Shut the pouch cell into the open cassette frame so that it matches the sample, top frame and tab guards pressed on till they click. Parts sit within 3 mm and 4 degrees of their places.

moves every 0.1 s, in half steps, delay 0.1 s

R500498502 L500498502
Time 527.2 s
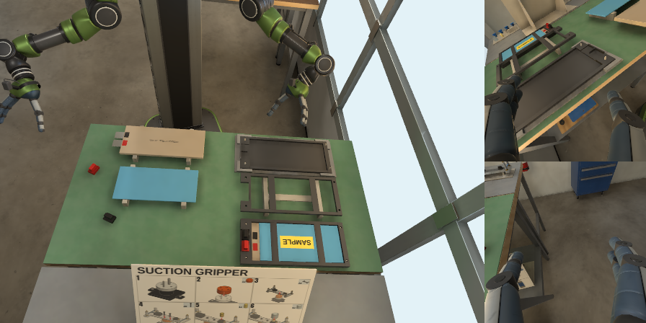C556 R332717420487559420401498515126t500425646i512574647m488574647e396658503 L564717449470553421424537554126t500575645i512426647m488426647e527656532

Lt500502499i500498499m500498499
Lt500510495i500490495m500490495
Lt500520488i500480489m500480489
Lt500524483i500476484m500476484
Lt500519486i500480486m500480486
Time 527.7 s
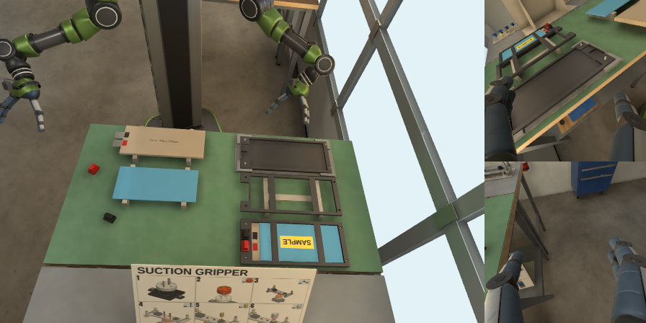C556 R332717420487559420401498515126t500425646i512574647m488574647e396658503 L564716449470553421424536554126t500588638i512413640m488413640e527656532

hold
hold
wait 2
Rt500498499i500503499m500503499
Rt500490495i500510495m500510495
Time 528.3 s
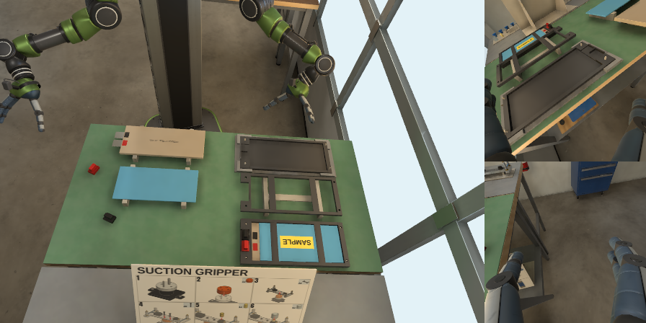C556 R332717420487559420401498515126t500425645i512574647m488574647e396658503 L564716449470553421424536554126t500603627i512398629m488398629e527656532

Rt500480488i500520488m500520488
Rt500476483i500524484m500524484
Rt500481486i500520486m500520486
Rt500489491
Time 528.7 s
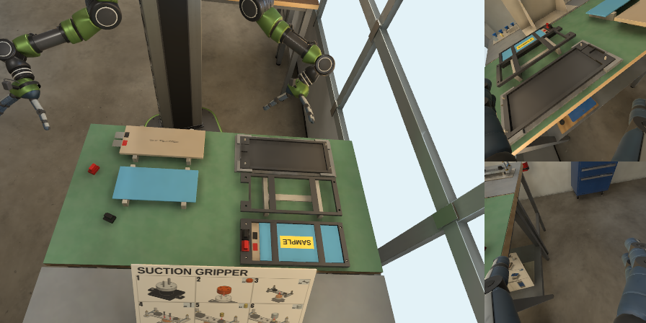C556 R332717420487559420401498515126t500404633i512594635m488594635e396658503 L564716449470553421424536554126t500603627i512398629m488398629e527656532

hold
hold
Rt500501500i500499500m500499500 Lt500499500i500501500m500501500
R502496502503496504500t500510507i500490506m500490506 L503496504502496502500t500490507i500511506m500511506
R506492499508490509500t500513509i500487508m500487508 L505492507507490505500t500498501i500501501m500501501
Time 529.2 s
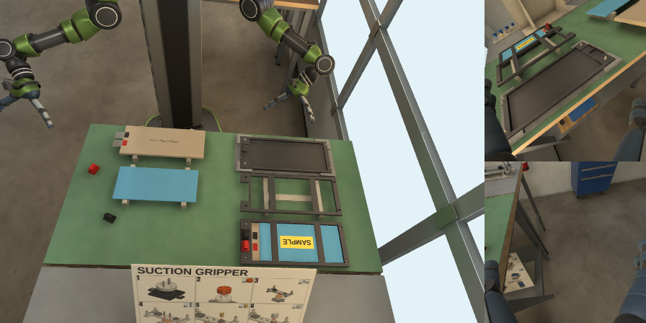C556 R332717420487559420401498515126t500401629i512598631m488598631e396658503 L564716449470553421424536553126t500601629i512401631m488401631e527656532

R514484497515482515500t500513509i500487508m500487508 L510486510512482508500t500491507i500506505m500506505
R519480494520476521500t500511508i500488508m500488508 L515480513514476512500t500496502i500505503m500505503
R521476494522470528500t500504503i500498502m500498502 L517474515517470513500i500504502m500504502
R525476493522466532500t500507504i500495503m500495503 L521470516517464515500t500498501i500502500m500502500
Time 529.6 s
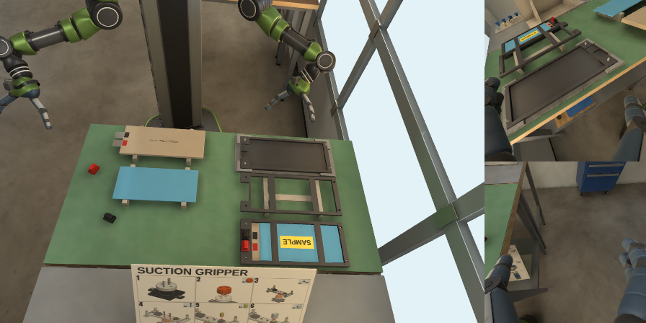C556 R335715419489565425401487503126t500414639i512585640m488585640e397658502 L566714451476557422416528546126t500593633i512408635m488408635e525656534

R527474493521464537500t500504502i500497502m500497502 L524468518517456513500t500497503i500502501m500502501
R529474492520462539500t500505503i500495503m500495503 L526466519514448510500i500504502m500504502
R529476492516458542500i500496503m500496503 L526464521515438501500t500492505i500505503m500505503
R529476492515456544500t500505502i500496502m500496502 L527458523515428491500t500499501i500502502m500502502
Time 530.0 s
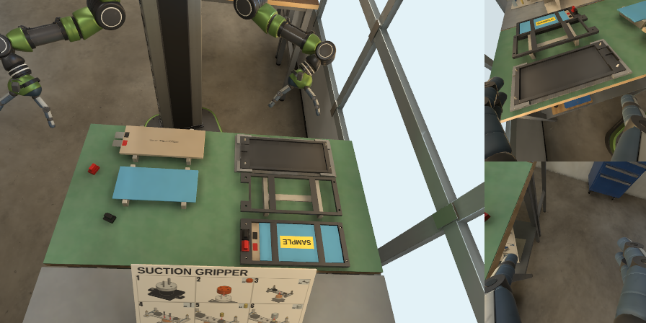C556 R339711417490571430408467480126t500419642i512581642m488581642e399658503 L571709454494564423405520524126t500590636i512410636m488410636e519658539

R533478494515452546500t500516506i500487505m500487505 L529454525514420489500i500501501m500501501
R535478491515448548500t500502501i500497501m500497501 L530452527508418490500t500502498
R539480493517444548500t500496499i500502500m500502500 L532454527502422498500
R543482492520440549500t500491497 L533456526493428503500
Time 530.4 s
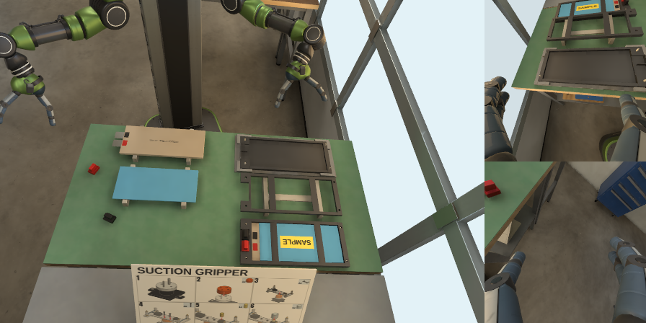C556 R345708416490574433429448453126t500424644i512576645m488576645e401659503 L577702458530568433405524482126t500590636i512411637m488411637e506659547

R547486491522438549500 L533460522487438509500
R549490491522436549500 L530462521484444513500
R551496492523434548500 L528466519483452516500
R554498494523434546500 L526468519481458518500
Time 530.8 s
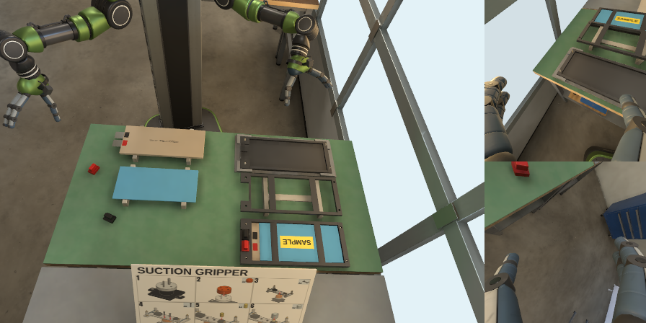C556 R353706415492579439467440427126t500419643i512580644m488580644e403659504 L582696461546566441415516450126t500590636i512411637m488411637e500658551

R554498496523432545500 L524470520481462520500
R555498498522432543500 L524472520481464520500
R555496498522430541500 L524472518481466520500
R557492499520432541500 L523472516481466520500
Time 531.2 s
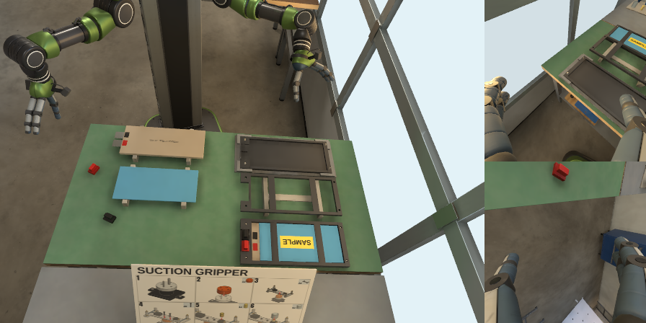C556 R361706414493584447512448416126t500419643i512580644m488580644e405659506 L586691464551566445426501433126t500590636i512411637m488411637e498658552

R557490501519432537500 L523472516480468522500
R558488503519434535500 L524472518480468522500
R558486503519434533500 L524472518478468525500
R556486506518434531500 L524472518478466525500
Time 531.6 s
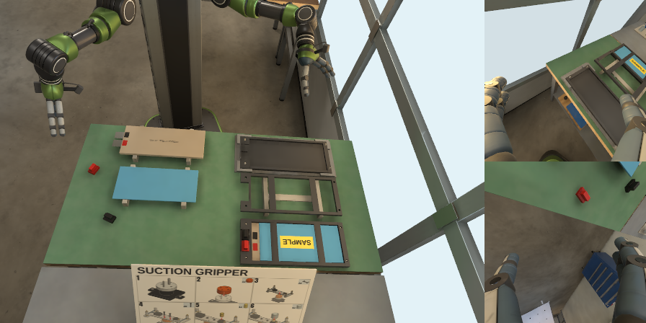C556 R371705414494589454553464423126t500419643i512580644m488580644e406659509 L590687466552567447440484421126t500590636i512411637m488411637e497658552

R557486510518432529500 L524470518479466526500
R557486511517432527500 L526470519477464527500
R557486511517432527500 L528468521475462529500
R560484513515432526500 L528466521473460532500
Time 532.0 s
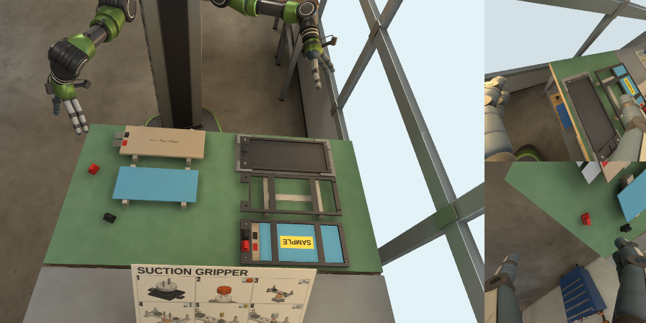C556 R380703415496592462583482447126t500419643i512580644m488580644e406659513 L594682469552568449461466415126t500590636i512411637m488411637e496658552

R558486515513432526500 L530464521473458532500
R558484517513430524500 L531462523471456532500
R559484521510428522500 L533460522469452530500
R561484523510426522500 L533458524469448528500
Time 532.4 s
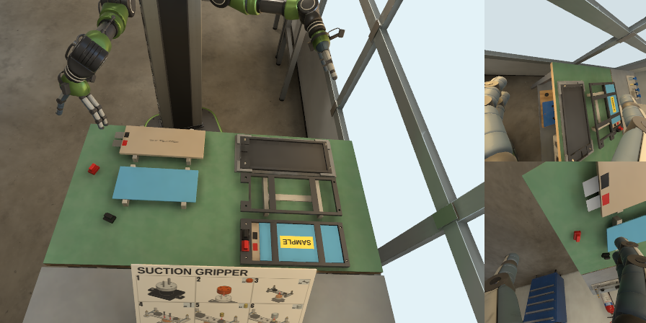C556 R390700418496594467598498482126t500419643i512580644m488580644e404658518 L600676472552570451490448415126t500590636i512411637m488411637e495658552

R562484525508426521500 L535458524466446527500
R562484525508424519500 L535456526466444523500
R561484529509422517500 L535458524467444519500
R561484529511420516500 L531460523468448516500
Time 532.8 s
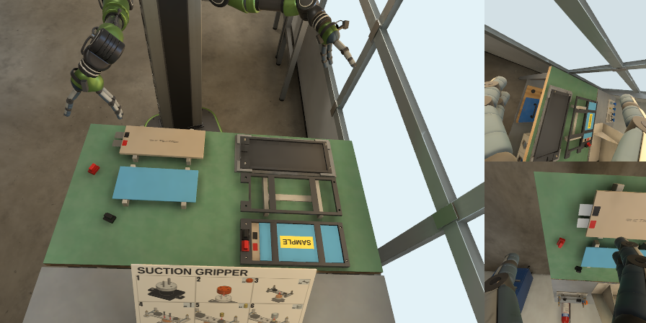C556 R400698422498596471597509524126t500419643i512580644m488580644e401657526 L606670476556569454523434429126t500590636i512411637m488411637e494657553

R561484531513420516500 L524466518474458511500
R561484533515418513500 L517476513481470506500
R559484533516418511500 L510484508488482502500
R557482534516416509500
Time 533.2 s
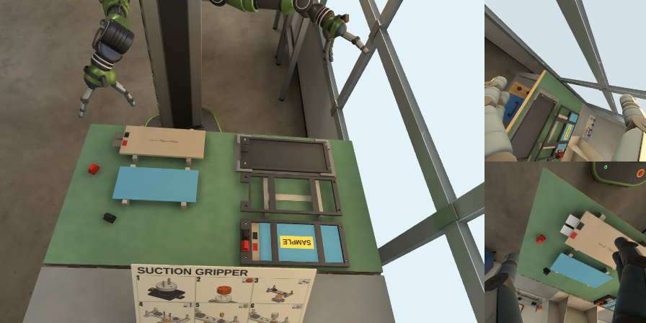C556 R410696427501598479575513565126t500419643i512580644m488580644e397655532 L609665479562566458539427444126t500590636i512411637m488411637e494657554

R556484536518416509500
R554484537520416508500
R551484535520420508500
R547484532520426508500
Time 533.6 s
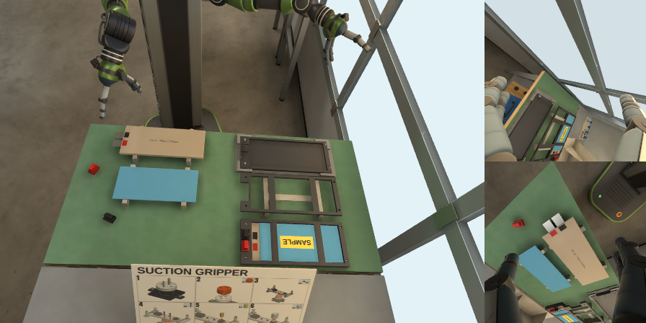C556 R418693432503599490542508591126t500419643i512580644m488580644e396654534 L609665479562566458540427445126t500590636i512411637m488411637e494657554

R537488525516440507500
R528492519511456506500
R514494512507474503500
R507496507
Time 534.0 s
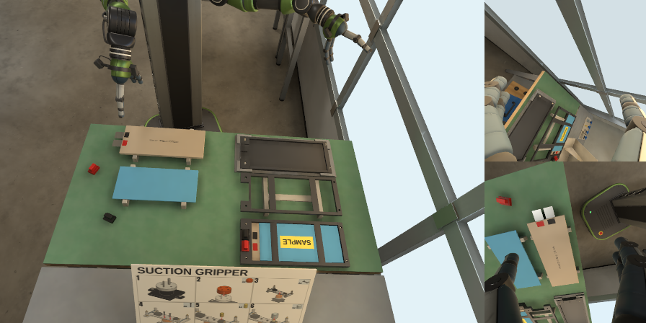C556 R425692437500600499508501600126t500419643i512580644m488580644e395655533 L610665479562566458540427445126t500590636i512411637m488411637e494657554

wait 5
R498500502
L498498502
hold
R498498502
hold
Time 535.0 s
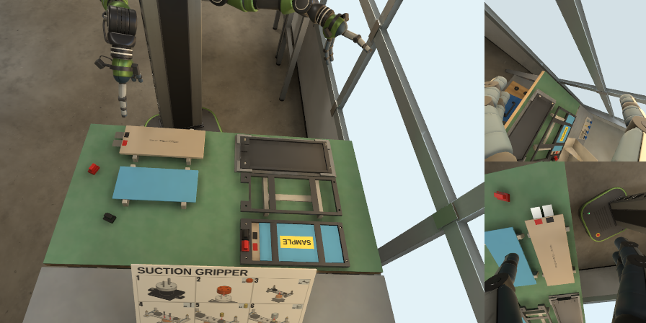C556 R425691437500600500507500600126t500419643i512580644m488580644e395655533 L609665479562566458540427445126t500590636i512411637m488411637e494657554

hold
B504502502
B515509508
R500500500 B528517516
B538523522
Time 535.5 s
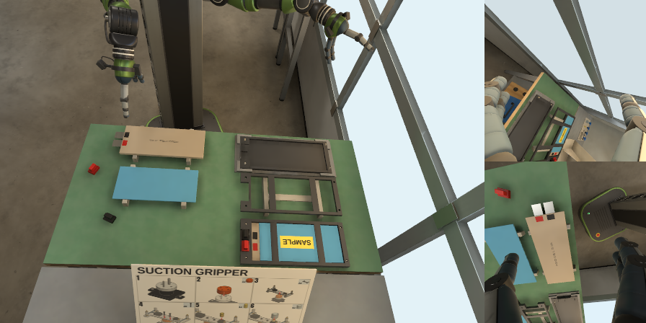C556 R430691434501600499504501600126t500419643i512580644m488580644e400654528 L614663480564565459541426446126t500590636i512411637m488411637e499657551

B539523523
B532519518
B518511510
hold
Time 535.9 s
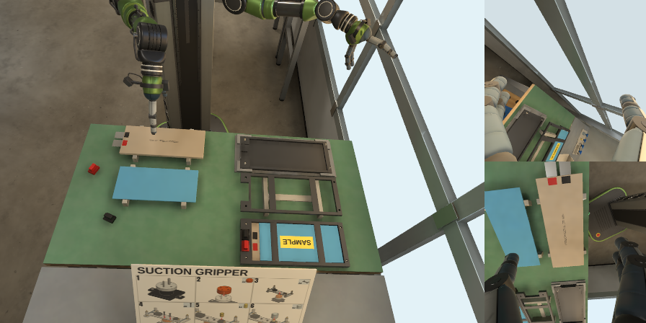C556 R452692421499600500499500600126t500419643i512580644m488580644e413654516 L634667475565567463545428447126t500590636i512411637m488411637e510657544

hold
hold
hold
hold
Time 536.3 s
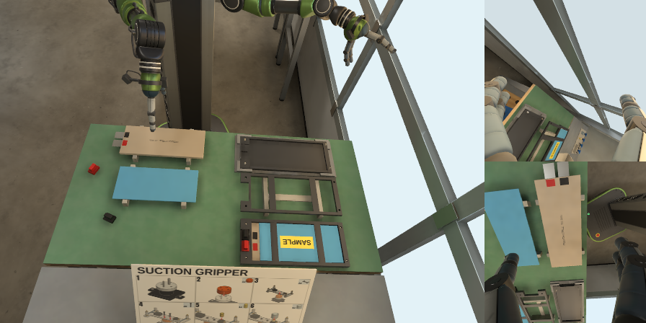C556 R448691424501600499499501600126t500419643i512580644m488580644e412654517 L628663480566565462544426448126t500590636i512411637m488411637e509657545

hold
hold
hold
hold
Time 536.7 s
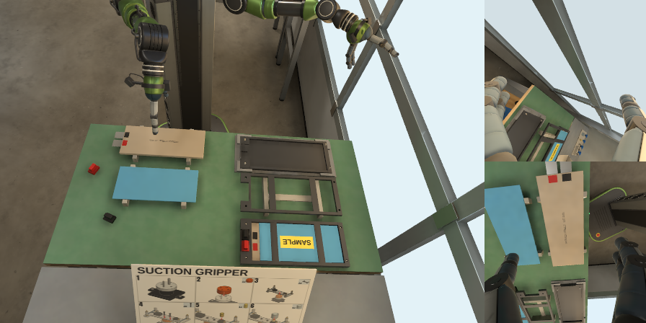C556 R450691422500600500499500600126t500419643i512580644m488580644e413655516 L632665477565566463544427448126t500590636i512411637m488411637e510657544

hold
hold
hold
hold
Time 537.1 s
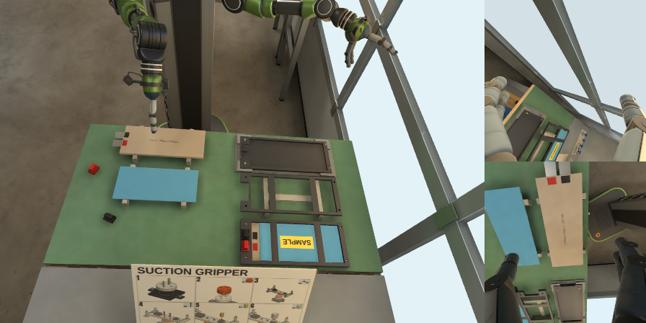C556 R449691423500600500499500600126t500419643i512580644m488580644e413654516 L630665478565566463544427448126t500590636i512411637m488411637e510657544

R502504500 L502506500
R500516502e500516500 L498516502e500516500
R498532502e500534500 L496532503e500534500
R496550503e500550502 L496548503e500550500
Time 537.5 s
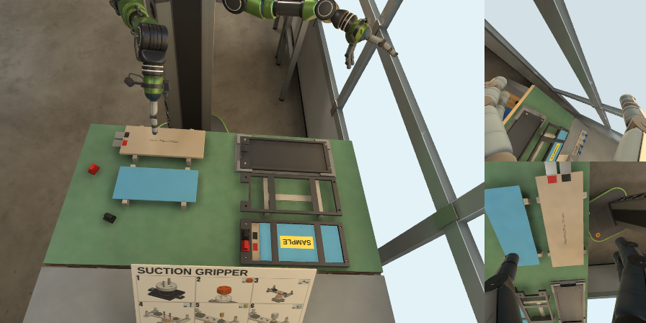C556 R450694423500600500499500600126t500419643i512580644m488580644e413656516 L631667478565566463544427448126t500590636i512411637m488411637e510659544

R496564503e498554502 L498562502e498556500
R498566500e498556502 L500566502e498556500
R500562500e498556502 L500564502e498556500
R500556502e500556500 L500556502e500556500
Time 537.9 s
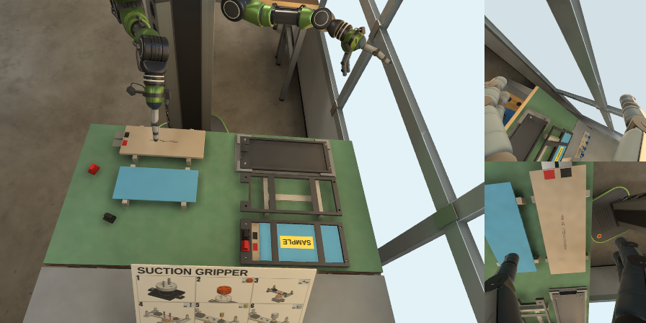C556 R450704423500600500499500600126t500419643i512580644m488580644e412665517 L631677478565566463544427448126t500590636i512411637m488411637e510668544

R498556502e500556500 L498554502e500556500
R498556502e500556500 L498554502e500556500
R498554502e500556500 L498554500e500556500
R498552502e500556500 L498554500e500556500
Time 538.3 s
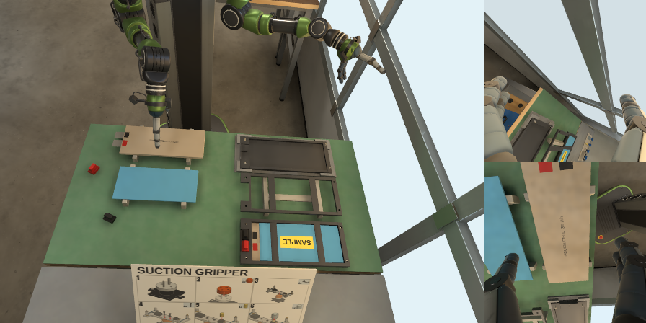C556 R449713423500600500499500600126t500419643i512580644m488580644e412674517 L631687478565566463544427448126t500590636i512411637m488411637e510677545

R500552500e500556500 L498552500e500556500
R500544500e502556498 L500544502e502556500
R500530500e502546498 L498530502e502544500
hold
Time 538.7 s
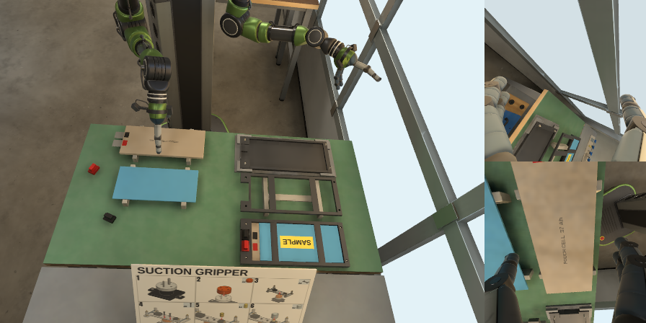C556 R450721423500600500499500600126t500419643i512580644m488580644e412683516 L631694478565566463544427448126t500590636i512411637m488411637e510686544

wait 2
R498502502
L500500500
hold
R498502500
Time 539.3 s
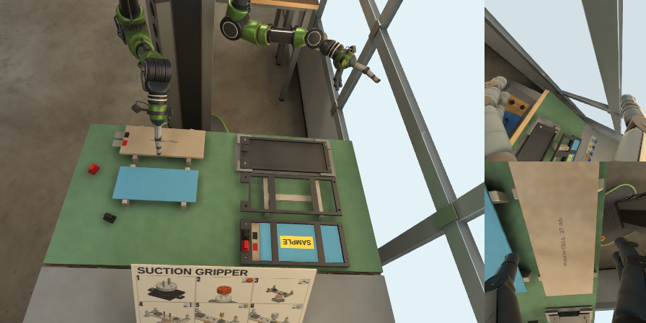C556 R450721423500600500499500600126t500419643i512580644m488580644e413684516 L631695478565566463544427448126t500590636i512411637m488411637e510687544

R500514498
R501528496
R501540496
R502546498
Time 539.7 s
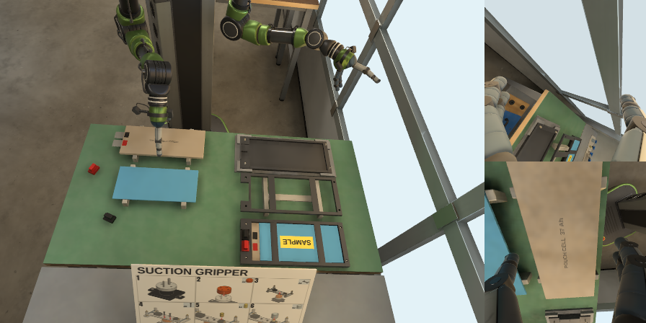C556 R450724422500600500499500600126t500419643i512580644m488580644e413684516 L631695478565566463544427448126t500590636i512411637m488411637e510687544

R500542498
R500536500
R500522500
hold
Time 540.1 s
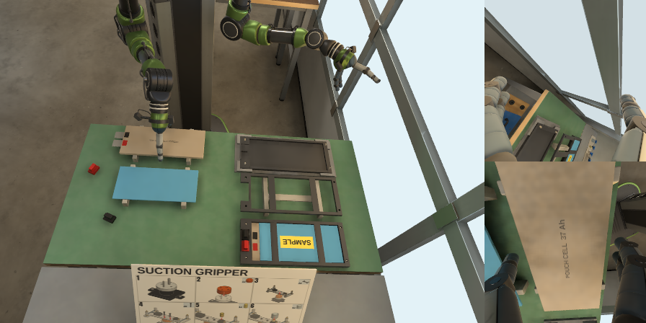C556 R450730422500600500499500600126t500419643i512580644m488580644e412684517 L631695478565566463544427448126t500590636i512411637m488411637e510687544

R498504502500498500500
hold
R498500502
hold
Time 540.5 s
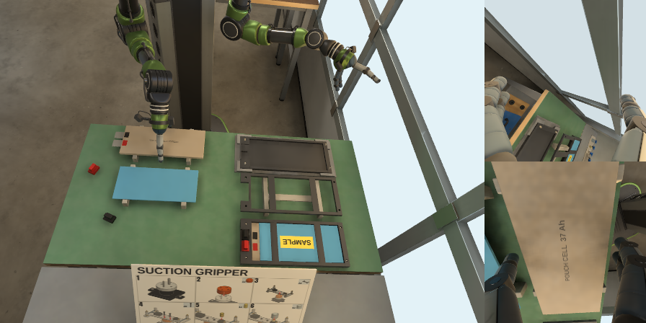C556 R450731422500600500498500600126t500419643i512580644m488580644e412684517 L631695478565566463544427448126t500590636i512411637m488411637e510687544

Rt500510503i500489503m500489503
Rt500513503i500486503m500486503
hold
Rt500506501
Rt500506502i500496501m500496501
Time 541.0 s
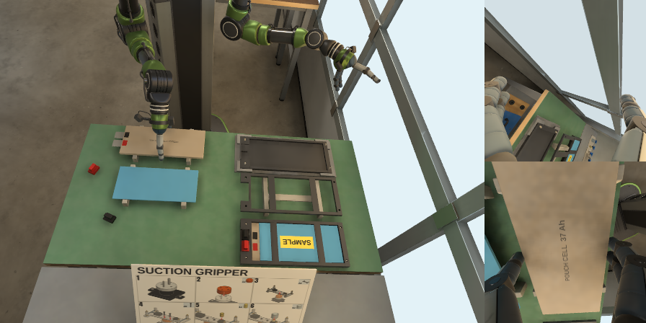C556 R450731422500600500499500600121t500430645i512568646m488568646e412684517 L631695478565566463544427448126t500590636i512411637m488411637e510687544

Rt500519505i500487504m500487504
Rt500531505i500477504m500477504
Rt500534504i500474504m500474504
R500490502t500534504i500473504m500474504
R500474502502502500500
R504450501m500473504
R514422499
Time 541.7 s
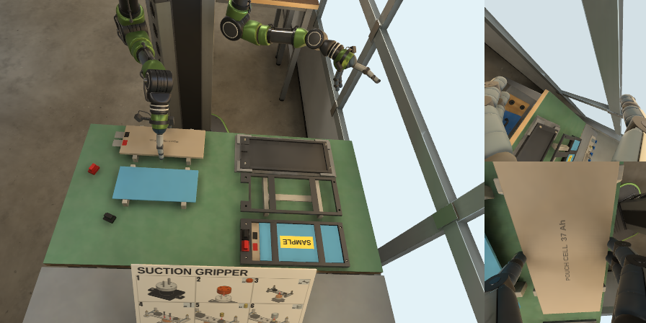C556 R450730422500600501499499600119t500432646i512568647m488568647e413685516 L631695478565566463544427448126t500590636i512411637m488411637e510687544

R536410499
R565420500
R596442500500500502500
R618466500
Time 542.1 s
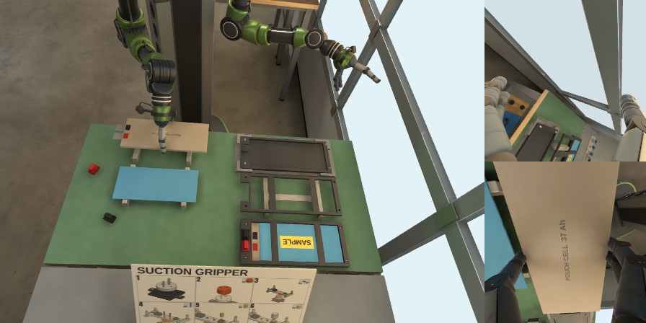C556 R456718422500600501499499600119t500432646i512568647m488568647e414686508 L631695478565566463544427448126t500590636i512411637m488411637e510687544

R632482499
R640492498502500502500
R642494499502498502500
R642494499502498502500
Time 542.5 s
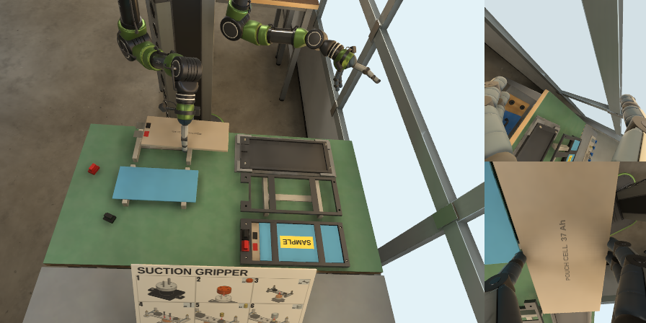C556 R474716421499600501499499600119t500432646i512568647m488568647e419688497 L631695478565566463544427448126t500590636i512411637m488411637e510687544

R643492501502498502500
R643492501500500502500
R642492499500500502500
R642492499500500502500
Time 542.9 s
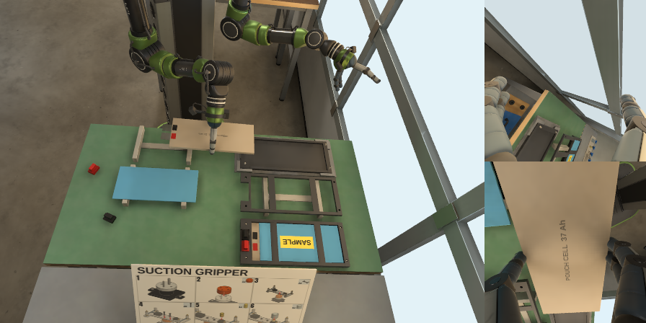C556 R498716421497600502499498600119t500432646i512568647m488568647e433688485 L631695478565566463544427448126t500590636i512411637m488411637e510687544

R642492499502500502500
R642492499
R642492499502500502500
R642492499
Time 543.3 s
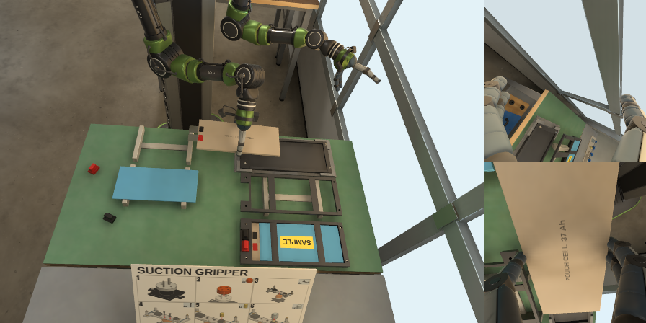C556 R524716421495600503499497600119t500432646i512568647m488568647e456682475 L631695478565566463544427448126t500590636i512411637m488411637e510687544

R642492499
R640492500500500500500
R636494498500500500500
R626500498500500502500
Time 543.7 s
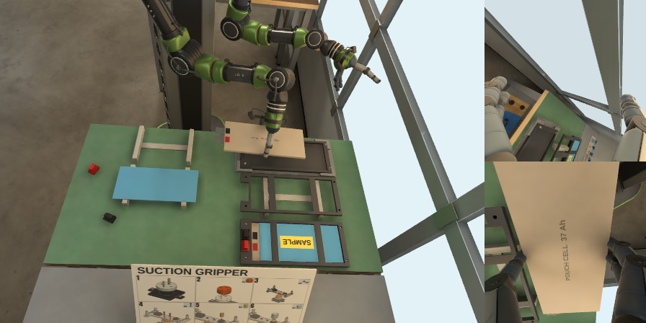C556 R548716421493600504499496600119t500432646i512568647m488568647e475671470 L631695478565566463544427448126t500590636i512411637m488411637e510687544

R607520498
R584546500
R553562500
R527560501
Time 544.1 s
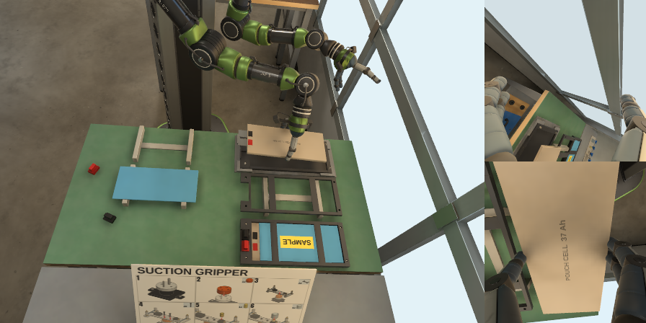C556 R565721421492600504499496600119t500432646i512568647m488568647e490658467 L631695478565566463544427448126t500590636i512411637m488411637e510687544

R506544501
R498522500
R496506501
hold
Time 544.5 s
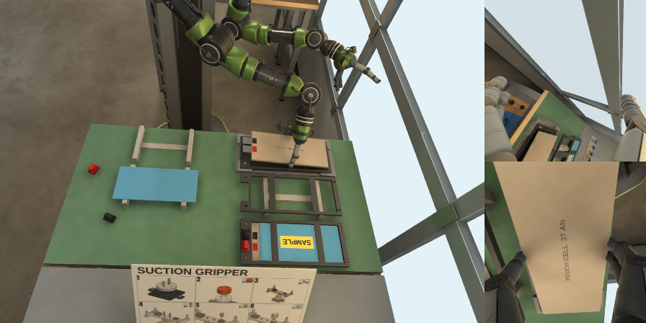C556 R568729421492600504499496600119t500432646i512568647m488568647e492656466 L631695478565566463544427448126t500590636i512411637m488411637e510687545

hold
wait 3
R496490501
hold
R496490501
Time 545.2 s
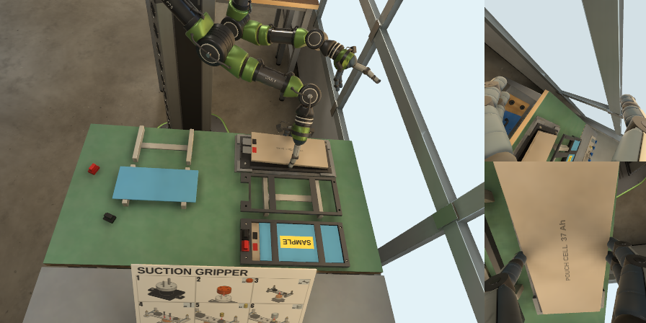C556 R568729421492600504499496600119t500432646i512568647m488568647e492656466 L631695478565566463544427448126t500590636i512411637m488411637e510687544

hold
hold
R496498501
R494504503502498500500
R494508503
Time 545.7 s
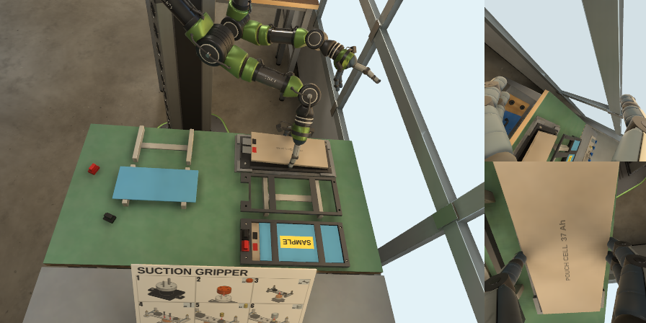C556 R567730421492600504499496600119t500432646i512568647m488568647e492656466 L631695478565566463544427448126t500590636i512411637m488411637e510687544

R496506503
hold
R498496498
R499494496
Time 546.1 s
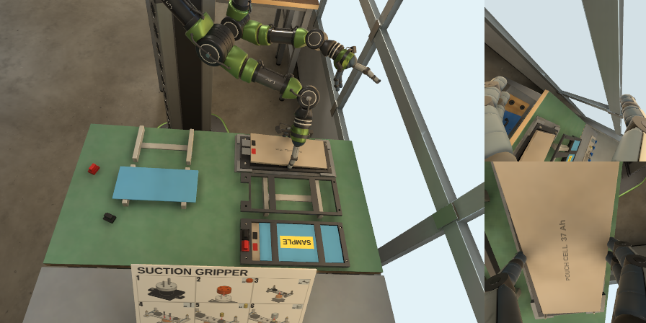C556 R567732421492600505498495600119t500432646i512568647m488568647e492656466 L631695478565566463544427448126t500590636i512411637m488411637e510687544

R499494496498500498500
R500496498496500499500
R500500500494500499500
R499502504494500499500
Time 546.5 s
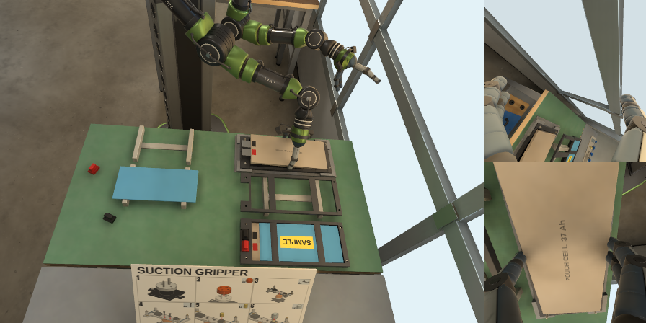C556 R567732420493600503498497600119t500432646i512568647m488568647e492655466 L631695478565566463544427448126t500590636i512411637m488411637e510687544

R499504506494500499500
hold
hold
hold
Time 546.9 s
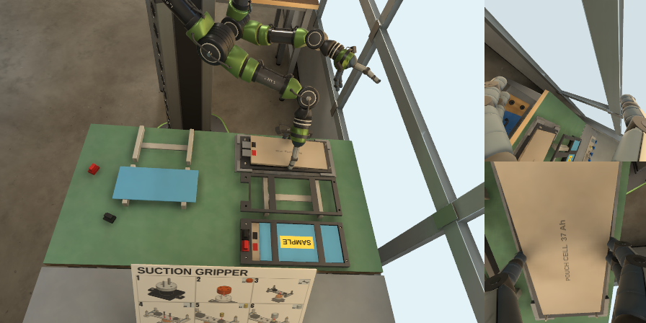C556 R568734421493600501498499600119t500432646i512568647m488568647e492655467 L631695478565566463544427448126t500590636i512411637m488411637e510687544

hold
R496496503t500516503i500486503m500487503
Rt500499500i500500501m500500501
R496494503t500499500i500502500m500502500
Rt500498500i500503500m500503500
R496494501t500495500i500505500m500505500
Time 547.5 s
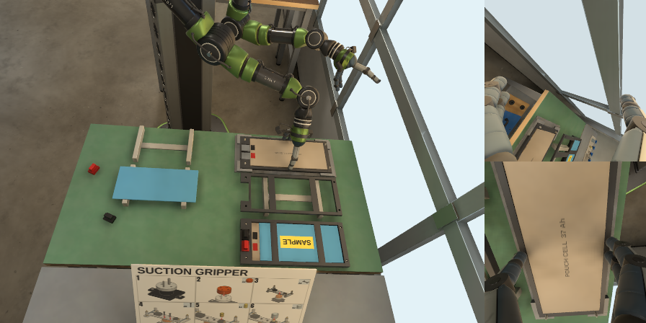C556 R568733421493600500498499600122t500430645i512570647m488569647e492655467 L631695478565566463544427448126t500590636i512411637m488411637e510687544

R496492501t500490497i500510497m500510497
R496474499498500498500t500491497
R489458498497500496500i500505497m500505497
R472444493494498489500
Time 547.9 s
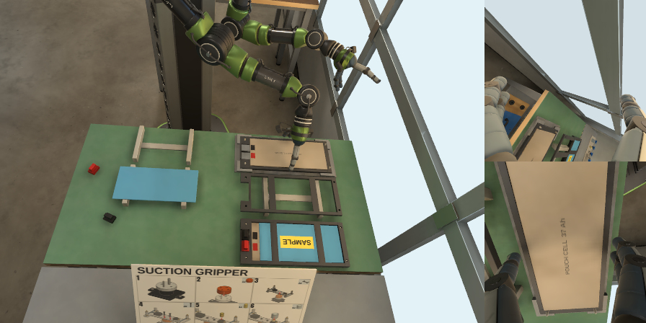C556 R568730420494600500498500600126t500420643i512579644m488578644e491657467 L631695478565566463544427448126t500590636i512411637m488411637e510687544

R453440489490498481500
R429442481484498470500
R414446478479500463500
R405452473476500460500
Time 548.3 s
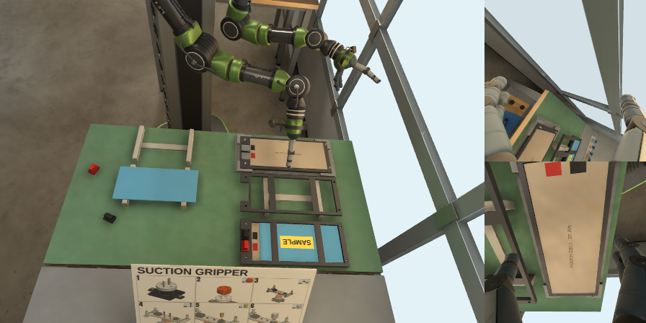C556 R560721417508599493498508600126t500420643i512579643m488579644e475672471 L631695478565566463544427448126t500590636i512411637m488411637e510687544

R403456472474500460500
R403462472472500461500
R403466472471500463500
R405470473469500465500
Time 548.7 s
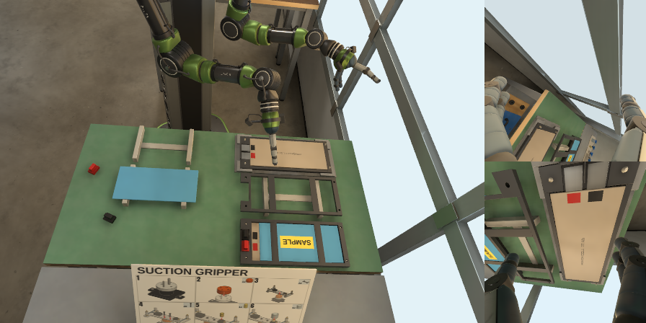C556 R545714412529593479501522598126t500420642i512579643m488579644e452684478 L631695478565566463544427448126t500590636i512411637m488411637e510687544

R407472473467502466500
R409474473467502468500
R407474473468502470500
R399474470467504474500
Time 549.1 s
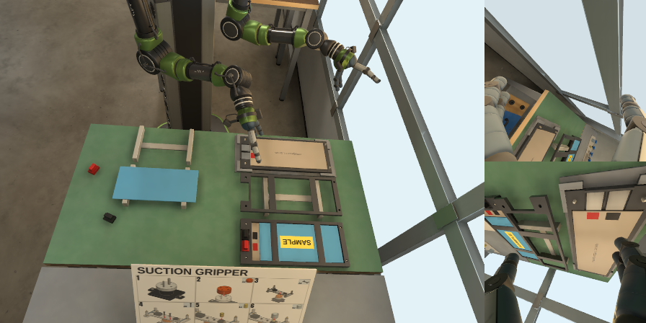C556 R531709407545581463508538592126t500420642i512579643m488579644e434688486 L631695478565566463544427448126t500590636i512411637m488411637e510687544

R388476466466506480500
R376480460469506490500
R370484458474508501500
R365492454484508513500
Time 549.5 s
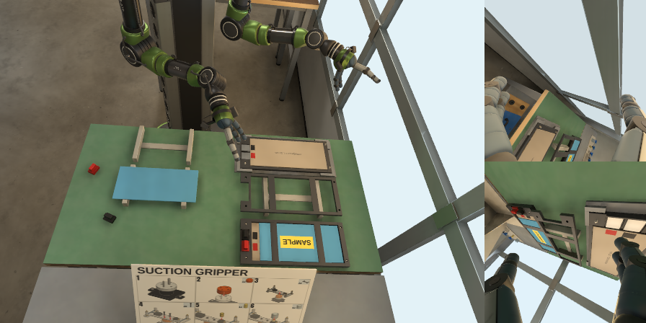C556 R512706401550570449514552584126t500420642i512579643m488579644e419688496 L631695478565566463544427448126t500590636i512411637m488411637e510687544

R367498454494508522500
R376506457506508529500
R387512461515506534500
R399516462523506536500
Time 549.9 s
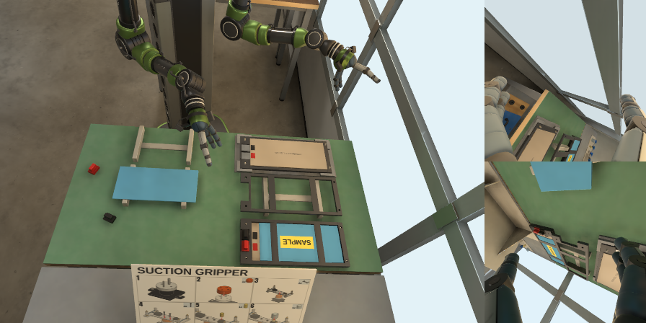C556 R491706393538576447510554584126t500420642i512579643m488579644e416688501 L631695478565566463544427448126t500590636i512411637m488411637e510687544

R406520465529504535500
R410524466533504532500
R410528466535502532500
R410530466538502529500
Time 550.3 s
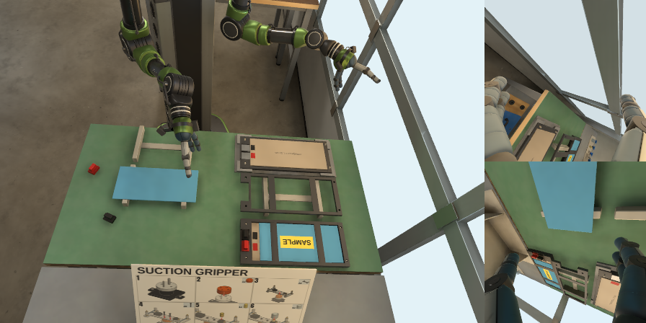C556 R476711387521589461503540592126t500420642i512579643m488579644e421688497 L631695478565566463544427448126t500590636i512411637m488411637e510687544

R408534465540502527500
R406536465543502524500
R408538465543500520500
R414536467540500517500
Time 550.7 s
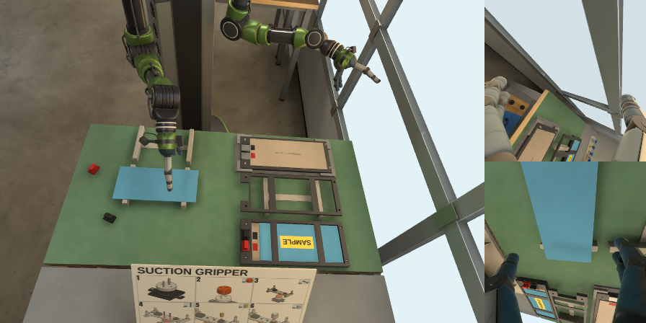C556 R461717382507598483499518598126t500420642i512579643m488579644e427689486 L631695478565566463544427448126t500590636i512411637m488411637e510687544

R428534473533500514500
R445534480525500512500
R463534489518500507500
R478526494
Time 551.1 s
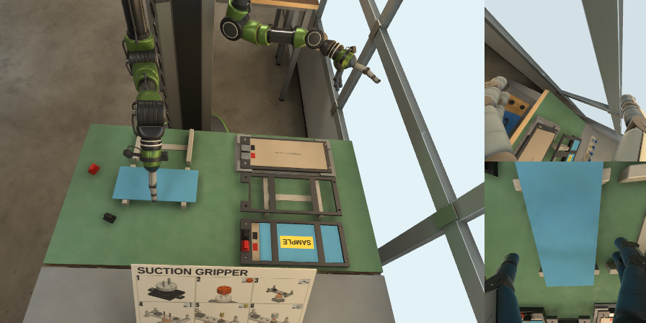C556 R451723378501600499498501600126t500420642i512579643m488579644e428688477 L631695478565566463544427448126t500590636i512411637m488411637e510687544

hold
hold
hold
hold
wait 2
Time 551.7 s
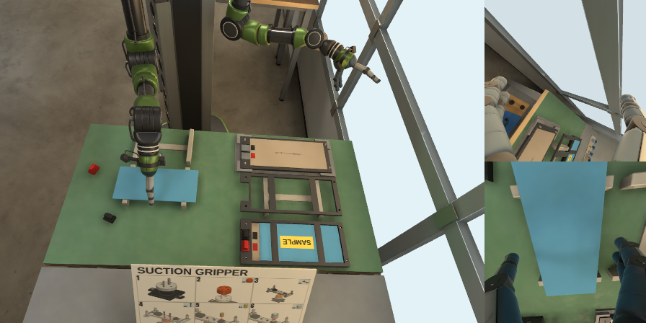C556 R450725377500600501498499600126t500420642i512579643m488579644e429688476 L631695478565566463544427448126t500590636i512411637m488411637e510687544

R503500504
hold
hold
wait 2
R498510502
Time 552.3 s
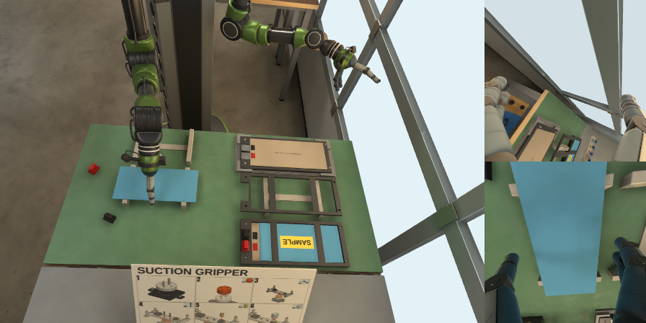C556 R450725378500600501498499600126t500420642i512579643m488579644e429688477 L631695478565566463544427448126t500590636i512411637m488411637e510687544

R498520502500502500500
R499530504
R499532504
R498530502
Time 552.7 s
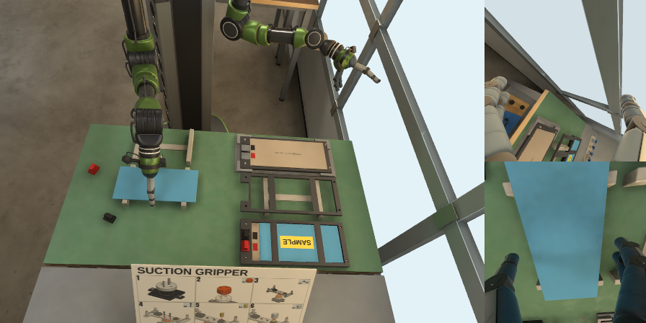C556 R450729378500600501499499600126t500420642i512579643m488579644e428688477 L631695478565566463544427448126t500590636i512411637m488411637e510687544

R498526502
R498516502498500500500
R498508502
hold
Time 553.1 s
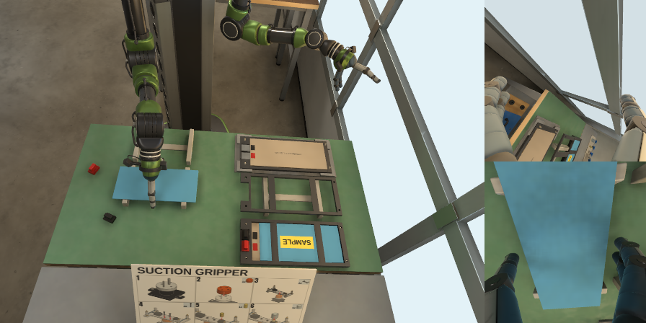C556 R450733378500600500499500600126t500420642i512579643m488579644e428688478 L631695478565566463544427448126t500590636i512411637m488411637e510687544

hold
Rt500504502i500496502m500497502
Rt500512503i500489503m500489503
Ri500489503m500488503
Ri500491502m500490502
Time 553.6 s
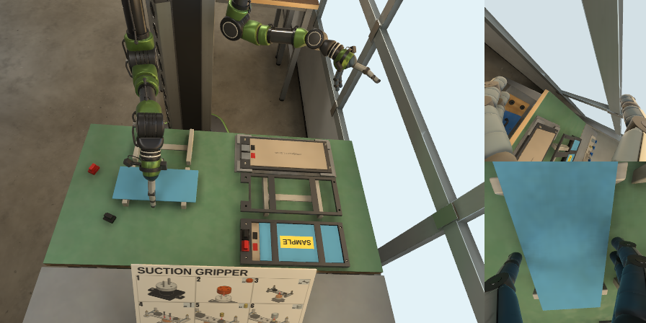C556 R450733378500600500499500600126t500427645i512573646m488573646e428688478 L631695478565566463544427448126t500590636i512411637m488411637e510687544

Rt500506500i500494500m500494500
Rt500504501i500497501m500497501
Rt500512503i500493502m500493502
Rt500518505i500487504m500487504
R498496502t500519504i500485504m500485504
R498482502t500519503i500483503m500483503
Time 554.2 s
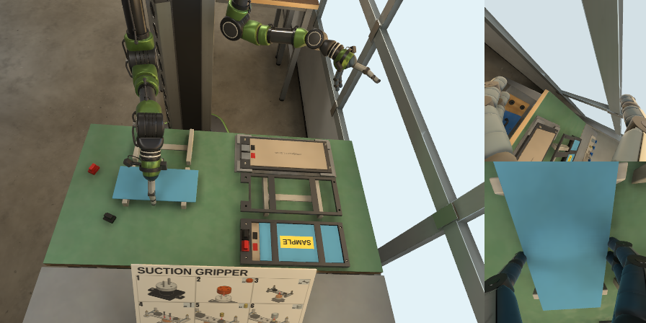C556 R450733378500600500499500600119t500432646i512569646m488569646e428688478 L631695478565566463544427448126t500590636i512411637m488411637e510687544

R500462502
R507436503
R518418507
R544420516
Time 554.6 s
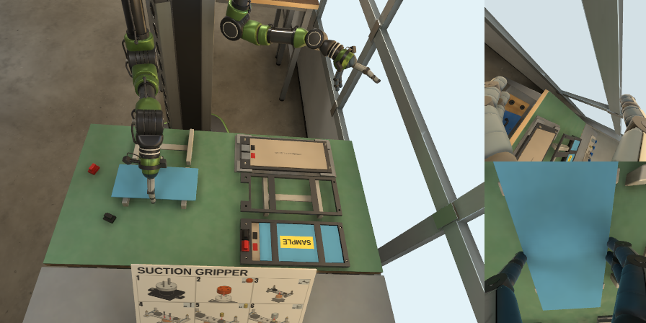C556 R451726378500600500499500600119t500432645i512568646m488568646e429688477 L631695478565566463544427448126t500590636i512411637m488411637e510687544

R572434527
R599458536i500485503m500485503
R616478543
R627492545
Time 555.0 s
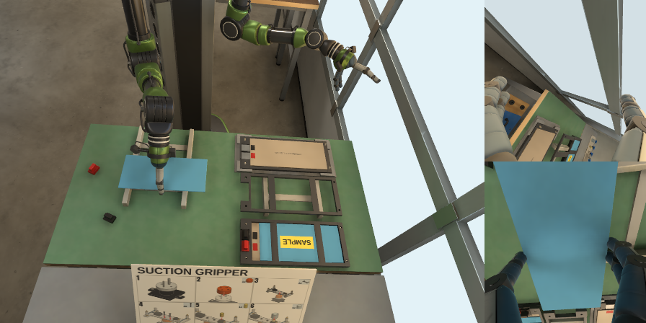C556 R460717381500600500499500600119t500432645i512568646m488568646e430687476 L631695478565566463544427448126t500590636i512411637m488411637e510687544

R633498548
R636498549
R636500549
R636498549
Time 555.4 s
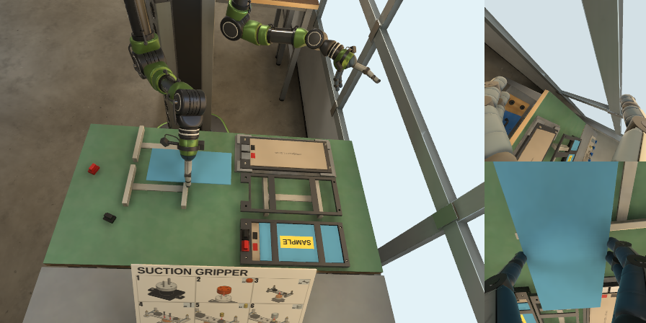C556 R484716390500600500499500600119t500432645i512568646m488568646e437686474 L631695478565566463544427448126t500590636i512411637m488411637e510687544

R636498549
R636498549
R636498549t500518504i500486503m500486503
R635498548
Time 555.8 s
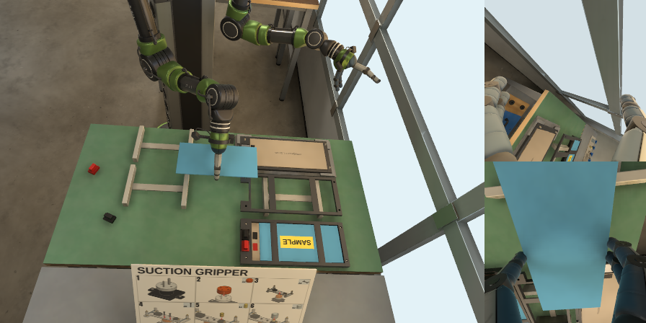C556 R506716398500600500499500600119t500432645i512568646m488568646e447684472 L631695478565566463544427448126t500590636i512411637m488411637e510687544

R635498548
R633498548
R634498550t500520503m500485503
R634498550
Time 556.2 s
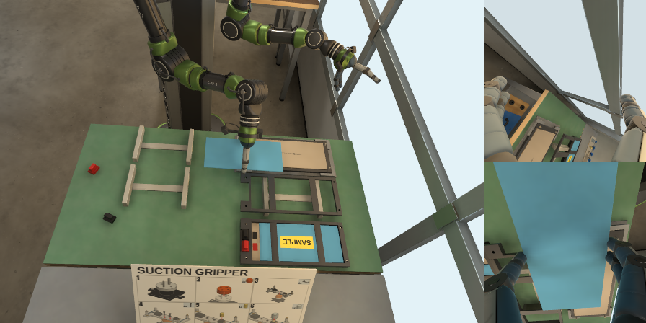C556 R528716405500600500499500600119t500432645i512568646m488568646e459679469 L631695478565566463544427448126t500590636i512411637m488411637e510687544

R634498550
R633498548
R631498548
R623506546t500518503
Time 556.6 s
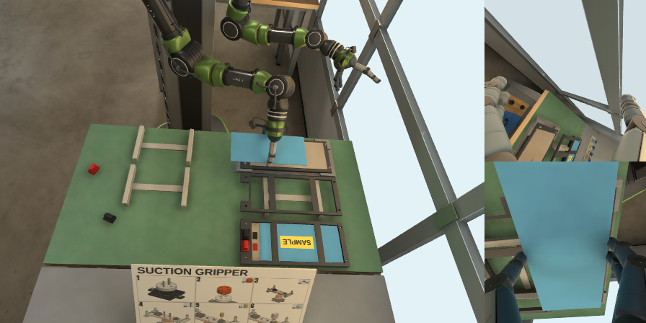C556 R547716412500600500499500600119t500433645i512568646m488568646e471673468 L631695478565566463544427448126t500590636i512411637m488411637e510687544

R612520542
R586546533t500517504i500486503m500485503
R559568521m500486503
R529572513i500487503
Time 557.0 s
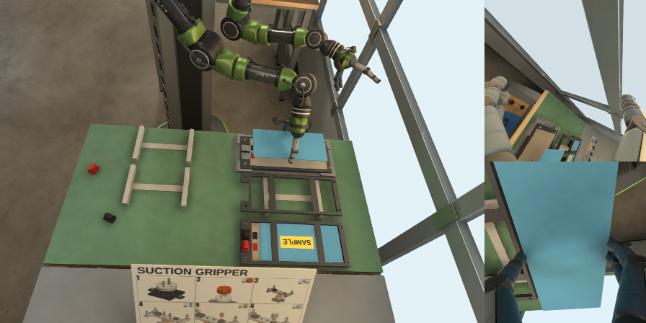C556 R568721419499600500499500600119t500432645i512568646m488568646e488660468 L631695478565566463544427448126t500590636i512411637m488411637e510687544

R511562506
R500538502t500519503i500485503m500485503
R496518501500500500500t500520503m500484503
hold
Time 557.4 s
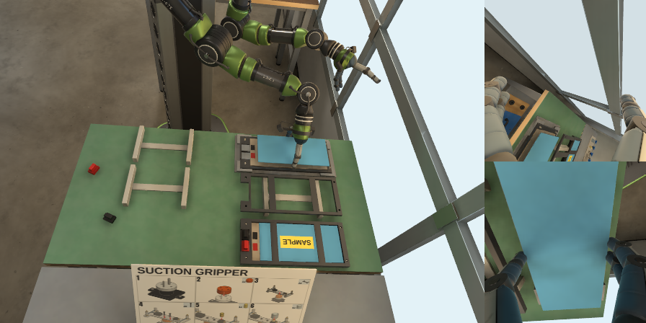C556 R571730421500600500499500600119t500432645i512568646m488568646e491658467 L631695478565566463544427448126t500590636i512411637m488411637e510687544

hold
Rt500519503
hold
Rt500518503i500486503m500485503
hold
R496498501t500517503
hold
R496496499t500516504i500487503m500486503
hold
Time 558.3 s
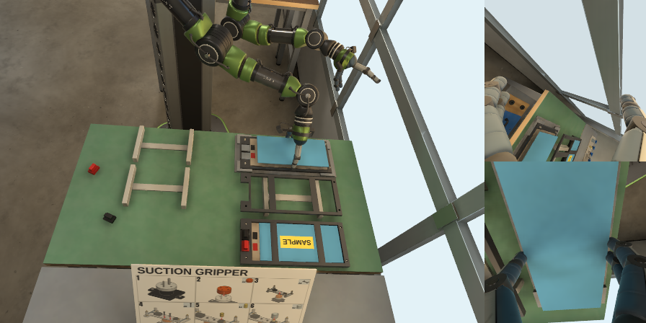C556 R570731420499600500499500600119t500432645i512568646m488568646e491657467 L631695478565566463544427448126t500590636i512411637m488411637e510687544

hold
R496498501t500518503i500486503m500485503
Rt500519503i500485503m500484503
R496502503t500520503
R494506503500500498500
R494512503t500519503
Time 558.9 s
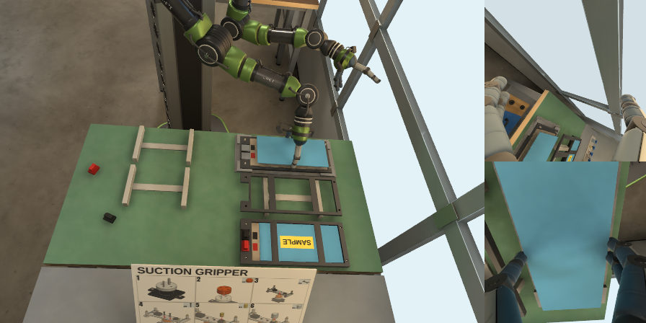C556 R570731420499600500499500600119t500433645i512568646m488568646e491658467 L631695478565566463544427448126t500590636i512411637m488411637e510687544

R494512503
R496510501
R496508501t500517503i500486503m500485503
hold
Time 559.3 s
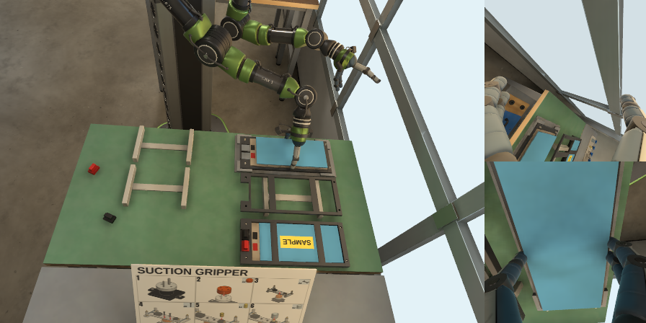C556 R570733421500600500499500600119t500433645i512568646m488568646e490658467 L631695478565566463544427448126t500590636i512411637m488411637e510687544

R496502501
Rt500516503i500487503m500486503
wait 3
R498498502t500512503i500490503m500489503 L485502485502504502500
R498496502t500504501i500497501m500496501 L472508462505508503500
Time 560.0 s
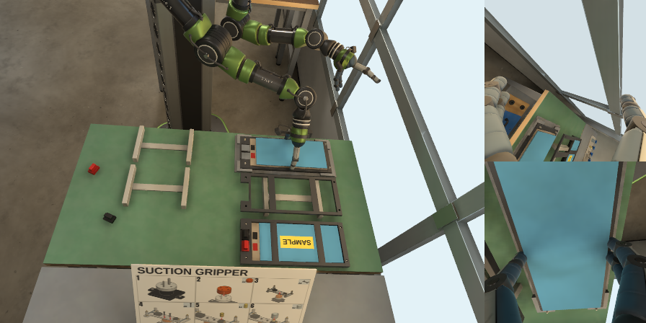C556 R570734420500600500499500600119t500432645i512568646m488568646e490658467 L631695478565566463544427448126t500590636i512411637m488411637e510687545

Rt500499500i500501500m500501500 L452516432509514504500
R496494501t500498500i500502500m500502500 L438522408511518506500
R496494501t500497500i500503500m500503500 L426526390507524505500
R496488501t500496500i500504500m500504500 L419526383503528504500
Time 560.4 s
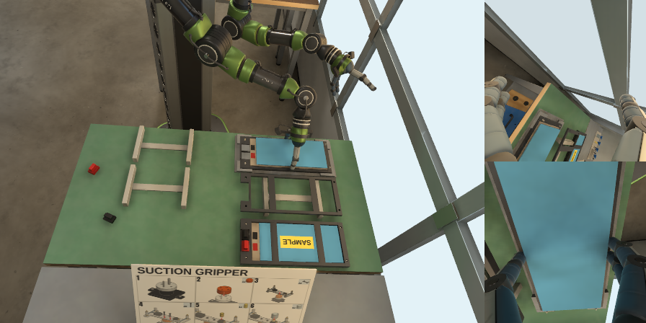C556 R570734421500600500499500600124t500430645i512571646m488571646e490658467 L624698467561570461542431441126t500590636i512411637m488411637e512687546

R496472499498498498500t500490498i500508498m500508498 L416522380494530503500
R489454496497500496500t500492498i500506498 L416518378488534500500
R469440490490500490500 L415510376484534501500
R448436481484502483500 L415506376484534499500
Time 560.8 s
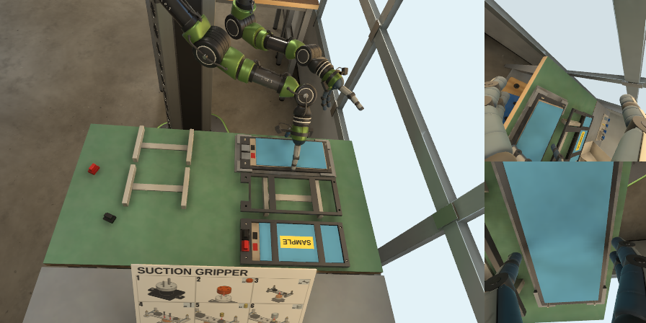C556 R569729420501600499499501600126t500421643i512578645m488578644e487662468 L611702447553569450532430436126t500590636i512411637m488411637e516688547

R421438472475504474500 L413500374486534501500
R404440465470506469500 L413498374492532501500
R391446460467506466500 L413502374503530506500
R386450457467506464500 L417506375516528507500
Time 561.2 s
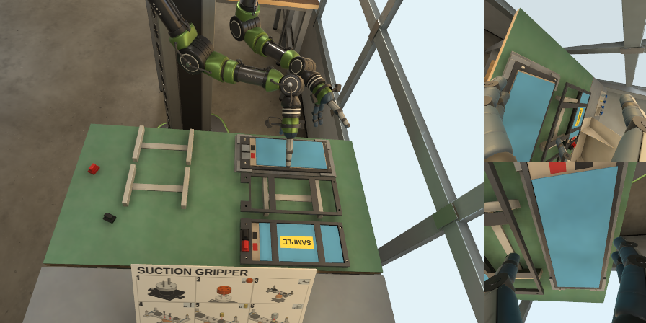C556 R558719415515598486502514599126t500420643i512578644m488579644e467677474 L598703426542566437521426436126t500590636i512411637m488411637e522689542

R382458455465508464500 L422514380526526509500
R381464453465508464500 L430518391535522512500
R379470452465508464500 L437524402541518513500
R375472451465508464500 L442526411543516514500
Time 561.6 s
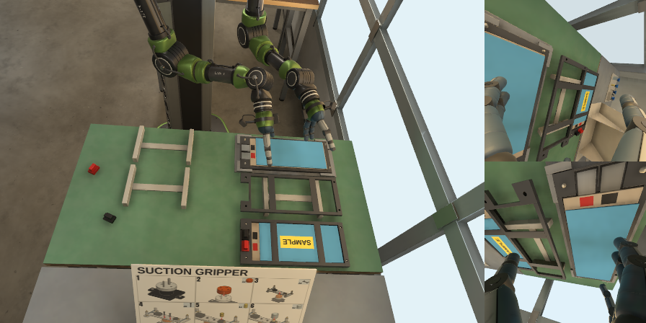C556 R542713408531590470509529595126t500420643i512578644m488579644e450684479 L587705409532574441515435426126t500590636i512411637m488411637e528689531

R370474449465510466500 L445528417545516514500
R366476448466510470500 L449530422544516516500
R363480445469512477500 L451532424544516516500
R363484443473512487500 L453534425544516518500
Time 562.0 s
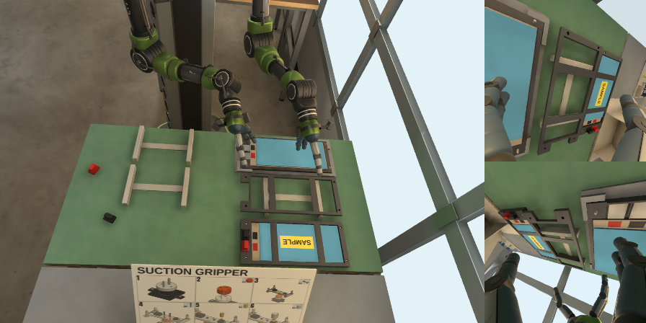C556 R520708398546574450522545587126t500420643i512578644m488579644e426689490 L577711393519590462512459410126t500590636i512411637m488411637e535684508

R363486443477514496500 L456534427544516518500
R363490443481516506500 L458536431544516518500
R365492442486518513500 L462534438540514517500
R365492442489520518500 L468532447535512514500
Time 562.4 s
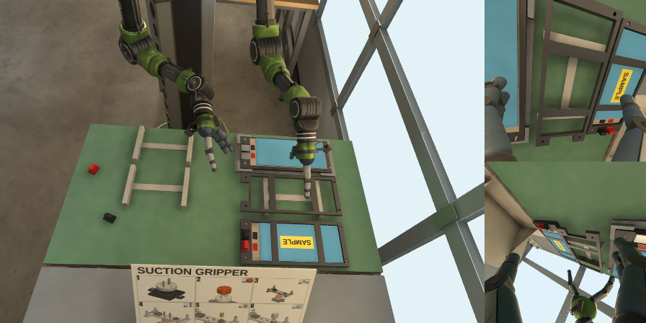C556 R498706388544566439529554579126t500420643i512578644m488579644e418688498 L569718382507598484506484401126t500590636i512411637m488411637e540674488

R364492440494520523500 L474532462527510511500
R364490440497520527500 L481532475518506507500
R364486440499522529500 L490524488509504504500
R367482442499522529500
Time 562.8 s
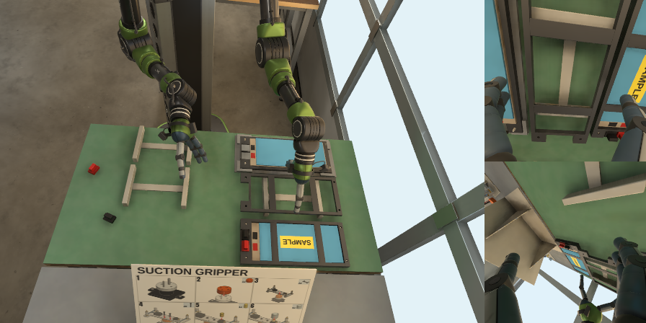C556 R478705379531568433530560574126t500420643i512578644m488579644e418688500 L565723376501600499502499400126t500590636i512411637m488411637e541666478

R367478442497520525500
R367476442496520521500
R365474442493518518500
R365472442490516512500
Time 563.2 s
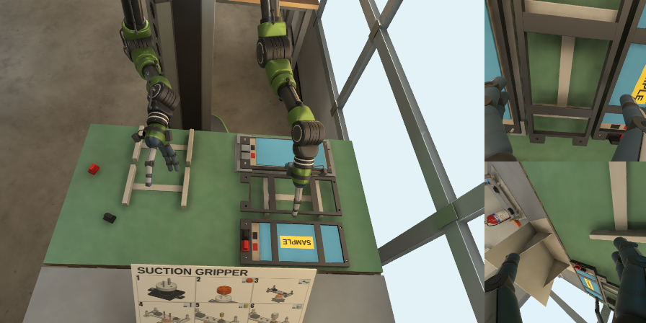C556 R454701367512570430530565570126t500420643i512578644m488579644e422688498 L565725375500600500501500400126t500590636i512411637m488411637e542664476

R369472445487514509500
R378472448487512505500
R401478460489508504500
R427484471490506502500
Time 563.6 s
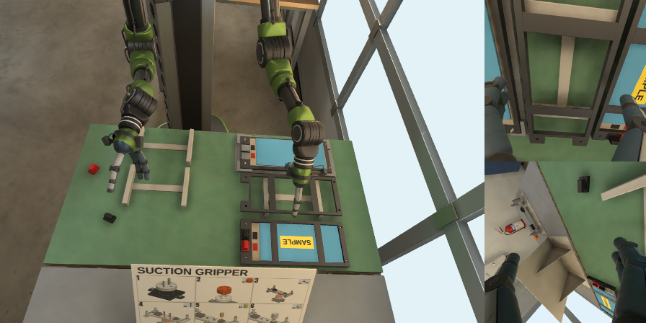C556 R433697358503566425531570564126t500420643i512578644m488579644e424689495 L565725375500600500501500400126t500590636i512411637m488411637e542664476

R458488484
hold
R494496499
hold
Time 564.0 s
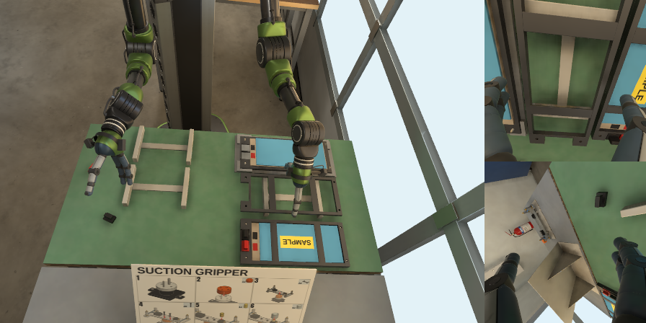C556 R426696355502564423532573561126t500420643i512578644m488579644e425689493 L565725375500600500501500400126t500590636i512411637m488411637e542664476

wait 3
R501498504
R503498506
hold
hold
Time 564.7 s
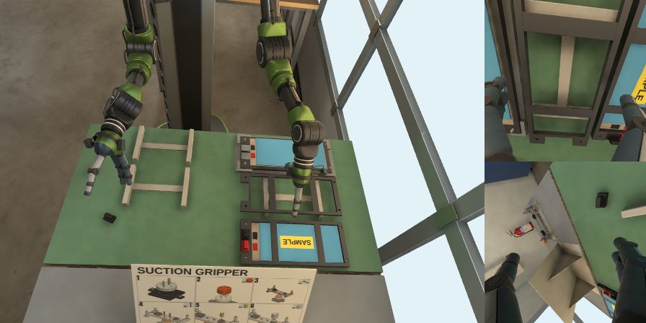C556 R426696355501564423532573561126t500420643i512578644m488579644e425689494 L565725375500600500501500400126t500590636i512411637m488411637e542664476

hold
hold
L501510504
L503522506
L503532506
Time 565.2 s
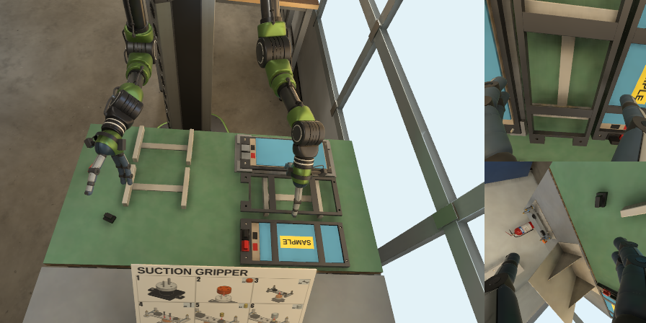C556 R426696355501564423532573561126t500420643i512578644m488579644e425689494 L565725375500600500501500400126t500590636i512411637m488411637e542664476

L503534506
L503532504
L500526502
L500516502
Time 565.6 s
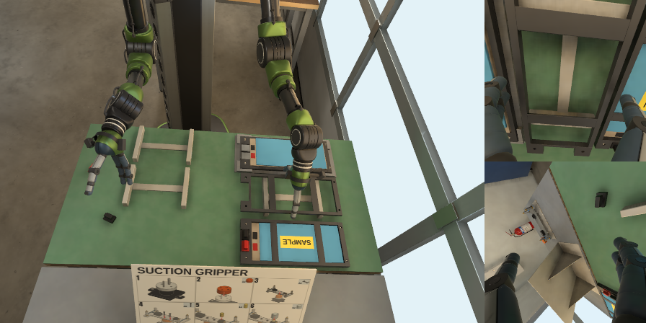C556 R426696355501564423532573561126t500420643i512578644m488579644e425689494 L565731375500600500501500400126t500590636i512411637m488411637e542664476

hold
hold
hold
Lt500498502i500505503m500505503
Lt500490507i500512508m500512508
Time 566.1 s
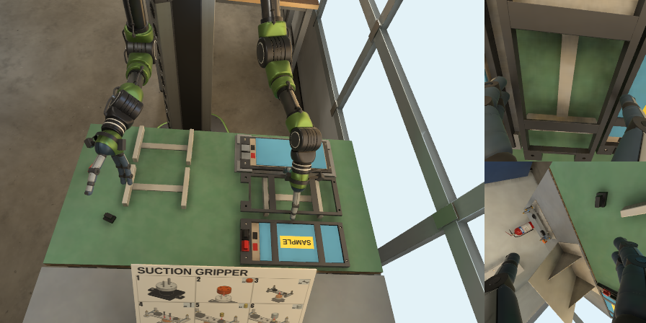C556 R426696355501564423532573561126t500420643i512578644m488579644e425689494 L565733375500600500501500400126t500590636i512411637m488411637e542664476

Lt500490507i500512508m500512508
Lt500489507i500510506m500510506
Lt500497502i500503501m500503501
Lt500489505i500509503m500509503
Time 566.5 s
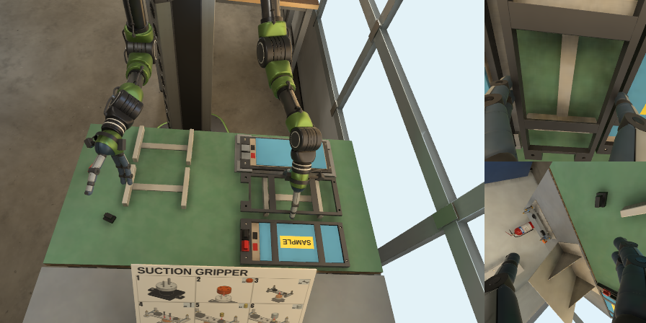C556 R426696355501564423532573561126t500420643i512578644m488579644e425689494 L565732375500600500501500400126t500583641i512419643m488419643e542664476

Lt500480507i500515505m500515505
Lt500479507i500516505m500516505
L500498502t500476508i500520507m500520507
L499482504
L499462506
L500440522
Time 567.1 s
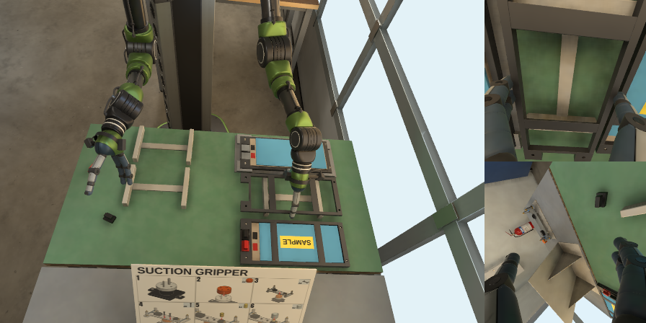C556 R426696355501564423532573561126t500420643i512578644m488579644e425689494 L565732375500600500501500400126t500581641i512420643m488420643e542665476

L500428545
L500440577498500498500
L499460602496500499500
L498482627496500499500
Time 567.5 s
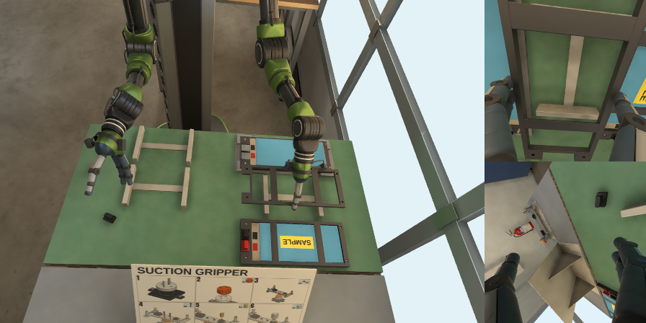C556 R426696355501564423532573561126t500420643i512578644m488579644e425689494 L565722383501600499501499400126t500581641i512420643m488420643e540673486

L498492641496500501500
L499498645496500501500
L500504640496500501500
L499524624496500499500
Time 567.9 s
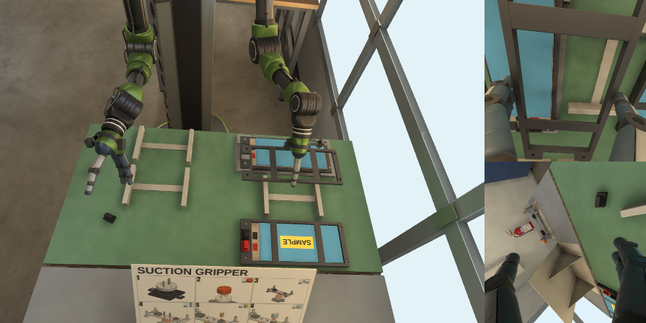C556 R426696355501564423532573561126t500420643i512578644m488579644e425689494 L565720404501600496501496400126t500581641i512420643m488420643e536683507

L499544604
L499556571
L500552541
L499536516
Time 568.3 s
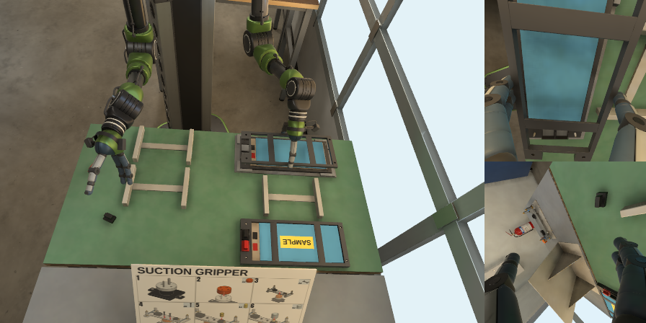C556 R426696355501564423532573560126t500420643i512578644m488579644e425689494 L565726419501600494501494400126t500581641i512420643m488420643e532687519

L499520506
hold
hold
hold
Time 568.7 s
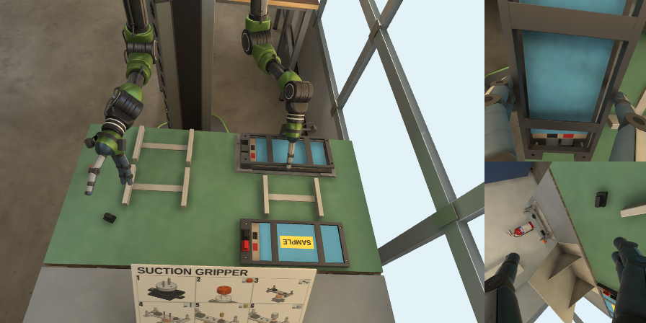C556 R426696355501564423532573561126t500420643i512578644m488579644e425689493 L565731421501600494501494400126t500581641i512420643m488420643e532687521

L500504502498500500500
L500512502496500501500
L500516502
L498514502
L498508502
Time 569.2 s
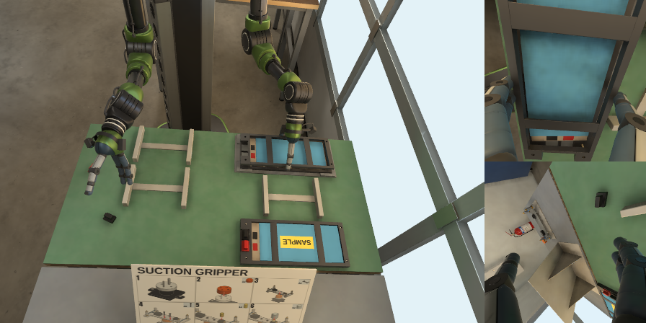C556 R426696355501564423532573561126t500420643i512578644m488579644e425689494 L565733421501600493501493400126t500581641i512421643m488420643e531687522

L498506502
L498502500500498500500
hold
L498502498504498501500
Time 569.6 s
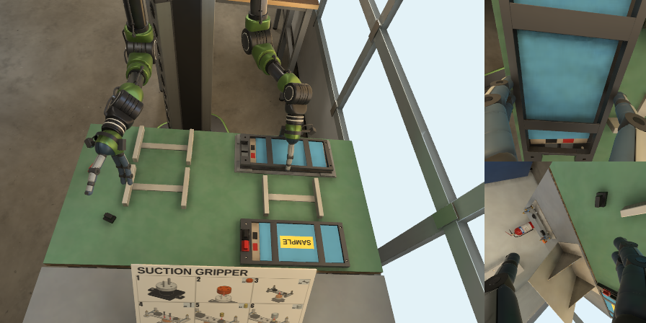C556 R426696355501564423532573561126t500420643i512578644m488579644e425689494 L565734421501600493501493400126t500581641i512421643m488421643e531687522

L500502498508498500500
L500504500511500502500
L498504500
L498506502504500501500
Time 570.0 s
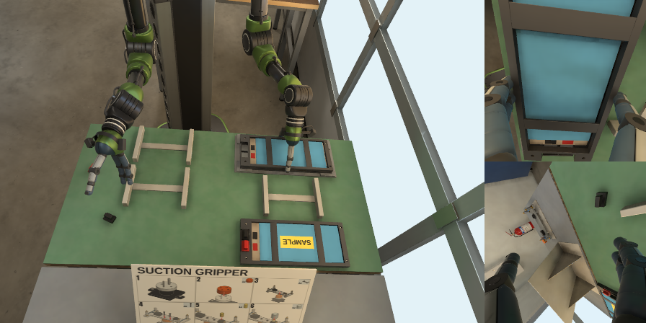C556 R426696355501564423532573561126t500420643i512578644m488579644e425689494 L565734420500600498501498400126t500581641i512420643m488420643e532687519

L498508502
L498508502
L500512502
hold
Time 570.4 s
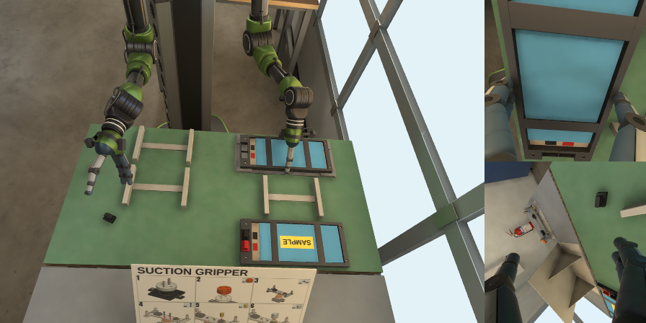C556 R426696355501564423532573560126t500420643i512578644m488579644e425689494 L565735420500600499501499400126t500581641i512420643m488420643e533687519

hold
Lt500478508i500520507m500520507
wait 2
R498506498506500501500t500508503i500492503m500491503 L498506502t500489504i500510504m500510504
R495514495514502499500t500511503i500488503m500488503 L499502504t500499500i500500501m500500501
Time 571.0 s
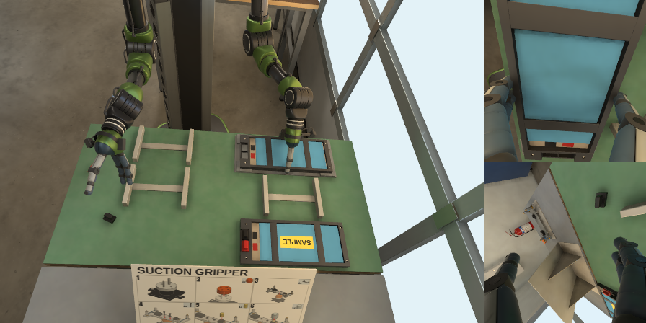C556 R426696355501564423532573561126t500420643i512578644m488579644e425689493 L565735420500600499501499400126t500582641i512420643m488420643e533687518

R490526492526502499500t500510502i500489502m500489502 L498500502t500501499i500498499m500498499
R486534488536502499500t500512500i500488500m500488500 L498498502t500502498i500498498m500498498
R483542487542502498500t500512500i500489500m500488500 Lt500503498i500497497m500497497
R481546487547502499500t500512500i500489500m500489500 L499494504t500506496i500494495m500494495
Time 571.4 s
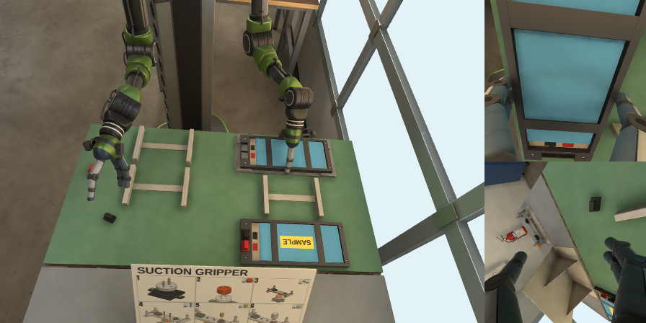C556 R425700354501572431533565568116t500433646i512565647m488565647e425689489 L565736420500600500502500400126t500584640i512418642m488418642e533687518

R481546487549502499500t500512500i500488500m500488500 L501478504i500494496m500494496
R481544485551502498500t500512500i500488500m500488500 L503458504498500498500
R481542485551504498500t500512500i500488500m500488500 L509426506491498496500
R483540483551504498500t500512500i500488500m500488500 L516404511482496491500
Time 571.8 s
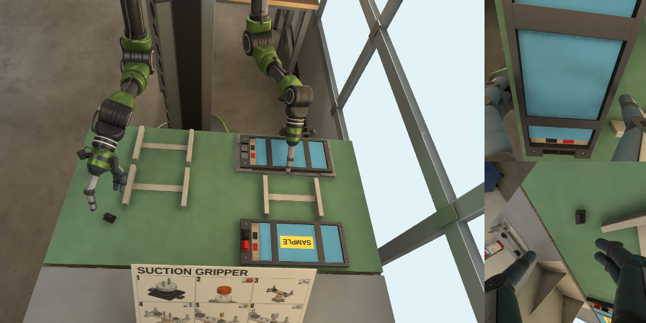C556 R422708352500588452534545582086t500448646i512551647m488551647e425688477 L565733421500600499502499400126t500589636i512412638m488412638e532687519

R483540485551504498500t500512500i500488500m500488500 L524402520473492487500
R481542485551504500500t500512500i500488500m500488500 L532414527466490482500
R481548487547504499500t500512500i500488500m500488500 L536434530464490480500
R483550487541504500500t500512500i500488500m500488500 L538448529461490479500
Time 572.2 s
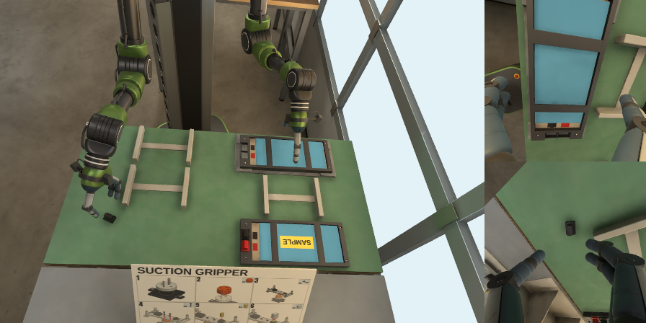C556 R418716349500598482537517592055t500464646i512536647m488535647e425683458 L569717423508598484505484401126t500590636i512412637m488412637e530688527

R488552490531502500500t500508500i500492500m500492500 L540460529461490479500
R493548495520502500500t500505499i500496499m500496499 L540464529460490481500
R496534499t500503500i500497500m500497500 L538462529460490481500
Rt500504499i500497499m500497499 L538458529460490481500
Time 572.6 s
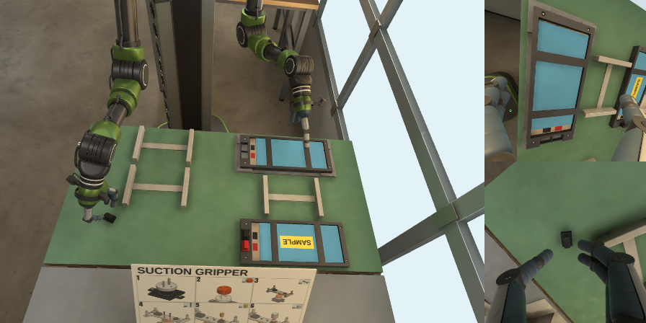C556 R416725347500600499538501592036t500473645i512526646m488526646e424679450 L576710427520591464507462408126t500590636i512412637m488412637e524689539

Rt500509498i500493499m500493499 L538452527460490481500
Rt500501500i500499500m500499500 L538448527460490483500
Rt500506498i500495499m500495499 L537448525461492485500
Rt500497501i500501501m500501501 L533452524465492486500
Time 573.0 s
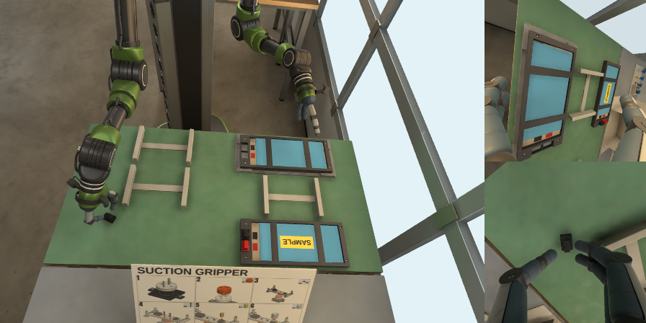C556 R416726348500600500538500592026t500479644i512522646m488522646e424679450 L582702431531579446507442419126t500590636i512412637m488412637e519688547

L526462519471494489500
L519472515478494492500
L512484508
L507492505493498497500
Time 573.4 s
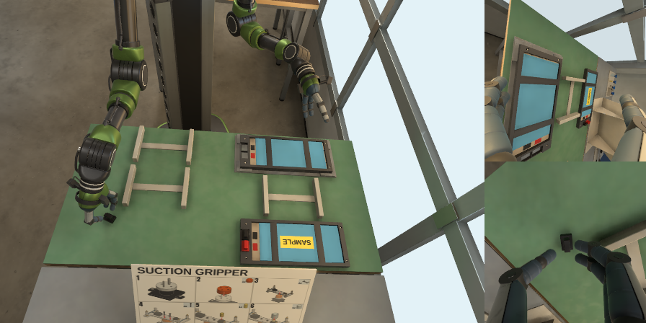C556 R416726347500600500538500592029t500477645i512523647m488522647e424679450 L586695433537567436506430429126t500590636i512412637m488412637e515687551

hold
hold
hold
R503516506
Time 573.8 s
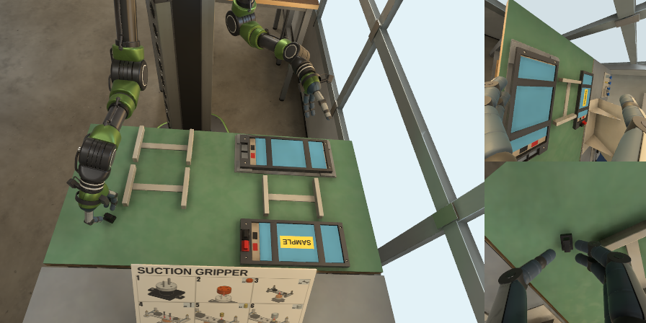C556 R416726347500600500538500592029t500477645i512523647m488522647e424679450 L587695433538566435506428430126t500590636i512412637m488412637e515687551

R505532507502498500500
R505542507
R503540506
R501526504
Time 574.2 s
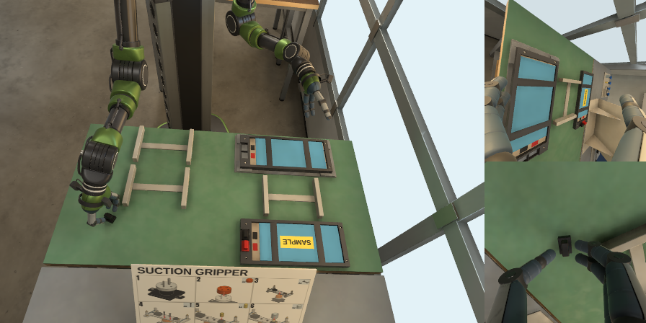C556 R417732348500600501537499593029t500477645i512523647m488522647e424679450 L587695433538566435506428430126t500590636i512412637m488412637e515687551

hold
hold
R500500502
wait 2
Rt500504500i500495500m500495500
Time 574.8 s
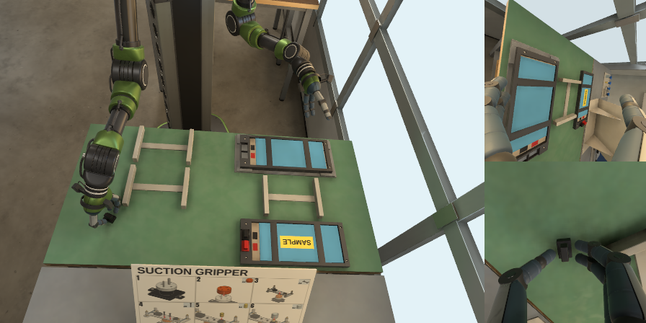C556 R417734348500600501537499593029t500477645i512523647m488522647e424680451 L587695433538566435506428430126t500590636i512412637m488412637e515687551

hold
Rt500504500i500495500m500495500
Rt500504500i500495500m500495500
Rt500504500i500495500m500495500
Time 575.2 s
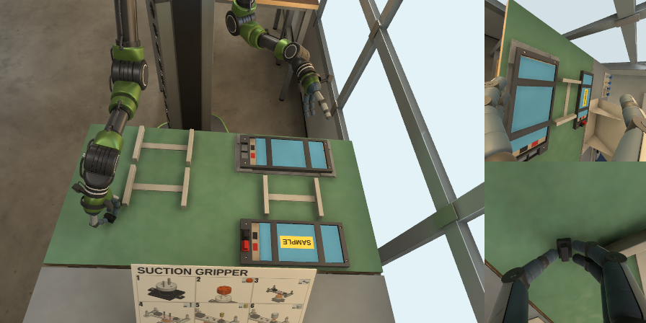C556 R417734348500600501537499593019t500481645i512517647m488517647e424680451 L587695433538566435506428430126t500590636i512412637m488412637e515687551

Rt500504500i500495500m500495500
Rt500504500i500495500m500495500
Rt500504500i500495500m500495500
Rt500504500i500495500m500495500
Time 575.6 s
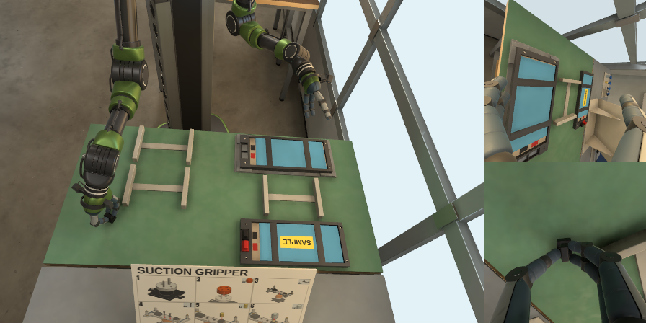C556 R417734348500600501537499593010t500485645i512512647m488512647e424680451 L587695433538566435506428430126t500590636i512412637m488412637e515687551

Rt500503499i500497499m500496499
Rt500512494i500490495m500490495
Rt500520490i500484492m500484492
R500488502498500500500t500522488i500483491m500483491
R500468502498502500500i500483492m500482492
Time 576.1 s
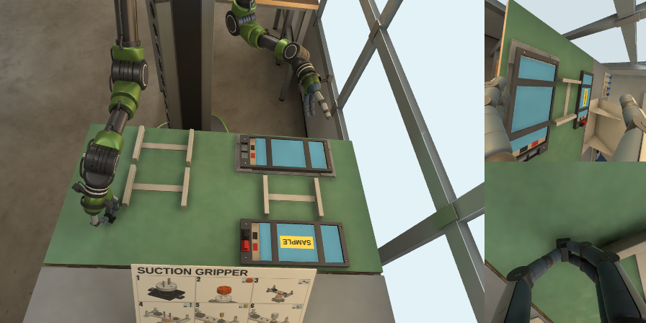C556 R417734348500600501537499593006t500487644i512511646m488510647e424680451 L587695433538566435506428430126t500590636i512412637m488412637e515687551

R506446501494510499500t500520490
R520428500489522494500i500482492
R536422499482540491500m500482491
R553424498473556489500
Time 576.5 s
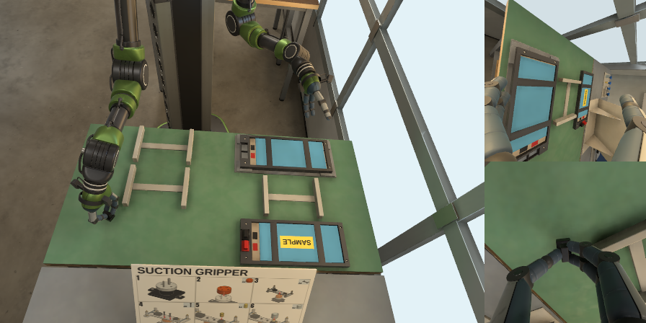C556 R419726348501600497544502590006t500488644i512511646m488511647e425680452 L587695433538566435506428430126t500590636i512412637m488412637e515687551

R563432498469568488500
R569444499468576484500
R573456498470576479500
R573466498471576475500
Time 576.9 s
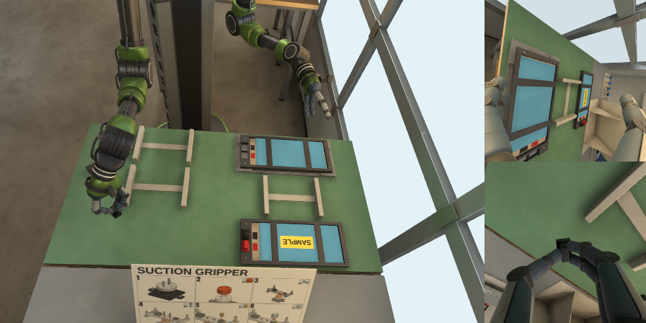C556 R429715347505598479574511566006t500488644i512511646m488510646e430681454 L587695433538566435506428430126t500590636i512412637m488412637e515687551

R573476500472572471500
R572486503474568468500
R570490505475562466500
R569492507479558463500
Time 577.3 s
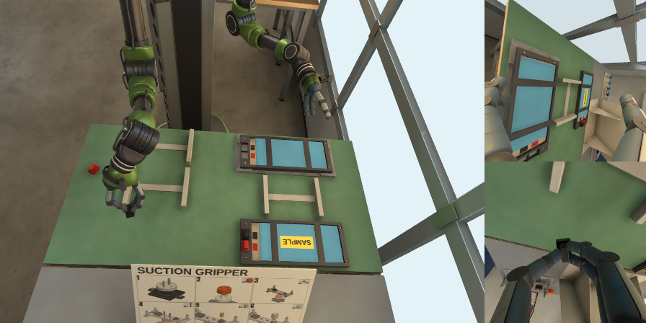C556 R441712347508592462595504531006t500488644i512511646m488510646e434681455 L587695433538566435506428430126t500590636i512412637m488412637e515687551

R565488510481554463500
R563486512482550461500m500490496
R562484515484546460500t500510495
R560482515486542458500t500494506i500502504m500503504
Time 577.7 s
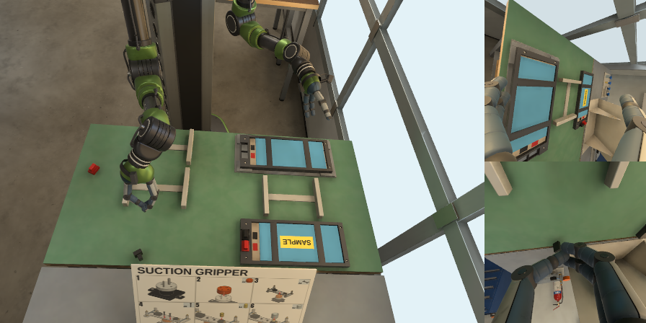C556 R451710348513585448599486501000t500497640i512502643m488502643e436682457 L587695433538566435506428430126t500590636i512412637m488412637e515687551

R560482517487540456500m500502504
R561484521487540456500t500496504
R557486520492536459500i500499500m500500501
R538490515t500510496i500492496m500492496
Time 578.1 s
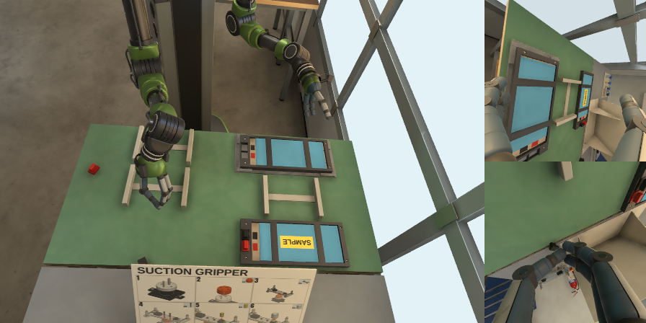C556 R460707350519577439592465483000t500492645i512504647m488504647e437682458 L587695433538566435506428430126t500590636i512412637m488412637e515687551

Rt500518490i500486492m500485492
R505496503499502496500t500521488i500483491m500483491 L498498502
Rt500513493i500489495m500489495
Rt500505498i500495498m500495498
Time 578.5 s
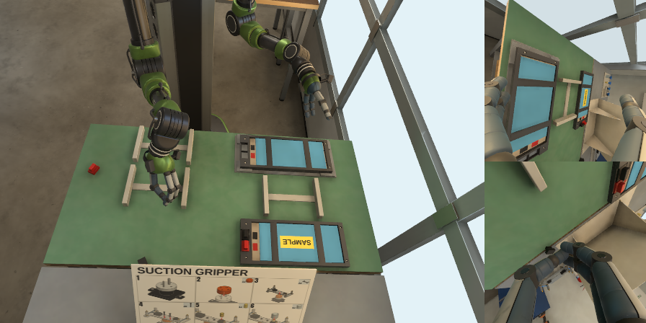C556 R465706351521574436585454475000t500497643i512501645m488501646e438682459 L587695433538566435506428430126t500590636i512412637m488412637e515687551

Rt500499501i500500499m500500499
R495502495498496502500t500496500i500503500m500503500
R491510483497492505500t500487501i500513501m500513501
R481520465496484509500t500479501i500517501m500520501
R472530448492476514500t500477502i500523501m500523501
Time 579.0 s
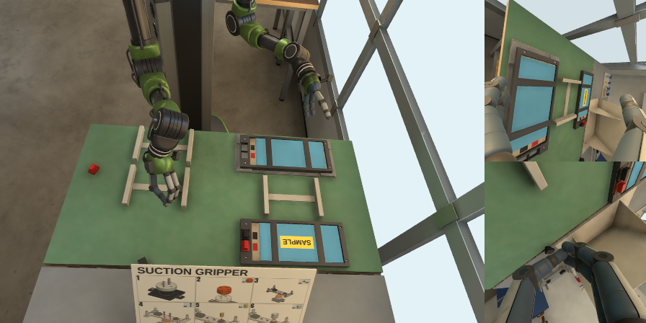C556 R465707350522574436586455478002t500489644i512508646m488508646e437682459 L587695433538566435506428430126t500590636i512412637m488412637e515687551

R463536436489470516500t500485501i500518501m500517501
R460540428487468517500i500511500m500510500
R459542426485468515500t500498500m500504500
R459542426485468515500
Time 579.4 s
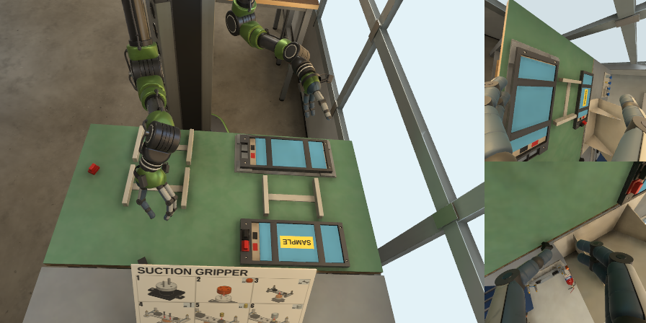C556 R459713339526572436592462494040t500471646i512527647m488527647e436681455 L587695433538566435506428430126t500590636i512412637m488412637e515687551

R461544426484468513500
R461542426482468514500
R459542426482468512500
R460542430482468512500
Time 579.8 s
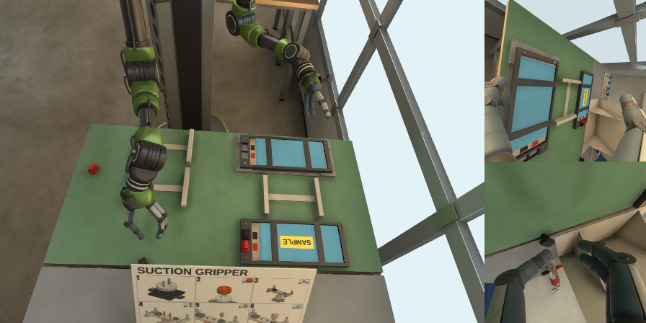C556 R453721327532569435594469514041t500471645i512528646m488528647e433678449 L587695433538566435506428430126t500590636i512412637m488412637e515687551

R466534439483472509500
R473526452485478507500
R484516470
R491506485494494501500
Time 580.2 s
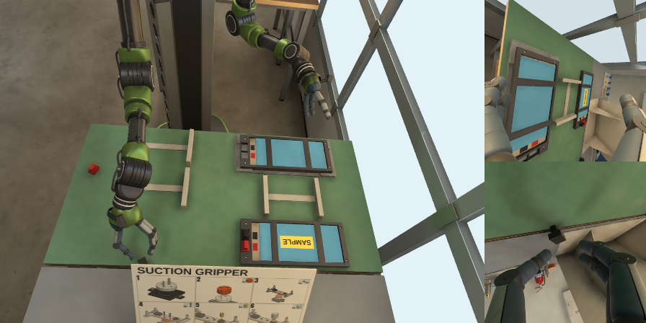C556 R448726316539565435592476531041t500471645i512528646m488528647e431675443 L586695433538566435506428430126t500590636i512412637m488412637e515687551

R497502496
hold
hold
hold
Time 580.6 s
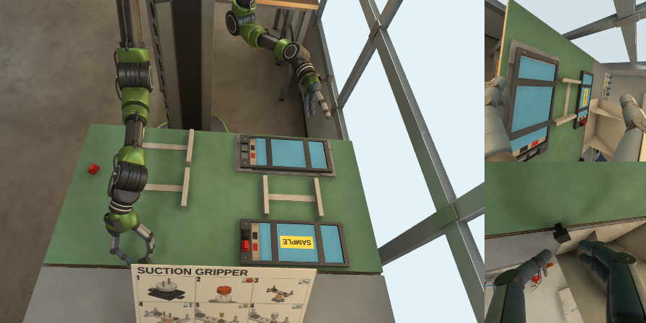C556 R448727315540564435592477533041t500471645i512528646m488528647e431675443 L587695433538566435506428430126t500590636i512412637m488412637e515687551

R504506497
R507516493
R510524488498502498500
R510526486
R510526488498502498500
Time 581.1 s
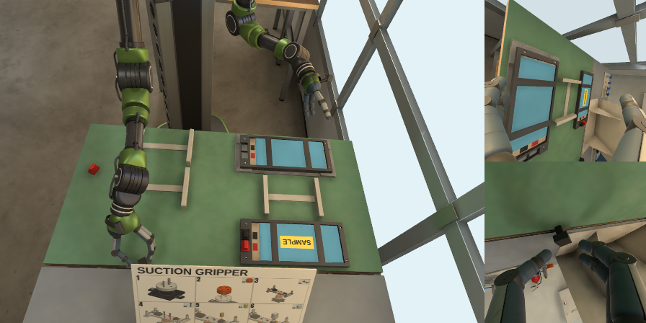C556 R448729314540564434592477533041t500471645i512528646m488528647e431674441 L586695433538566435506428430126t500590636i512412637m488412637e515687551

R508524490
hold
R504506497
hold
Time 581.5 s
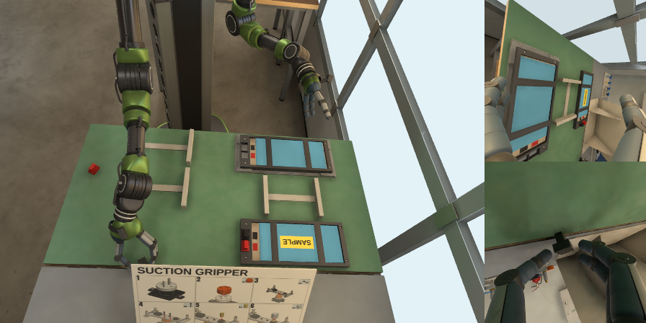C556 R450734312540563433592476532041t500471645i512528646m488528647e432672437 L587695433538566435506428430126t500590636i512412637m488412637e515687551

hold
hold
Rt500504500i500496500m500495500
Rt500512500i500488500m500487500
Rt500512500
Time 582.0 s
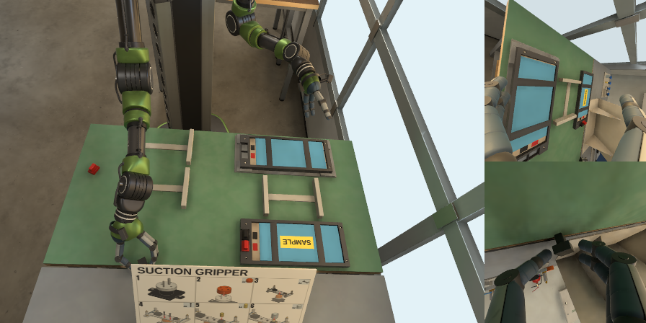C556 R450734312540563433592476532037t500472646i512527646m488526647e432671437 L587695433538566435506428430126t500590636i512412637m488412637e515687551

Rt500511500i500489500m500494500
Rt500505500i500495500m500494500
Rt500503499i500497499m500497499
Rt500510496i500491497m500491497
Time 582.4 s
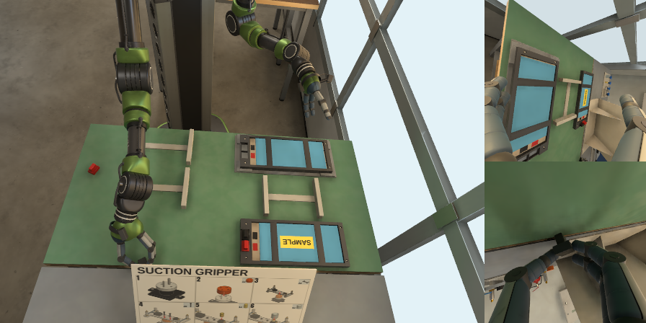C556 R450734311540563433592476532018t500482646i512518647m488516647e432671437 L587695433538566435506428430126t500590636i512412637m488412637e515687551

Rt500515493i500486495m500488495
R501496504t500513494i500488495m500491496
R501482504t500511496i500485495
R501466506i500484494m500497499
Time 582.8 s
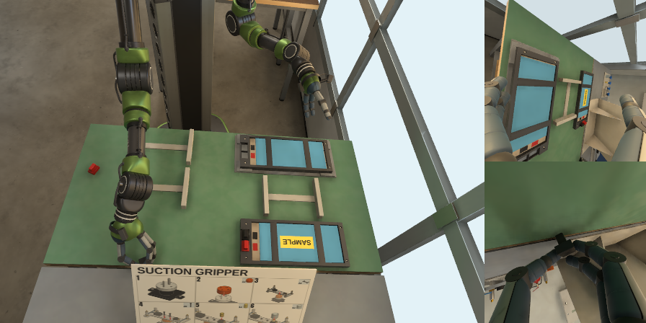C556 R450734312540563433592476532010t500486644i512520647m488507644e432672437 L587695433538566435506428430126t500590636i512412637m488412637e515687551

R509456515503500504500t500509497i500483494
R519456527506498509500
R532458541511494516500
R540458551516492521500t500508497i500485494m500498499
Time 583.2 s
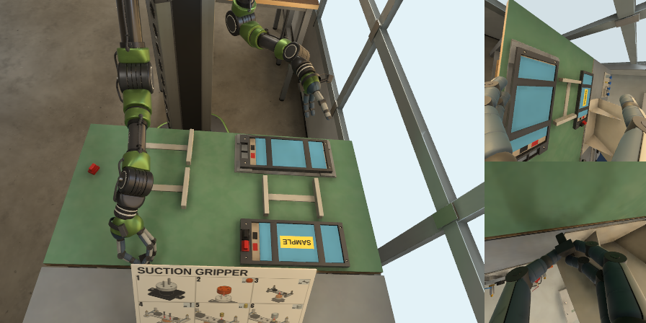C556 R452728314538565435592478532010t500486644i512519647m488507644e433674441 L586695433538566435506428430126t500590636i512412637m488412637e515687551

R546460560519490525500i500486495m500499500
R551462566521490525500
R556468571521488526500t500507498i500485495
R559472574524488528500i500486495
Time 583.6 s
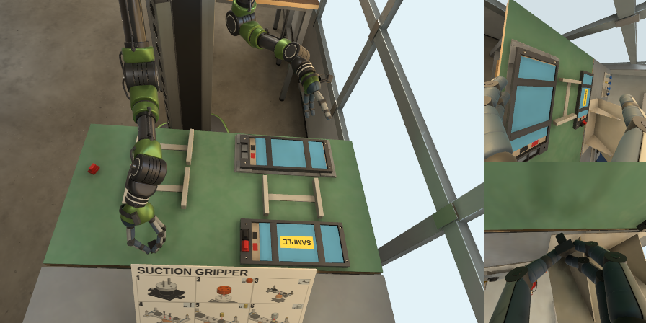C556 R459722324532576444593487535010t500486644i512519647m488506644e437676446 L587695433538566435506428430126t500590636i512412637m488412637e515687551

R561474576526486530500
R564478579528486529500
R566484581528484529500t500507498i500488496m500501500
R567490583530484529500t500506498
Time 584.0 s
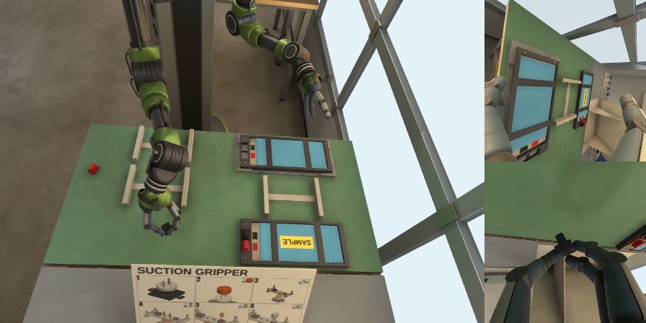C556 R469718336522588457591497541010t500485645i512519647m488506644e442676448 L587695433538566435506428430126t500590636i512412637m488412637e515687551

R569496585530482531500
R569502587532482530500
R572510588534482528500t500505498
R572516590534482528500
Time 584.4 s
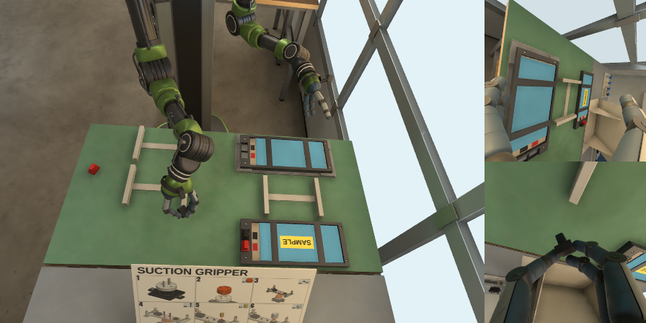C556 R480718350510596474587505550011t500485645i512519647m488507644e449675449 L587695433538566435506428430126t500590636i512412637m488412637e515687551

R572524590536482528500
R572530590535480526500
R569540587537480523500t500507498i500487496m500499500
R567548583535482522500
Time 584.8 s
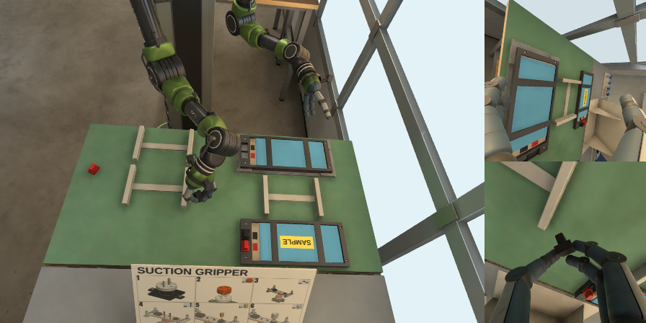C556 R491723365496600494580507559011t500485645i512519647m488507644e457672449 L587695433538566435506428430126t500590636i512412637m488412637e515687551

R556552569530486519500
R543552555523488514500
R525546534t500506498i500489496m500501500
R512536518507496503500
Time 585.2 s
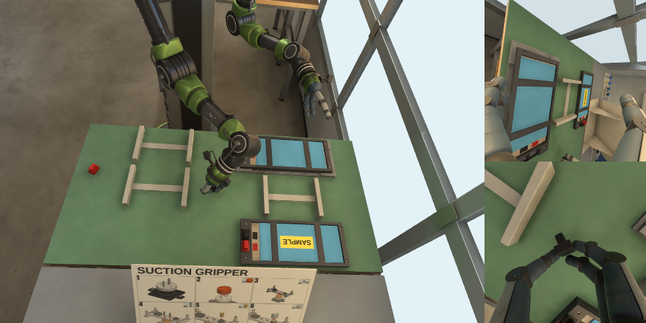C556 R499730375486599508575505566011t500485645i512518647m488507644e463669447 L587695433538566435506428430126t500590636i512412637m488412637e515687551

R501522508t500505498i500490496
Ri500489496
hold
Rt500507498i500488496
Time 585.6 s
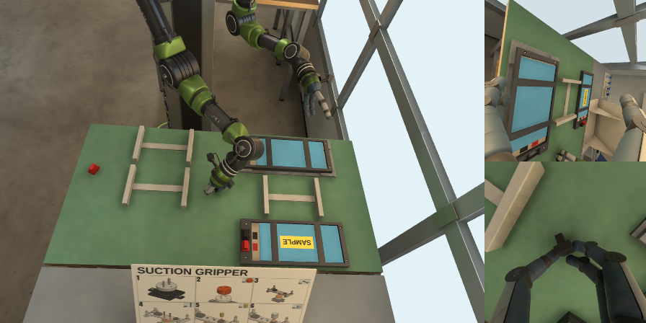C556 R501735378484598511574504568012t500484645i512518647m488508644e465668447 L587695433538566435506428430126t500590636i512412637m488412637e515687551

Rt500508498m500499500
hold
hold
R498498500t500507497i500489496
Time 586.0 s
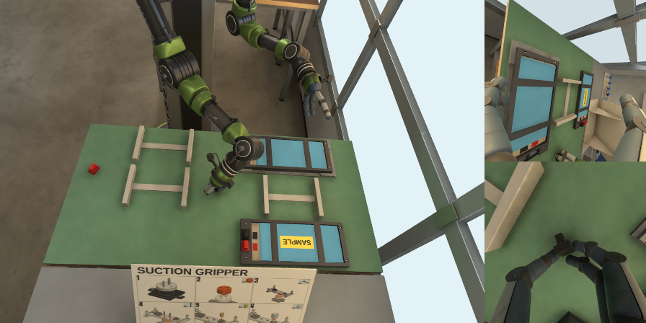C556 R501735378484598510574504568011t500484646i512518647m488507644e465668447 L587695433538566435506428430126t500590636i512412637m488412637e515687551

R498498498t500506498m500501500
Rt500505498i500490497
hold
hold
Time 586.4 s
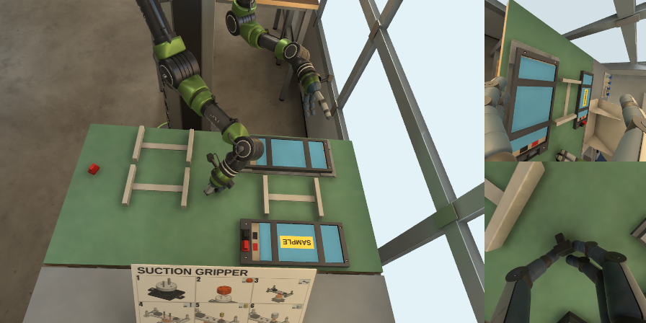C556 R501735377484598510574504568012t500484645i512518647m488508644e465667447 L587695433538566435506428430126t500590636i512412637m488412637e515687551

Ri500489496
hold
hold
R498500502t500503499i500494498
Rt500501500i500500501
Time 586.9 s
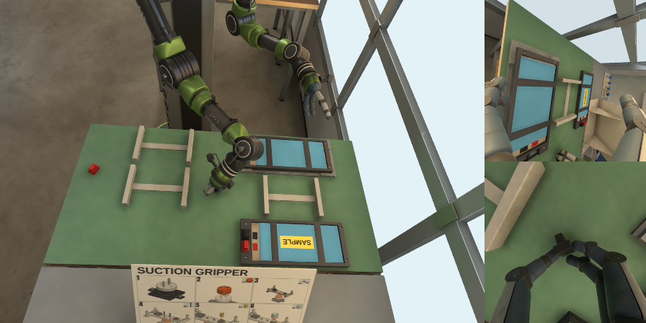C556 R501735377484598510574504568012t500484646i512518647m488508644e465667447 L587695433538566435506428430126t500590636i512412637m488412637e515687551

R498502502t500499500i500502500m500502500
R498498502t500497500i500503500m500503500
R498486502t500496499i500503499m500505500
R498472500t500492500i500507500m500512501
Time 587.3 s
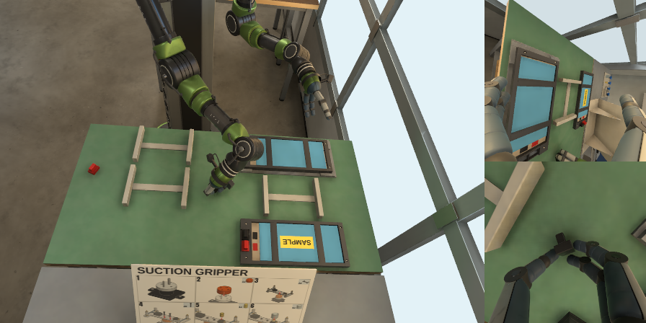C556 R501735377484598510574504568018t500481646i512521647m488510644e465668447 L587695433538566435506428430126t500590636i512412637m488412637e515687551

R496460503498498500500t500492500i500506500m500513502
R494456503498494498500i500503500m500512502
R493466505493484495500
R491480508490474492500
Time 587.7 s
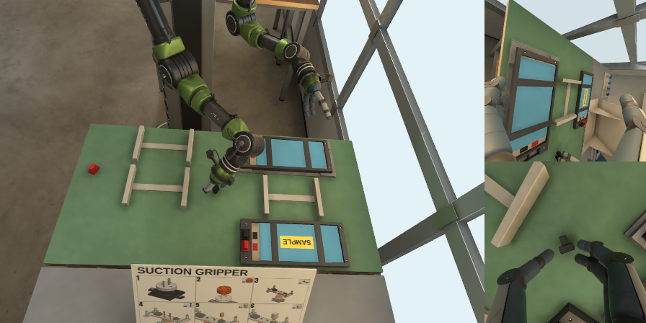C556 R500729377485599509571505570034t500473646i512526647m488523646e463670449 L587695433538566435506428430126t500590636i512412637m488412637e515687551

R487494509488466488500
R487498509487462486500m500501500
R485500509487462486500
R485500509487462484500
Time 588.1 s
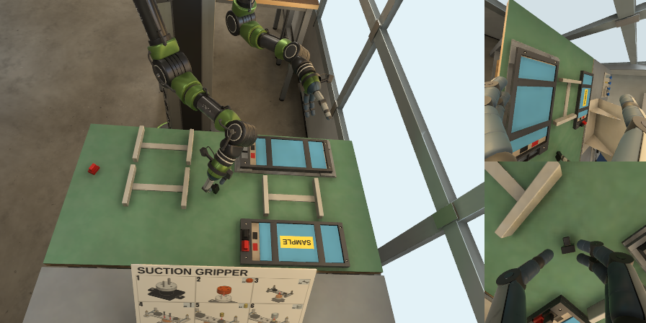C556 R499728378491600500557505582035t500473646i512526647m488525646e456677457 L587695433538566435506428430126t500590636i512412637m488412637e515687551

R485500509487462484500
R487500509487462484500
R487500509489464484500
R485500509490464481500
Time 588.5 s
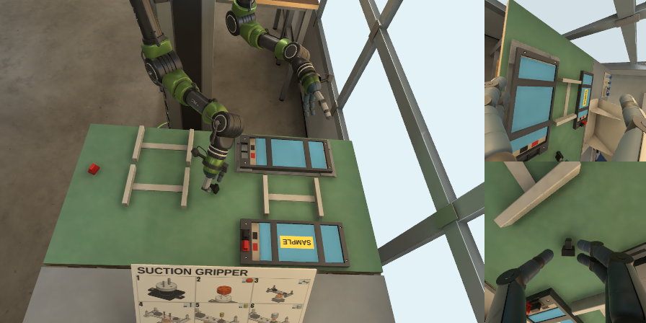C556 R497728379501600492539507592035t500473646i512526647m488525646e447682465 L587695433538566435506428430126t500590636i512412637m488412637e515687551

R485502507492464481500
R485500507492462481500
R485500507492462481500
R487500507492464481500
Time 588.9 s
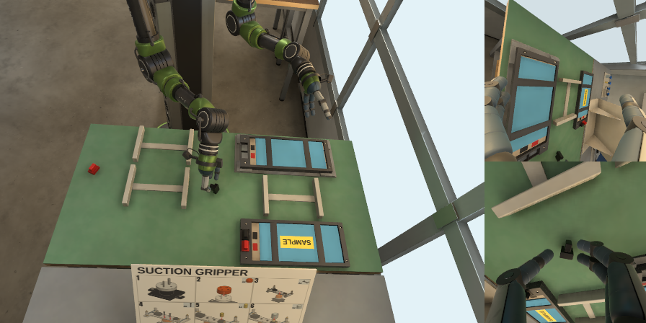C556 R495728380511599490522508597035t500473646i512526647m488525646e441685470 L587695433538566435506428430126t500590636i512412637m488412637e515687551

R489500506495468483500
R491500506497474484500
R495500505498484490500
hold
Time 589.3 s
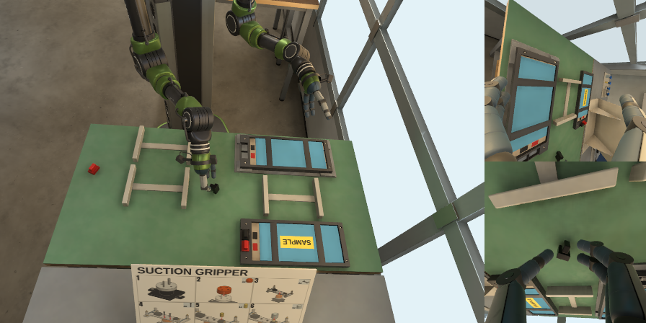C556 R494729381523597490505509599035t500473646i512526647m488525646e435687476 L587695433538566435506428430126t500590636i512412637m488412637e515687551

hold
hold
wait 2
R500514502502504500500t500502499i500498499m500499500
R502530502502506502500t500507498i500494498m500495499
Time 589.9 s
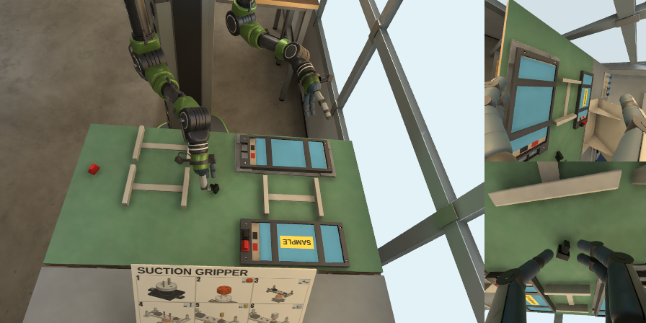C556 R494729381524597490504509599035t500473646i512526647m488525646e435687476 L587695433538566435506428430126t500590636i512412637m488412637e515687551

R502538502502506502500t500502500i500498500m500499500
R504536501t500507498i500494499m500494499
R502524502t500500501i500500501m500499500
Rt500506499i500495499m500495499
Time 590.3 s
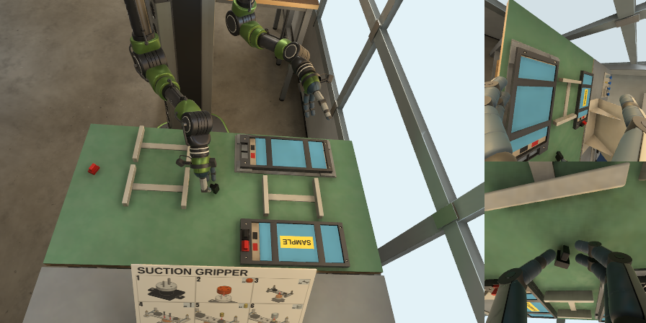C556 R495734381523597491507508599026t500479644i512521646m488521646e435687475 L587695433538566435506428430126t500590636i512412637m488412637e515687551

Rt500497502i500502501m500502501
Rt500497501
hold
R498498500
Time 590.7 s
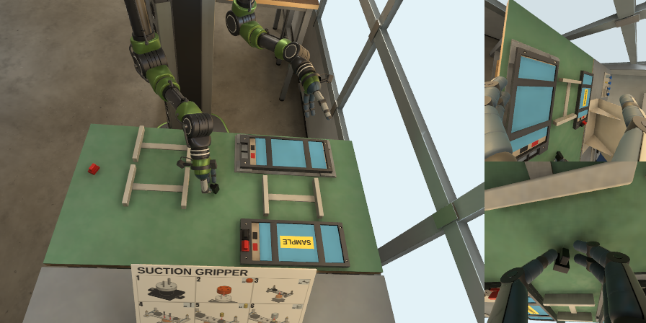C556 R495735381523597491507508599026t500478645i512521646m488521646e435687475 L587695433538566435506428430126t500590636i512412637m488412637e515687551

Rt500505500i500495500m500495500
Rt500505500
Rt500505500i500495500m500495500
Rt500505500i500495500m500495500
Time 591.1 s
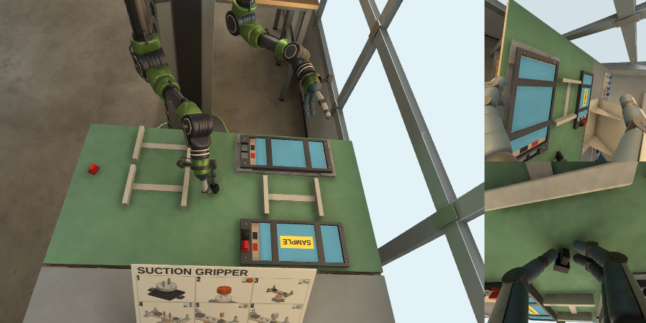C556 R495735381523597491507508599021t500481645i512519647m488518647e435687475 L587695433538566435506428430126t500590636i512412637m488412637e515687551

Rt500505500i500495500m500495500
Rt500505500i500495500m500495500
Rt500505500i500495500m500495500
Rt500505500i500495500m500495500
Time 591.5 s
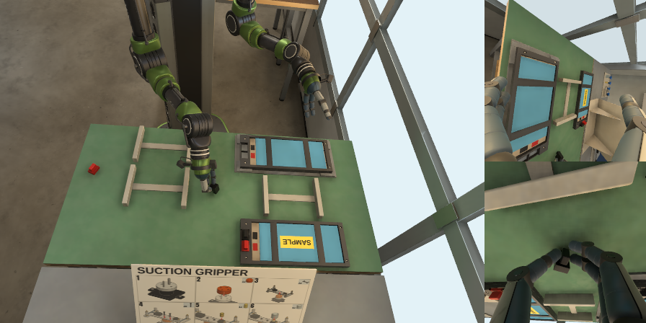C556 R495735381523597491507508599009t500487646i512513647m488513647e435687475 L587695433538566435506428430126t500590636i512412637m488412637e515687551

Rt500505500i500494500m500495500
Rt500499500i500494500m500499500
Rt500499499i500494499
Rt500509496i500495497m500492496
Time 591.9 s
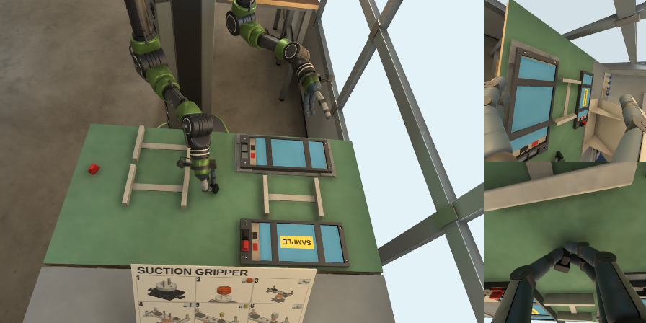C556 R495735381523597491507508599005t500487646i512506647m488512648e435687475 L587695433538566435506428430126t500590636i512412637m488412637e515687551

Rt500518492i500491495m500486494
Rt500523489i500488493m500482492
R498490502500502500500t500519490m500480491
R498472502t500517491
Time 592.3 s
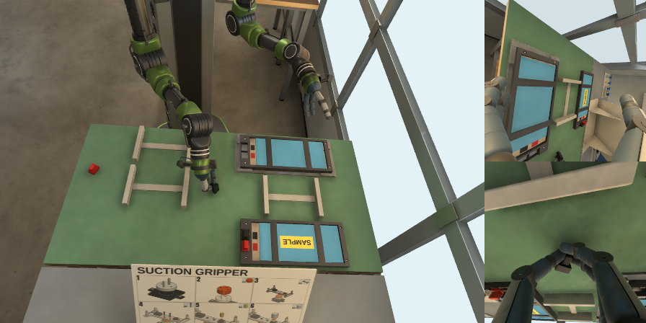C556 R495735381523597491507508599000t500493644i512500643m488513647e435687475 L587695433538566435506428430126t500590636i512412637m488412637e515687551

R498462502500512498500t500516492m500478490
R500462500501524494500
R500472502502542489500
R500478502502554487500
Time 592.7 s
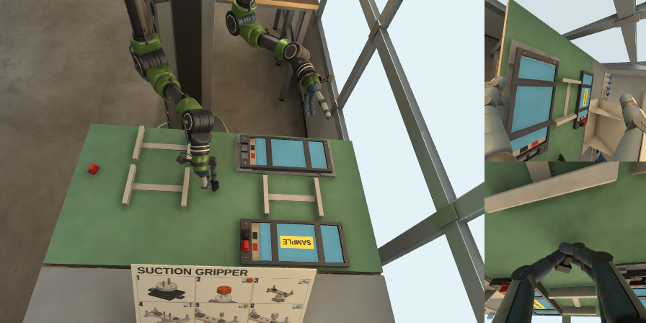C556 R495730381524596488518507598000t500493644i512500643m488513648e436687475 L587695433538566435506428430126t500590636i512412637m488412637e515687551

R500480502501564485500
R500482502501568484500
R500484502503568481500
R500488502502566479500
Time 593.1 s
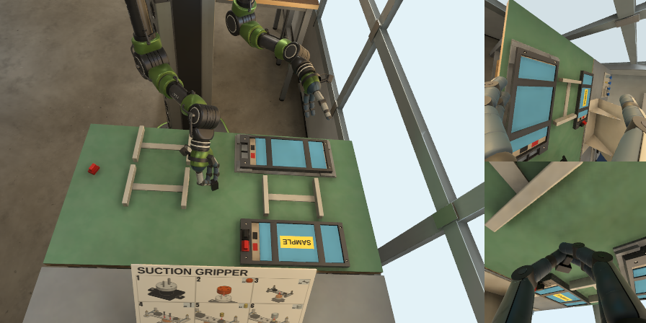C556 R495727381527594480552503585000t500493644i512500643m488513648e437687475 L587695433538566435506428430126t500590636i512412637m488412637e515687551

R500490502504564479500
R498492502504564479500t500515493m500477489
R500492502504562477500
R501492504504560477500
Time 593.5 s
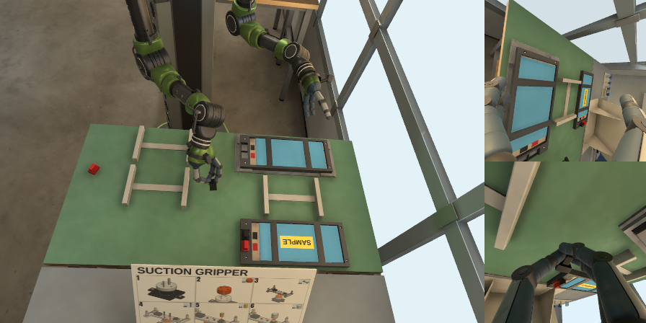C556 R495726381530591472579493561000t500493644i512499643m488513648e439686474 L587695433538566435506428430126t500590636i512412637m488412637e515687551

R501492504506558477500
R498494502505556475500
R498494502505556475500
R498496502505554473500
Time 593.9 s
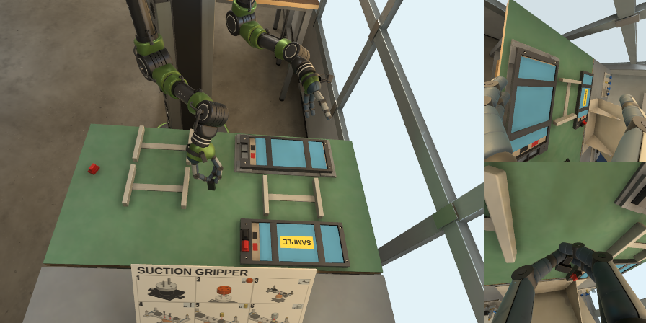C556 R495725381532587464592480533000t500493644i512499643m488513648e440686473 L587695433538566435506428430126t500590636i512412637m488412637e515687551

R500496502507554472500
R500496502507552470500
R498496502509552470500
R499496504508552468500
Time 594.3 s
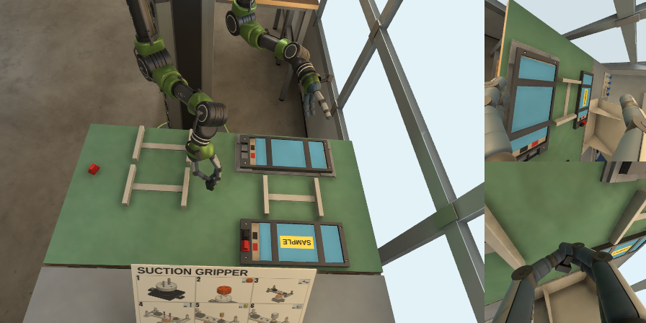C556 R496724381534584458594466507000t500493644i512499643m488513648e440686472 L587695433538566435506428430126t500590636i512412637m488412637e515687551

R499496504508552466500
R500496502507552464500
R498498502507552462500
R498498502509552460500t500515493m500476488
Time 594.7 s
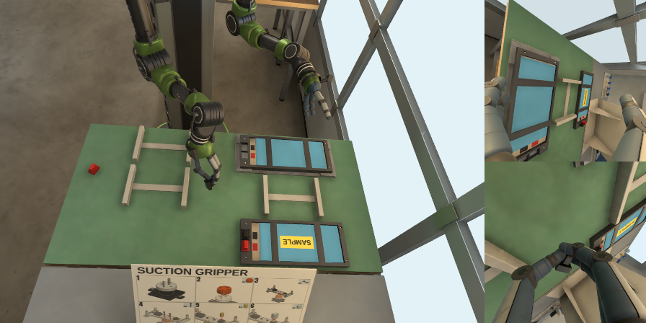C556 R496724381536578450581447476000t500493644i512499643m488513648e439686472 L587695433538566435506428430126t500590636i512412637m488412637e515687551

R499500504510552457500
R500498502510552455500
R500500502509552453500
R500500502509552451500
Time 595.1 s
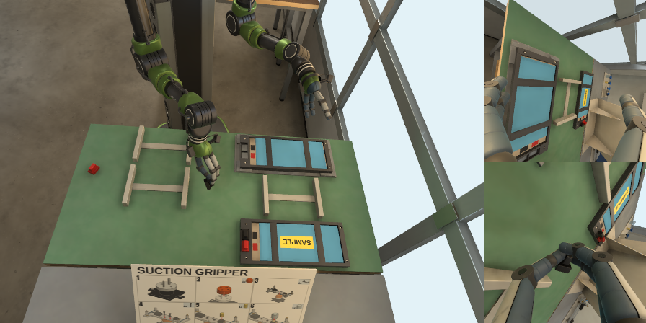C556 R496724381539572443555432452000t500493644i512499643m488513647e436687474 L587695433538566435506428430126t500590636i512412637m488412637e515687551

R499502504511552449500
R501500504512552447500
R501502504512550445500
R500500502512550445500
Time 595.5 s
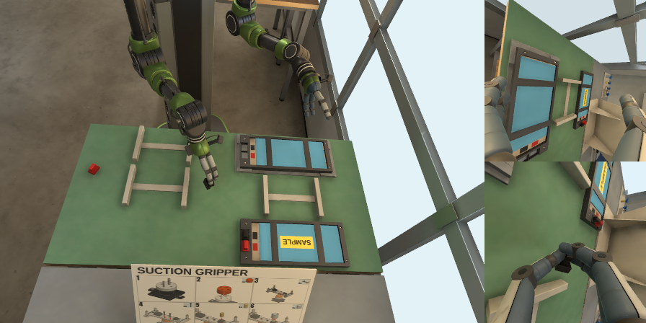C556 R496724381540566436523425438000t500493644i512499643m488513647e433687477 L587695433538566435506428430126t500590636i512412637m488412637e515687551

R498504502511548443500
R498504502513546442500
R498508502513544440500
R500508502513542442500
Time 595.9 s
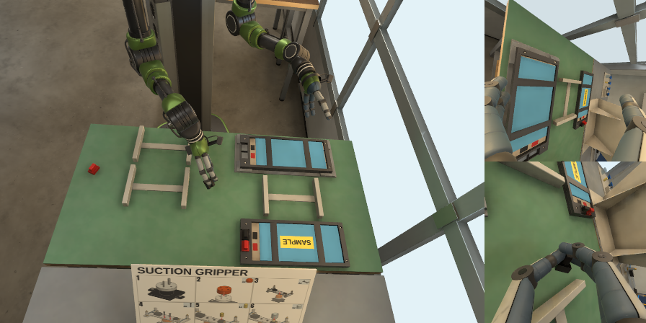C556 R497725381542557429477431431000t500493644i512499643m488512647e429688484 L587695433538566435506428430126t500590636i512412637m488412637e515687551

R498512502511540443500
R501514504511536443500
R499518504508530448500
R501522504506526454500
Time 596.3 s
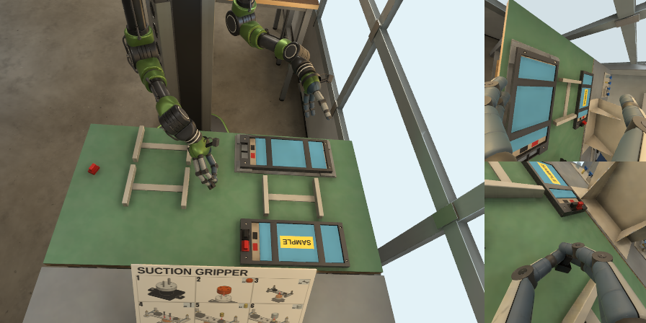C556 R497726381542550424446446435000t500493644i512499643m488512647e426689488 L587695433538566435506428430126t500590636i512412637m488412637e515687551

R498526502502518467500
R498530502500512480500t500514493m500475487
R498526500
R498516502
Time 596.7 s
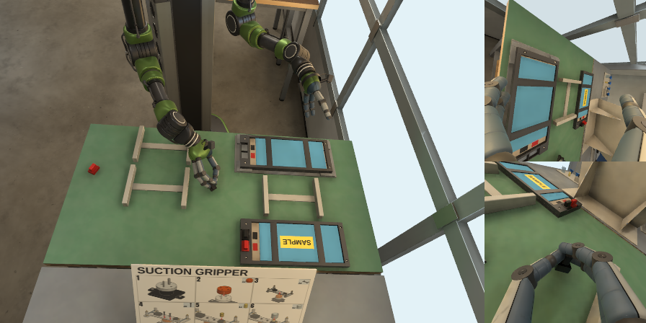C556 R497731381543544421431459440000t500493644i512499643m488512647e424689492 L587695433538566435506428430126t500590636i512412637m488412637e515687551

hold
R498500502
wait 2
Rt500507497i500497498m500487494
Rt500501500i500499500m500499500
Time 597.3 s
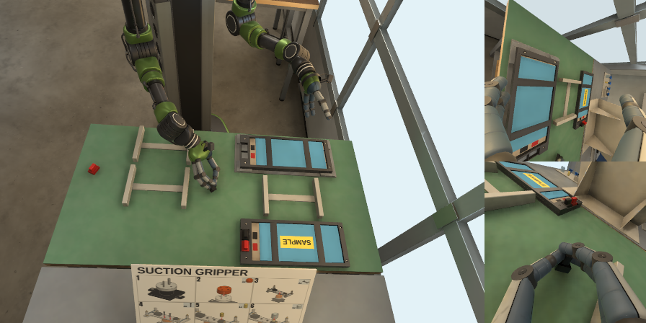C556 R497732381543543421431459441000t500492644i512499643m488512647e424689492 L587695433538566435506428430126t500590636i512412637m488412637e515687551

Rt500499500i500502500m500501500
Rt500498500i500503500m500503500
Rt500497500i500504500m500503500
Rt500491500i500512501m500507499
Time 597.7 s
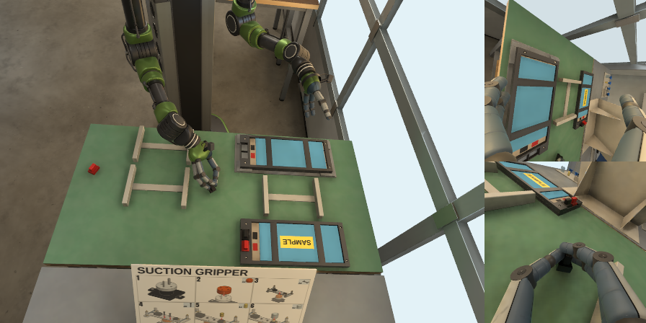C556 R497732381543543421431459441000t500490645i512501643m488515648e424689492 L587695433538566435506428430126t500590636i512412637m488412637e515687551

Rt500486500i500517503m500510499
Rt500489500i500516503m500506499
Ri500512502
Rt500498501
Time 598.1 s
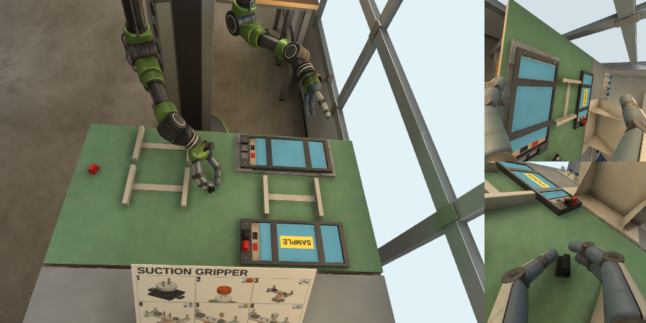C556 R497732381543543421431459441026t500478645i512517646m488523647e424689492 L587695433538566435506428430126t500590636i512412637m488412637e515687551

hold
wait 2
R500498500
R500490500
R500476502
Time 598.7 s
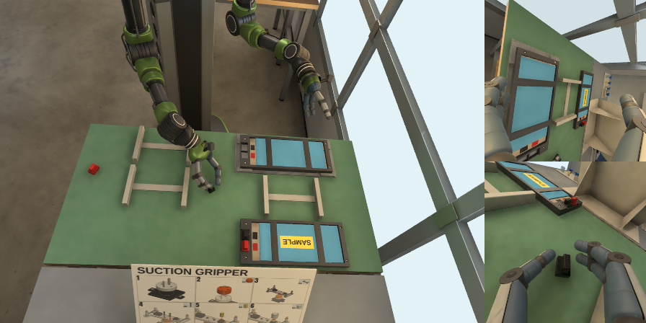C556 R497732381543543421431459441029t500477646i512522646m488523647e424689492 L587695433538566435506428430126t500590636i512412637m488412637e515687551

R500464502503500504500
R500460502508500509500
R500468502513502514500
R500480500518504519500
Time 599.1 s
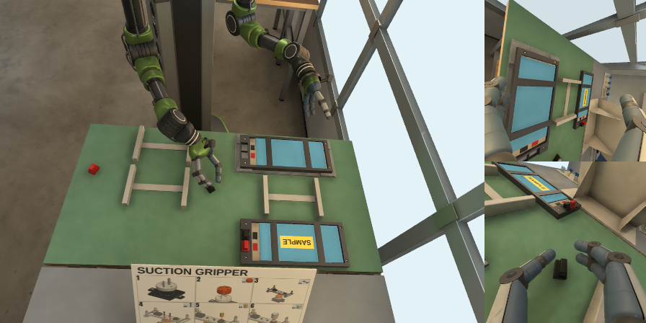C556 R497727381541547422432459439029t500477646i512522646m488523647e425689491 L587695433538566435506428430126t500590636i512412637m488412637e515687551

R500490500520506521500
R500494500525506522500
R498494500526508521500
R498494500528508521500
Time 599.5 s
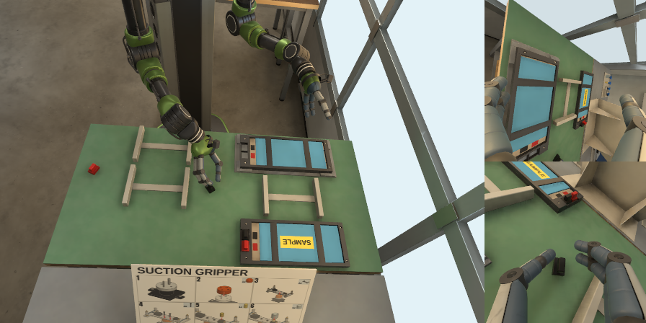C556 R497726381532561428435459436029t500477646i512522646m488523647e427689486 L587695433538566435506428430126t500590636i512412637m488412637e515687551

R500496500528510521500
R500496500530510519500
R500498500532510516500
R500496500534510516500
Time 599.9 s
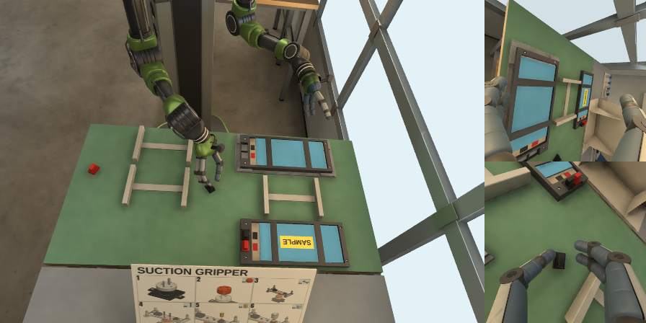C556 R497726381522573436436461434029t500477646i512522646m488523647e430688481 L587695433538566435506428430126t500590636i512412637m488412637e515687551

R500496500533512514500
R500496500535512514500
R500498498535514512500
R500498498536514509500
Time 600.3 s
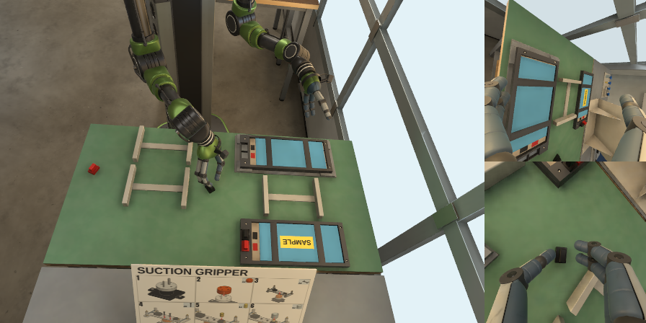C556 R497726381511587452434470431029t500477646i512522646m488523647e437686470 L587695433538566435506428430126t500590636i512412637m488412637e515687551

R500498498536516507500
R500496498536516507500
R500496498538516505500
R500496498538518505500
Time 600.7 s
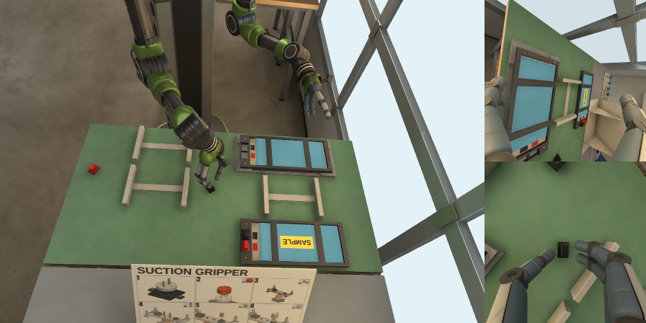C556 R497726381504595470429481432029t500477646i512522646m488523647e441682461 L587695433538566435506428430126t500590636i512412637m488412637e515687551

R498498498537520503500
R498498498537520501500
R498498498535518500500
R498498498530516498500
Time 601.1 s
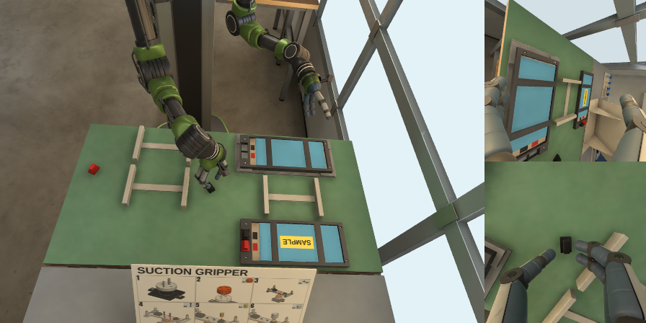C556 R496726381500600490422494438029t500477646i512522646m488523647e444678452 L587695433538566435506428430126t500590636i512412637m488412637e515687551

R498498500522512500500
hold
hold
hold
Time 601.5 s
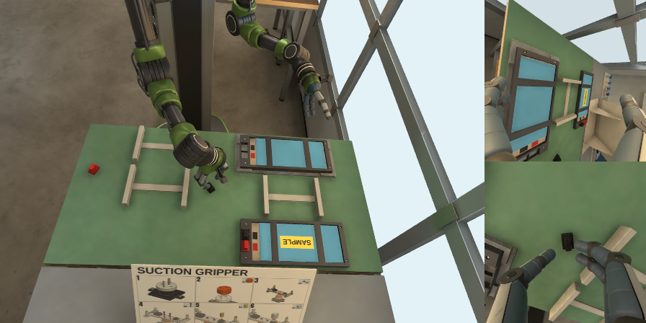C556 R496726381500600500419500442029t500477646i512522646m488523647e445676449 L587695433538566435506428430126t500590636i512412637m488412637e515687551

hold
R495510497
R491522496500498498500
R491532496
R493536497
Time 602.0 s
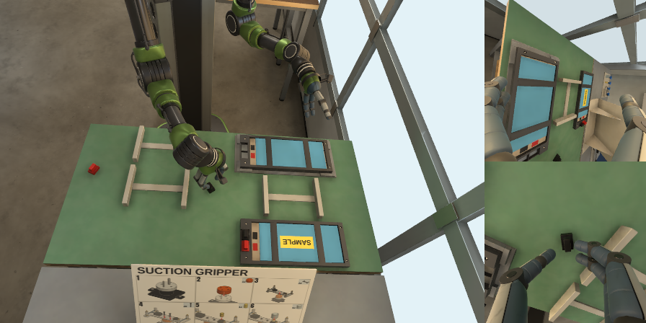C556 R496728380500600500419500441029t500477646i512522646m488523647e445676448 L587695433538566435506428430126t500590636i512412637m488412637e515687551

R496534499500498500500
R498528500
hold
R498508502
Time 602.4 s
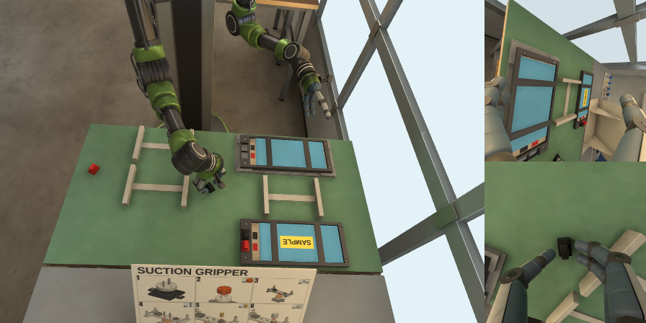C556 R495733380500600500420500441029t500477646i512522646m488523647e445676448 L587695433538566435506428430126t500590636i512412637m488412637e515687551

hold
hold
hold
Rt500505500i500497501m500496500
R500498502t500506500i500496501m500495500
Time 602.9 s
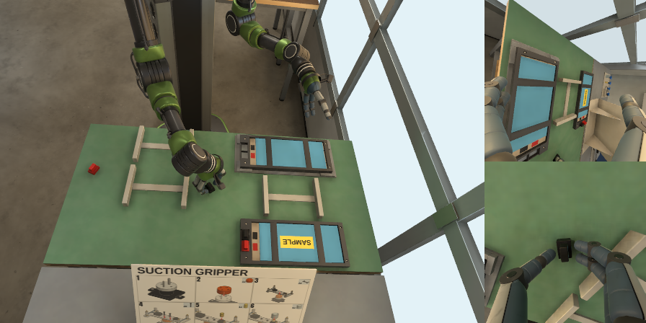C556 R495734380500600500420500441029t500477646i512522646m488523647e445676448 L587695433538566435506428430126t500590636i512412637m488412637e515687551

Rt500506500m500495500
Rt500506500i500494500m500495500
Rt500506500i500494500m500495500
Rt500506500i500494500m500495500
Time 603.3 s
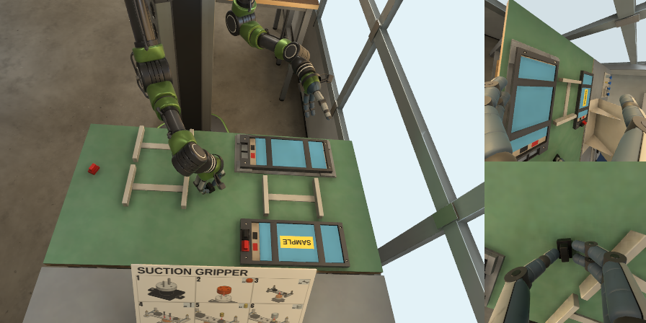C556 R495734380500600500420500441016t500484646i512517647m488517647e445676448 L587695433538566435506428430126t500590636i512412637m488412637e515687551

Rt500506500i500494500m500495500
Rt500504500i500494500m500495500
Rt500505497i500496498m500496498
Rt500514493i500490495m500490496
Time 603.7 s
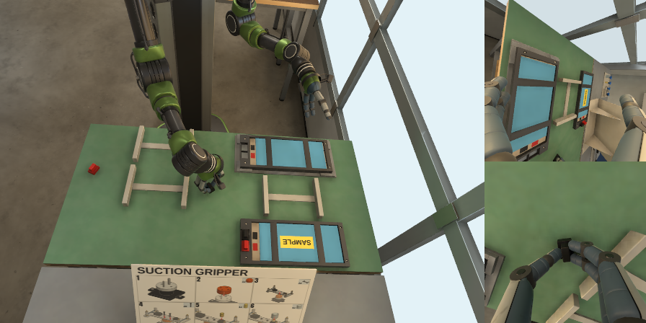C556 R495734380500600500420500441009t500487647i512513648m488514647e445676448 L587695433538566435506428430126t500590636i512412637m488412637e515687551

Rt500522488i500484492m500485493
Rt500523487i500482491m500483492
R498496502m500482492
R498478502t500522488i500481491
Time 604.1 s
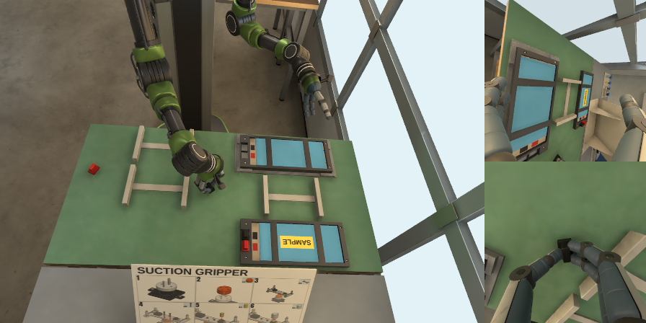C556 R495734380500600500420500441006t500489645i512512647m488513646e445676448 L587695433538566435506428430126t500590636i512412637m488412637e515687551

R501456506
R507426515500504500500
R515406528500508502500
R527404546500516502500
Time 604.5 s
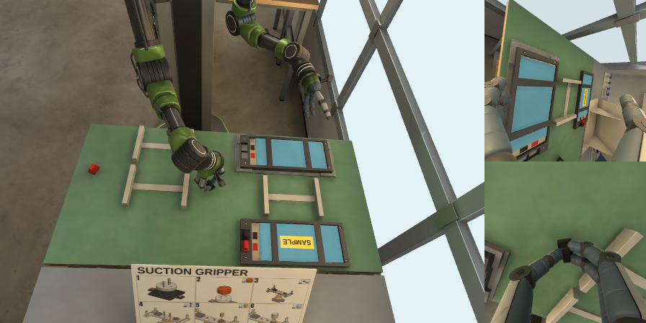C556 R496727381500600500419500441006t500489645i512512646m488513646e445677449 L587695433538566435506428430126t500590636i512412637m488412637e515687551

R541416564500524502500
R557442587500534502500
R568462603498542502500
R577482618499548504500
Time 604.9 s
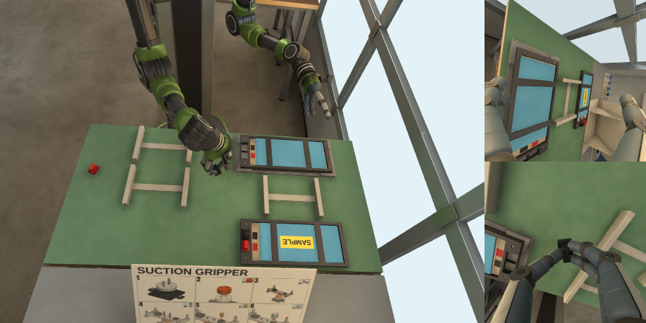C556 R501715389499600500413499451006t500489645i512512646m488513646e445679454 L587695433538566435506428430126t500590636i512412637m488412637e515687551

R580494623499550504500
R582506623498550502500
R580518619498550502500
R568540603500542502500
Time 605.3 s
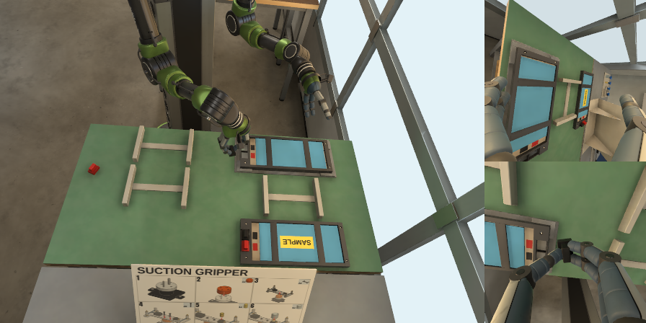C556 R516713411496600499402496479006t500489645i512512646m488513646e445684470 L587695433538566435506428430126t500590636i512412637m488412637e515687551

R555558583500534500500
R535566554500522500500
R516560532
R505538513
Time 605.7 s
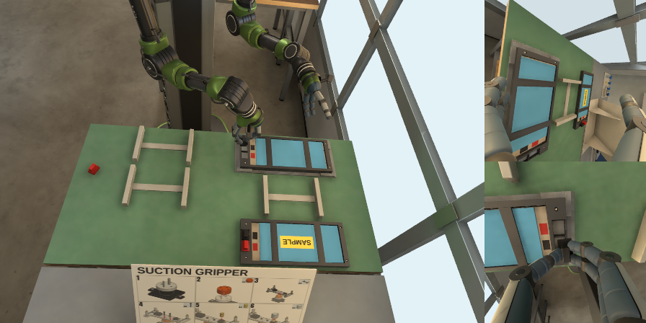C556 R524721423495600500400495497006t500489645i512512646m488513646e444685475 L587695433538566435506428430126t500590636i512412637m488412637e515687551

hold
hold
R498500500
hold
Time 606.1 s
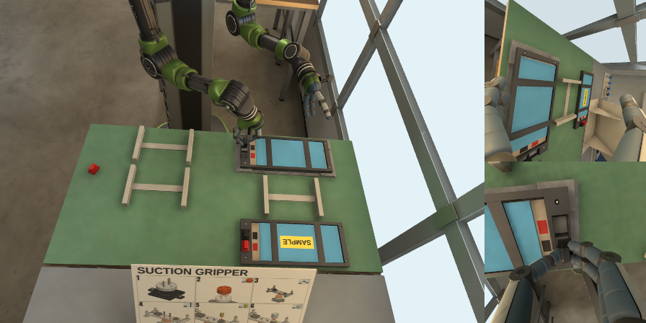C556 R525726424495600500400495499006t500489645i512512646m488513646e443686477 L587695433538566435506428430126t500590636i512412637m488412637e515687551

hold
R502506500500502500500
R504512499
R504514499
R502512500
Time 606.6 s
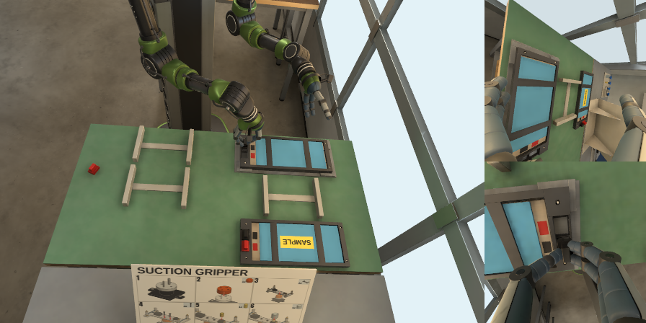C556 R525727424495600500400495499006t500489645i512512646m488513646e443686476 L587695433538566435506428430126t500590636i512412637m488412637e515687551

R502508502
R503508504
R501508504t500521489m500482492
R500510502
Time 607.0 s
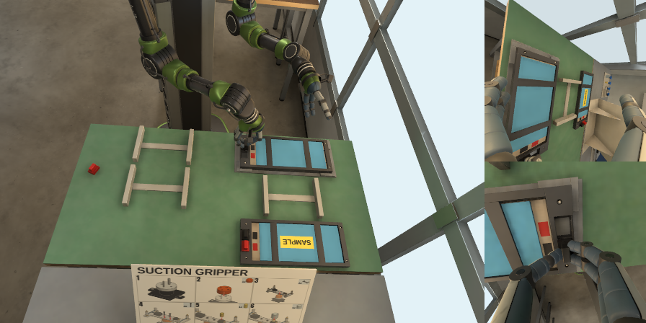C556 R526729424495600500400495500006t500489645i512512646m488513646e444686476 L587695433538566435506428430126t500590636i512412637m488412637e515687551

R498512502
R498512500
R498512500
R498510500
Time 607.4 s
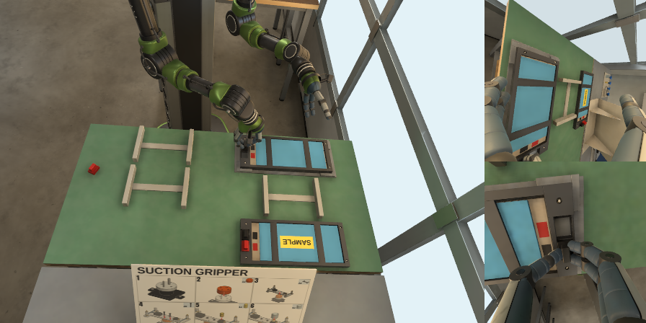C556 R526731424495600500400495500006t500490645i512512646m488513646e443686477 L587695433538566435506428430126t500590636i512412637m488412637e515687551

R498512500
hold
R500510500
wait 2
R500506500t500511495i500490496m500490496
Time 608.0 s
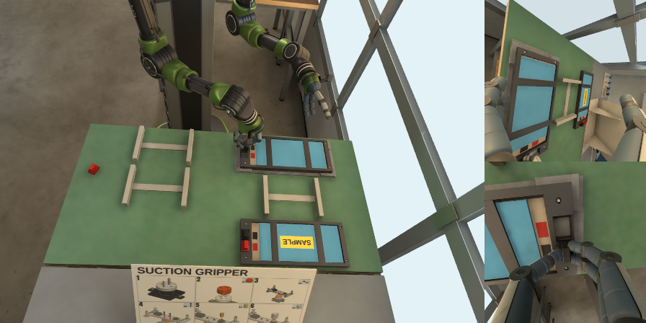C556 R526731424495600500400495500007t500490645i512513646m488514646e444686477 L587695433538566435506428431126t500590636i512412637m488412637e515687551

R500504500t500499500i500499500m500499500
R500502500t500498500i500501500m500501500
Rt500497500i500502500m500502500
Rt500495500i500504500m500503500
R498498500t500489501i500508500m500508500
R496480499498502498500t500485502i500511501m500509500
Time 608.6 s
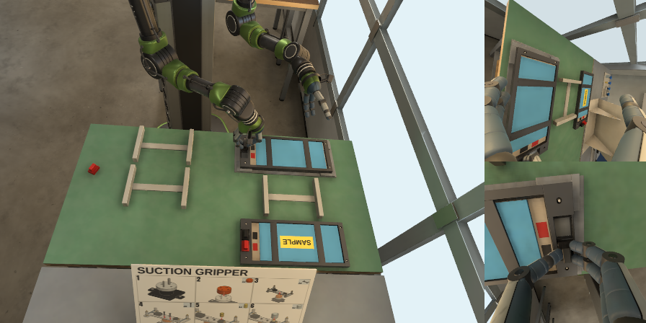C556 R526731424495600500400495499012t500489643i512517646m488517646e444686477 L587695433538566435506428430126t500590636i512412637m488412637e515687551

R495458495497502496500t500483502i500506500m500505500
R484446483492504489500t500491501i500502500
R472444471486504482500t500499500
R459452455478506472500t500503500
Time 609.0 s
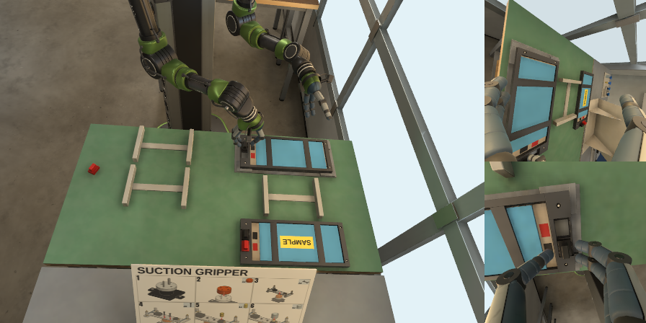C556 R524724422499600497400499501032t500474645i512523646m488523646e441686477 L587695433538566435506428430126t500590636i512412637m488412637e515687551

R451458444473506466500
R443466438469508465500
R439470434467508466500
R435474435465508466500
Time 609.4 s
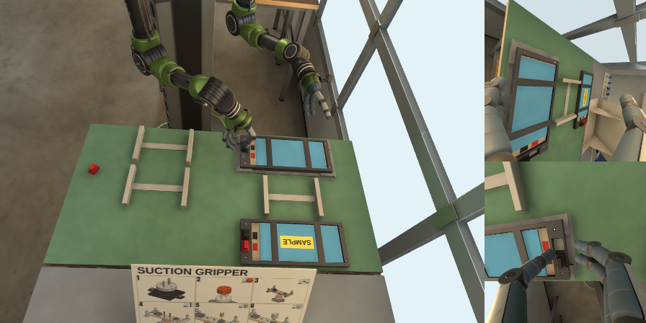C556 R516718412518597481402519504029t500476645i512523646m488523646e432688484 L587695433538566435506428430126t500590636i512412637m488412637e515687551

R432476433463508468500
R427480437462508471500
R423482437461510475500
R417486440459510477500
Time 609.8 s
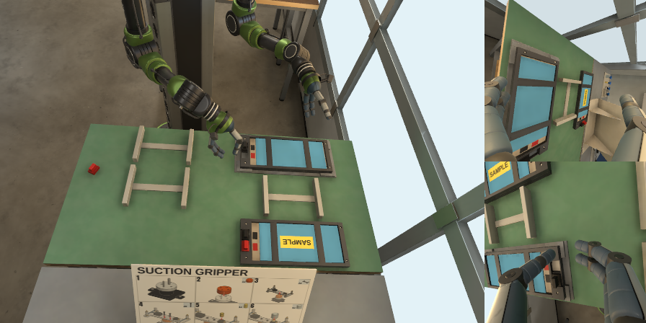C556 R506714400532586462407536502029t500477645i512523646m488523646e424689493 L587695433538566435506428430126t500590636i512412637m488412637e515687551

R413486439460512481500
R399490440461512487500
R386492438462514491500
R373496441467514500500
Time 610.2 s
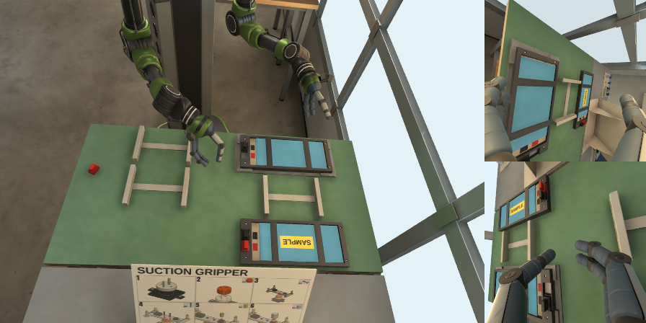C556 R490712390537573442410545499029t500477645i512523646m488523646e421688501 L587695433538566435506428430126t500590636i512412637m488412637e515687551

R367498444472516505500
R360500451482518512500
R358502460489518516500
R356506470500518520500
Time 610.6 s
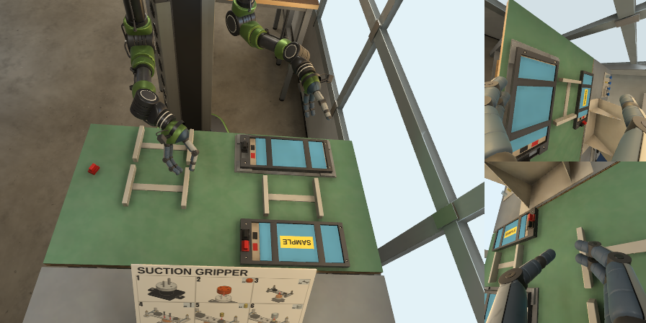C556 R468712381529566431409541502029t500477645i512523646m488523646e423688505 L587695433538566435506428430126t500590636i512412637m488412637e515687551

R355508479508518523500
R357510489519518523500
R359512496527518523500
R364512503537516522500
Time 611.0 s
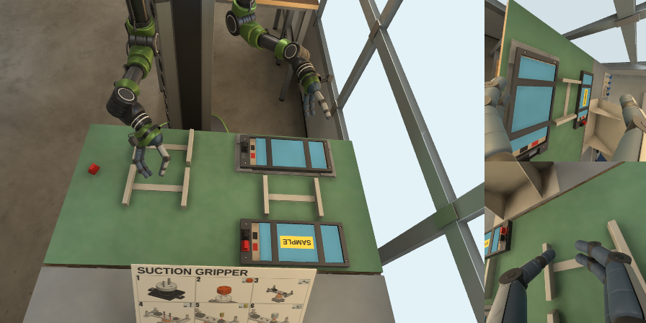C556 R445714378514573433405529513029t500477645i512523646m488523646e425688502 L587695433538566435506428430126t500590636i512412637m488412637e515687551

R370514511543514520500
R373514516546514518500
R376516522548512515500
R377516529551512511500
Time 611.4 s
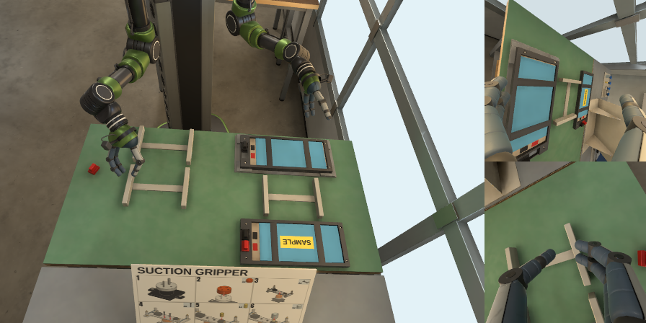C556 R427716379503586449404517523029t500477645i512523646m488523646e426689496 L587695433538566435506428430126t500590636i512412637m488412637e515687551

R380518535552510508500
R385520538554510504500
R392522541553510500500
R406522538548508497500
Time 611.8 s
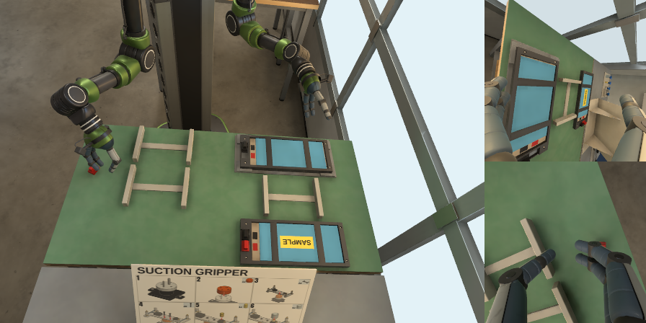C556 R405721385498597477405505532029t500477645i512523646m488523646e421688481 L587695433538566435506428430126t500590636i512412637m488412637e515687551

R419522536542508494500
R442526527532506496500
R461528520522504498500
R480522512
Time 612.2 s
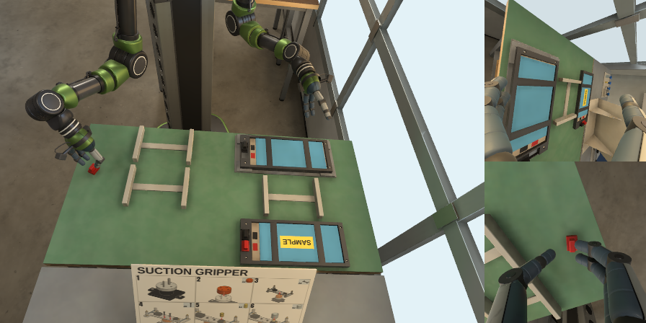C556 R394725390500600497407501536029t500477645i512523646m488523646e416687474 L586695433538566435506428430126t500590636i512412637m488412637e515687551

hold
R496504503502500500500
hold
hold
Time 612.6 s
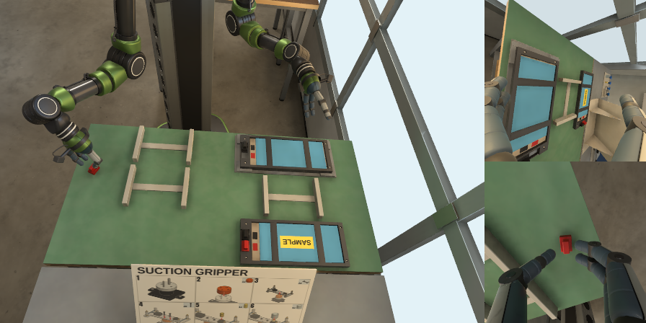C556 R393727391500600500407500536029t500477645i512523646m488523646e415687473 L586695433538566435506428430126t500590636i512412637m488412637e515687551

hold
R501510506
R502520510
R502532512
R501534508500500502500
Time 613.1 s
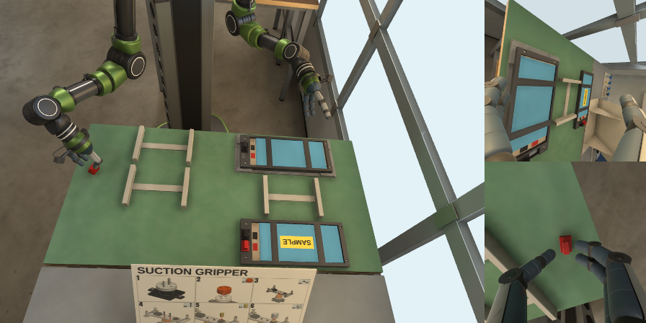C556 R393728391501600500407500536029t500477645i512523646m488523646e416687473 L586695433538566435506428430126t500590636i512412637m488412637e515687551

R501532506
R501526504
R500516502
hold
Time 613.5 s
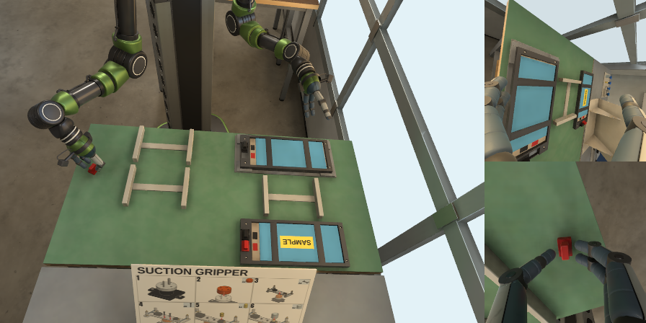C556 R393734392500600500407500536029t500477645i512523646m488523646e416687475 L586695433538566435506428430126t500590636i512412637m488412637e515687551

R500502502
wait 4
R503498504
hold
hold
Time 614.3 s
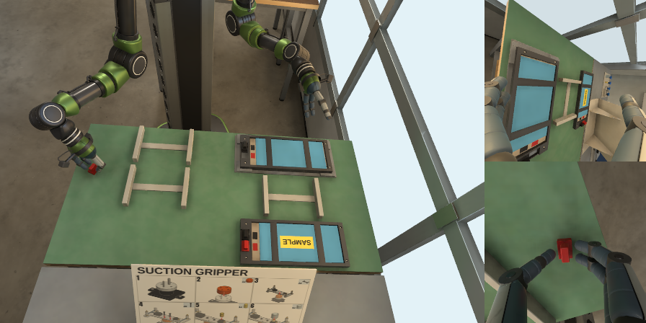C556 R393735392500600500407500536029t500477645i512523646m488523646e416687475 L586695433538566435506428430126t500590636i512412637m488412637e515687551

hold
hold
Rt500504500i500495500m500496500
hold
Rt500504500m500496500
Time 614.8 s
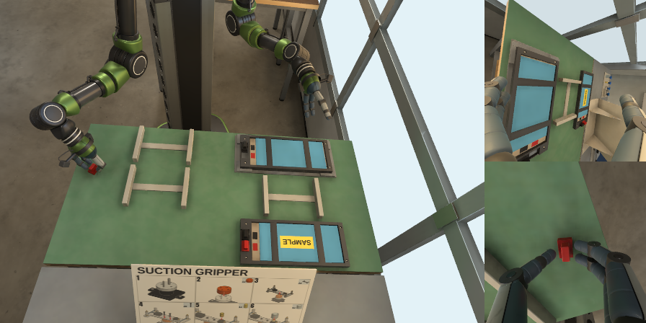C556 R393735392500600500407500536024t500479645i512520646m488520646e417687475 L586695433538566435506428430126t500590636i512412637m488412637e515687551

Rt500504500i500495500m500495500
Rt500504500i500495500
Rt500504500m500496500
Rt500504500i500495500m500495500
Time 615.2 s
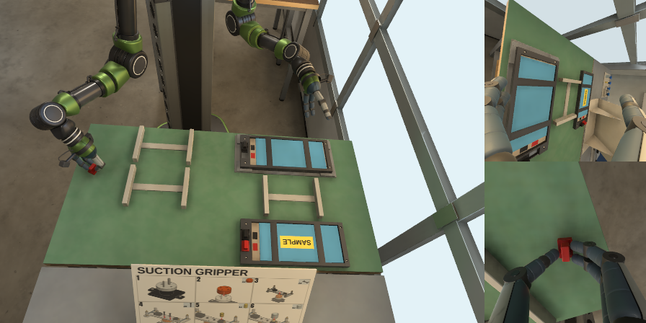C556 R393735392500600500407500536015t500484645i512515646m488516646e417687475 L586695433538566435506428430126t500590636i512412637m488412637e515687551

Rt500504500i500495500
Rt500504500i500495500m500495500
Rt500499500i500499500m500498500
Rt500508496i500493497m500494497
Rt500517492i500487494m500488494
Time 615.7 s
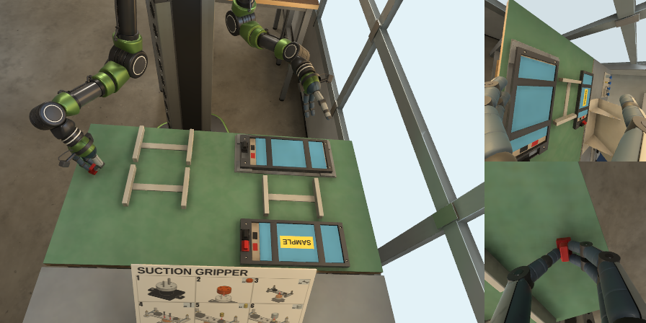C556 R393735392500600500407500536010t500485646i512512647m488513647e417687475 L586695433538566435506428430126t500590636i512412637m488412637e515687551

Rt500523488i500482491m500483492
Rt500521489
R500490502t500520490i500481491m500482492
R498472500500502498500i500482491
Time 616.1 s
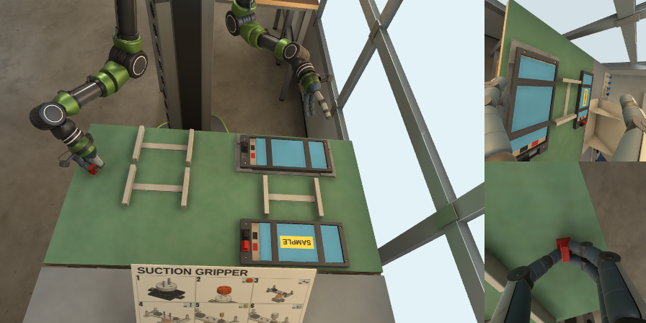C556 R393735392500600500407500536008t500488644i512512647m488513647e417687475 L586695433538566435506428430126t500590636i512412637m488412637e515687551

R506448497494500499500
R520428488488498500500
R543420480478496504500
R565420469469494506500
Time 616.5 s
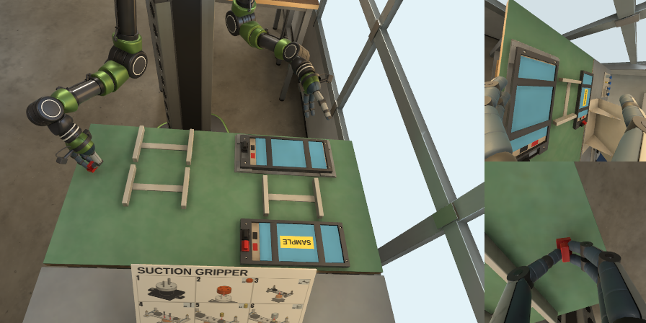C556 R394728391500600498407501536008t500488644i512512647m488513647e417687475 L586695433538566435506428430126t500590636i512412637m488412637e515687551

R583428464459494508500
R596438461454492505500
R605452462451492501500
R609464463451490497500
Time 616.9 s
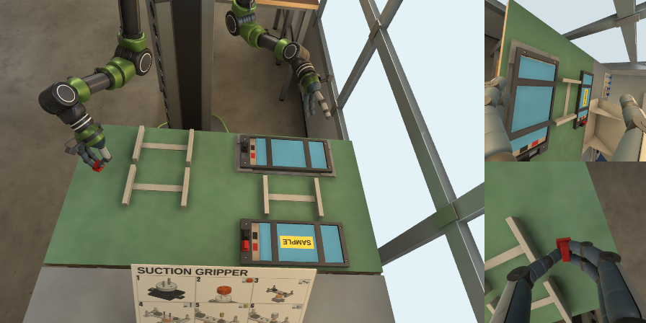C556 R408716384497597475405505532008t500488644i512512647m488513647e422688483 L587695433538566435506428430126t500590636i512412637m488412637e515687551

R612472466452490493500
R614478470451490491500
R618482476453490487500
R617484482454488484500
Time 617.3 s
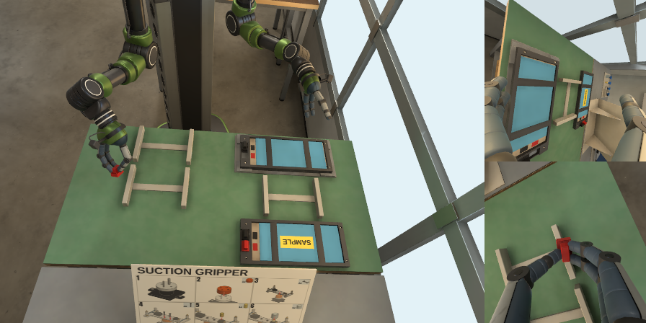C556 R426711378501587450404515524007t500488644i512512647m488513647e425689493 L587695433538566435506428430126t500590636i512412637m488412637e515687551

R622486487458488482500
R627486494464486480500
R635488501470484479500
R638490506478482480500
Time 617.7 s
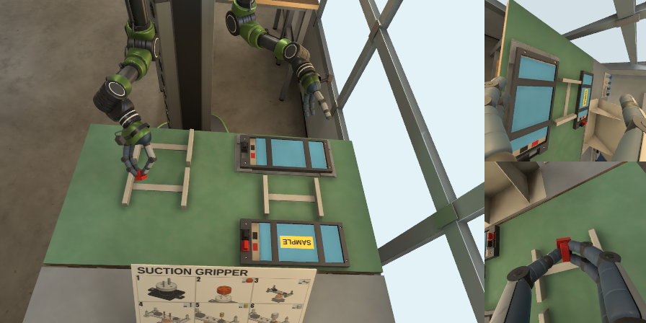C556 R447708375513573433405529513007t500488644i512512647m488513647e425688500 L587695433538566435506428430126t500590636i512412637m488412637e515687551

R639492516488482480500
R639492522496482480500
R639494533505482483500
R638498541514482487500
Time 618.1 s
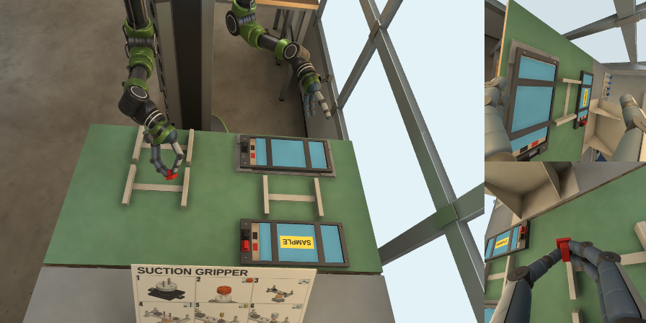C556 R470707378527566430408539502007t500488644i512512647m488513647e423688501 L587695433538566435506428430126t500590636i512412637m488412637e515687551

R631500548523484492500
R624504554530484498500
R612506556536486505500
R598508557537488511500
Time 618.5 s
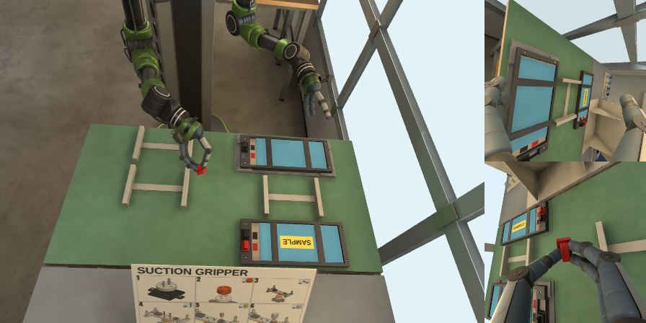C556 R491707385535573442409542499007t500488644i512512647m488513647e423689495 L587695433538566435506428430126t500590636i512412637m488412637e515687551

R586508557538490517500
R578510556536490520500
R574512557537490522500
R570516558537490525500
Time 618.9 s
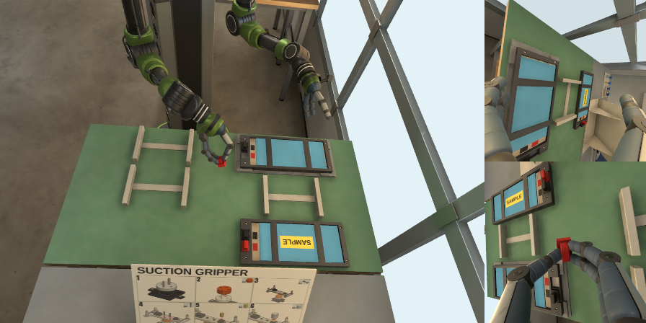C556 R504709394531585458406535501007t500488644i512512647m488513647e426689489 L587695433538566435506428430126t500590636i512412637m488412637e515687551

R567518561536492528500
R563522561534492530500
R559528562533492532500
R554534561533492532500
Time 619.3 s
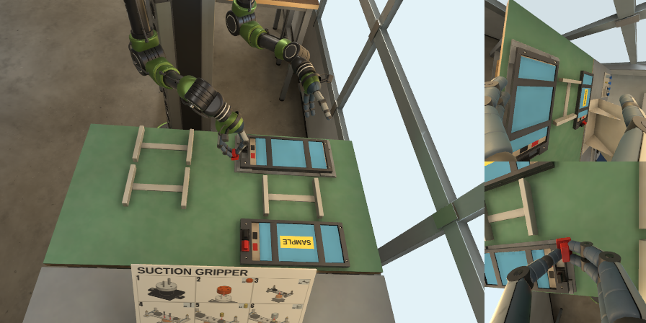C556 R516713405517596479402518502007t500488644i512512647m488513647e436687478 L587695433538566435506428430126t500590636i512412637m488412637e515687551

R550538558531492533500
R542544551526494530500
R532548539519494523500
R519550527513496514500
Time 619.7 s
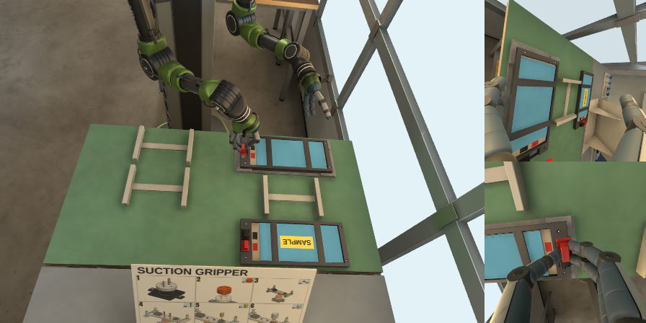C556 R524720414500600496400499500007t500488644i512512647m488513647e445685473 L587695433538566435506428430126t500590636i512412637m488412637e515687551

R509540515
R501524506503500504500
hold
R498502500500500500500
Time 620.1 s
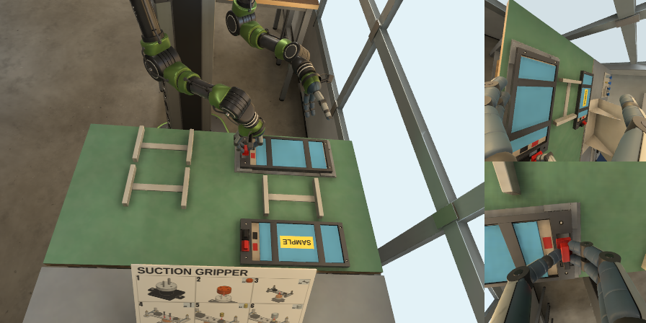C556 R525726417495600500400495498007t500488644i512512647m488513647e447684472 L587695433538566435506428430126t500590636i512412637m488412637e515687551

hold
hold
R498506498500502502500
R499512496501502504500
R499514496501502504500
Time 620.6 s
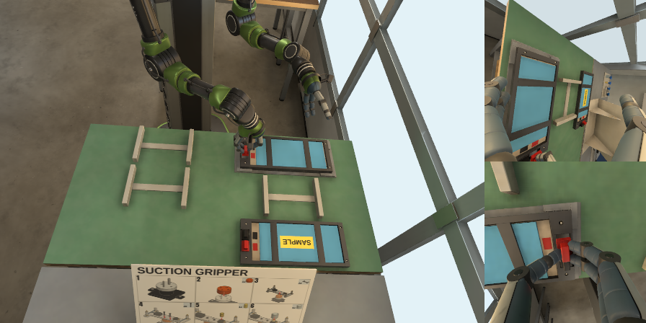C556 R525727416494600500400494499007t500488644i512512647m488513647e447684472 L587695433538566435506428430126t500590636i512412637m488412637e515687551

R500512498501502504500
R500510500
R502506500
R502508500
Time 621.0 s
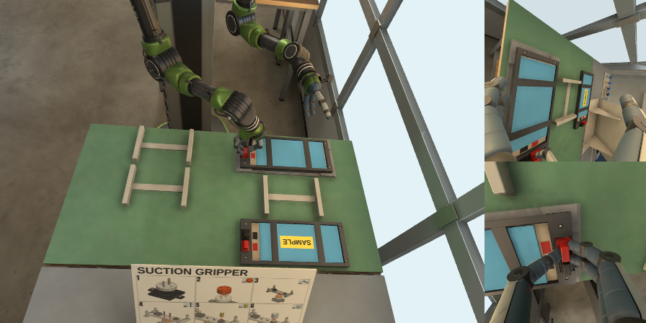C556 R526729416492600501400492499007t500488644i512512647m488513647e448684471 L587695433538566435506428430126t500590636i512412637m488412637e515687551

R500508500
R498512502
R498512502
R498512502
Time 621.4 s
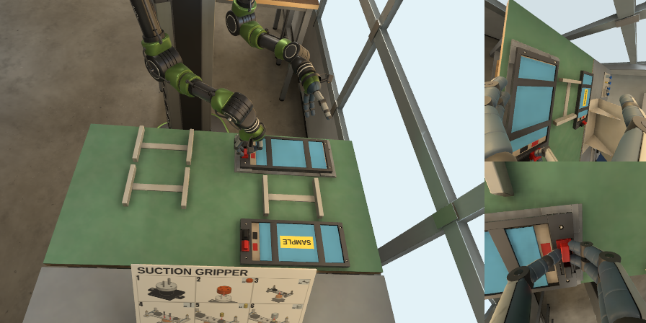C556 R526731416492600501400492500007t500488644i512512647m488513647e448684471 L587695433538566435506428430126t500590636i512412637m488412637e515687551

R500510502
hold
R500510500
hold
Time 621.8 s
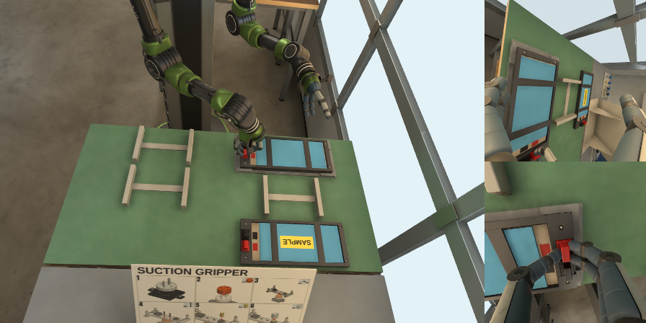C556 R526731416492600500400492500008t500488644i512513647m488513647e448684471 L586695433538566435506428431126t500590636i512412637m488412637e515687551

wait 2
R498506502t500517492i500483493m500484493
R498504502t500506497i500493496m500494496
R498502502t500493501i500505499m500505499
Rt500488502i500509500m500509500
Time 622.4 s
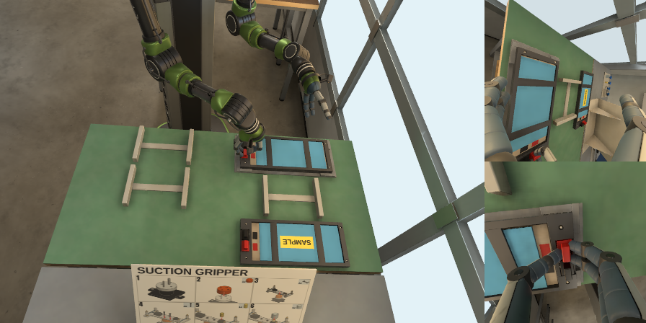C556 R526731416492600501400492500008t500489643i512514647m488514646e448684471 L587695433538566435506428430126t500590636i512412637m488412637e515687551

R498500502t500485503i500510501m500510501
R498496502t500483504i500507501m500507501
R500480502500500498500t500483503i500503500m500503500
R502462502497500496500t500482504
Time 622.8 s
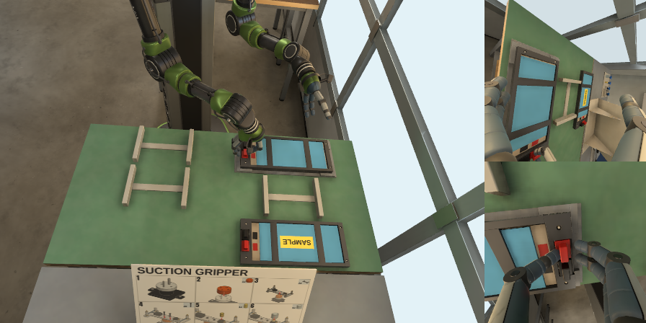C556 R525731416492600501400492500025t500480644i512523647m488523647e447684471 L586695433538566435506428430126t500590636i512412637m488412637e515687551

R499446504494502489500t500488502m500499500
R493438507488504482500t500501500
R486438511483506473500t500506499
R484442511478506468500t500507499
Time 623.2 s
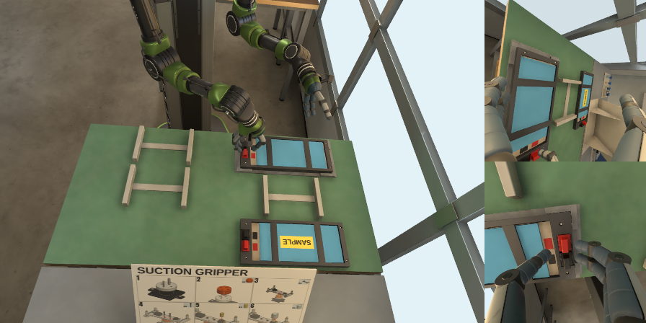C556 R525722416500600495400500501033t500472646i512523647m488522647e444685474 L587695433538566435506428430126t500590636i512412637m488412637e515687551

R482448512475506466500
R484452511475506464500
R486452511473504464500
R486452511472502462500
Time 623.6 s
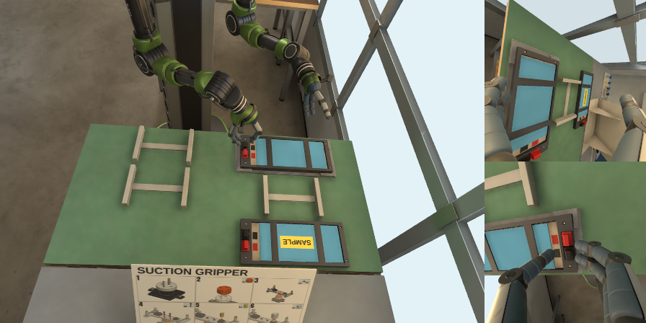C556 R524714417517597483402518503029t500476645i512523647m488522647e436688481 L587695433538566435506428430126t500590636i512412637m488412637e515687551

R484452511471500463500
R484452511471500465500
R484452513471498465500
R484452513469498467500
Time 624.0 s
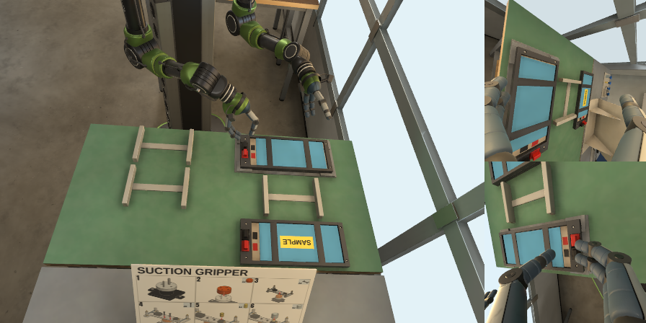C556 R522705419538586467408540498029t500476645i512523647m488522647e423689493 L587695433538566435506428430126t500590636i512412637m488412637e515687551

R486454511472496469500
R488458510472496473500
R489466508477496478500
R491476506485498485500
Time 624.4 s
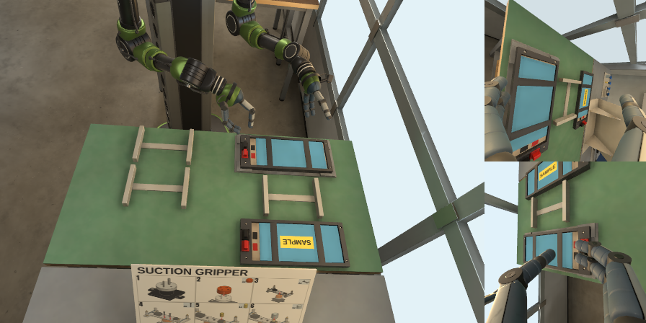C556 R520698420552573456416553489029t500476645i512523647m488522647e415688500 L587695433538566435506428430126t500590636i512412637m488412637e515687551

R494486503490498490500
hold
R498498502
hold
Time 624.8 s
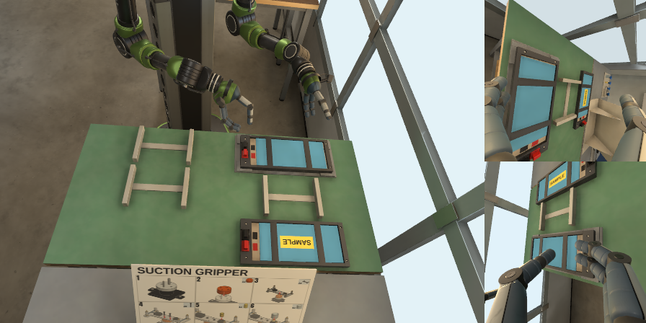C556 R519697420555569453418556486029t500476645i512523647m488522647e413687502 L587695433538566435506428430126t500590636i512412637m488412637e515687551

hold
hold
hold
hold
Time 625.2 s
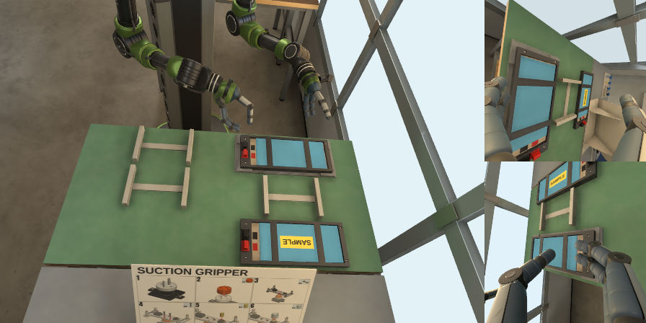C556 R519697420555569453418556486029t500476645i512523647m488522647e413687502 L587695433538566435506428430126t500590636i512412637m488412637e515687551

hold
hold
hold
hold
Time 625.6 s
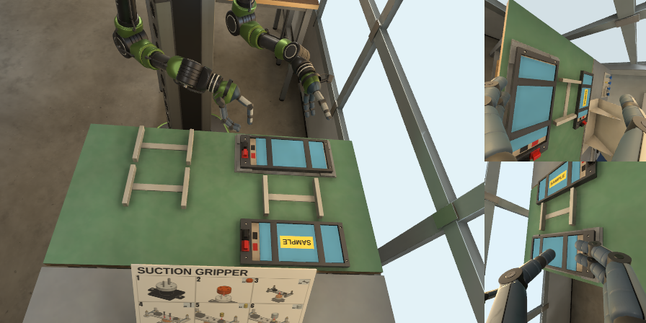C556 R519697420555569453418556486029t500476645i512523647m488522647e413687502 L587695433538566435506428430126t500590636i512412637m488412637e515687551

done
